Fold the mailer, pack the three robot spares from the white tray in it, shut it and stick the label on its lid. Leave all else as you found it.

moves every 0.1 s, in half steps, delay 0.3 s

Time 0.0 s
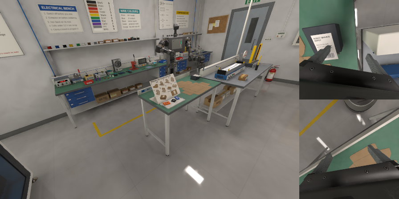C529 R583645744500600500595500530110e530552756 L711659758500600500595500530110e692615832

hold
B500500498
B500500492
B500500483
B500500474
R496500500 L496498500 B500500467
B500500460
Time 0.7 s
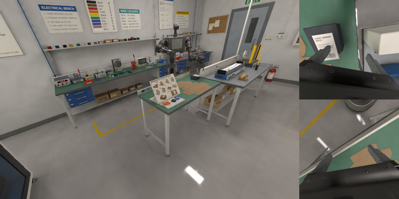C529 R582645744500600500596500529110e529552757 L709659757500600500596500529110e692615832

R497500501 B500500453
R499500502 L498500499 B500500447
B500500441
B500500436
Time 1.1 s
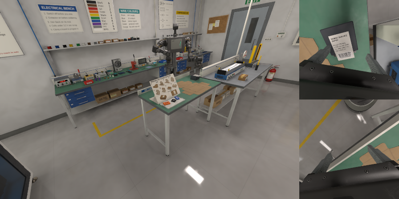C529 R566645748500600500598500518110e517552766 L695659747500600500598500518110e686615824

B500500431
R499500502 B500500425
L497498501 B500500423
B500500421
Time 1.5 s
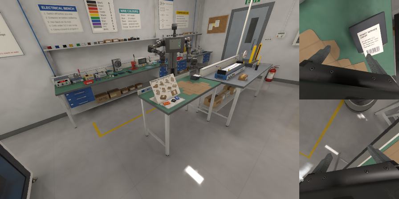C529 R542645759500600500600500500110e497552785 L668659734500600500600500499110e675615812

R499498502 B500500420
B500500419
B500500419
B500500420
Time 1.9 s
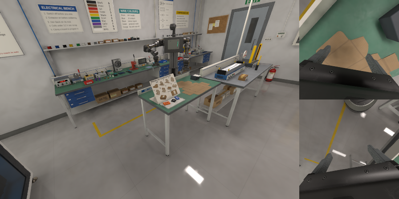C529 R515645780500600500597500476110e478552815 L631659725500600500597500476110e656615799

B500500420
B500500424
B500500426
B500500431
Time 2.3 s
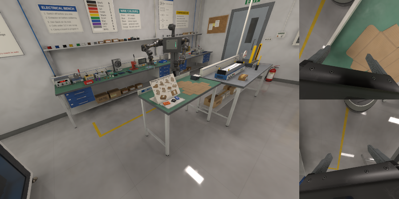C529 R493645808500600500588500453110e465552851 L591659726500600500588500452110e634615791

L503500499 B500500436
B500500442
B500500448
R501500498 B500500454
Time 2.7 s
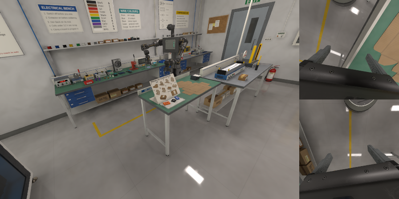C529 R479645836500600500576500434110e462552885 L558659734500600500575500434110e613615789

L503500499 B500500461
B500500469
B500500477
R502500497 L502500497 B500500484
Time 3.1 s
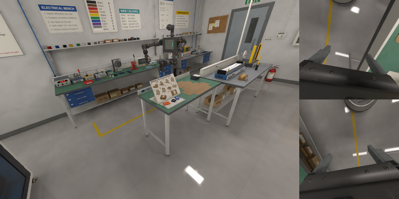C529 R473645857500600500564500424110e464552909 L536659745500600500564500423110e598615790

L502500497 B500500493
R502498497 B501500498
B505500500
B510500500
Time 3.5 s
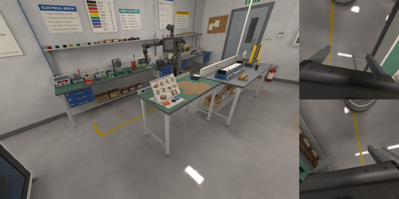C529 R472645866500600500559500420110e467552921 L527659750500600500559500419110e591615791

B515500500
B520500500
B524500500
B528500500
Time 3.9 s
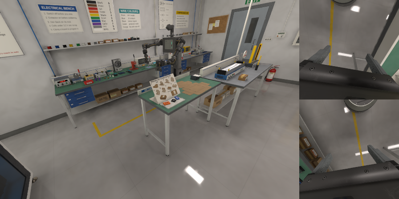C529 R471644864500600500559500419110e465552920 L525658748500600500559500419110e589615790

B532500499
B537500499
R498502499 B541500499
B545500499
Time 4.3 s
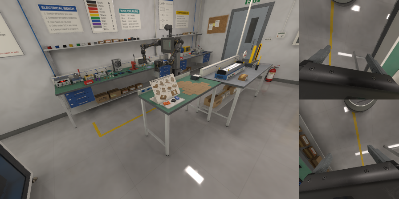C529 R461644858500600500559500419110e457552914 L516659741500600500559500419110e581615784

B548500499
B551500499
B555500499
B558500498
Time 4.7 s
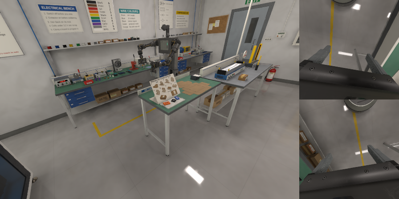C529 R446645847500600500559500419110e442552903 L500659731500600500559500419110e566615774

B560500498
L500500500 B564500498
B564500498
B566500498
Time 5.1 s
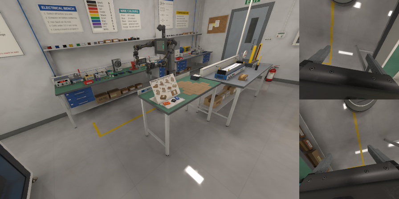C529 R426644833500600500559500419110e423552890 L480658717500600500558500419110e547615760

B570500498
B570500498
B572500498
B572500498
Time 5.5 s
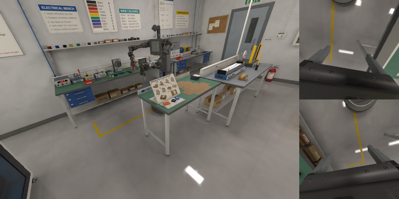C529 R402645817500600500558500419110e400552874 L456658700500600500558500419110e523615743

B572500498
B572500498
B574500498
B573500498
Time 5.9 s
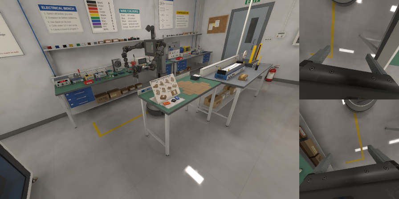C529 R376645799500600500558500418110e375552856 L429659682500600500558500418110e497615725

B570500498
B569500499
B569500499
B567500498
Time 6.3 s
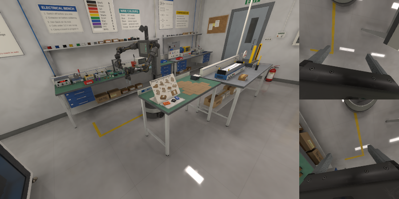C529 R350645781500600500557500418110e349552838 L402659664500600500557500418110e470615706

B566500498
B563500498
B560500498
B558500498
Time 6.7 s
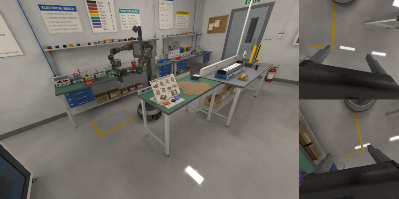C529 R325645765500600500557500418110e324552822 L377659647500600500557500418110e445615689

B555500499
B551500499
B548500499
B545500499
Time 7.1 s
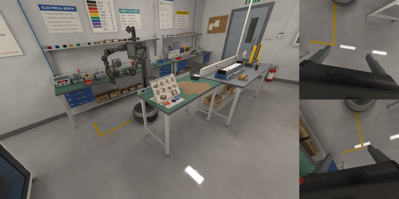C529 R303645750500600500557500418110e302552807 L354659632500600500556500417110e422615674

B541500499
B536500499
B532500499
B528500499
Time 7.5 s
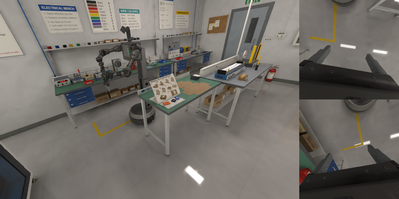C529 R284645738500600500556500417110e281552793 L335659620500600500556500417110e400615659

B524500499
B519500500
B514500500
B510500500
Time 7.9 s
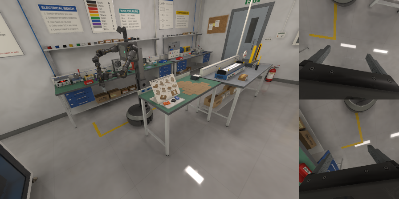C529 R275645732500600500556500417110e272552788 L325659614500600500556500417110e392615654

hold
B502500501
B504500504
B508500508
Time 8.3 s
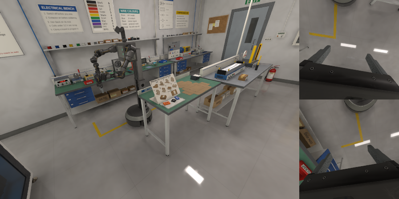C529 R270645728500600500556500417110e267552784 L320659610500600500556500417110e386615650

B512500512
B516500515
B520500518
B524500522
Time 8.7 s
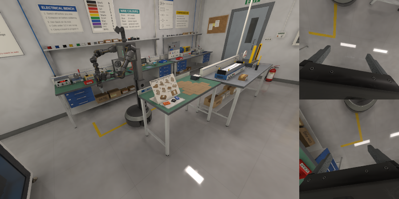C529 R269644726500600500557500418110e265552781 L321658608500600500557500418110e385615648

L501500498 B528500526
B532501529
B536501532
R499500494 B539501535
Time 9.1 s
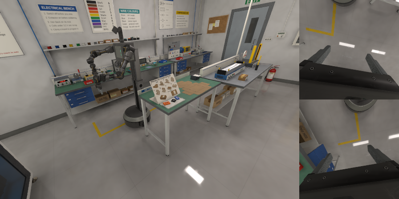C529 R262645711500600500562500422110e256552768 L321658597500600500562500421110e383615642

L499502497 B542501538
B545502541
L503500499 B549502544
B552502546
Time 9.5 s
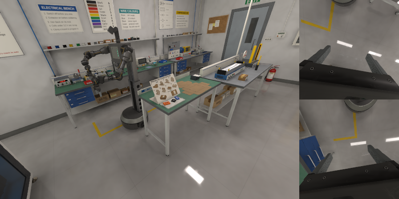C529 R252645686500600500570500428110e241552744 L323659579500600500570500428110e380615630

B555502548
B557503551
B560503554
B563503556
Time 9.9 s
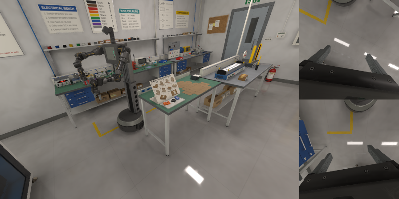C529 R244644651500600500579500439110e225552707 L329658554500600500579500439110e379616614

R502500497 B563503556
L503500499 B566504560
B568504561
B569504560
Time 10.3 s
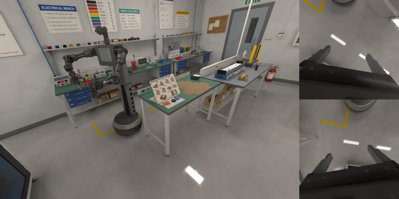C529 R240645607500600500588500453110e212552661 L340659526500600500588500453110e379616594

B570504562
B572505564
B571505563
B571505562
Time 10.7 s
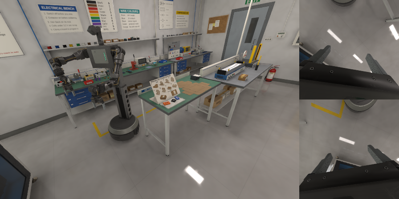C529 R245645558500600500596500470110e208552606 L358659497500600500595500470110e384616572

B573505564
B573505563
B574505564
B572505563
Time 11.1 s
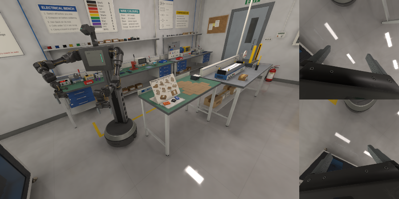C529 R260645508500600500600500490110e214552547 L383659471500600500600500490110e393616549

B572505563
B570505561
B568504559
B568504559
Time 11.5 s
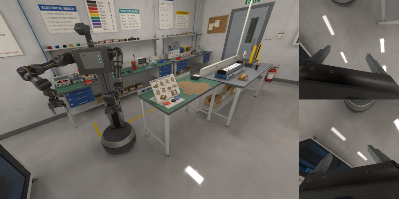C529 R285645460500600500599500511110e232552490 L413659450500600500599500511110e407616529

B566504558
B564504557
B563504554
B561504552
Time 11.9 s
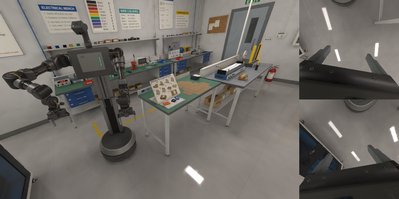C529 R317645423500600500596500529110e260552441 L445659436500600500596500529110e424616512

B558504549
B555503546
L499498502 B552503542
B549502540
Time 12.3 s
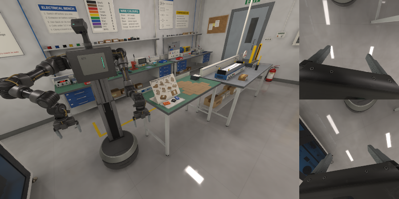C529 R352645394500600500589500546110e293552401 L476659430500600500589500545110e442616501

B546502537
R498498503 B544502535
B540502532
L500500500 B535501527
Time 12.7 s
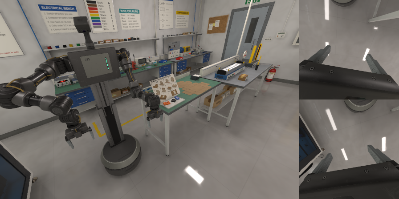C529 R384645375500600500582500558110e326552373 L501659428500600500582500558110e459616493

B532501523
B529501522
B524501518
R497500501 L498500499 B521500514
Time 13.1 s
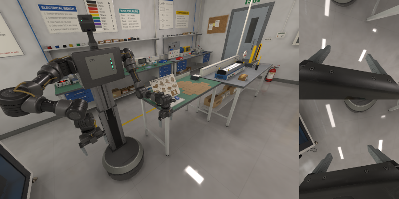C529 R411645363500600500575500566110e353552355 L521659429500600500575500566110e472616489

B517500511
L497498501 B513500510
B509500508
B505500504
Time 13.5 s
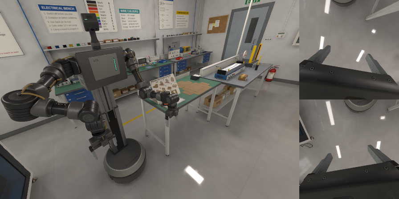C529 R426645358500600500571500571110e371552345 L532659430500600500571500571110e480615487

hold
B502500503
B505500506
B509500506
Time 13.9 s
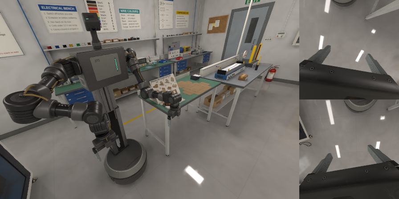C529 R430645356500600500569500572110e377552342 L536659430500600500570500572110e484615486

B513500505
B516500506
R501500498 B519500507
B522500507
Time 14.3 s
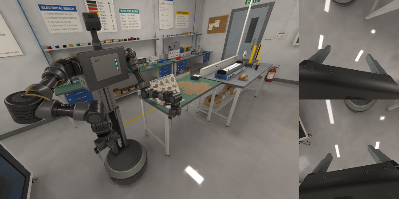C529 R434644355500600500568500573110e380552340 L538658430500600500569500573110e485616486

B525500508
B527500510
B531500512
B534500514
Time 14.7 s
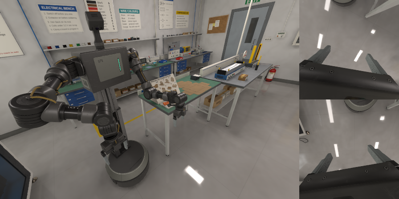C529 R445644350500600500566500575110e391552334 L547659428500600500566500575110e492616483

B537500515
B540500517
B542501519
B544501521
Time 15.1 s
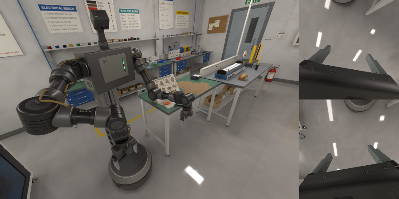C529 R461645343500600500563500578110e407552325 L560659426500600500563500577110e502615478

B548501521
L502500501 B550501521
R503502499 B552501523
B554501524
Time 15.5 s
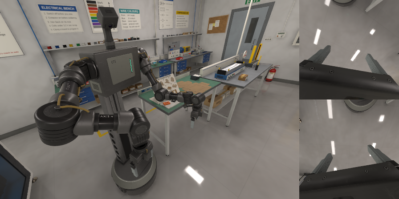C529 R484644335500600500558500581110e430552314 L577658423500600500558500581110e516615472

B557501525
B558501526
B561501527
B562502528
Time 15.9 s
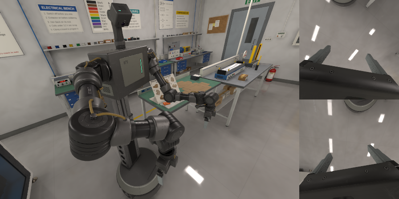C529 R513645326500600500552500585110e460552302 L600658421500600500552500585110e535616465

B564502530
B566502529
B566502528
B568502530
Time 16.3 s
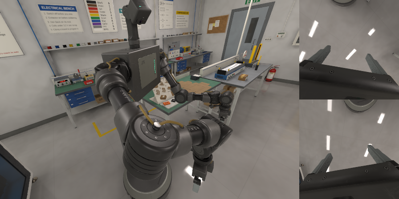C529 R547645319500600500545500589110e495552291 L625658421500600500545500589110e556616460

B569502530
B570502531
B572502532
R503500502 B571502531
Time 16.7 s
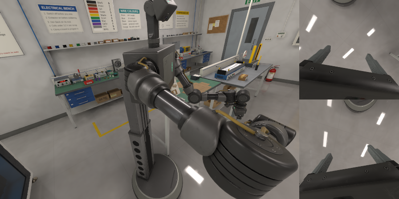C529 R585645315500600500536500593110e536552282 L653659423500600500537500593110e581616456

B572502532
B573503533
B574503533
B574502531
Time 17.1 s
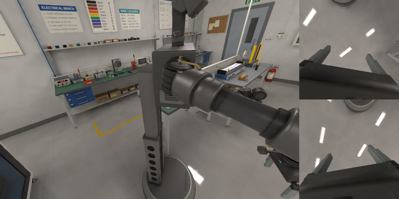C529 R626645314500600500527500596110e580552276 L683659429500600500527500596110e607616454

B574502531
B574503533
B573503533
B573502530
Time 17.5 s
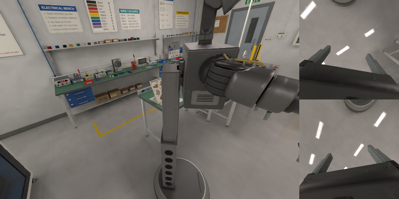C529 R667645318500600500517500599110e626552275 L713659438500600500517500598110e635615455

B572502530
B573502532
B571502531
B570502530
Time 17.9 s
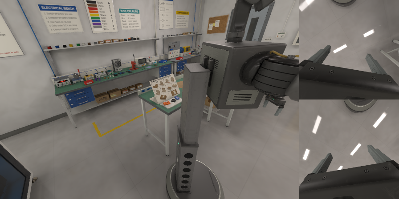C529 R708645326500600500507500600110e671552279 L741659449500600500507500600110e662616458

B569502531
B568502530
R497498501 B567502529
L499500502 B565502528
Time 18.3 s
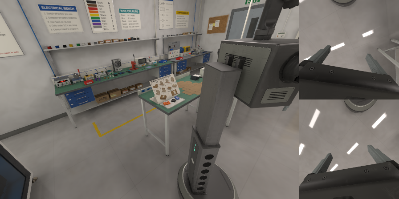C529 R747645337500600500497500600110e715552287 L768659463500600500497500600110e688616465

B563502527
B562502526
B560502525
B558502524
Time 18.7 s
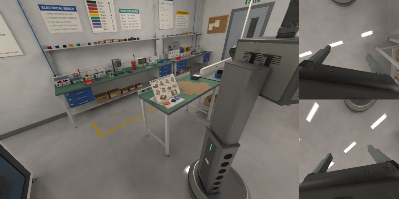C529 R782645351500600500488500599110e755552299 L791659479500600500488500599110e712615473

B556501523
B554501522
B551501522
B549501521
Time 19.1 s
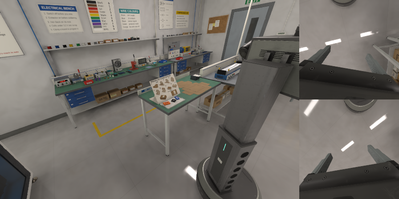C529 R812645366500600500479500598110e790552312 L810659495500600500480500598110e732616482

B547501519
B545501518
R498498499 L499498497 B542501517
B538501516
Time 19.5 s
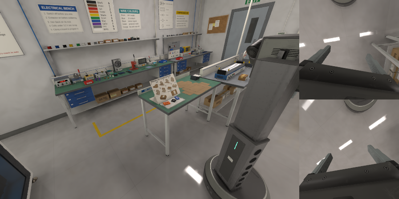C529 R836645381500600500473500596110e819552326 L826659509500600500473500596110e749616491

L498498499 B536501515
B533500513
B530500510
R498500499 B527500511
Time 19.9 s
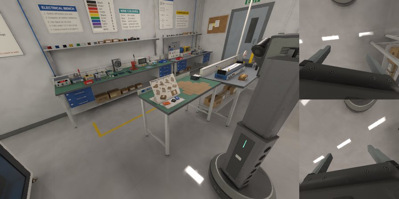C529 R856645395500600500467500594110e842552339 L838659521500600500467500595110e763615500

B524500511
B521500509
B518500508
B515500507
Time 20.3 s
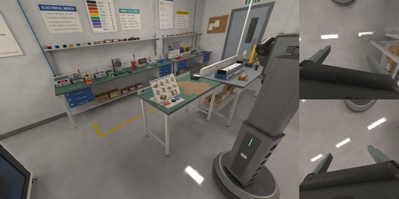C529 R869645404500600500464500593110e858552348 L846659530500600500464500593110e772615506

B511500506
B508500505
B505500504
hold
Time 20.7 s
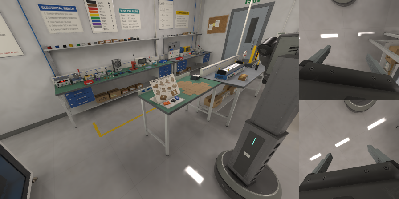C529 R876645410500600500462500592110e867552354 L851659536500600500462500593110e778615510

B502500506
B505500513
B509500520
B513500527
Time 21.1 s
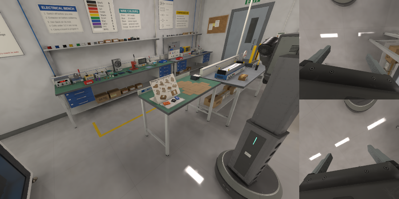C529 R878645411500600500461500592110e870552356 L852659537500600500462500592110e780615511

R504502505 B516501534
L501502503 B520501541
R500500504 L498500503 B523501546
B525501552
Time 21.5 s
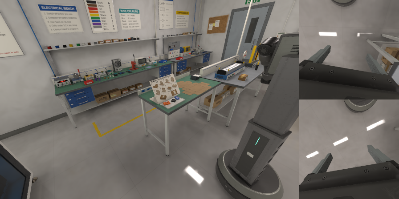C529 R882645423500600500455500589110e877552366 L847658547500600500455500589110e778615515

B528502559
B531502564
B533502568
B534502572
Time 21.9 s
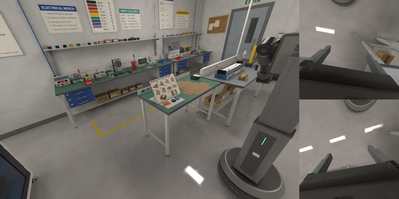C529 R891645451500600500442500581110e894552391 L837658567500600500442500581110e774616525

L497500501 B536503576
R497498501 B537503579
L496502502 B537503579
B538503579
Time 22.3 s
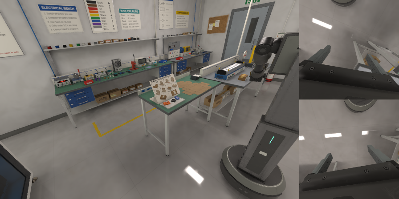C529 R896645491500600500425500567110e910552432 L818659593500600500426500567110e765616537

B539503581
B538503580
B537503579
B536503576
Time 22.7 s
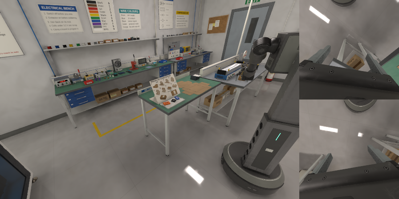C529 R890645537500600500411500546110e919552483 L789659616500600500411500546110e752616549

B535503575
B533503570
B530503564
L501498498 B528503559
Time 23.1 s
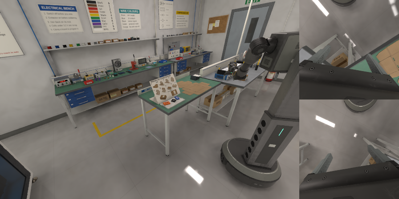C529 R873645579500600500403500523110e914552534 L756659632500600500403500523110e736616558

B526502554
B524502547
B520502540
B517502535
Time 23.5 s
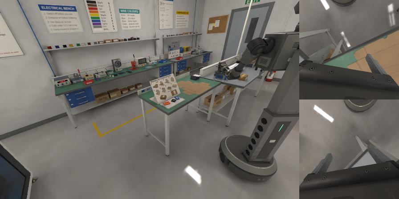C529 R852645610500600500400500503110e901552576 L726659638500600500400500503110e722616561

R502498497 L503498499 B513501526
B509501519
B506501514
R504500498 L504498498
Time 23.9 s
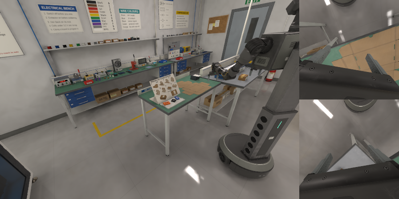C529 R835645628500600500401500490110e885552604 L707659639500600500400500490110e711616563

hold
hold
hold
hold
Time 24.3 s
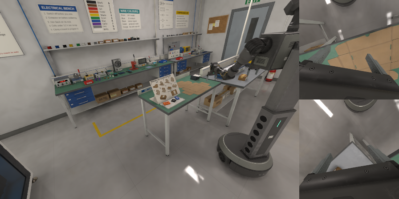C529 R833645630500600500401500488110e883552608 L705659639500600500401500488110e710615563

hold
hold
hold
R501498498
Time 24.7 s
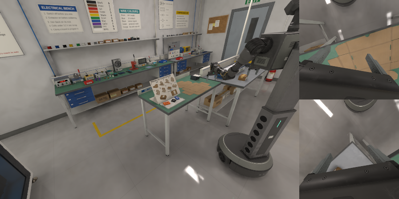C529 R832645630500600500401500488110e883552608 L704659639500600500401500488110e710615563

hold
hold
B500500500
B504500506
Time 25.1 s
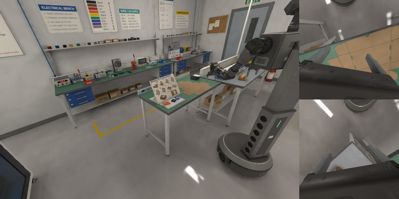C529 R832645630500600500401500488110e883552608 L704659639500600500401500488110e709615563

B512500518
B522500529
R493502507 L492506505 B530501537
R492504509 B537501545
B543501554
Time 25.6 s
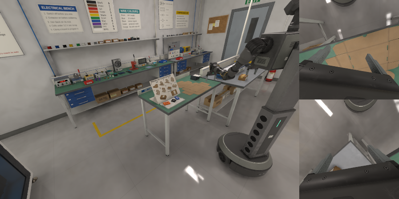C529 R828644633500600500401500484110e879552614 L700658637500600500401500484110e707615562

B547502561
B550502569
B550502570
L494502499 B549502569
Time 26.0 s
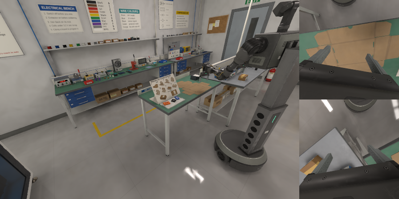C529 R802645656500600500405500469110e856552643 L675659640500600500405500469110e695616566

B546502567
R499498497 B541502560
B535501551
L505494496 B528501541
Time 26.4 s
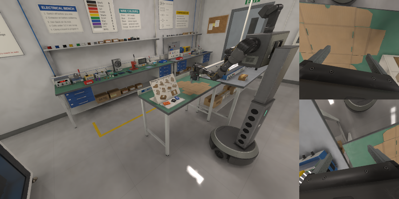C529 R762645679500600500414500449110e817552679 L641659636500600500414500449110e676616568

L506496499 B520500530
R507498497 B511500517
R508498498 L506496501
hold
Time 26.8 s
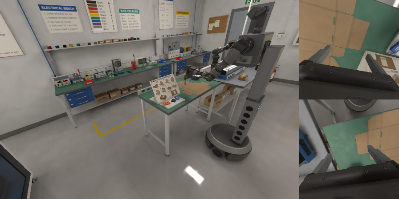C529 R729645690500600500423500436110e784552699 L617659627501600500423500436110e663616566

hold
hold
hold
R496502502
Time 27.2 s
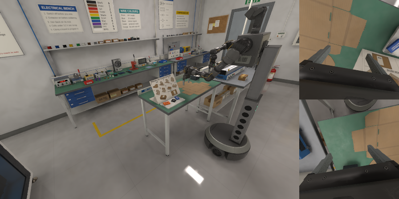C529 R725645691500600500425500434110e779552702 L614659627500600500425500434110e661615566

hold
hold
hold
hold
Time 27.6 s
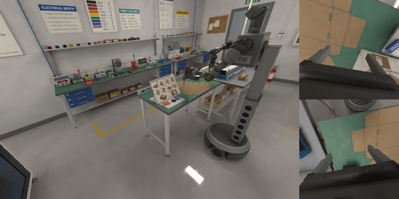C529 R724645691500600500425500434110e779552702 L613659626500600500425500434110e661615566

hold
R487488506500466500500
R476478511500432500500
R470470514500416500500
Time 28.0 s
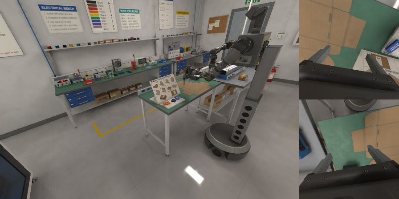C529 R724645691500600500425500434110e779552702 L614658626500600500425500434110e661615566

R469470511500416500500
R469470511500414500500e468466499
R470472514500414500500e466462498
R470472514500414500500
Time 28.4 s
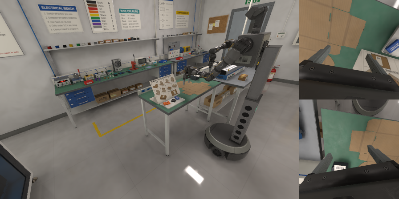C529 R720641693500600500455500411110e775549702 L614659626500600500425500434110e661615566

R470470514500414500500
R471472513500414500500
R470470514500414500489
R471474513500412500500
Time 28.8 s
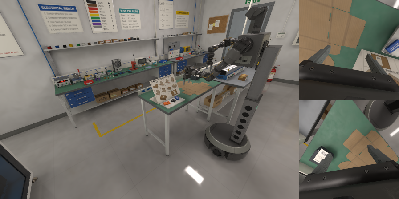C529 R714635695500600500514500401110e769542701 L614659626500600500425500434110e661615566

R468478513502412501478e468468492
R470482514502412501500e467466489
R470482514500410500482
R471480513500410500500
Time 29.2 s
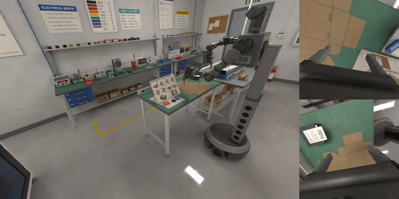C529 R708629698500600500568499427109e763536699 L614659626500600500425500434110e661615566

R471480513500412500489
R470480514500412500500
R470482514500412500489
R470480514500410500500
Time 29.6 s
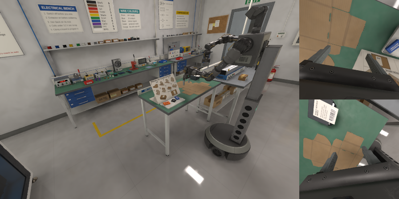C529 R702626701500600500598500481077e757530697 L614659626500600500425500434110e661615566

R472482511499416502500
R481488507499446502500
R493496503502478501500
hold
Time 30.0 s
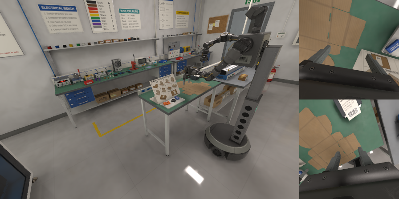C529 R696622703501600500591499542054e750525693 L614659626500600500425500434110e661615566

R502500501500500500500
hold
hold
hold
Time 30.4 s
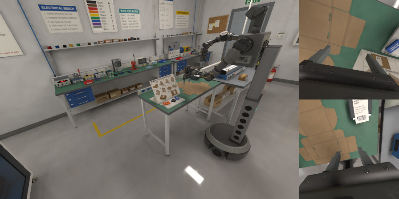C529 R693620704500600500578500563054e748523692 L614659626500600500425500434110e661615566

hold
L499496506501504503500
L498488518503510507500
L494480532504516512500
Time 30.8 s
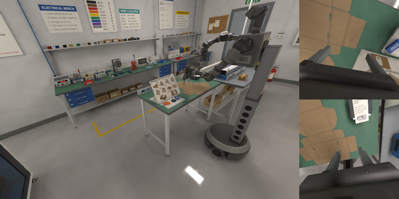C529 R693620704500600500578500562054e747523692 L614659626500600500425500434110e661615566

L494472543504524517500
L496466556505532522500
L499458570507538526500
L503450578508544529500
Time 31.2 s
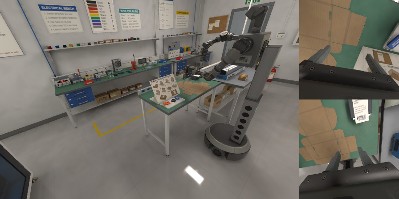C529 R693620704500600500578500562054e747523692 L613657629496600501421498438110e660614567

L511446585509552531500
L521444591507558535500
L531444595506564536500
L542446592502570539500e469462530
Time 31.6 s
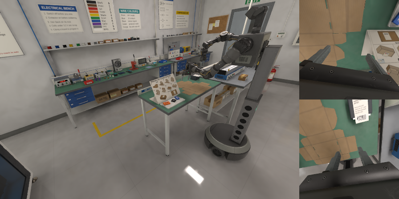C529 R693620704500600500578500562054e747523692 L612648642479597508410484460110e656610570

Re498494496 L551454584499574539500e465458530
L559464575495578539500e467456527
L565478562488580538500e470454526
L564494540481580538500e469450523
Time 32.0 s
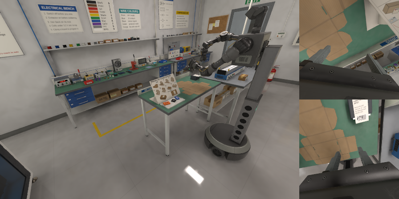C529 R693620704500600500578500562054e748524692 L618637662462589524408460502110e651604575

L557510522473582540500e466448521
L534502517472588541500e455434519
L500466526475596541500e435412514
L473428535480602539500e421390505
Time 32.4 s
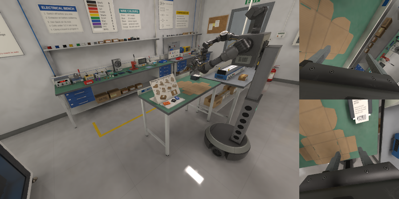C529 R693620704500600500578500562054e747523692 L630632675456580540437441550110e644594580

L460410530481602538500e419380494
L455408515481600538500e424374486
L457410497481596538500e433372479
L458416481481590538500e441378470
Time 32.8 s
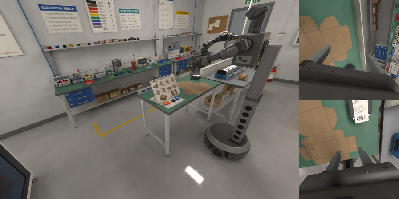C529 R693620705500600500578500562054e747523692 L632627680463577553501444583110e632577583

L458428465480582532500e451386465
L464462444473570521500e468396473
L477520427464544506500e486426489
L485560415457518494500e503452507
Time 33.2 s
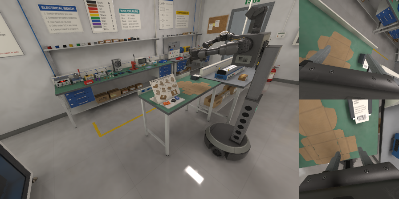C529 R693620704500600500578500562054e747523692 L623610680481578560566465566110e619553579

L483568409454502490500e510464514
L477554412458494492500e512470515
L473540415461490495500e514472516
L470526420465488495500e511472512
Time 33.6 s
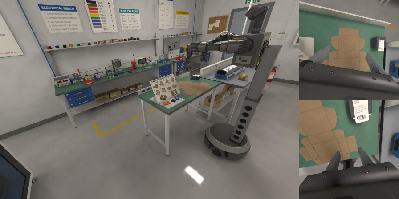C529 R693620704500600500578500562054e747523692 L618610666495589545587482545110e615536575

L468514426470488495500e511476512
L471508437473488497500e509476508
L475502449478490498500e509480508
L482500461484492499500e507488507
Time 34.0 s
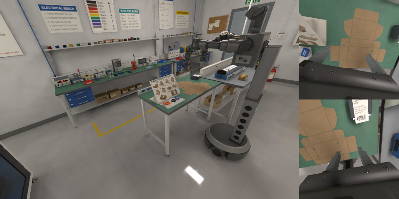C529 R693620704500600500578500562054e747523692 L613619649499598519584491554110e617530577

L485498472488494500500e503490502
L492498483493496500500
hold
L499500497
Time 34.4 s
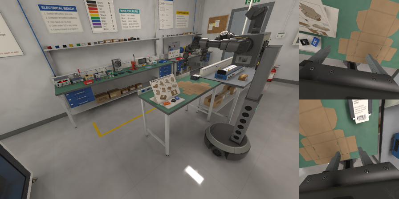C529 R693620704500600500578500562054e747523692 L608620637500600503579498561110e618527579

hold
hold
hold
L500502500
R501510498e500510500 L500510500e500510500
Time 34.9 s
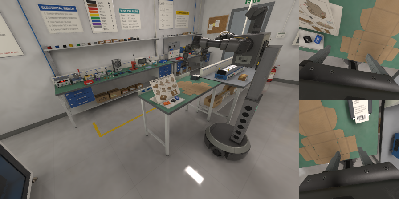C529 R693620704500600500578500562054e747523692 L607620635500600500578500562110e618526579

R501524498e500526500 L500524500e500524500
R500540500e500540500 L501540498e500538500
R499550502e500548500 L500550500e500548500
R499558502e497554501 L500556500e501554503
R500550500e500548500 L500548500e501548503
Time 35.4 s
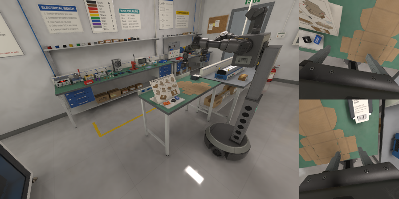C529 R693623704500600500578500562054e747525692 L607623635500600500578500562110e619528579

R498542499e500544500 L500544500e500544500
R501542498e500544500 L500542500e500544500
R501542498e500542500 L501542498e500544500
R500540500e500540500 L500540500e500542500
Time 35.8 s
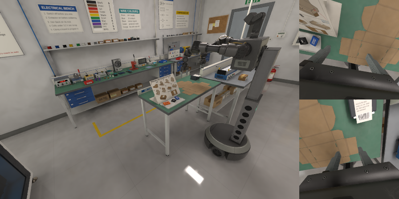C529 R693633704500600500578500562054e747535692 L607633635500600500578500562110e619538579

R500540500e500540500 L500540500e500540500
R500538500e500540500 L500538500e500538500
R500540500e502540501 L500538500e500540500
R500538500e500538500 L500538500e500538500
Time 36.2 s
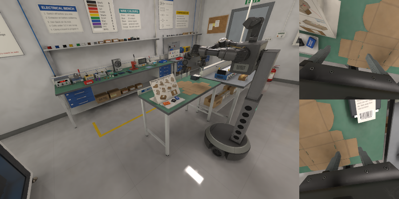C529 R693643704500600500578500562054e747546692 L607643635500600500578500562110e618549579

R500532500e503532499 L500532500e500534500
R500520500e503524499 L500520500e501524498
hold
L501500498
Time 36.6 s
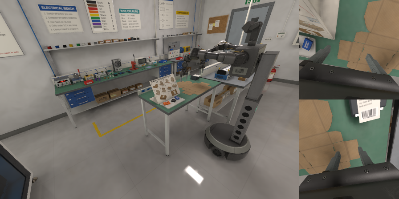C529 R693650704500600500578500562054e747552692 L607650635500600500578500562110e618555579

R501498498
hold
hold
R483532497 L508532514501500498491
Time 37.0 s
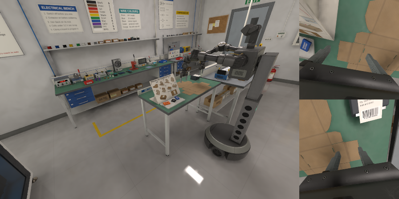C529 R693652704500600500578500562054e747555692 L607652635500600500578500562110e619558579

R468560492499500502500 L514562527501500498482
R459580491498500503500 L517582534501500498500
R459578493 L515580533502498497486
R465578492498500503500 L515578528
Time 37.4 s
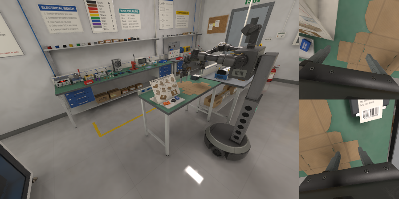C529 R692654704500600500578500562054e746556691 L607654636500600501578500562110e619559580

R469574490 L516574524504500498491
R475572491500500504500 L513572520
R478568493 L510568518503500499491
R483564497498500503500 L508562514501500498500
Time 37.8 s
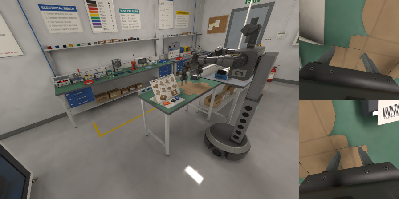C529 R684670702499600498578502562054e737569687 L610670643503600501578497563082e625573588

R489556495 L505554510502500497491
R493542496498498503500 L504542505
R497530498 L503530502504500498500
R498514499501500503500 L502516501
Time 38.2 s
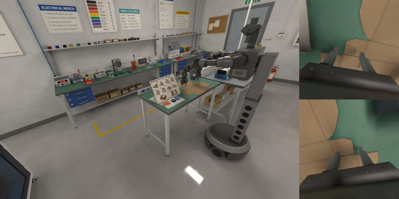C529 R680684701497600497578505562054e732582682 L612684646504600503578495563064e632585593

hold
hold
R493510493 L508508505
R486508489 L514506511
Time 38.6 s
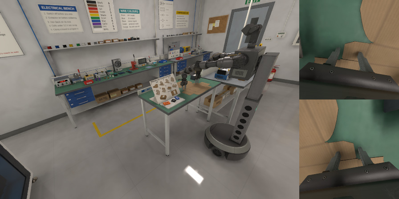C529 R679689700495600497578506563055e730587680 L613690647505600505578493562055e635591594

R481508486 L519506514
R480506483 L521504515
R484500488 L514500511
R489494491 L507492507
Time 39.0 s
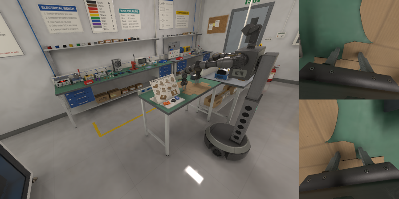C529 R678690700496600497578505562056e729587679 L613690647504600504578494563057e636591595

R489484491 L507482507
R489474491 L510472506
R489468488 L515468507
R487468487 L517468511
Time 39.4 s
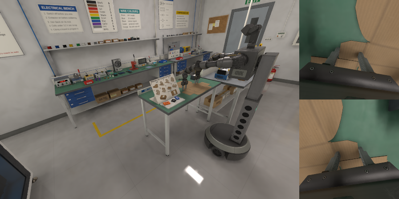C529 R677689699496600497578505562057e728587678 L615690649504600503578495563057e637591596

R483468485 L518470513
R482474487 L516476512
R498490499 L500492500
R516514512 L484512488
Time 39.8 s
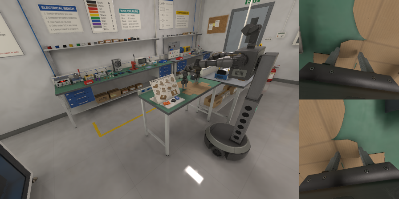C529 R676684698496600497578505562057e729583680 L616684649504600504578495563057e634586595

R521534515493500507500 L479534485505500492500
R511542509490500513500 L488542493510500487500
R497532498493500512500 L503534502
R485514486 L517514511
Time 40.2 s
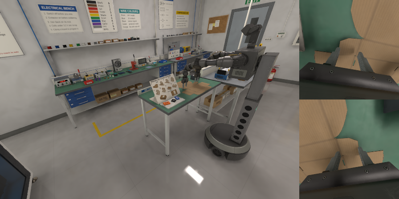C529 R676682698495600496578506563054e730581681 L616682649505600504578494562055e633584594

R485492486499500502500 L519494512501500498500
R487480487 L515478510
R482470484498498503500 L519470514502500497500
R477466481497498505493 L523466517503500495493
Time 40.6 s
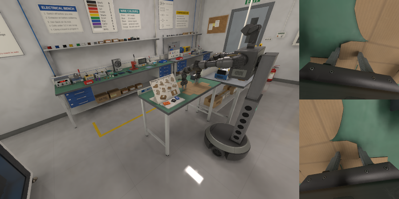C529 R676688698489599492577513562056e733586682 L615688649510599508577487562057e632589592

R472464478 L529464521504502493500
R466466474494500506489 L533466523504502493488
R463468472491500511500 L537470528507500488500
R465470473489500514494 L534470528511500486494
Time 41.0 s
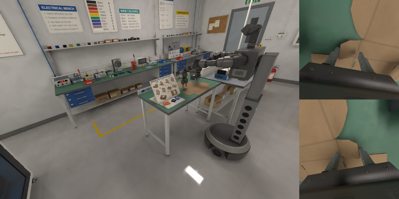C529 R675683697489599492577513562057e733582683 L617683650510599509577487563058e631585592

R465476473487500518500 L534474528513500482500
R466484472485500521494 L534482526514500481494
R468496473485500521500 L535496524515500479500
R468506475483500520495 L532506525517500480495
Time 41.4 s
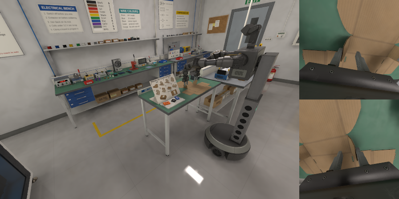C529 R668676692483598487576521561040e734579684 L623676655517598513576478561040e630581591

R469514478484500518500 L528516522514500481500
R472520480488500516500 L527520521513500482500
R477526481494500510500 L526528519
R480532483497500505500 L523530517
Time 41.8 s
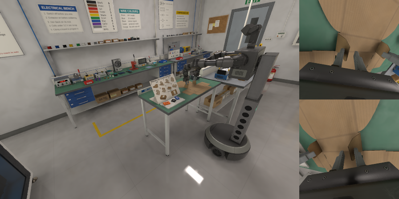C529 R662675686471593476572538558030e737582686 L630675661530593524572462558030e627584589

R481534486 L519534514
R486530489 L514528511
R494490494 L507490504
R507446500500500500503 L498446492500500500503
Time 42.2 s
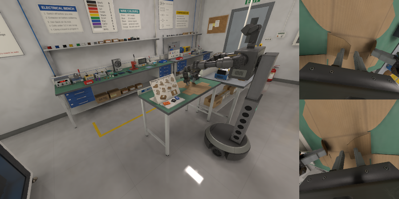C529 R657680682464588471569547555030e736588684 L635680665537588529569453556030e630590590

R535416496503500499500 L496418465
R564418484502500497504 L499418433499500502506
R592436489504500493500 L484436408496500507500
R608458501507500488503 L469458396491500511504
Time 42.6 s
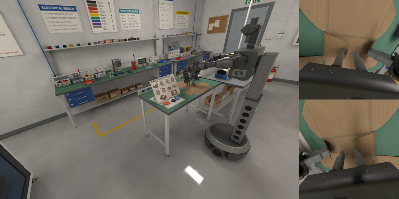C529 R655678681464588471569547555032e736588684 L636678666536589529569454556030e630589590

R617482516511500486500 L455484392487500513500
R616502525511498483503 L448502394486500515503
R614520529511500483500 L443518399486500515500
R606530531510500485503 L443528406489500514503
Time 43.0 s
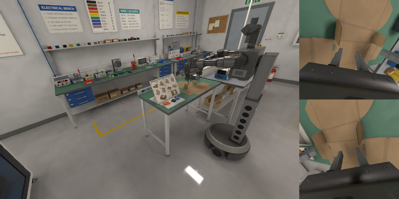C529 R672665680467591474571542557039e752576695 L634665649532591527571458557040e614578573

R600542529510500485500 L445542411489500514500
R587550526511500483503 L450552422489500514503
R570560525512500484500 L458560439487500513500
R556566521511500486503e498524499 L466566453486500515503
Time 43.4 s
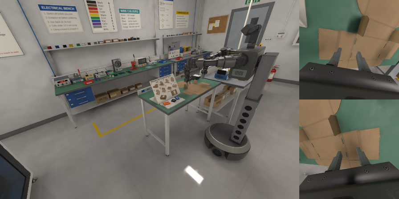C529 R695668686477596482575529560045e766573700 L623667629523596519574471560046e606575559

R540568515511500486500e480526495 L475568468488500516500e510524518
R524562510511500486504 L484562481490502515503
R511552505509500489500 L493552489494500510500
R504538500504500493500 L499538494494500506500
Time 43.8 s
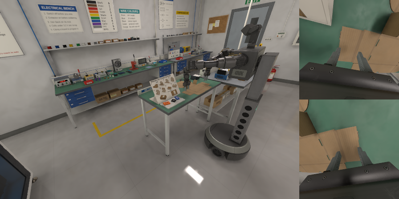C529 R710679692487599490577517562051e770577701 L615679615513599510576483562052e605580555

R500520500 L498520499
hold
hold
R493510493 L507508504
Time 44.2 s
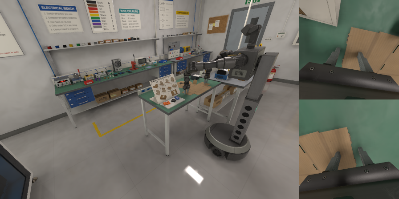C529 R713689693495600496578507562055e765582699 L612690612506600504577493563054e607584559

R487510487 L514508508
R483508482 L520506513502500497500
R478506479 L525504516
R478506479 L523504517
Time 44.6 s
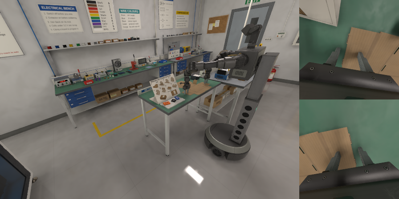C529 R713690693496600497578505562056e764582699 L613690612504600503578495563055e608584560

R480504483 L519504514
R483500485 L514498511
R489492491 L511490509
R489480491 L509478508
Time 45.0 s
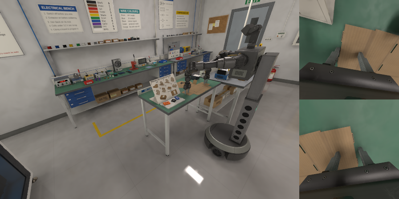C529 R711690691496600497578504563057e761583698 L615690614504600503578495563056e609585562

R489468491 L511468509
R487462487 L515462510
R482458484 L519458514
R476458482 L523458519
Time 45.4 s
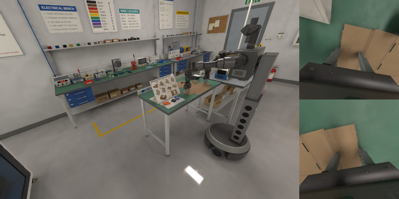C529 R709688690496600497578505562058e761582698 L616688615504600503578495563057e609584562

R471460479 L528460522
R465464476 L532464527
R463470472 L536472529
R460478470 L538478530
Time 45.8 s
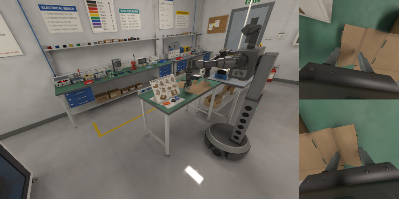C529 R708681688496600497578505562058e761577698 L618680616504600503578495563057e608579562

R456484468 L541484533
R455492467 L543492534
R458498469e468500487 L539498532
R468504475e476502490 L531502526
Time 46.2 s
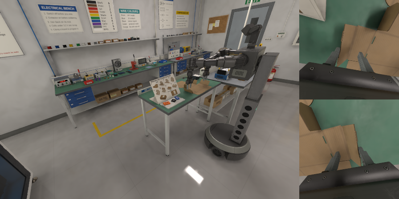C529 R701673683496600497578505562057e755573696 L624673621504600503577495563056e610575567

R479506485e488500493 L522504518
R488498493 L510496511
R500490493 L507488500
R520486472 L521486473
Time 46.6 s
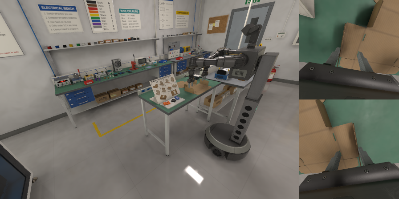C529 R695671678496600497578505562055e750572694 L630672626504600503577494563055e613575572

R543490447 L540490443e480488468
R558496433 L548496426
R562506435 L546506423
R559522443 L540522428
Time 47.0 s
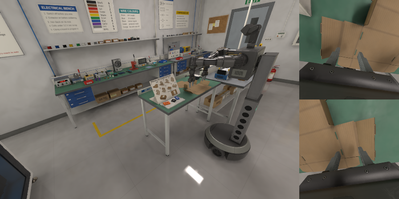C529 R695670675495600496578506562055e750571694 L633670626505600504578493563055e612574571

R551538452 L532538437
R538554469 L520554456
R525566483 L511566471
R511566493 L504566486
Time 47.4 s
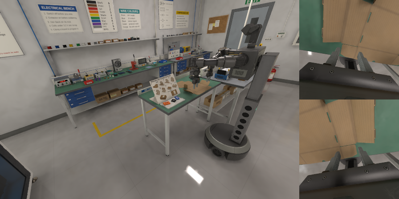C529 R708671663494600496578507562055e755573696 L643671611505600505578493563055e608575563

R504558498e495540492 L500558496
R499546502e494526494 L501546503
R497534501 L501534503
R498518499 L502518501
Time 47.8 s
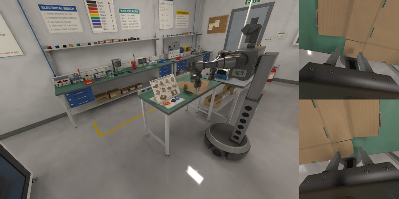C529 R714684658495600496578507562055e757583696 L646683604506600504578493563055e608584560

hold
hold
R489510491 L509508508
R480508483 L518506516499502497500
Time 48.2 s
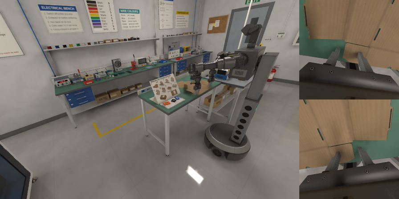C529 R713690659495600497578506562055e755587695 L646690604505600504578493563055e609589561

R475506480 L522504521
R477506481 L519504519
R484500488 L513498513
R487494490 L509492508
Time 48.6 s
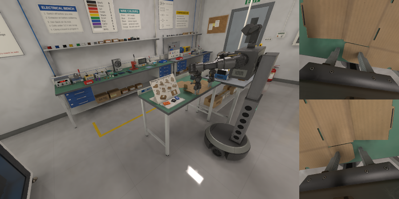C529 R712690658496600498578504562058e753587694 L647690605504600503578495563056e610589563

R488484493 L507482507
R489474491 L510472506e496476502
R487468490 L514468508
R486466489 L516468512
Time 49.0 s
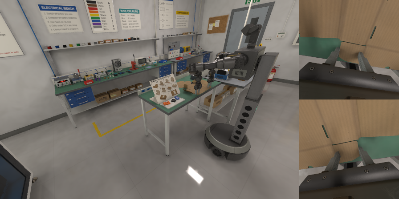C529 R710690656497600497578505562058e751587693 L648690607504600503578495562057e611589565

R482468487 L518468513
R482474487 L516472512
R498490499 L502490501
R516510512497500505500 L484512488505500496500
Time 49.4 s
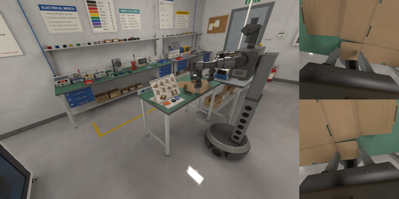C529 R710684655496600497578505562058e751584693 L649684607504600503578495562057e611584566

R519532514494500510500 L481534486508500491500
R510542506490500513500 L488542493510500487500
R495534497 L505534503
R486514489 L516514512
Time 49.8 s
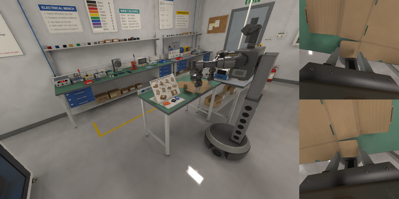C529 R710682656495600496578506562055e752582694 L649682607505600504578494562055e610583565

R484494488499500502500 L516494512501500498500
R484480488498502503500 L514480511502500497500
R481468486497500505500 L519468514
R476462482496500507492e488474500 L524464518503500495493
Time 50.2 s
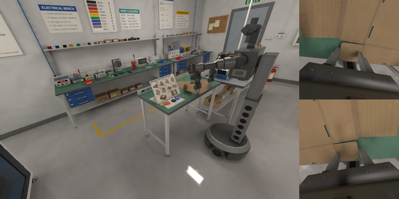C529 R710688656490599492577513562057e758588696 L649688607510599508578487562056e608589560

R472460478 L529462521504500493500
R466462474495500508486 L532464525507500493487
R463468472491500511500 L534468528509500489500
R464470475489500514494 L535468527511500486494
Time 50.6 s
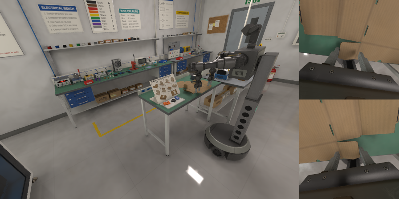C529 R709683655490599492578513562059e756584696 L650683608510599508577487562058e608585561

R464476475487500518500 L537474528513500482500
R465484473485500521494 L536484525515500479494e493506481
R466496474485500521500 L535498524515500479500e491518476
R468506475485500521496 L530506524515500479496
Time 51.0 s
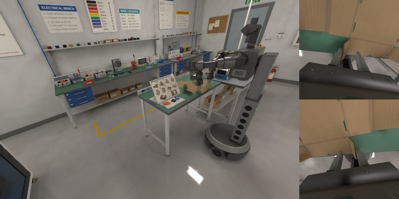C529 R702676650484598487577521561040e755581696 L656676614517598513576479561040e608583562

R470514476486500519500 L530514524514500481500
R474520481488500516500 L527520521513500482500
R476526482493500512500 L526526519
R478532482 L521532515
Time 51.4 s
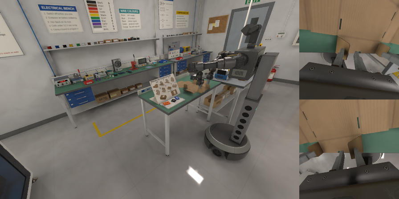C529 R695675644470593476572538558030e760586697 L663675619530593523572462558030e607587558

R482536484 L519534514
R486530489 L514530508
R495488497 L505490503
R500444504e497452512 L499446497500498500500
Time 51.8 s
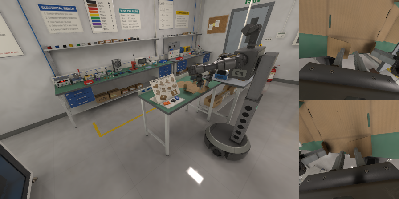C529 R690680640463588471569547555030e761594696 L668679623537588529569453555030e609594557

R483428520504500498500e484436511 L493430496497486498500
R460438534509502496500e462438500 L494440494493470496514
R438468544519504493500 L490450494487454494500
R429500550529504487532 L484456492483442494528
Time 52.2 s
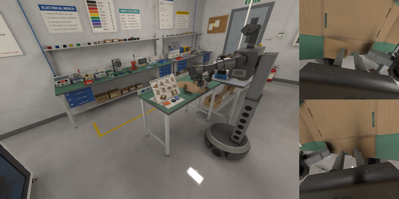C529 R688678639463588471569547555030e759593695 L670678624536589529569454556030e609593558

R430528548535504486500 L479456489481434493500
R438544544537506486540 L476462482481432493517e492464495
R451554538537506486540 L470472476481434493500e490468489
R462560531537506486540 L469486471481434493514e491478488
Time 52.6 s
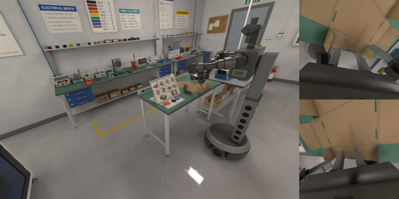C529 R678671647467593483572537559030e747582692 L668667623531590532548457576054e607587557

R476560523536506487540 L469506471481434493500e493494489
R488552516535504489536 L471522475481432493506e498506496
R496540510524502491500 L477534481481432493500e505512508
R501528503 L485540486481434493500e508516517
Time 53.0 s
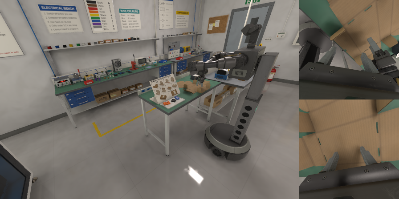C529 R667681655476597508577514563074e729584679 L662661618520592532505466594084e605581554

R502522501 L490540489483440494500
R502524501 L493540493486450496500
R502526501500500500500 L492538497492470497500
L496536500497488498500
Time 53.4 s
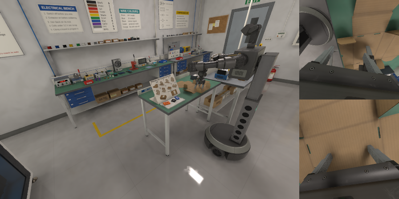C529 R665689657481595524578500562109e720589669 L657667613512595528459479589090e606583555

L494532501
L496526502
L498516503
L498508503
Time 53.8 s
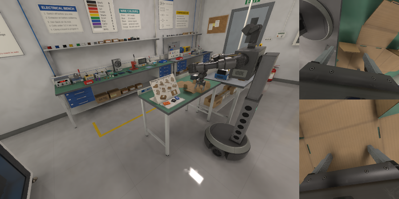C529 R665689657480595525578500562109e720589669 L656674612508597524438486577090e607588557

hold
hold
hold
hold
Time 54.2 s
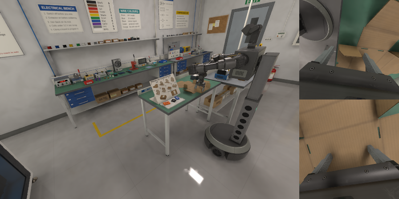C529 R665689657480595525578500562109e720589669 L656678612508597524438486577090e608591557

hold
L496502507
hold
L496502507
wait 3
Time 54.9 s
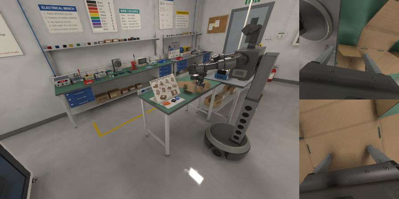C529 R665689657480595525578500562109e720589669 L656678612508597524438486577090e608591557

L490500513
L481496523500498500500
L478486528
L480476528
L475468532
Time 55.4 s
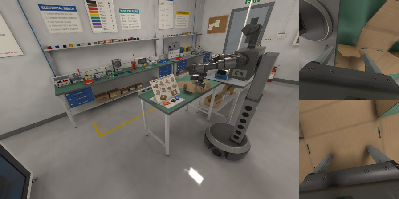C529 R665689657480595525578500562109e720589669 L655678613508597524438486577090e608591557

L471468539
L464472546e502468515
L462476549
L460486553
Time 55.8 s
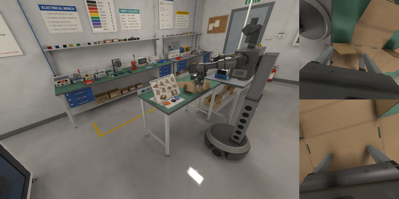C529 R665689657480595525578500562109e720589669 L652673618508597524438486577091e607587558

L459498555
L457508553
L460516548
L466522543
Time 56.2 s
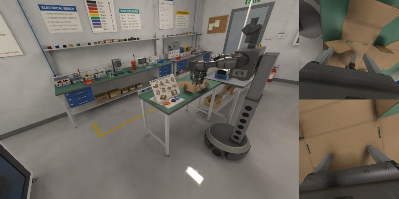C529 R665689657480595525578500562109e720589669 L645668626508597523438487577091e608582561

L472526534
L481524523
L487522513
L490518508
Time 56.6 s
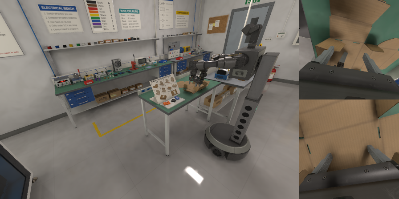C529 R665689657480595525578500562109e720589669 L638669635508597523438487577090e611583566

L491516506
L492516505
L494510506
L495494504
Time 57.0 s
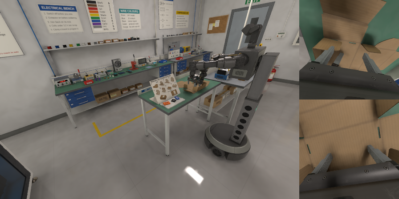C529 R665689657480595525578500562109e720589669 L636671638508597524437487577089e611583567

L492474509499500502510
L474462534498500499500
L457468558495500497520
L445490569492500495500e541476566
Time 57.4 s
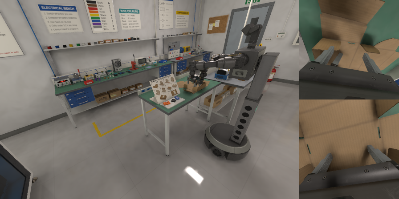C529 R665689657480595525578500562109e720589669 L635671638508597523437487577090e611583568

L447516570492500495500
L457544558493500493500
L468564539493500493500
L482570522492500495500
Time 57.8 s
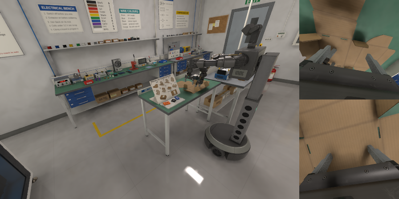C529 R665689657480595525578500562109e720589669 L628664647510597520437491577110e615578576

L492562509493500496500
L498542503
hold
hold
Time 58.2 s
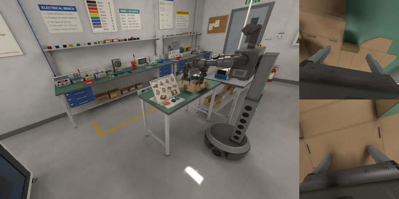C529 R665689657480595525578500562109e720589669 L621674655515598515437498578110e629584590

hold
hold
hold
hold
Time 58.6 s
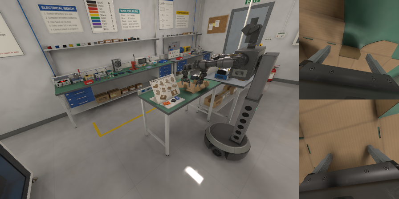C529 R665689657480595525578500562109e720589669 L622679655516598513437500578110e633588593

L496506502
hold
hold
L498504503
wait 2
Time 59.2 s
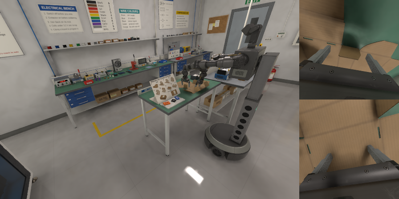C529 R665689657480595525578500562109e720589669 L621679655516598513437500578110e633588593

L509502489498500499500
L519498477
L520486475
L517476477
L520472475
L524470470
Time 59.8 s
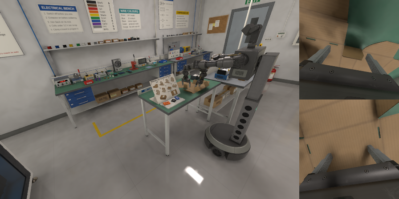C529 R665689657480595525578500562109e720589669 L624679653516598513437500578110e629587589

L528472463495500497500
L531476458492500495500
L536484454486502489500
L537490452480502483500
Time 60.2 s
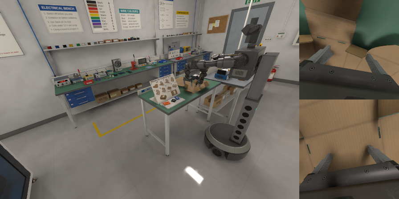C529 R665689657480595525578500562109e720589669 L628673647516598514437499577110e620584581

L534498457477500481500e505488510
L530504460474500481500e513484520
L528512463476500482500e514494518
L523522467481500486500e510504514
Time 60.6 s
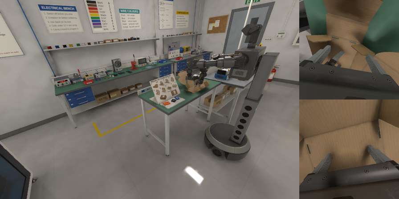C529 R665689657480595525578500562109e720589669 L636667638523597505437510577110e617580577

L520528468487500490500e501504503
L517532468
L513532475499500502500
L507530485507500507500
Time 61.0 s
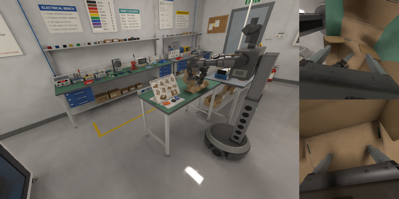C529 R665689657480595525578500562109e720589669 L641667632531595496439523576108e618579579

L501524494509498508500
L499522497506498506500
L494518506498500499500
L486514515492500495488
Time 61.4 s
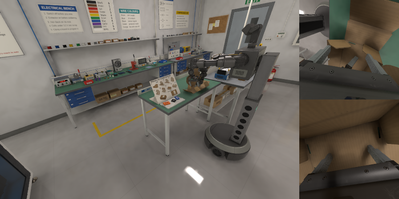C529 R665689657480595525578500562109e720589669 L644670627528596498439520576110e614580574

L481514523490500494500
L479514527493500496472
L480522525500500500500
L481532523505498503460
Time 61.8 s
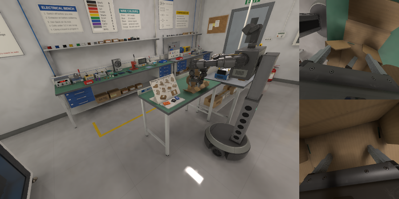C529 R665689657480595525578500562109e720589669 L643671628527596500438517577107e615580574

L485538521509500508460
L487544518509500508460
L494546513507500507460
L499542506504500505460
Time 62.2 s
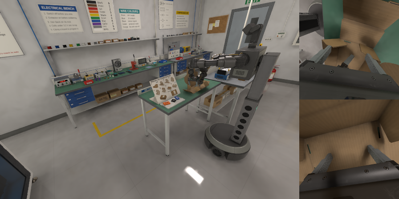C529 R665689657479594526578500562109e720589668 L641669631525597503437513577106e615579574

L501534503502500501470
hold
hold
hold
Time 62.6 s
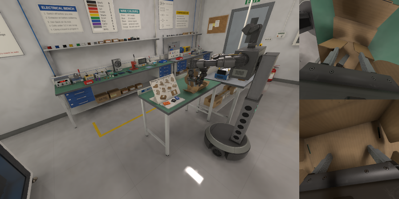C529 R665689657480595525578500562109e720589669 L638672634520598509437506577054e614580573

L499518497
hold
hold
L497518501496502500496
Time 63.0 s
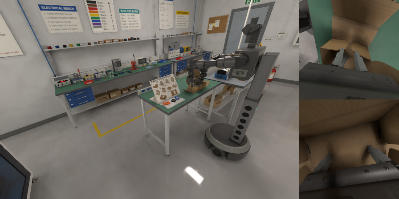C529 R665689657480595525578500562109e720589669 L639673634520598510437505577032e614581573

L496518502495500497491
L495518504495500497500
L496518502495500497500
hold
hold
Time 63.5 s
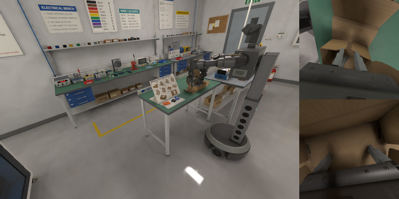C529 R665689657480595525578500562109e720589669 L638673634520598509437506577027e615581574

L492516505504500505500
L494518506511500509496
L494518506514500511500
L494518506513500510500
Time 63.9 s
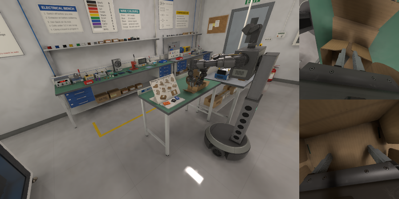C529 R665689657480595525578500562109e720589669 L638674634521597507437508577022e615582574

L495516504507500507500
hold
hold
hold
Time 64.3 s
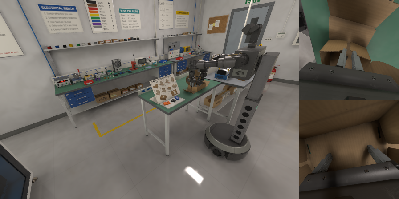C529 R665689657480595525578500562109e720589669 L638674635514598515437497577017e613582570

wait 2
R502496501498500499475
R502468501498500499460
R499440502498500499460
R505428503498500499460
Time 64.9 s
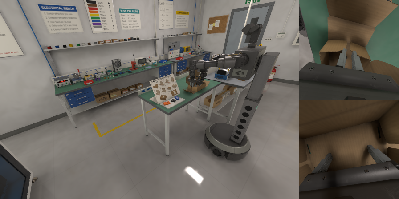C529 R665689657480595525578500562110e720589669 L638674635513598517437495577017e612582570

R529422521498500499460
R556424542497500501460
R578436560492498502467e588442578
R588452567485498505468 Le502502504
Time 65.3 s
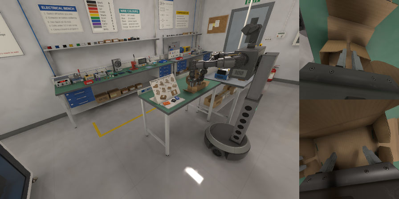C529 R666676657480595524578500562073e721582672 L638674635513598517437495577017e612582570

R594466568480498506500
R593476570480496506485
R595488571481496504500
R595496571481496504493
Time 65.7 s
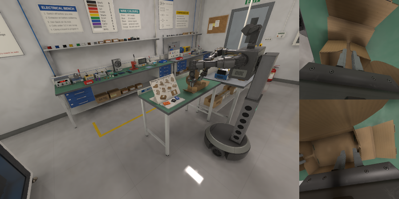C529 R681664669478596518578506563019e737571687 L638675635513598517437495578017e612582570

R591508569480496506500
R586518566481496507500e632514519
R580534561481496507500e611520508 Le504508505
R567550551481496507500
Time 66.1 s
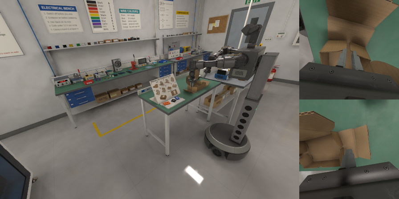C529 R701661683474597504575518563000e767569700 L638675635513598517437495577017e612582570

R546568536481498507500
R524580518482498506500
R500580500485496505500
R483572489488498504500
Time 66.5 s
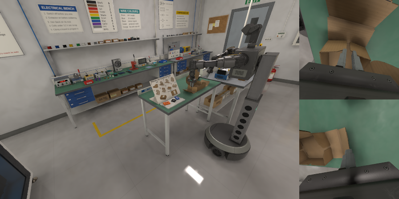C529 R716669695469595490572530562000e790573703 L638675635513598517437495577017e612582570

R475558484492498502500
R471546482
R464528475500500500500
R455510470
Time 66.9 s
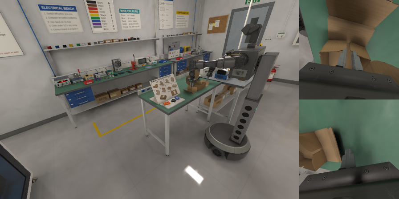C529 R716684695467592480570538560000e791584702 L638675635513598517437495577017e612582570

R451500465
R451496465501500503500e463500498
R462478474502500508500
R475456484506500518500
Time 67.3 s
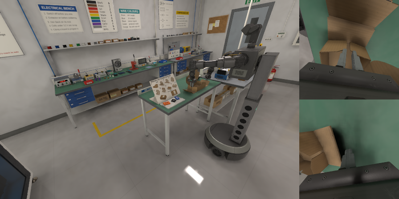C529 R708688689467592479570539560000e784589701 L638675635513598517437495577017e612582570

R478446486507498526500
R475452484507496530510
R467462484506494532500
R463470484506494532529
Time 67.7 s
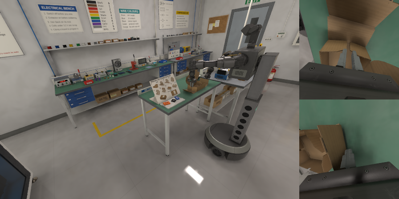C529 R702683684459590482567543561000e782588701 L637675635513598517437495577017e612582570

R459482482507494530500
R455490477509494531523
R447486472509492531500
R442480468509492527508
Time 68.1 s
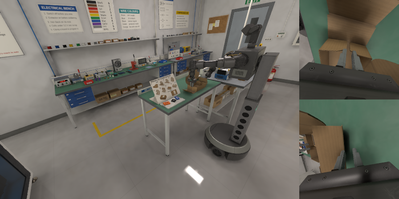C529 R697675681442580484554553565028e791589702 L638674635513598517437495577017e612582570

R441476473513498517500
R447484479518504504503
R457498485525512490500e432492500
R463508491530520479505e405484497
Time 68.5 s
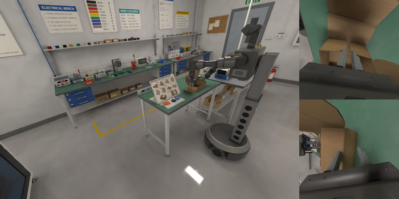C529 R687671675428568485540559570050e792595700 L638674635513598517437495577016e612582570

R473518497530526471500e388478491
R480524502527526468504e380480484
R487530506521522473500
R490534508515516479500
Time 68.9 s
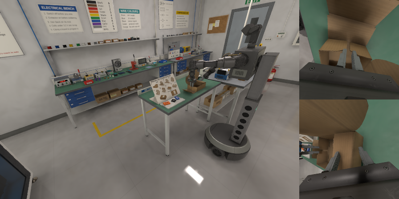C529 R679670672433574504551542575058e779594700 L638674635513598517437495577017e612582570

R499538509511512486500
R505540508510510487494
R508536505508510486500
R514540508511510483484
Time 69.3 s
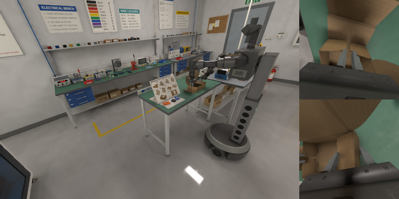C529 R676676672447582523566523572062e760593695 L637674635513598517437495577017e612582570

R519546512511510479500
R524550518512510477475
R531552522514512473500
R535554527515512472460 L501516503497500498500
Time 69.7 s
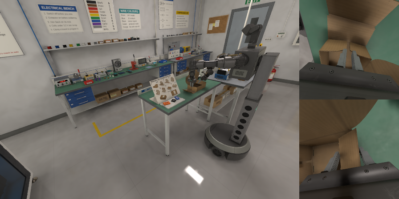C529 R676677672452582531571517568060e753594692 L637674635512598518437494577016e612582570

R535554527511508474460
R532556527508504476460 L501516506
R532556527507502478460
R532554527507502478460
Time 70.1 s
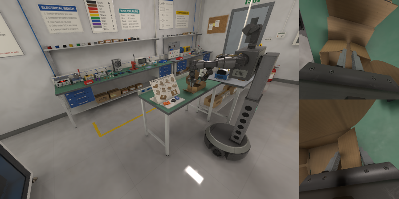C529 R677678672458582538576509564057e747595689 L637674634512598518437494577018e612582570

hold
R497514512503500495464
hold
L496514500
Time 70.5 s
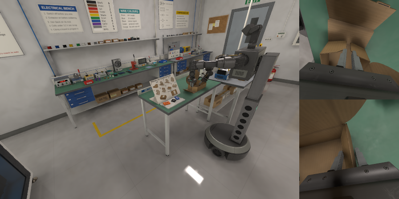C529 R682683675467585540578501563027e744597687 L638674635513598517437495577017e612582570

R492518502 L496514500
R490524501
R491530499
R491534499501498503493
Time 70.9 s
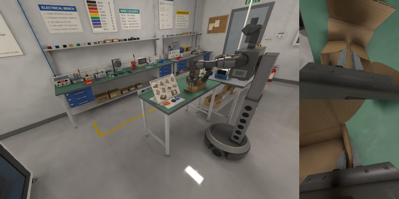C529 R682683675468585541578500562018e744596687 L638674635513598517437495577018e612582570

R491536499 L494516501
R491538499
R489538498
R489538498
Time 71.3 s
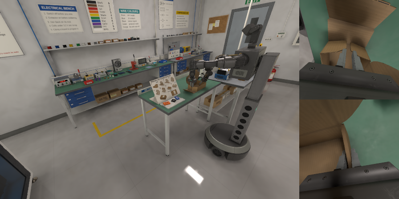C529 R682684676468585541578500563014e745597687 L638674635513598517437494577018e612582570

R490534501 L496516502
hold
hold
R488528500506496506490
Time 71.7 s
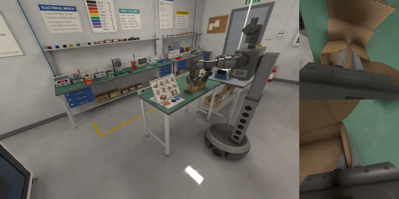C529 R683685675469587539578499562014e744597687 L638674635513598518437494577018e612582570

hold
hold
R488528500
hold
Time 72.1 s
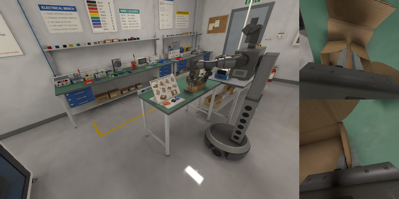C529 R683685675469587539579500562013e744597687 L638674635513598517437494577018e612582570

hold
hold
R488526500507496504508
R488524500
R488526500
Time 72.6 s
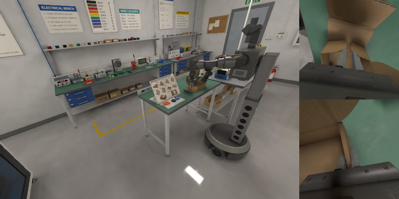C529 R683685676469587539579500562012e745597687 L638674635513598517437494577018e612582570

R490528501507498507500
hold
R490530501507500507490
hold
R490528501
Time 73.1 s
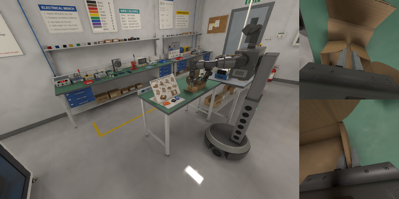C529 R683685675469587539578500563013e745597687 L638674635513598517437495577018e612582570

R488526500
hold
hold
R489522503508496505500 L493486500
R491518506 L488456497498500499497
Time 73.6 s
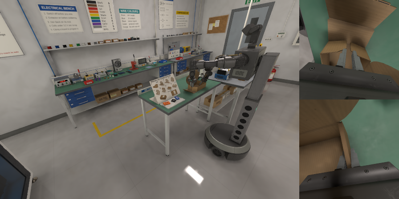C529 R683685676469587539578500562011e745598687 L638674635513598517437495577018e612582570

R494516510 L475434487500502500500
R496512514509498508495 L462432470502508501492e472448459
R496512514509498508495 L448442458508528503500e464450437
R496512514508500505495 L437460449513550506500e462456422
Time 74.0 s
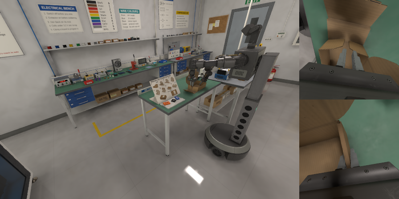C529 R682685675469587538577500563009e745597687 L637669634513598517437495577015e611580569

L432480446515560510500
R498512511 L429494444517564511490
L431510445518564509500
L435522450518562509500
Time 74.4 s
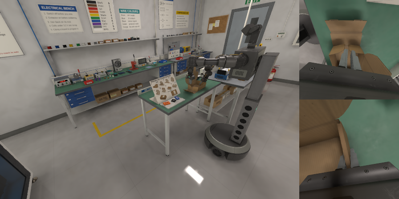C529 R682685676469587538577500564009e745597688 L626658624514597520457488589010e605570556

L445542456517562511500
R499512509508498505500 L457558464517562511500
L472572478517562511500
L486578489517564511500
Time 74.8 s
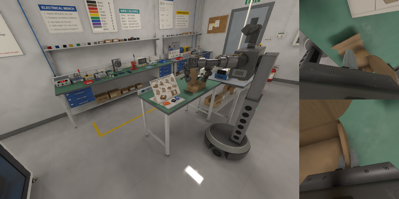C529 R682685676469587538577500563009e746597688 L613660613517595525500474597000e600568540

L502574504517564511500e507532516
L513568510518562509500e507530526
L518560516516554508500
L521554520512544507500
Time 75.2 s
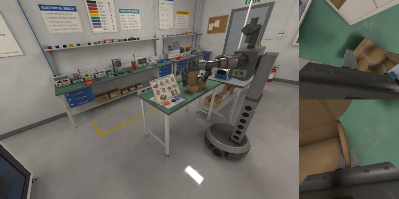C529 R682685676469587538577500563009e746597688 L608674608522593528544465583000e600575535

L521544520507524504500
L522534521503508502500
L530520528
L540506534
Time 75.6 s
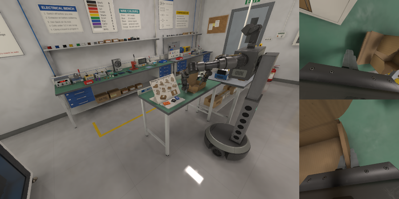C529 R682685676469587538577500563009e746597688 L612685611527592528571461559000e601581542

L546500540
L547496539500500500500
L536478532509502501500
L524458522519502500500
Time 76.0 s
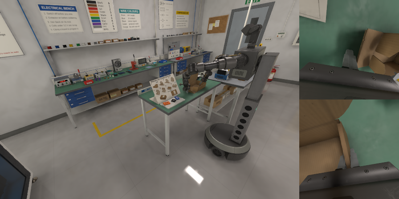C529 R682685676468587538577500563009e746597688 L619688616527592529572461558000e603585547

L521448520527502498500
R497512505 L523450524532504498510e486490451
L523460528533504500500
L525468535533506500529
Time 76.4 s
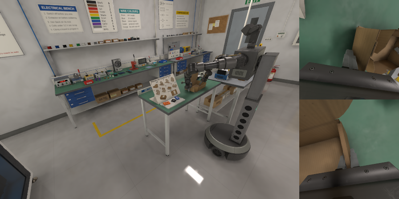C529 R682685676469587538577500564009e746597688 L625683621526590536572457554000e603584547

L536478541534508498500
L534488540532506498524
L536482544532506498500
L543474548529508502508
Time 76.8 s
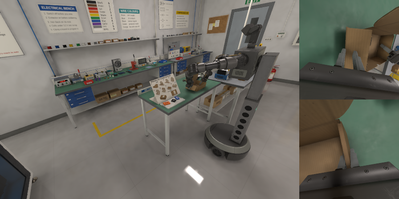C529 R682685677468587538577500564009e747597688 L629675627527580554575447541028e601584538

L545476552522504507500
L541488551510498514500
L533506549497488524500e515500563
L526520545486482529507e521492586
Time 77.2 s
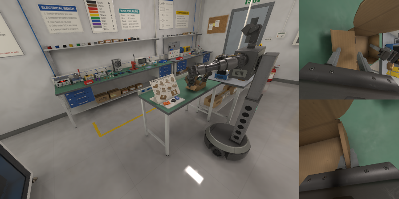C529 R683685677470587538578500563009e746597688 L636670634527568568577443527051e602589536

L517532537481478531500e531490602
L509542531478476528503
L506548528482482522500
L503558525488488511500
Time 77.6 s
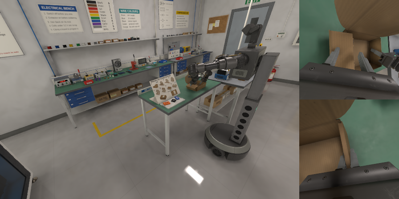C529 R683685677470587539579499562009e746597688 L640668641506575566584460537058e603587546

L502566520492492505500
L500576514493494500493
L500582512491494499500
L504582512490494496481
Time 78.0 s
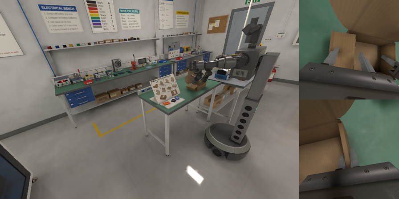C529 R684685677470587539579499561009e746597688 L640671643483581556583482553062e610584565

L513570513492494495500
R496508510498500499500 L500506512499500497503
L495506508498500499500
hold
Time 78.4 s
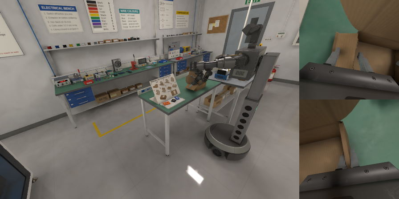C529 R684685678470587540579499561009e746597688 L636676640470583548581495559054e614586572

hold
R497508498 L501502498
L499502497
hold
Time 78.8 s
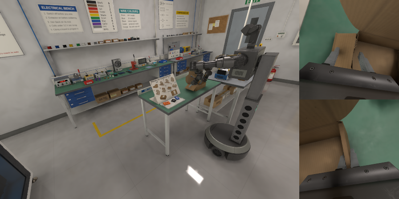C529 R684685679471587539579499561009e747597688 L636677642469583546581497559059e615586574

L500504500501500498500
L500502500501500498503
R497510498 L497486498
R494514499 L490462494
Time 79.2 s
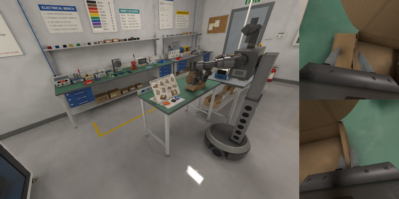C529 R684685679471587539579499561009e747597688 L636677641470583547581495559058e614586572

R494518499 L484440492
R494522499 L481434488
R494524499 L466440479499500497500
L441450459497500493500
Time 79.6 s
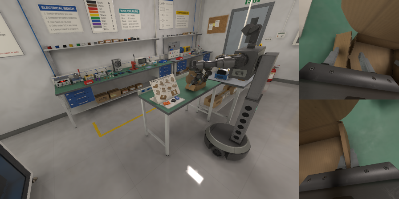C529 R684685679471588539579499562009e747597688 L635671640471583548581495559061e613584571

L424468441492502483500e447462396
L421488430489506469479e447474373
Re497514493 L426508430485508460500e460492376
L431526433484508457460e473506396
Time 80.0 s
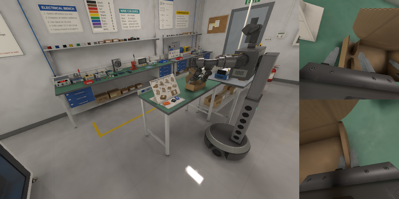C529 R684685679471588539579499562009e746597688 L627659633473584547581493559061e608574562

L444544442484508457460e486518428
L460564454484508457460e496532465
L480570471486508458500e503538499
L499568490487508464500e509536527
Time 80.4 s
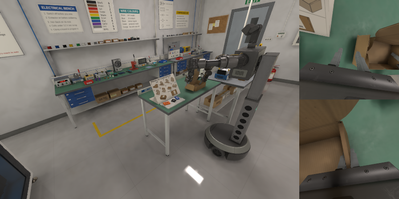C529 R683685679471588539579499562009e746597688 L613661618499592539579477556033e600572539

L507550500490506475500
L504526505
hold
hold
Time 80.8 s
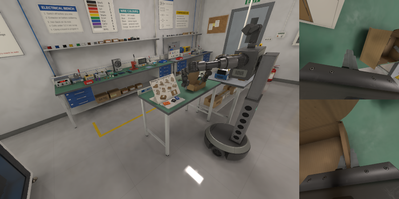C529 R683685679471588539579499562009e746597688 L611674613526591531574460554000e600579537

L498502503
L499498506501500498500
L504476509505500492500
L511454516510500487500
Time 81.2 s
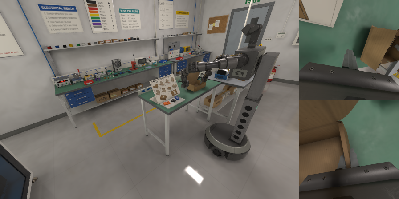C529 R683685679471588539579499562009e746597688 L612675613529591529573459555000e601580539

L518446523512502484500
L528452531513502482526
L535466538513502482500
L540484542512502484540
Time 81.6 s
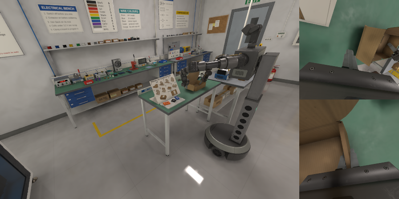C529 R683685679471588539579499562009e746597688 L614669615534588534571453552000e600579537

L541506544512502484540
L537522542514500485540
L531540533515500483540
L524548526514502485540
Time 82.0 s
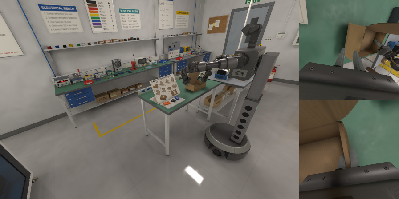C529 R683685679471588539579499562009e746597688 L622663623545579542565439545038e600581537

R494524501 L523546524508502491538
L524536526502500497500
L525532528
L525530528
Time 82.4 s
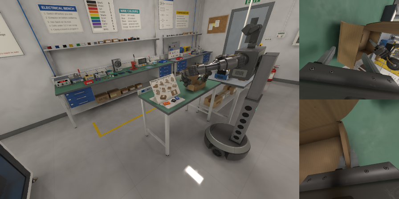C529 R683685679471588539579499562009e746597688 L628670628552571548560430539089e602589539

L525524525
L520512524503500502500
L517494522508500510500
L513480520511498516500
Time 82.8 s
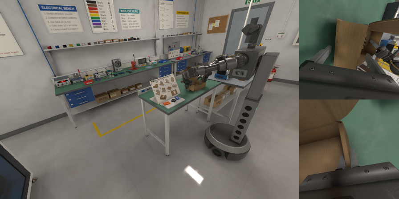C529 R683685679471588539579499562009e746597688 L634676633552570548559429539105e604594544

L516472519514498518500
L520474522516498519500e494486491
L520480524513498520500
L518486528512498522500
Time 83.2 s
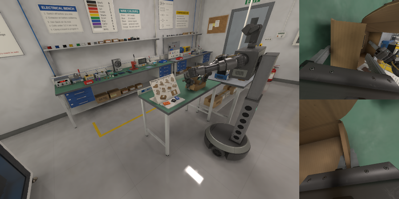C529 R683685679471588539579499562009e746597688 L638673637546572553565432536106e605595545

L520492529511496524500
L519498531511494524495
L517504529510494525500
L509510527510494525485
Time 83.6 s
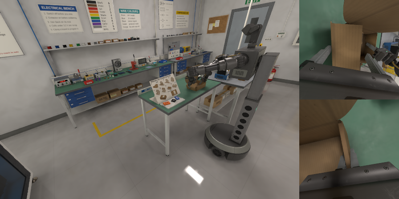C529 R683685679471588539579499561009e746597688 L642669641533573560574440531106e604592544

L492510524506492525500
L478510517497488524476
L478518510487484525500
L486528508481480526484
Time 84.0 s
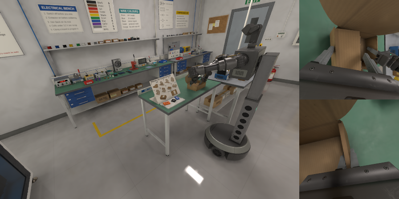C529 R683685679471588539579499561009e746597688 L645669646517573566582453531091e606594548

L492536509483482523500
L494540510487486518500
L491542504490490513500
L491542499489492510492
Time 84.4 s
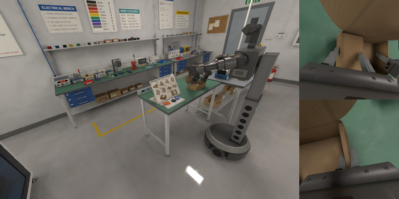C529 R683685679471588539579499561009e746597688 L642672648496580560585471544062e608593557

L490538496488492511500e521506534
L492532495488490511490
L488524493489490514500
L486520489489490514488
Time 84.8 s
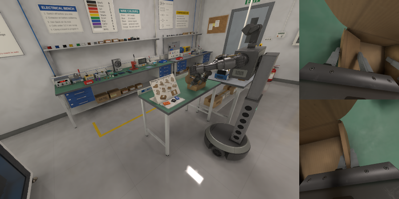C529 R683685679471588539579499561009e746597688 L641680648484583554583482552054e613595565

L481514488489488514500
L480508490490490513483
L487506494493494507500
hold
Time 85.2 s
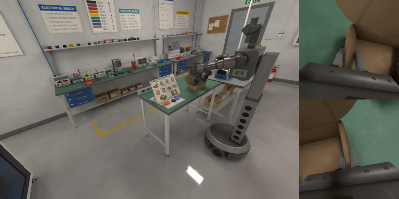C529 R683685679471588539579499561009e746597688 L639683646473585546581494559032e617596572

L486506496
hold
hold
hold
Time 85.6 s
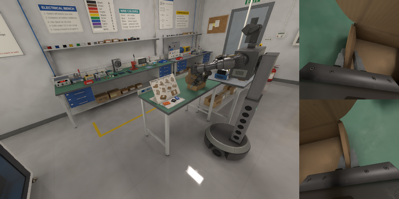C529 R683685678471588538579499562009e746597688 L639684645469585543579498561024e619597575

L485504498498500499500
L483504497502504497500
L482502496503506495500
L483500497503508495490
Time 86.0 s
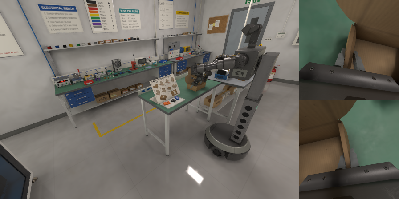C529 R683685678471588538579499562009e746597688 L639684645469585543579498561024e619597575

L487500499502504497490
L488502500500502500490
L491502499499500502491
L491502499499500502491
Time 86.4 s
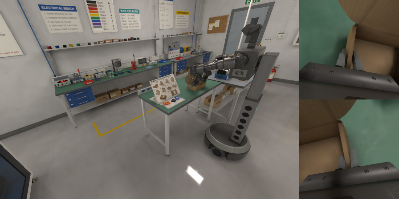C529 R682685678471588538579500561009e746597688 L638683644475585547581492558019e616596570

L491502499499500502491
hold
hold
hold
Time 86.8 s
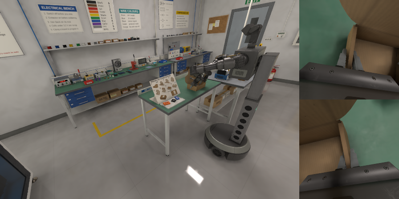C529 R682685678471588538579500561009e746597688 L637683644476585548581491558017e615596568

L492504502497498505510
L492504502492496509500
L494506501489490514500
L500508504488488516500
L500508504490490513500
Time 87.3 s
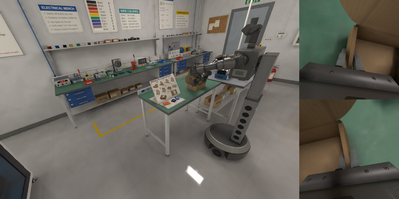C529 R682685678471588538579499561009e746597688 L637683644474585546581493558026e615596569

L498504503495496504473
L498502503501500498500
L498500503505504496500
R504522505 L498500503506506494500
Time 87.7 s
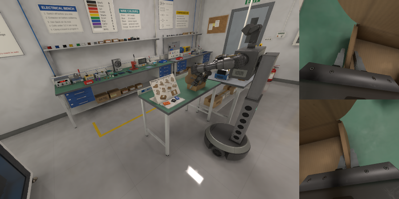C529 R682685678471588538579499561009e745597688 L637684644464585539577504563027e621597577

L493500500503506495500
hold
hold
hold
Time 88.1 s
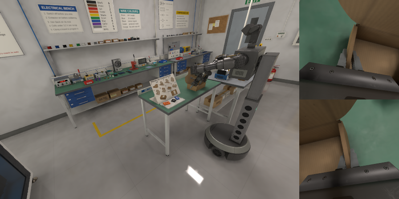C529 R682685678471588538579500561009e746597688 L637684644469585542579498562014e619596574

hold
hold
hold
R503522507503500502500 L498506503499498502500
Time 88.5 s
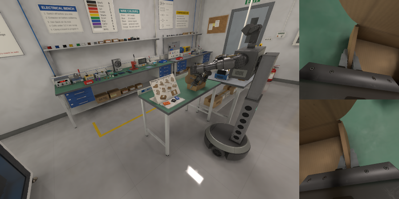C529 R682685678471588538579499561009e746597688 L637684644470585543579498561010e618596573

R501522506505500503500 L498510503498498503500
R499524506507500504500 L498514503
R499524506508500505500 L498520503
R496524507509500508500 L498526503
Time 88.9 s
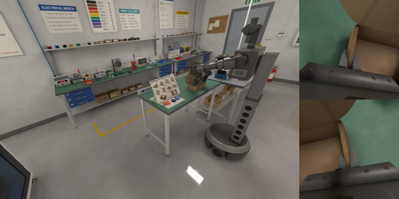C529 R682685678471588538579500561009e746597688 L637684644469585542579498561010e618596573

R496524507509498508509 L498532503500500500508
R496526507 L498536503
R496530507510498506500 L498538503
R496532507 L498538503
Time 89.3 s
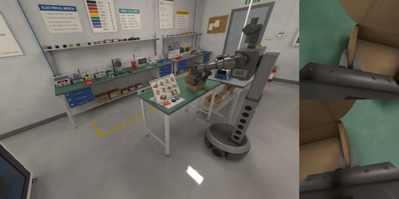C529 R682685678470587539579500561009e746597688 L637684644468585542579499561010e619597574

R497534505 L497536505
L497534505502498504500
R496532507509498508490 L496532507504498505490
R496530507 L496530507
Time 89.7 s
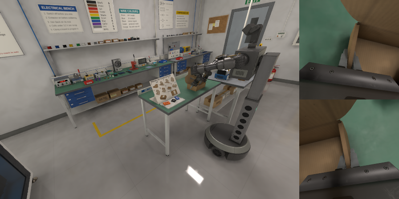C529 R682686678470587539579499561010e746597687 L637685643470586541579499561011e619597574

L496528507
R496528507
L496526507
hold
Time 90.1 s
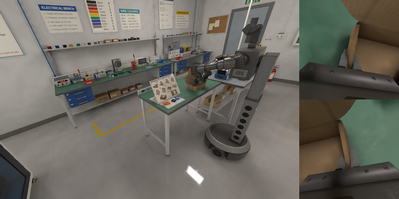C529 R682686678471587538579500561009e746597688 L637685643470587540579499561010e619597574

hold
R496526507 L494516506502498508510
R494524506 L494506506501496510500
R494522506509500508500 L493500507
R493520503 L496498507503496507480
L496500507
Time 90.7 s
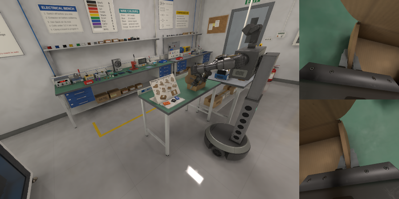C529 R682686678471587538579500561009e746597688 L637685643469587539579500561013e619597574

hold
hold
L497508501
L498514503
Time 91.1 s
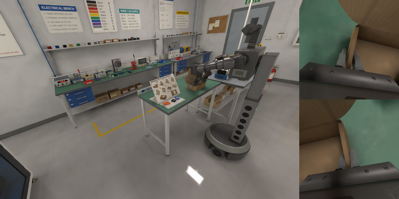C529 R682686678471588538579499561009e746597687 L636684644466585539578502563013e620597576

L498520503
L498526503
R494520506 L498532503499498502509
L498532503
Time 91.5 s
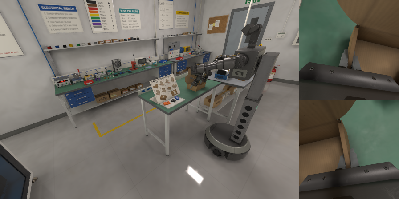C529 R682686678471588538579499562009e746597687 L636684644467585540578501562009e619597575

L498532503502500501500
L497530505
L497530505
hold
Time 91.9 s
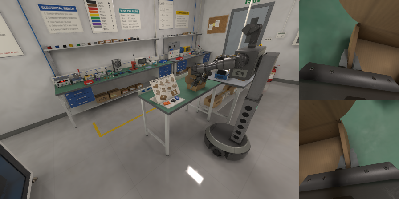C529 R682686678470588538579500562009e746597687 L637685643468586539578501562010e620598575

L496528507506502506490
L496526507508502505500
L496524507510504504500
hold
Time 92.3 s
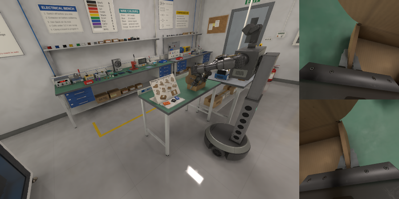C529 R682686678470588538579500562009e746597687 L637686643469587538578501562010e620598575

L496522507
hold
hold
R494510506 L496508507e498500496
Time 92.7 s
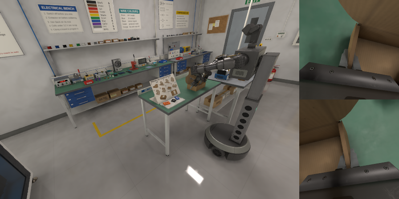C529 R682686678470588538579500562009e746597688 L637686643470587538578500562009e619598574

R491502506 L493498507
R474500512509498508500 L480496509507500504500
R454502516507494507500 L465498507505496503500
R446506518505492503500 L459502505503494502500
R447506517503492502500 L460504503502494501500
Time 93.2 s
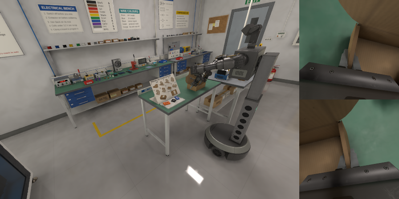C529 R682685678469586540579500561009e746597687 L636685644469586540579500562009e619597574

R455508515502494504500 L467504503502494501500
R464508513502494504500 L474504505502496501500
R478512510 L485508505502498501500
R490516505504498505510 L493512503502500501510
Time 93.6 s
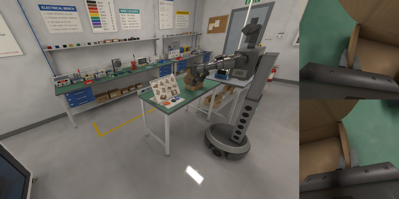C529 R672685681467586539576499566009e742596686 L628685644466585539575500566009e617596572

R493512503504500505509 L498508503502500501509
R493508503504500505526 L498504503502500501526
R495506504 L498502503
R498498499 L501494498
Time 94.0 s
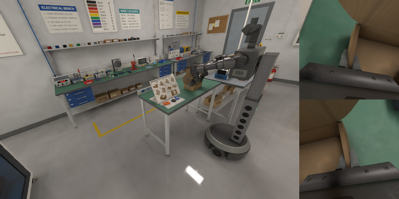C529 R669685682466586538574500567014e740596685 L626685644466586538574500567009e617596572

R511472486 L513468487
R523444474 L523440474
R528426466e501458513 L531426465
R533424469500500500500e498450511 L527424460499502502503
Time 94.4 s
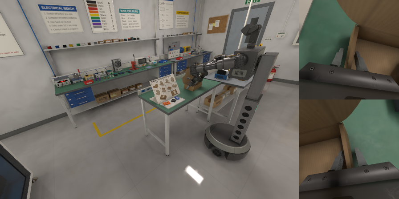C529 R669684682466586538574500567035e741596685 L626684644466586538574500567035e617595572

R541424490491500492500e509428520 L496430450496506500500
R552426518482500484505e532412532 L459436437490512496507
R559432541476500478500e549402535 L430454423488514493500
R565440555473500476507e560410535 L415472417488516493503
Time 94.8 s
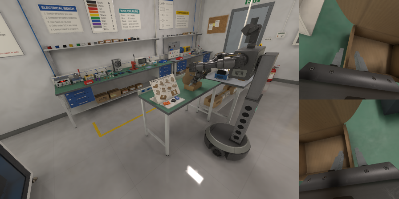C529 R675670676465585538574500567035e741589687 L631669637466585539575500566035e614588570

R567452566473500476500e566432530 L413488413488516493500
R567462570474500477503 L414494415487516494503
R566470576473500479500 L414498418487516494500
R560478573475500480500e540472511 L412502422487516494504e484484401
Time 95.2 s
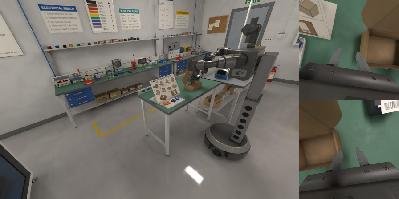C529 R687657685478595524574500567042e750570694 L617661621473589536581501558045e604579552

R540488549484500488500e518478504 L414508423488516493500e490486411
R515494517494500494500 L417510422488516493503e495490424
L421514422488516493500e499494438
L423516426487516494504
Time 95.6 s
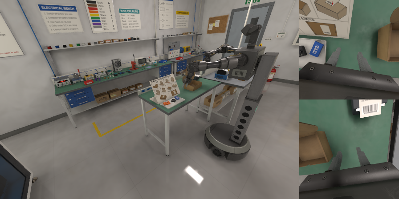C529 R699651700493599508574500567045e761563698 L600661605481593530588502548052e599576529

R502502501 L430520435489516495500
L437524442489514495503
L446532447487514494500
L457536459487514494500
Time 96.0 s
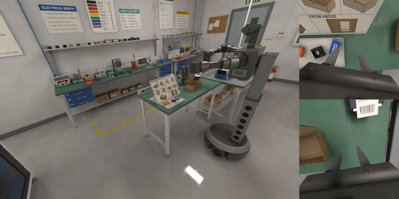C529 R700651700494600507574500567045e761561698 L585664589489596524593501538059e599575516

L476524478492510497500
L491510492
hold
L503498499500500500500
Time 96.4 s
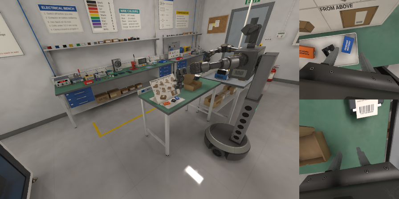C529 R700651700494600507574500567045e761561698 L575670579496598517596499528062e599576515

hold
L500500500
L498524503500500500497
L496562510
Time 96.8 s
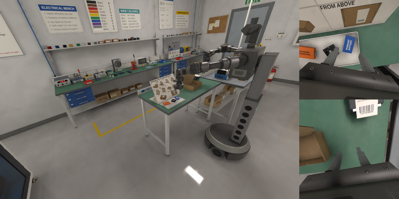C529 R700651701494600507574500567045e761561698 L574670578496599516596499527062e599576516

L498580511
L498570511
L499548509
L499534506
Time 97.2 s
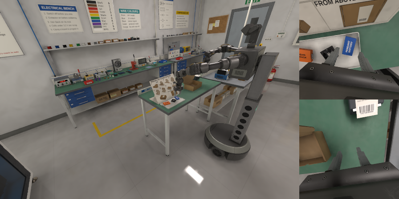C529 R700651700494600507574500567045e761561698 L574678579496599516596499527059e599579518

L501520503
L502510501
hold
hold
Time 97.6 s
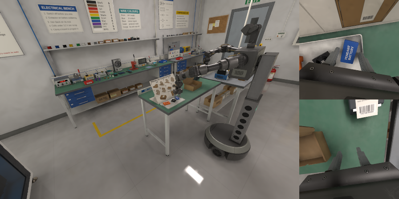C529 R700651701494600507574500567045e761561698 L574688581496599516596499527059e600587523

L500500500500500500477
hold
hold
R500500500
hold
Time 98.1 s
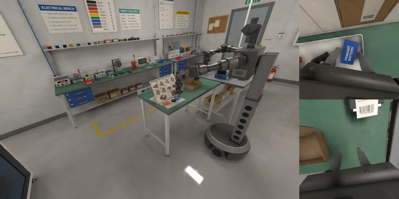C529 R700651701494600507574500567045e761561698 L574688581496599516596499527059e600587523

hold
L500484500
L500456500
L500448500
L501468498
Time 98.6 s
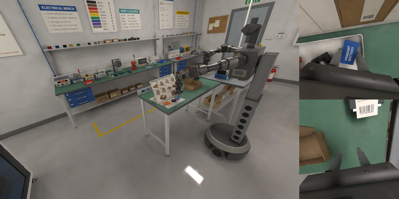C529 R700651701494600507574500567045e761561698 L574688581496599516596499527041e600587523

hold
hold
hold
hold
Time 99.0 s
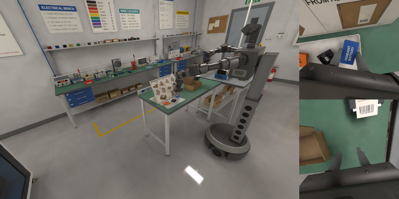C529 R700651700494600507574500567045e761562698 L574681581496599516596499527041e599583521

hold
L504498498
L505496496
hold
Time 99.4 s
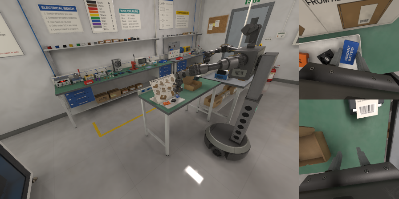C529 R700651701494600507574500567045e761562698 L573681581496599516596499527041e599583521

hold
hold
L525458520500494500500e497476501
L552422542500486500500e496456507
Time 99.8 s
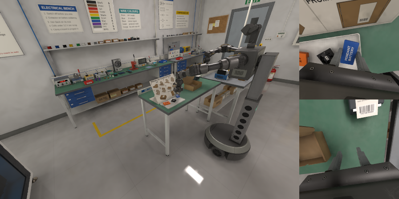C529 R700651701494600507574500567045e761561698 L574681580496599516596499527041e599582520

L574416563500482500500
L589436572500484500500
L597454579498484499500
L600464586498484499500
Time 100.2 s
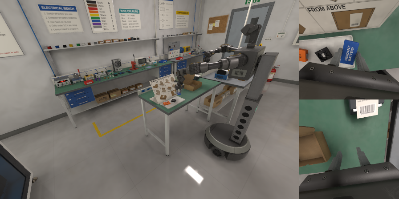C529 R700651700494600507574500567045e761562698 L580671586495598516594499533041e599578520

L600474586500482500500
L601476584500482500500e520492600
L602480585500484500500e527488604
L603482588500484500500e537472618
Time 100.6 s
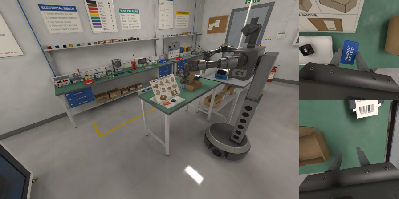C529 R700651701494600507574500567045e761562698 L599662603493599515590500544041e599574533

L603488588500484500500e547476621
L602490590500482500500e558474619
L601496587500482500500e567478615
L600498586500484500500e574488608
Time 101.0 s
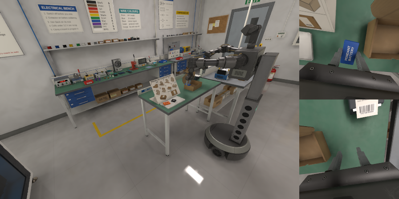C529 R700651701494600507574500567045e761562698 L619658621491599514584500554041e604572554

L601500587500488500500
L601504587500490500500
L600508589
L597520586
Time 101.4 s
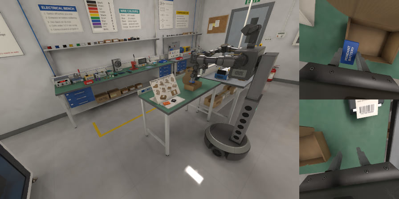C529 R700651701494600507574500567045e761562698 L640658639489599513577500564041e617568579

L590538582
L578556575
L546574550
L513582525
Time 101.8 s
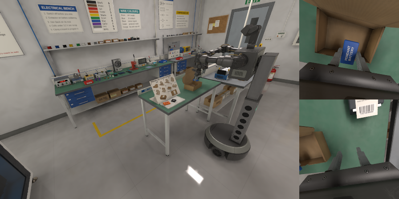C529 R700651701494600507574500567045e761562698 L659660658489599512575500567041e636571598

L493584507
L489578503
L493564503
L496546502
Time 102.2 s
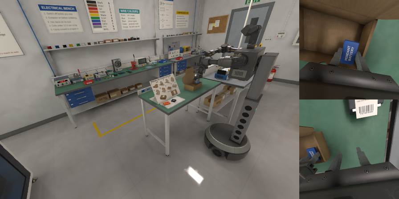C529 R700651701494600507574500567045e761562698 L667675667489599512575500567041e653581607

L499524502
L498508499
hold
hold
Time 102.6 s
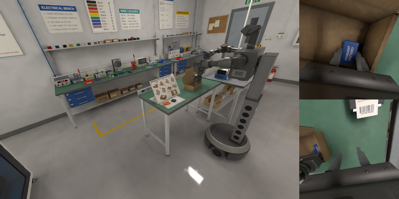C529 R700651701494600507574500567045e761562698 L666687667489599512575500567041e657591607

hold
hold
hold
hold
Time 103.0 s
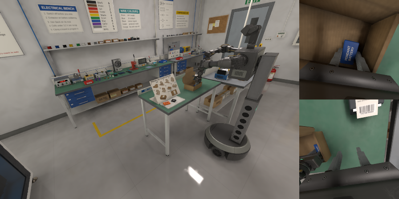C529 R700651701494600507574500567045e761562698 L666688667489599513575500566041e657592607

hold
L500500500500500500511
hold
L500500500
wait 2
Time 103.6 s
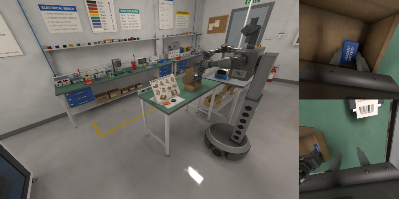C529 R700651701494600507574500567045e761562698 L666688667489599513575500566041e657592607

hold
L501476498
L503438495
L504406493
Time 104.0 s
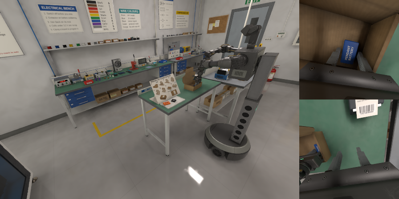C529 R700651701494600507574500567045e761562698 L666688668489599513575500566052e657592607

L507394493
L489406476
L456428449
L426450426e403442444
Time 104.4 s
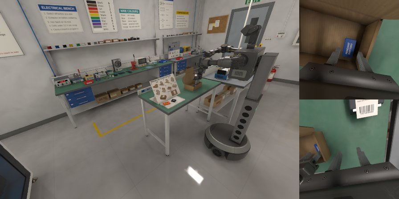C529 R700651701494600507574500567045e761562698 L667675667489598513575500566052e653585607

Re500502500 L409468415e399448432
L403482409e400464421
L405490410
L407492411498500499503
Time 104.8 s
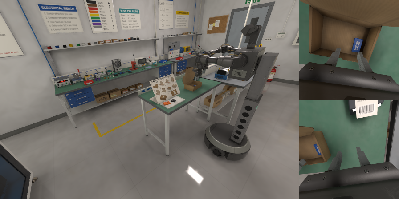C529 R700651701494600507574500567045e761562698 L657661656488598513575500566052e639572600

L406494413
L406496413500498500505
L406498413
L407500411500496500503
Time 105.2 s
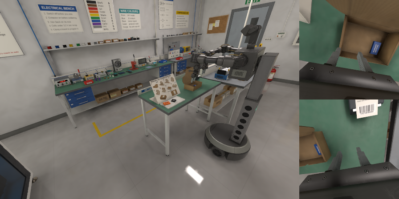C529 R700651701494600507574500567045e761562698 L638658638489599513575500566052e620567582

L409502415498492499500e454490403
L409504415498490499500
L413504417500490500500
L413506417499492502504
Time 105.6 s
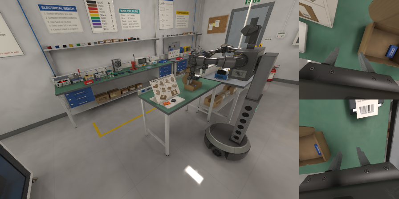C529 R700651701494600507574500567045e761562698 L620658619489599513573499568060e607566561

L414506418499492502500
L415508421500490500500
L418510423500490500500
L422512425500490500505e493502428
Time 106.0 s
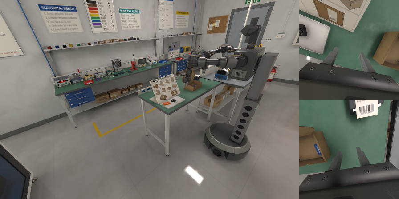C529 R700651701494600507574500567045e762562698 L602659602488599512569500573064e601566541

L425514427500492500500
L426514430499492502500
L430514431499490502500
L436516436500490500500
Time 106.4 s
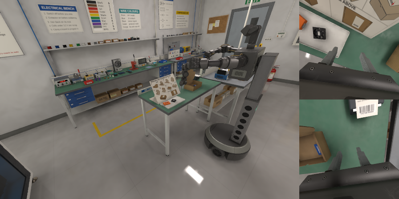C529 R700651701494600507574500567045e761562698 L586661586488599511564499577069e599567525

L439518439500490500500
L445522445500492500500
L451526450499492502500
L464524463499492502500
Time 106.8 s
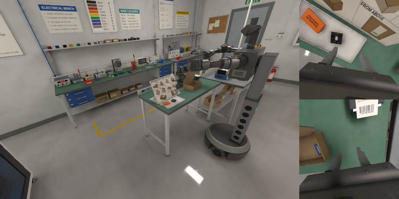C529 R700651701494600507574500567045e761562698 L572665572487599510559500581069e599569514

hold
L496502495
hold
hold
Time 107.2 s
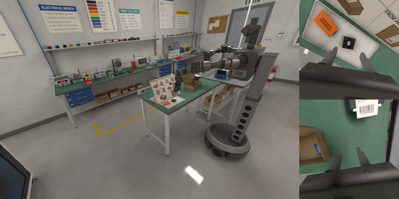C529 R700651700494600507574500567045e761562698 L564669563486599509554500584069e599572509

hold
hold
L500502500
hold
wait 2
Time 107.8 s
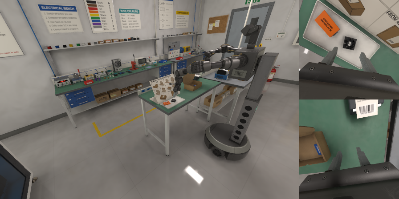C529 R700651701494600507574500567045e761562698 L564669563486599509554500584069e599572509

L498522503
L493544507
L490556508e499526528
L489554510502502501500e498522529
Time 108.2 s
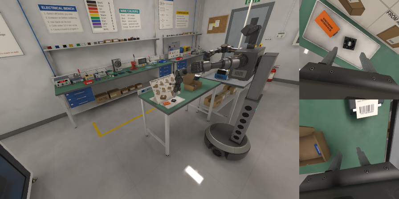C529 R700651701494600507574500567045e761562698 L563670563486599509554500584069e599572509

L491550506e500526523
L494544506
L496536502
L496528502500500500500
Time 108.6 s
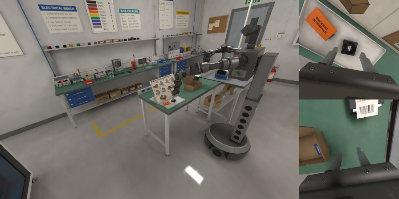C529 R700651701494600507574500567045e761562698 L562681564486599509554500584069e599577514

L497516501
hold
hold
L500498500500500500474
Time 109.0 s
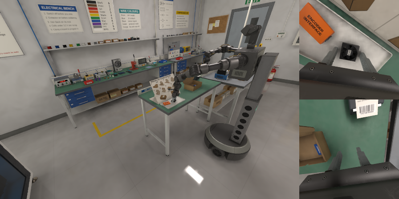C529 R700651701494600507574500567045e761562698 L561688565486599509554500584069e599582518

hold
hold
hold
hold
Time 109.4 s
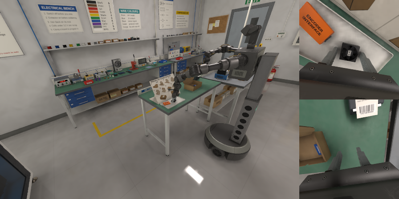C529 R700651701494600507574500567045e761562698 L561688565486599509554500584066e599583518

hold
L500496500
L500472500
L500448500
L500456500
L501480498
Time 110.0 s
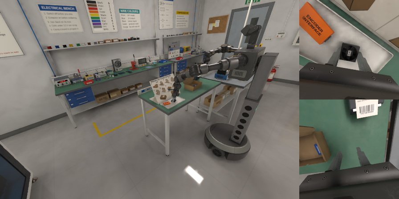C529 R700651701494600507574500567045e761562698 L560688565486599509554500584049e599582518

hold
hold
hold
hold
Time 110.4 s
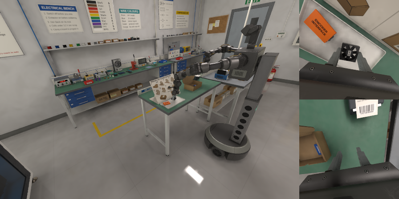C529 R700651700494600507574500567045e761562698 L560680565486599509554500584049e599578516

L525462520500504500500
L548428544500508500500
L569422564500508500500
Re500500500 L580440571500508500500e500464531
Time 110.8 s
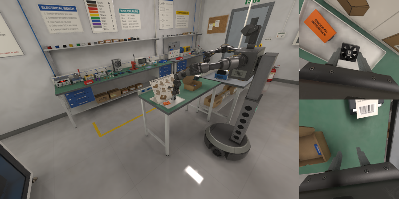C529 R700651701494600507574500567045e761562698 L560681565486599509554500584049e599578516

L588456578500510500500
L592464583500510500500
L592472583498510499500
L592476583499508497500
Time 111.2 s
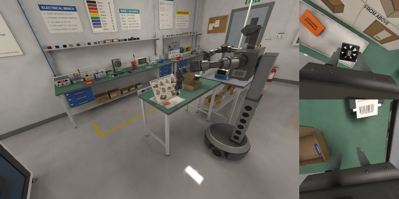C529 R700651700494600507574500567045e761562698 L572668576486599510559500581049e599571517

L594480584501508498500e512484583
L595482583500510500500e515486585
L595486583500510500500e521490591
L594488584500510500500
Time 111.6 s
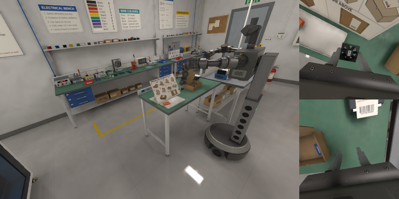C529 R700651701494600507574500567045e761562698 L590661593487599511564500577049e599568531

L595492585500510500500
L594492584501508498500
L595498583501508498500
L595500583500508500500
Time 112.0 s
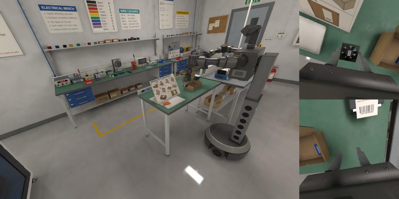C529 R700651701494600507574500567045e761562698 L611658613488599512570500572049e604566555

L594502584500508500500e564502601
L594506584
L594512584
L590520582
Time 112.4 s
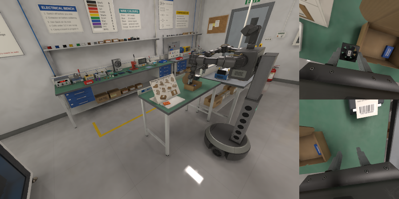C529 R700651701494600507574500567045e761562698 L628658629489599512573500568049e611567570

L581536579
L570554569
L541572544
L512582522
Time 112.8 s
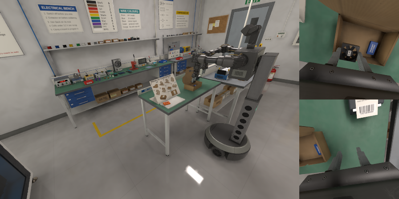C529 R700651701494600507574500567045e761562698 L646660646489599512574500567049e626569589

L494584506
L492578502
L494564501
L496546502
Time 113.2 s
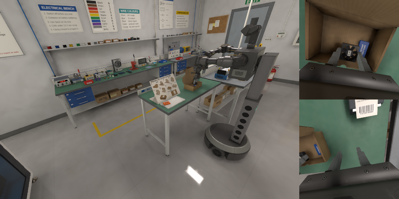C529 R700651701494600507574500567045e761562698 L656674657489599512574500567049e638579599

L499524502
L498510499
hold
hold
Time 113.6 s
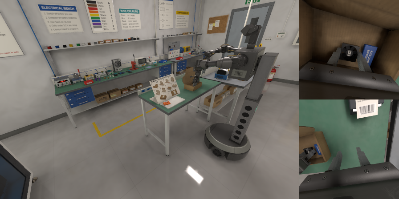C529 R700651701494600507574500567045e761562698 L654687657489599513574500567049e641589599

L500498500
hold
hold
L502498501
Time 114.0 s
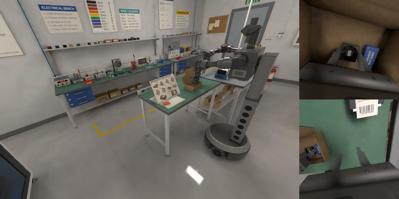C529 R700651701494600507574500567045e761562698 L654688657489599513574500567049e641590599

hold
L499498502
hold
hold
hold
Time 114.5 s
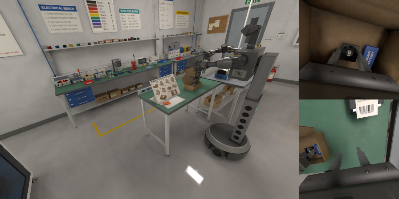C529 R700651701494600507574500567045e761562698 L654688657489599513574500567049e642590599

L501500498500500500511
hold
hold
hold
L501478498
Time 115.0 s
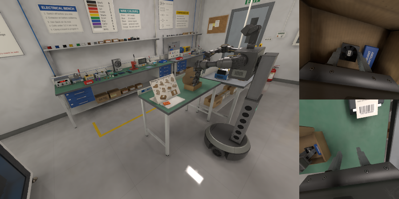C529 R700651701494600507574500567045e761562698 L654688658489599513574500567057e642590599

L503438495e482452498
L504404493e476428497
L505394492e479424496
L489406476
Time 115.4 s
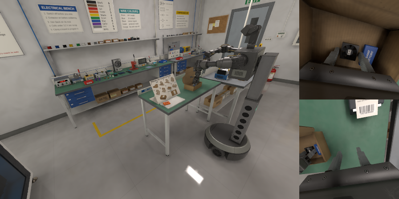C529 R700651701494600507574500567045e761562698 L654685657489599513574499567060e641589599

L457426452
L427452428
L412472419
L405482415
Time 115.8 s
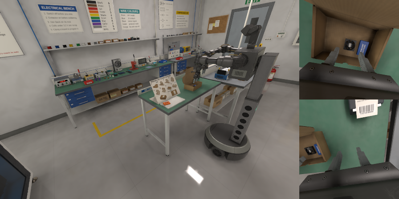C529 R700651701494600507574500567045e761562698 L653665654489598513575500567060e636574597

L406488416
L408490417e433484407
L407494418e440484404
L407496418500500500503
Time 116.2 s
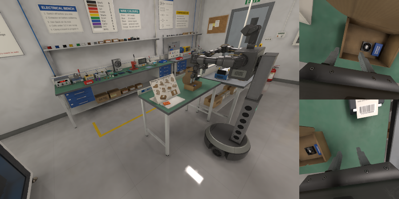C529 R700651700494600507574500567045e761562698 L636660637489599513574499567060e619569581

L405500417500498500500
L404500419500490500505
L406500420500476500500
L408500421499466502500
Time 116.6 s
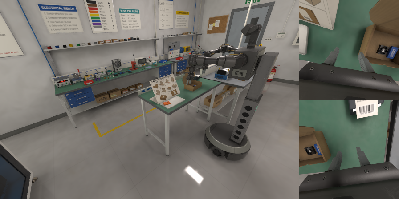C529 R700651701494600507574500567045e761562698 L617658620489599513574499567060e607566561

L409502422497464501500
L407504423497464501500e487496433
L409508422500464500500
L410508425500462500504
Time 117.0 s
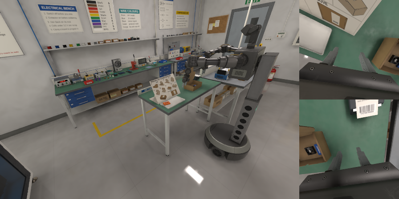C529 R700651701494600507574500567045e761562698 L598658603487599511562500579065e601566542

L412506426500462500500
L413508427499462502505
L417510429499464502500
L419512433499464502500
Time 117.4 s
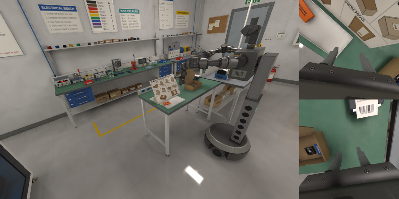C529 R700651701494600507574500567045e762562698 L580660587485599507539500592065e599567529

L421512437500464500500
L423512438500464500500e501508491
L427514440499464502500e500510500
L432514443499464502500e500512507
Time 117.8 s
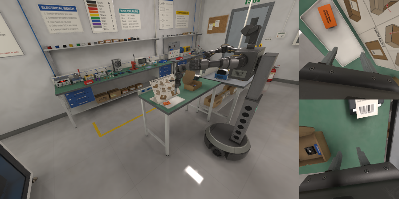C529 R700651701494600507574500567045e762562698 L564662573484599502514500599070e599569521

L437516446499462502500
L442520452499462502500
L449526457499464502500
L461522468502472501500
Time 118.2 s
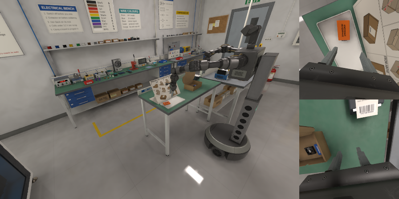C529 R700651701494600507574500567045e761562698 L549665560484599498488500599070e599572520

L479512485502484501500
L495502497
hold
hold
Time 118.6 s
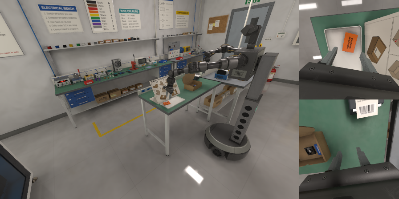C529 R700651701494600507574500567045e761562698 L540670552485599495466500594070e599577525

L496522500
L489544498498502499497
L489556498
L488554500
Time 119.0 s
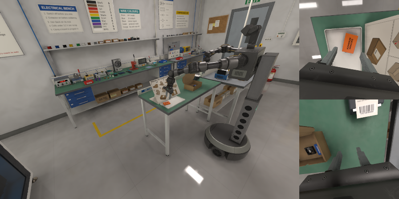C529 R700651701494600507574500567045e761562698 L540670552484599494466500594070e599577526

L489550498501500503500
L492544497
L493538496
L496530500
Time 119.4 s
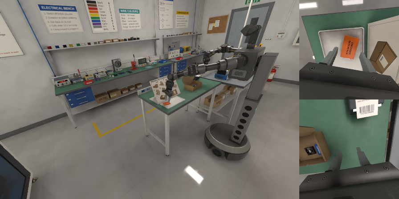C529 R700651701494600507574500567045e761562698 L538681552485599494466501594067e600586533

L496516500
hold
hold
L503500499500500500478
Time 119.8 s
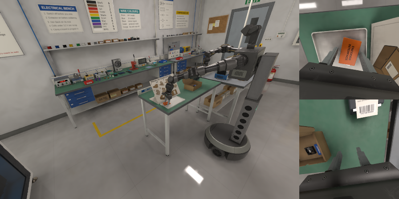C529 R700651701494600507574500567045e761562698 L536688551484599494466500594067e603594539

hold
L500500500
hold
hold
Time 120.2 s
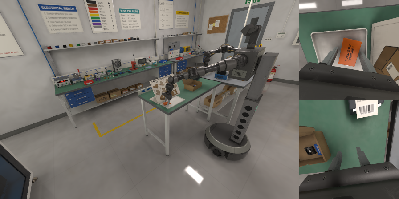C529 R700651701494600507574500567045e761562698 L536688551484599494466500594065e603595540

hold
L500494500
L500470500
L500448500
L501454498
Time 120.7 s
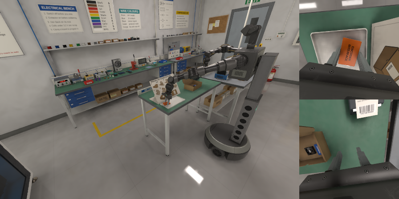C529 R700651701494600507574500567045e761562698 L536688551484599494466500594051e603595540

hold
hold
hold
hold
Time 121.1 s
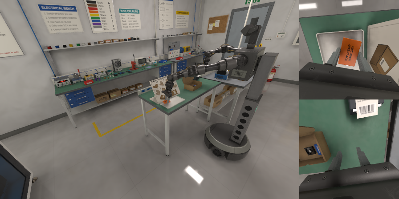C529 R700651701494600507574500567045e761562698 L536681551484598494466500594051e601588535

hold
hold
L501500498
hold
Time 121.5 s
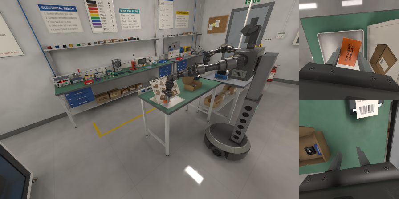C529 R700651701494600507574500567045e761562698 L536681551484599494466500594051e601588535

hold
hold
hold
L526466519500514500500
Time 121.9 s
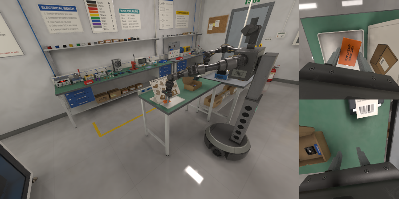C529 R700651701494600507574500567045e761562698 L536681551484599494466500594051e601588535

L551434539500528500500
L574422558500538500500
L593436570501540498500
L601452580501542498500
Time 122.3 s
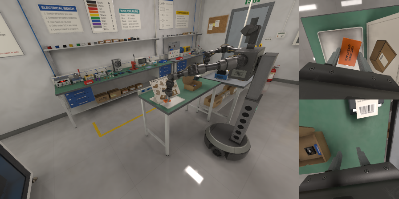C529 R700651701494600507574500567045e761562698 L539677554483598495472500596051e600585532

L604464583501542498500
L605472584499542497500e499476516
L607474586499540497500e500476533
L606478583500540500500
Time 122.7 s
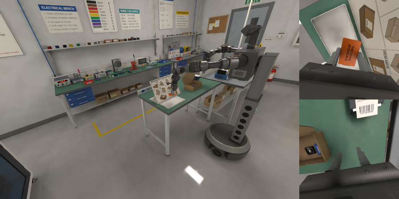C529 R700651700494600507574500567045e761562698 L557665568482598500500500600051e599574521

R500500500 L609480587500542500500
L605486584501540498500
R500500500 L605486589501540498500
Re500500500 L603490588501540498500e515490578
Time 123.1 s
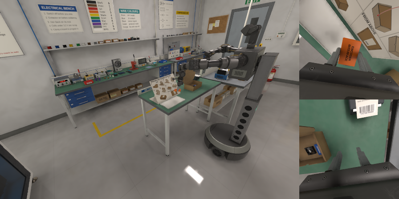C529 R700651701494600507574500567045e761562698 L578660585483598505528500596051e599570526

L604492586500540500500e520488585
L606496587500542500500
L604498586500540500500
L603500588501530498500
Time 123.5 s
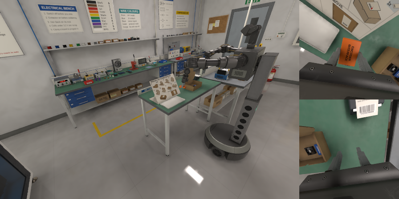C529 R700651701494600507574500567045e761562698 L598658604486599509554500584051e600568539

L603504588501518498500
L601510587500510500500
L599516587
L590532582e569522597
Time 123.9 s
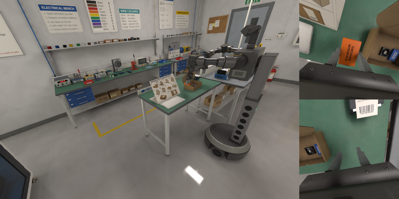C529 R700651701494600507574500567045e761562698 L619658622489599513573500569051e606568558

L583552578e573534590
L550570552
L517582525
L495582508
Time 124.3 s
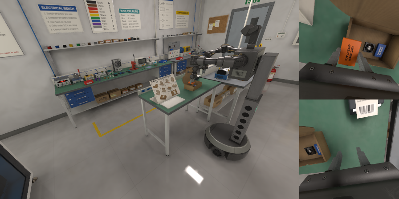C529 R700651701494600507574500567045e761562698 L638663640489599512575500566051e618572579

L492580502e512562500
L493568503
L496550502
L499528502
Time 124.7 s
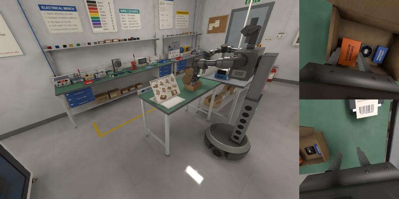C529 R700651701494600507574500567045e761562698 L642679646489599513575500567051e626582588

L500510500
hold
hold
hold
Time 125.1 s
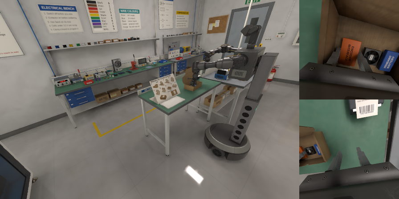C529 R700651701494600507574500567045e761562698 L641688646489599513575500567051e628590588

hold
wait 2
L500500500500500500511
hold
L500500500
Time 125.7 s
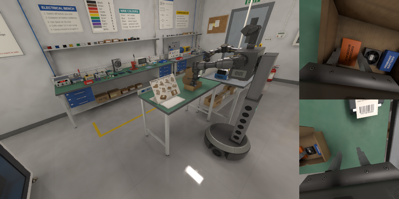C529 R700651701494600507574500567045e761562698 L641688646489599513575500567051e628591588

hold
L500496500
L501466498
L503426495
L506400494
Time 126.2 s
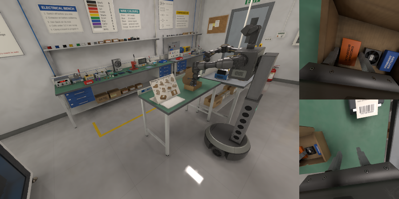C529 R700651701494600507574500567045e761562698 L641688646489599513575500567062e628591588

L506396490500500500497
L499406487
R500498500 L487418483e481426486
R490484505500484500500e493476496 L478428479e482426479
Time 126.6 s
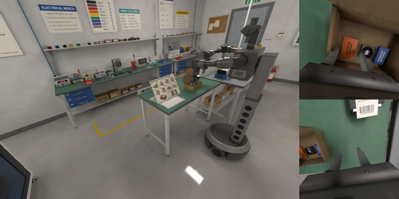C529 R700651701494600507574500567045e761562698 L642673645489598513575500567062e624579586

R478466510501462503500e489456491 L472432478498500499497e479436473
R469456511501448503500e487454490 L465436476498506499500e479438466
R464452508501444503500 L462436478500516500500e478432463
R461458509501444503500 L457440482500536500500e477440457
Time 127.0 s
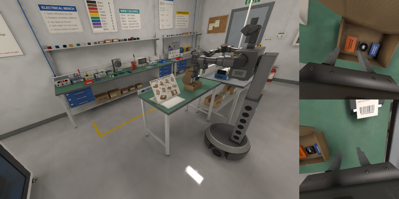C529 R699649701493600506569500573045e760558697 L639657642489598513575500566056e620566582

R457460509500444504500 L455442486500554500496
R455466505500446504500 L451448488498566499500
R451470503501444503500 L448450493501570498500
R451476500501444503500 L445456501501572498500
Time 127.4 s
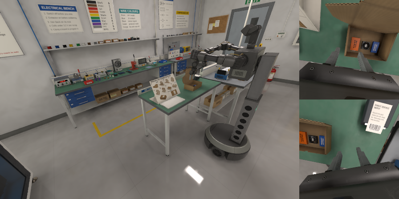C529 R693641703490599504540501592045e757552695 L633645638490598514582500557056e617556576

R450482497501446503500 L445464508500572500496
R451488495500446504500 L448474519500570500500
R451494495500444504500 L453484530500570500500
R455498493500444504500 L458494537502572501500
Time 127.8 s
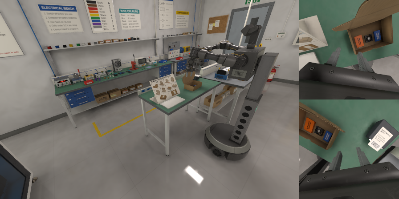C529 R683635703487599499502502600045e750548691 L622635636499598517599499513052e613549567

R456502491501444503500 L466502543502572501497
R461504490501446503500 L475510541502570501500
R466504490502446504500 L483512539502570501500
R480502495501462503500 L491508525502550501500
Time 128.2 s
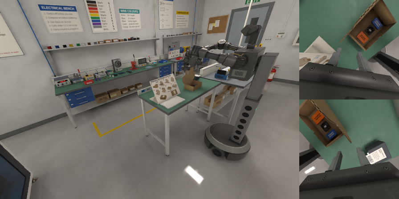C529 R673633702486599493464502593045e740548685 L612632641507598516593499464048e616546570

L499502513
R501500498
hold
hold
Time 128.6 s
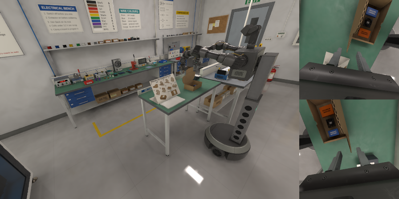C529 R666634700488599489434500575045e732549679 L608634649514598512568499427045e624549583

hold
hold
R500500500 L500502500
hold
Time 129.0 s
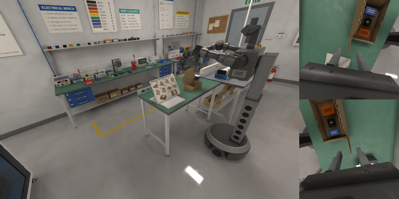C529 R666634700488599489433500574045e731549679 L608634649514598512567500426045e624549583

L499502497
hold
hold
hold
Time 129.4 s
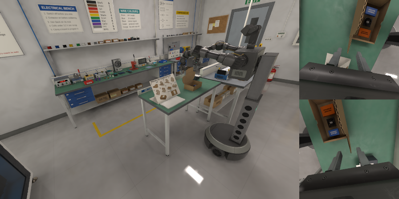C529 R666634700488599488433500574045e731549679 L608634649514598512567499426045e624549583

R497530501498500499487 L507528507498500499487
R493556500498500499469 L511554512497502498469
R493558500498500499500e484550499 L511558512
R494538501500500500460 L504538509498500499472
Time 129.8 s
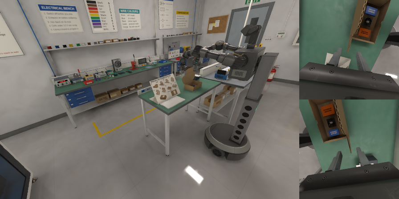C529 R666634700488599489433500574045e731549679 L608634649514598512567499426045e624549583

R498518496500500500471 L501518503
R500504496 L504506498
R499502497 L504508498
R498504499500502500500 L502510501500498500500
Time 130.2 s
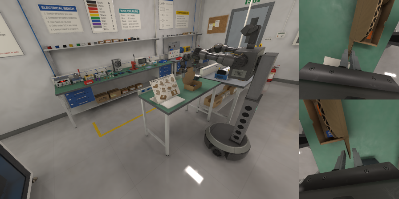C529 R665644700488599487433502574014e729557679 L609644651515598510566497425003e626556587

R500504496501516498500 L504510498499484502500e489512491
R503504492501532498500 L509510494496468502500
R505504489502540497500 L512510491496460502500
R503504488502542497500 L512510491496460502500
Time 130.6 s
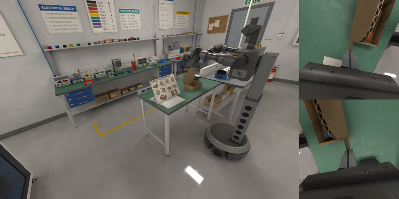C529 R665645699488599488435502576002e729558679 L610644651514598510568498426002e625557586

R503504488502542497500 L514510492494460501500
R501504487501542494500 L513510494494458501500
R501504487501542494500 L515510495494458501500
R500504486501542494500 L515510495494458501500
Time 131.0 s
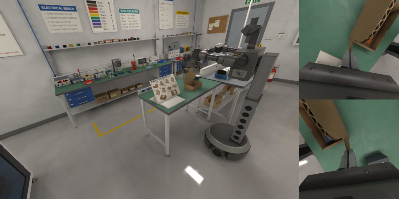C529 R667645697487599492454501589002e732557682 L612644649510599512583498444002e622557583

R500504486500542496500 L517510496493458500500
R498504485500544496500 L517510496493458500500
R498504485501542494500 L517510499493458500500
R497504486500542493500 L517510499493458500500
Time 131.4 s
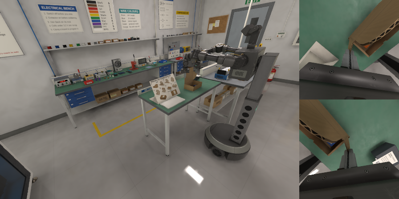C529 R668644695488599496481501598002e734558683 L614644648505599512595499470002e620558581

R495504485499542494500 L516510501494460499500
R494504487499542494500 L518510502494460499500
R494504487499542494500 L518510502494460499500e514500516
R494504487499542494500e478496482 L518510502494460499500e516498519
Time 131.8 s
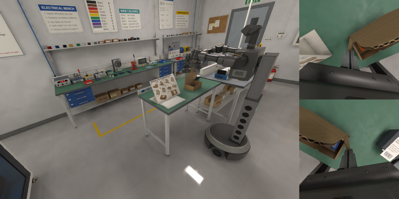C529 R668644692490599500510501599002e733559683 L617644648501599510600499500002e621559582

R491506488499542494500e477494481 L517510503494460499500e517498518
R491506488499542494500e475498480 L518510504492458497500e522494521
R490506489499542494500e476496478 L517510506492458497500
R489506491497542493500 L517510506493460496500e523502524
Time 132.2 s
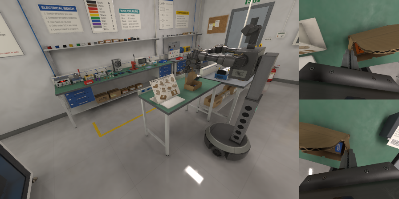C529 R667644689492600502538501592002e731559681 L620643648499600508596499528002e622558584

R489506491496542495500 L516510508493460496500e522500521
R491506492499540497500e483498485 L515512507497462498500e517502518
R503512488508526505500e514494511 L518518494507476507500
R516518482520512517500e543492536 L522522483518490516500
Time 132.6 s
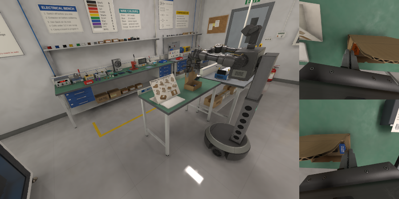C529 R665644686495600504563500577002e726558677 L622644649497600505583500555002e626557587

R521522478526504523500e553498543 L525528475525500520500
R521524478526502523500e539506532 L522530476527500521500
R520526479526500523500 L521532478527500521500
R518526478527500521500 L518532478527500521500
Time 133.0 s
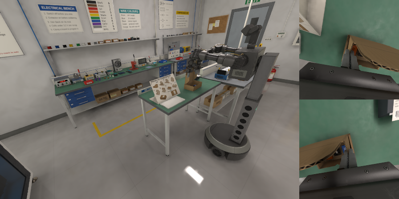C529 R665645683491599512576500564002e729557679 L625645648490599510572501569002e624557585

R517526480527500521500 L518534478527500521500
R517528480527500521500 L517534480527500521500
R514528481526500523500 L515536479527500521500
R513530482527500524500 L513536480527500524500
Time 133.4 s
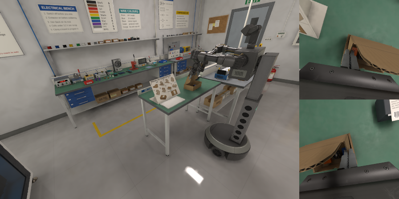C529 R670650679474591530577501564002e735559684 L630649644473592529572499569002e618559578

R512532484527500524500 L512538481527498524500
R511530486526500523500 L510534485527498521500
R508518491517500515500 L508524491518500513500
R503506495
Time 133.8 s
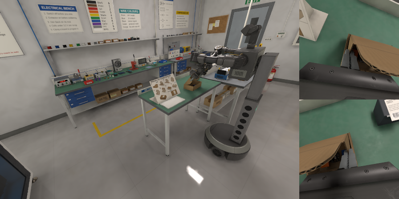C529 R673656675459578547576502564002e731566682 L633655640459578546573498568002e618566580

hold
hold
hold
R500498500 L500502500
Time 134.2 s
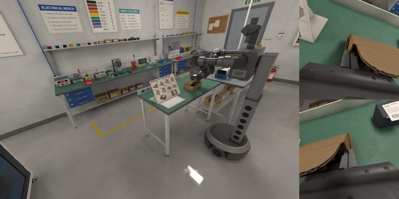C529 R674660673451567556576502565002e725573677 L635659638451567556573497568002e622574584

R502498501500500500520
R501498503
R500496507499498502500
R500496507
R503492502497494505500
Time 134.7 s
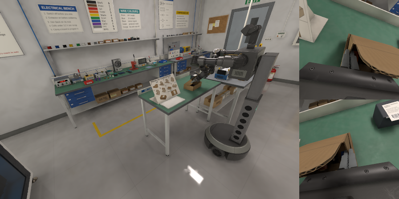C529 R675660673451567556576501565008e725573677 L635659638451567556573497568002e622574584

R510484487492484509500
R518476478486476515500e583476559
R521472473484474518500e608482569
R528468489486486515500e599484557
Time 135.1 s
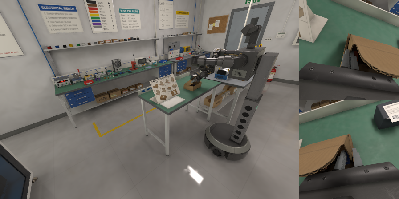C529 R675659674448566553574505567022e728572680 L635659638451567556573497568002e622574585

R539464517484506507500e566464534
R541464533478528498500
R528456539470546491500 L499502497500500500500
R506446536465556488515
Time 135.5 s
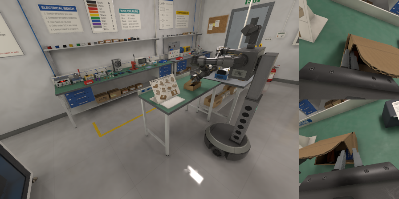C529 R680653671436565540565518574022e745568692 L635659638451568555573497568002e622574585

R486444527464560487500
R469450511464560487529
R457456501464560487500
R450464490465560488529e445470456
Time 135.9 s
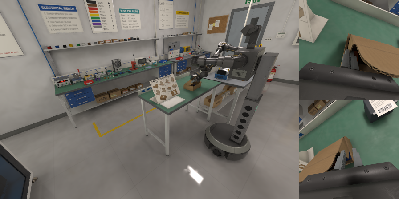C529 R684644678453577542585527546022e746555691 L635659638451567555573498568002e623574585

R448472482465560488500e441482454
R448478474464560487516e434478443
R447484472464558487500e435484438
R445488471464558489516e435500441
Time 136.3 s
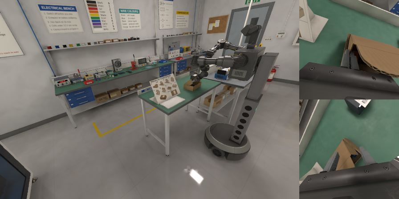C529 R676635678478591536597524499066e738545683 L635659638451567555573498568002e623574585

R447494467464558489500e435514441
R450498467462558488516e435524438
R453500466464558489500e434532433
R454504469472546492500e439538431
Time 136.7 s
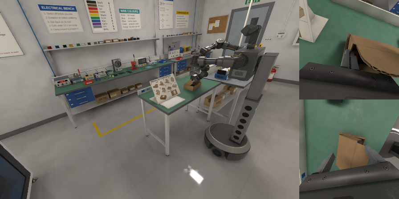C529 R665632672498599516589509455095e725543671 L635659638451567555573498568002e623574585

R456506472486524496500
R462510478496506500500 L500500500501500498520
R471516482 L499500502
R482518487 L498498503
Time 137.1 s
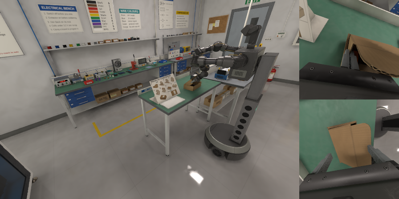C529 R654633664507599493567490426110e710551654 L635659638451567555573498568002e623574585

R496518488 L499498506500498500500
R505514492 L504492500502504497500
R505508496 L516482489509514489500e457484452
L521474478514524485500
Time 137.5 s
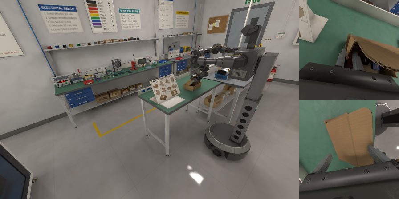C529 R650635661507599492567489426110e706554648 L635659638451567555573497568022e622574585

L521470473518526483500
L505474470512510477500
L482486468501484465500
L467498470493464455500e481464462
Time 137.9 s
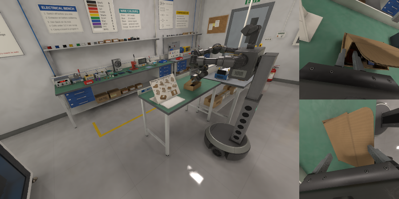C529 R651637661507599492567490426110e707555650 L638656636462567564579488560022e615572576

L459504475487454452500e487464471
L454508479485452453504
L451508484485454453500
L453510492485454453519
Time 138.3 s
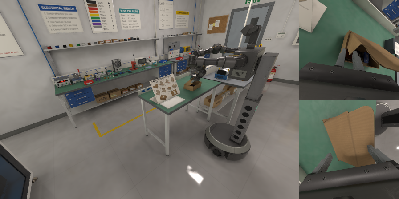C529 R651637660507599492567490427110e707555650 L634654630471574560565469570022e606569560

L457512501485454453500
L463514514486454451516
L471518524486452451500
L483520532486454454515
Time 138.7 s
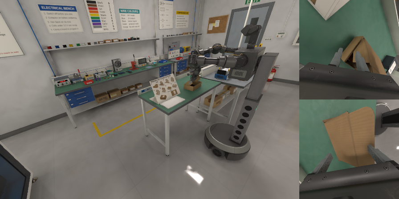C529 R651637660507599493567490427110e707555650 L624656627481588544526461588041e604565553

L497522536486454454500
L507522535486454454515
L517520534487454452500
L523518531486454451516
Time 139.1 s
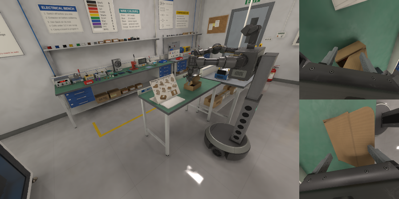C529 R651637660507599492567490427110e707555650 L619660632500595533482468593069e604568554

L527518529485454453500e517536529
L526516526488462462503e514532527
L524514522495478478500e511522516
L517518515498492492500
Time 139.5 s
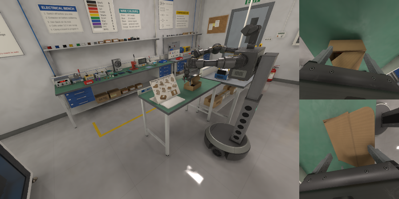C529 R651637661507599492567490426110e707555650 L622664639523593527445489583099e607576561

L507526507
L503532502
L502530501
L500524500
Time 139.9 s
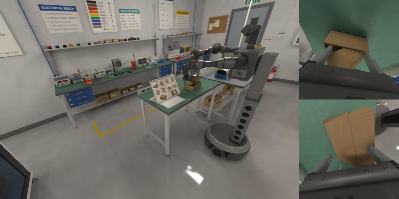C529 R651637661507599492567490426110e707555650 L626667643532591528433501574100e609580565

L500522496
L501524494
hold
hold
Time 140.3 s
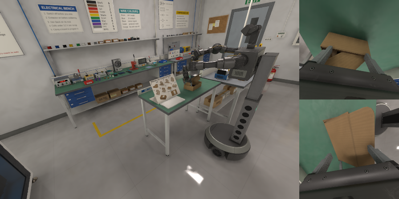C529 R651637660507599493567490426109e707555650 L626671643532590529433500574099e610584566

R512528484
R525556464
R532576456
R532582461
R527590465 L501524494
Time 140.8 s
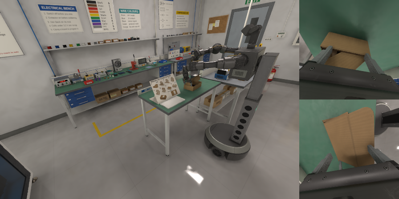C529 R653640658507599493567490426109e709556655 L626672643533590529433500574099e610584566

R522594472502500501500
R516586482511500509500
R509574489520500517500e514534523
R504552498526500523500e513516520
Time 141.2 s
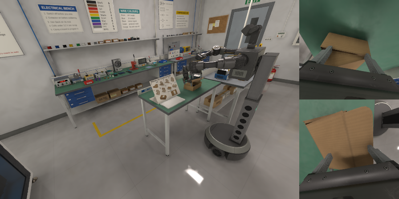C529 R659655651507600493567490427110e712564660 L626672643532590529434500575100e610584566

R499534502527500524500
R497522505527500524500
R493520507526500523500
R488520511525500520500 L502524497497498501500
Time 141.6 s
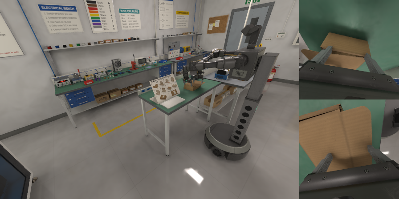C529 R662669648496600505567506426110e714571664 L626672643532590529434500575100e610584566

R486520515523500519500
R485516517520500517500
R485512517515500514500
R490508513511500509500
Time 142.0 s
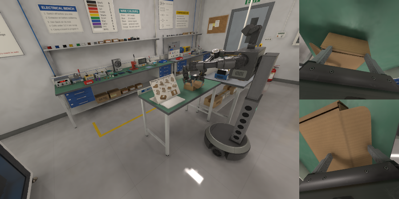C529 R661673649480596522564530429110e714573665 L626672643532590529434500575100e610584566

R496508502508500505500e499520497 L501524494
R514512481507500504500e499526497
R533514462e498522496
R528506466494500494500e500506500
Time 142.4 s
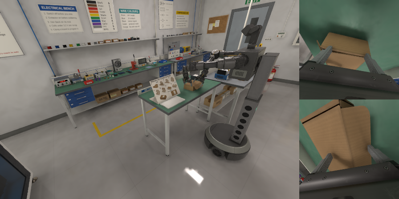C529 R660674650471590531561543433110e714575664 L626672643533590529434500575100e610585566

R513496487487502487500e506496509 L502524497
R502494501489502488500
R500498504494500494500
R498502503
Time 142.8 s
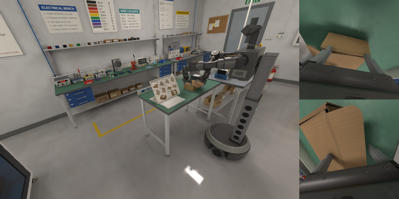C529 R665675645470590532561544434110e714578664 L626672643533590529433500575100e610584565

hold
hold
hold
hold
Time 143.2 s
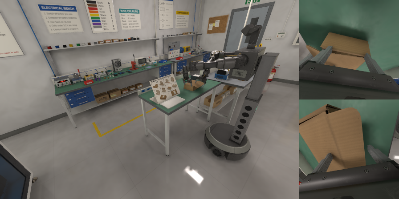C529 R665674644475593528563537431110e715577665 L626672643533590529433500575100e610584566

R495504504
hold
hold
R496504502
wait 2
R491502511487500490500
R484498518480500483500
R482496522
R485496517497500498500
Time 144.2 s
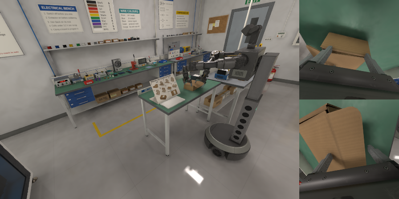C529 R665675645475593528562537431110e714578665 L626672643533590529433500575100e610584566

R486492515504500505500
R485486517507500507500
R481482519507500507500
R479480522506500506500
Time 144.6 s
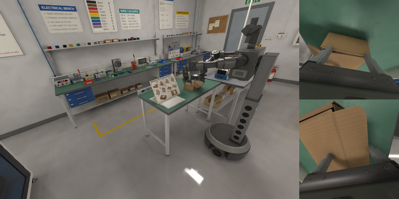C529 R662674647482596520565527429110e715577666 L626672643533590529433500574100e610584566

R478480524
R476480527500502500500
R473484528497502498500
R471488531495502497500
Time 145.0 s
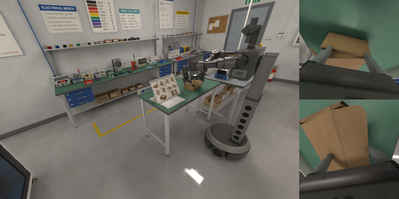C529 R660670650479595524564532431110e715574666 L626672643533590529433500574100e610584566

R471494531493500496500
R472498530492500495500
R474504526490502494500
R475508525492502495500
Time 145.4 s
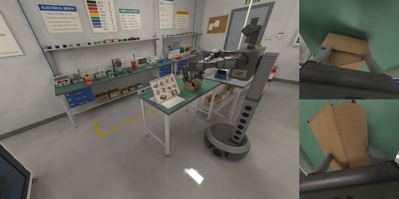C529 R656667654481596522565529430110e715572666 L626672643532590529433500574100e610585566

R476510523493500493500
R481510519494500494500
R487506513
hold
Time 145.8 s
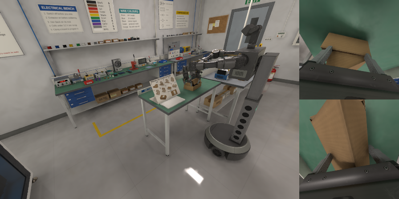C529 R652667659486598516566521428110e714573664 L626672643532590530433500574100e610585565

hold
hold
R499502502506500506500
R502500497511498512491e513488520
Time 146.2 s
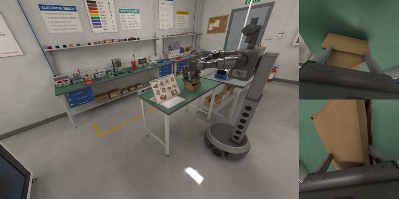C529 R650668661489599513567517427110e712575662 L626672643532590530433500574100e610585565

R506498494515496514500
R506498494513496513482
R504502498
R505510496498498496490
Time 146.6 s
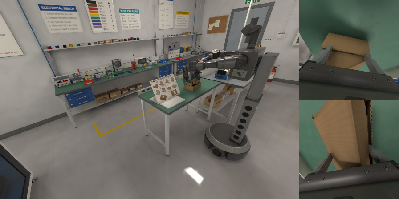C529 R651667660484597518566524429110e713574664 L626672643532590530433500574100e610585565

R504514498489500488500
R505518496483500482500
R504520498479500480500
R503518499481500481497
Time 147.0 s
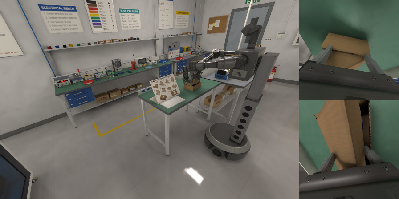C529 R652667659480596521566529431087e715572666 L626672643532590530433500574100e610585565

R508516495483500482500
R511512490485500483512
R515510488482500484500
R518510483482500484524 L502522497
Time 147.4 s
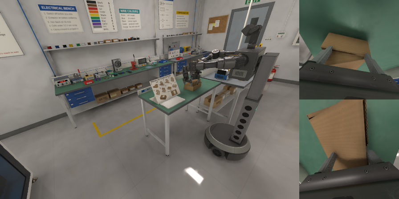C529 R652668658489599511568515428084e713574664 L626672643532590530433500574100e610585565

R518512483483500482500 L500518496496498502500
R517512485485500483500 L500514496
R519510481483500485500 L499510494497496501500
R518508478483500485500 L499508494497494501500
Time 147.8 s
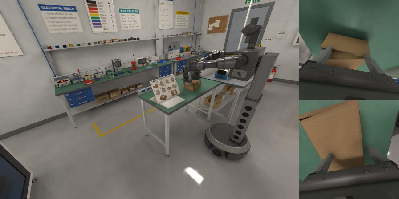C529 R655669655498600502569503428110e712575661 L626672643532590530433500574100e610585565

R514506485 L499506494
R506506487
R503506492
hold
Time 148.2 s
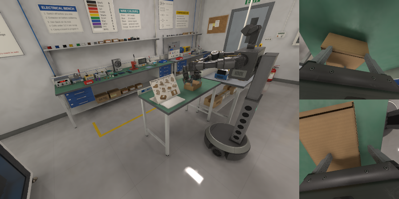C529 R658670653507599493568490428110e710577658 L626672642532590529431501573100e610585565

hold
R503486492
R503466492
R502452497
R505454508498500499491
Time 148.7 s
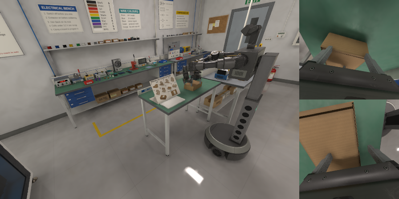C529 R658670653508599493568489428110e710577657 L626672642532590529431501572100e610585565

R524466545
R544478589500500500482e542472561
R558488614509500508500e573470588 L500506500
R561492621522502518490e596472600
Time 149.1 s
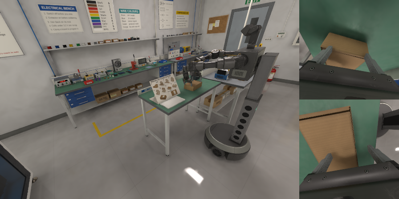C529 R659662652509599492569488428110e711572659 L626672642532590529431501572100e610585564

R562492616531502526500e610476599
R559492613536502529491e615480588
R563494610536504532500e617486577
R565498607535504531491
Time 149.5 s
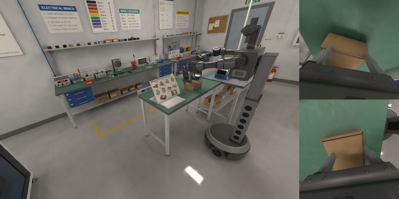C529 R669658673503600499569497427081e724566676 L626672642532590529431501572100e610585564

R568502603536504529500
R569506597536502529491
R565512588538502530500e614524536
R564516582538502530491e610534531
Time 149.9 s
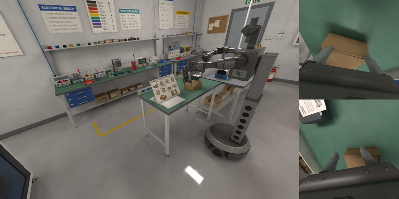C529 R681657695481596523564530429063e747563692 L626672642532590529431501572100e610585565

R559520572538504530500e605546521
R555524563535504531491e611566510
R545524549534502528500e603574505
R537522539532502525500e585576496
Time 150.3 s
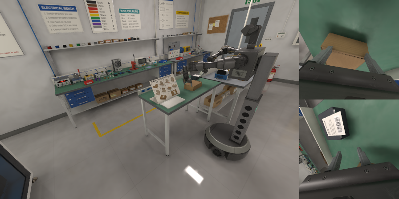C529 R694659714462581545553559439045e769568701 L626672642532590529431501572100e610585565

R527514529525502520500e556560493
R514506518514502511500e529534495
hold
hold
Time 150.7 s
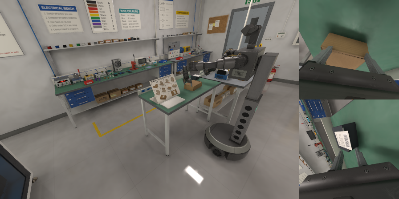C529 R703664725449559562538581454036e789581703 L626672642532590529431501572100e610585565

hold
R498502499
hold
R495506504
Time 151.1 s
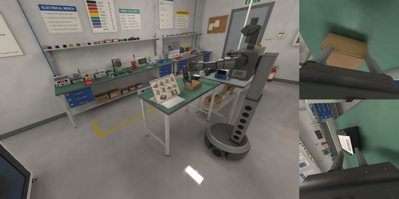C529 R705664727447553566533585459036e793586702 L626672642532590529431501572100e610585565

R488512516e498522496
R481520526e496528495
R484524530
R484520525500498500500
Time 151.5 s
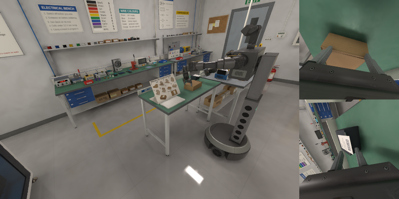C529 R705665727447553566533585459036e792586702 L626672642532590529431501572100e610585565

R486516519
R490512513500500500464
R495506508
R497502505
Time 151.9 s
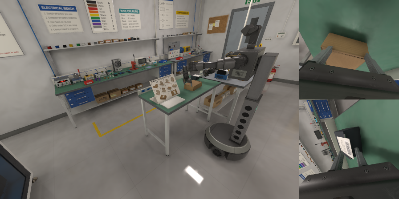C529 R701669733447553566533585459036e791591701 L626672642532590529431501572100e610585565

hold
R497502501
R498502503
R500498500
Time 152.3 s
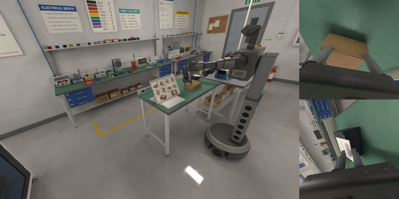C529 R700670735447553566533585459014e789592701 L626672642532590529431501572100e610585565

R500480496498498499500
R500462496 L498504499
R502450497e517464506 L500504500
R497436505e513462506
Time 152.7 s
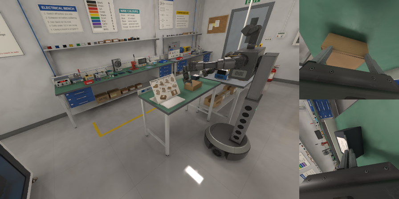C529 R699669735446552567533586460002e789592701 L626672642532590529431501572100e610585565

R492438509e508462505
R483436501495500497500
R469428478489498491500
R456430446484498488500
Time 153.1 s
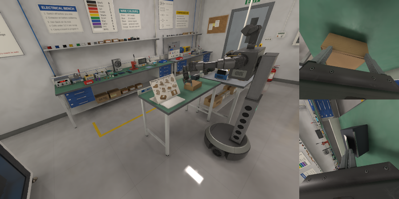C529 R699660735446552566533585459000e792586702 L626672642532590529431501572100e610585565

R450448417482498484500e422454501
R449470397480498483500e399458496
R449484393480498483500e387460488
R450494391480498483500e384470482
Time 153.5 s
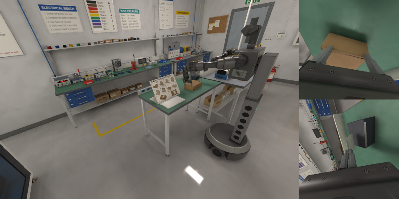C529 R694646730448559562538581455000e789577703 L626672642532590529431501572100e610585565

R448498390480498483500e383474472
R448502390483498485500e384466463
R445502395e385460454
R444502401e385446442
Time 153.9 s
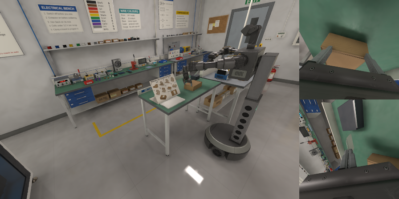C529 R685641709454572552547569446000e768569701 L626672642532590529431501572100e610585565

R443506406498500499500e385444431
R445504411e395458427
R445506418e410474429
R445506426e418478428 L500504500
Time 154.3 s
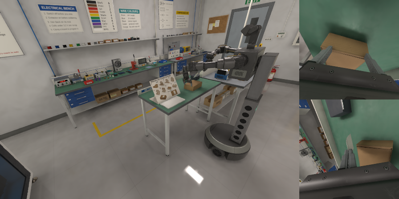C529 R674641688459578547552562442000e745561691 L626672642532590529431501572100e610585565

R447506434e429488432
R451504443
R454506450
R463504465
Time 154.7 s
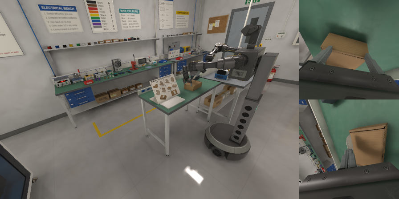C529 R664642670459579546552562441000e726554676 L626672642532590529431501572100e610585565

R480502483
hold
hold
hold
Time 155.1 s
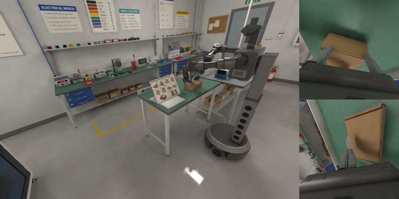C529 R654643660459579546552562441000e717555666 L626672642532590529431501572100e610585565

hold
R500500500
R501498498
hold
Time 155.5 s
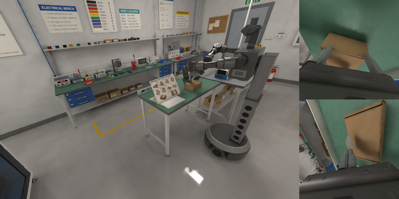C529 R654643659459579546552562441000e716556665 L626672642532590529431501572100e610585565

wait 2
R497516505 L500500500501502503500
R494530510 L503496499501506503500
R494538513 L503494499500506500500
R495536511 L503492499500506500500
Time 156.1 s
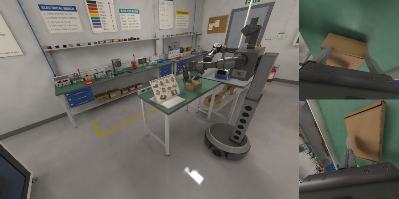C529 R654643659459579546552562441000e716555665 L626672642532590529431501572100e610585565

R499530502 L503498499
R507528493 L503504499
R510526487 L500510500
R511528486 L500512500
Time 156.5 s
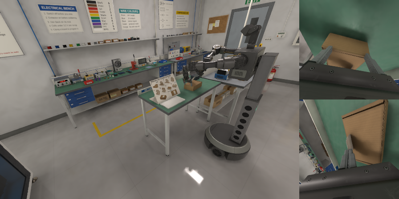C529 R653650661459579546552562441000e716561666 L627671642532591528434501575100e610584565

R514538481e487526490 L500512500
R518552478e487532487 L500516500
R517558480
R514554485500500500510
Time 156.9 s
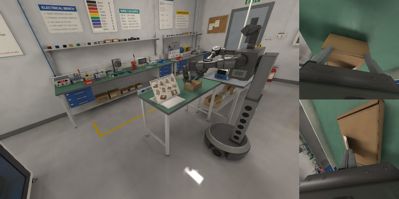C529 R654655659459579546552562441000e715565665 L627672642532590528434501575100e610584565

R508536491500502500507
R507516493498500499514
hold
R502498497
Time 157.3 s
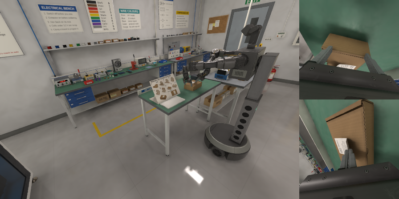C529 R658666655459578547552562442000e713573663 L627672642533590528434501575100e610584565

R505490496
R506484494
R507478493
R507478493
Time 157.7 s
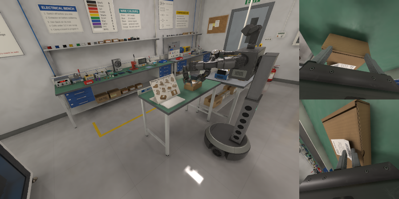C529 R659667654459578546552562441014e713574663 L627672642533590528434501576100e610585565

R503488495
hold
hold
hold
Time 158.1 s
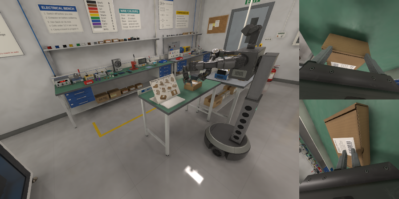C529 R661663652459578546552562441014e713571662 L627672642533590528434501576100e610585565

R499500502
R494500506500500500486
R474502531
R451506559e511498516
R440512573
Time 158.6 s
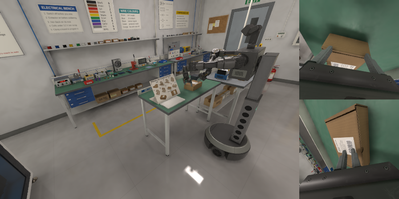C529 R661663652459579546552562441014e712571662 L627672642533590528434501576100e610585565

R441516572500500500500
R449524563
R459530550
R475528529e506534506
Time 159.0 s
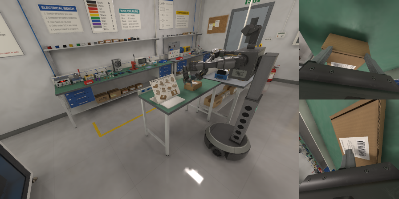C529 R651664663459579547552562441000e714571664 L627672642533590528434501576100e610585565

R493522507e507532504
R517514480
R535508456
R549508441
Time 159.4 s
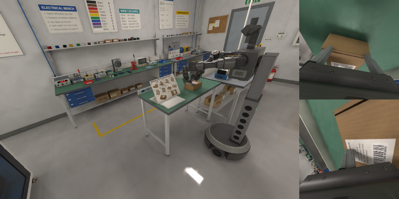C529 R644669671459579547552562441000e715577665 L627672642533590528434501576100e610585565

R550506439
R550506439e491506488
R544504445e482494479
R528504466e485492479
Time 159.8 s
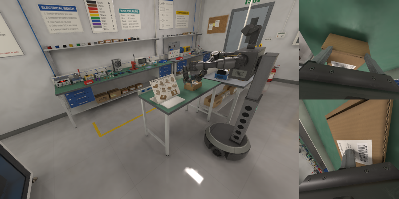C529 R652670662459578547552562441000e716579666 L627672642533590528435501576100e610585565

R510504487
R500502500
hold
hold
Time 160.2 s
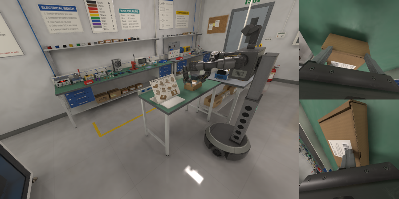C529 R660670653459578547552563441000e713579663 L627672642533590528435501576100e610585566

R501478498 L502492497
R507454497498500499513 L504466490499498502495
R524434503500500500500e502434508 L505436477
R546430512500500500527e508410510 L506424457500500500490
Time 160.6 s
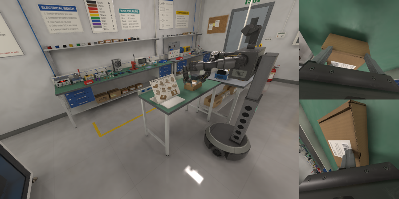C529 R660670653459578547552562441000e713579663 L627672642533590528435501576100e610585565

R563438527e518406516 L508428439
R572454540500500500523e535422531 L507440429500500500495
R576470552 L506454426
R576478557501500498513 L504466425498500499495e474474428
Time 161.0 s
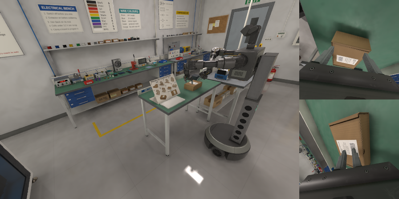C529 R666658655459578546552562441024e714567664 L628660636532590528434500575090e606579559

R574484555 L506476426
R571486552500502500514 L506480433
R568490550 L505488458
R562492548500500500514
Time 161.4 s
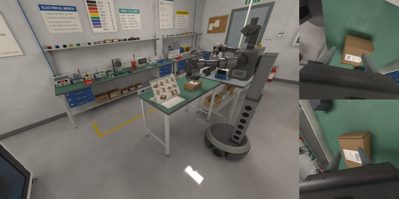C529 R681651665459578547552562442053e723555673 L629651621532591528434500575080e601572543

R559496549e572494547
R551496543e567494540 L501502503
R532498527e543494522
Re516498508
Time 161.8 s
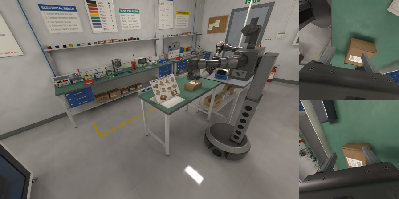C529 R694649675459578547552562441080e737553684 L630649613532590528434501575080e599571535

hold
hold
hold
hold
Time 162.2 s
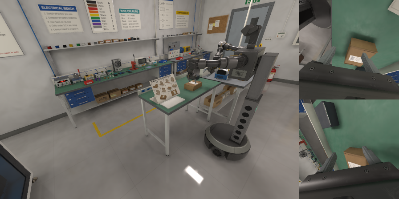C529 R700649680459578547552562441080e746552690 L630649613533590528434501575080e599571535

hold
L502498501
L502498501
hold
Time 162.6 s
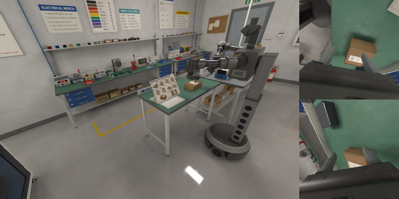C529 R699649680459578547552562441080e746552690 L630649614533590527434501575080e599571535

hold
hold
hold
hold
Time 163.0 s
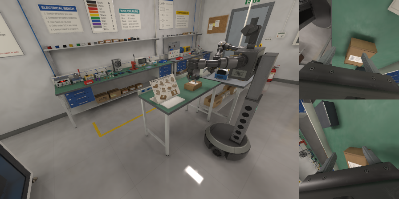C529 R699649680459578547552562441080e746552690 L630649614533590527434501575080e599571535

hold
hold
hold
hold
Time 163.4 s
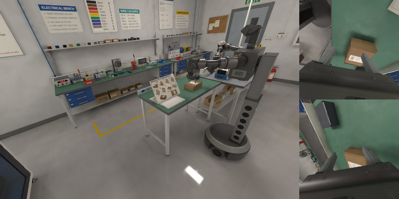C529 R699649680459578547552562441080e746552690 L631649614533590527434501575080e599571535

hold
hold
hold
hold
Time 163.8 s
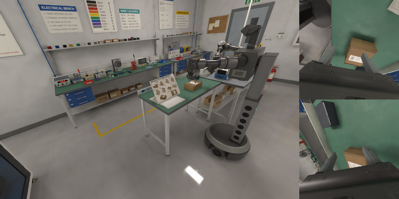C529 R699649680459578547552562441080e746552690 L631649614533590527434501575080e599571535

done
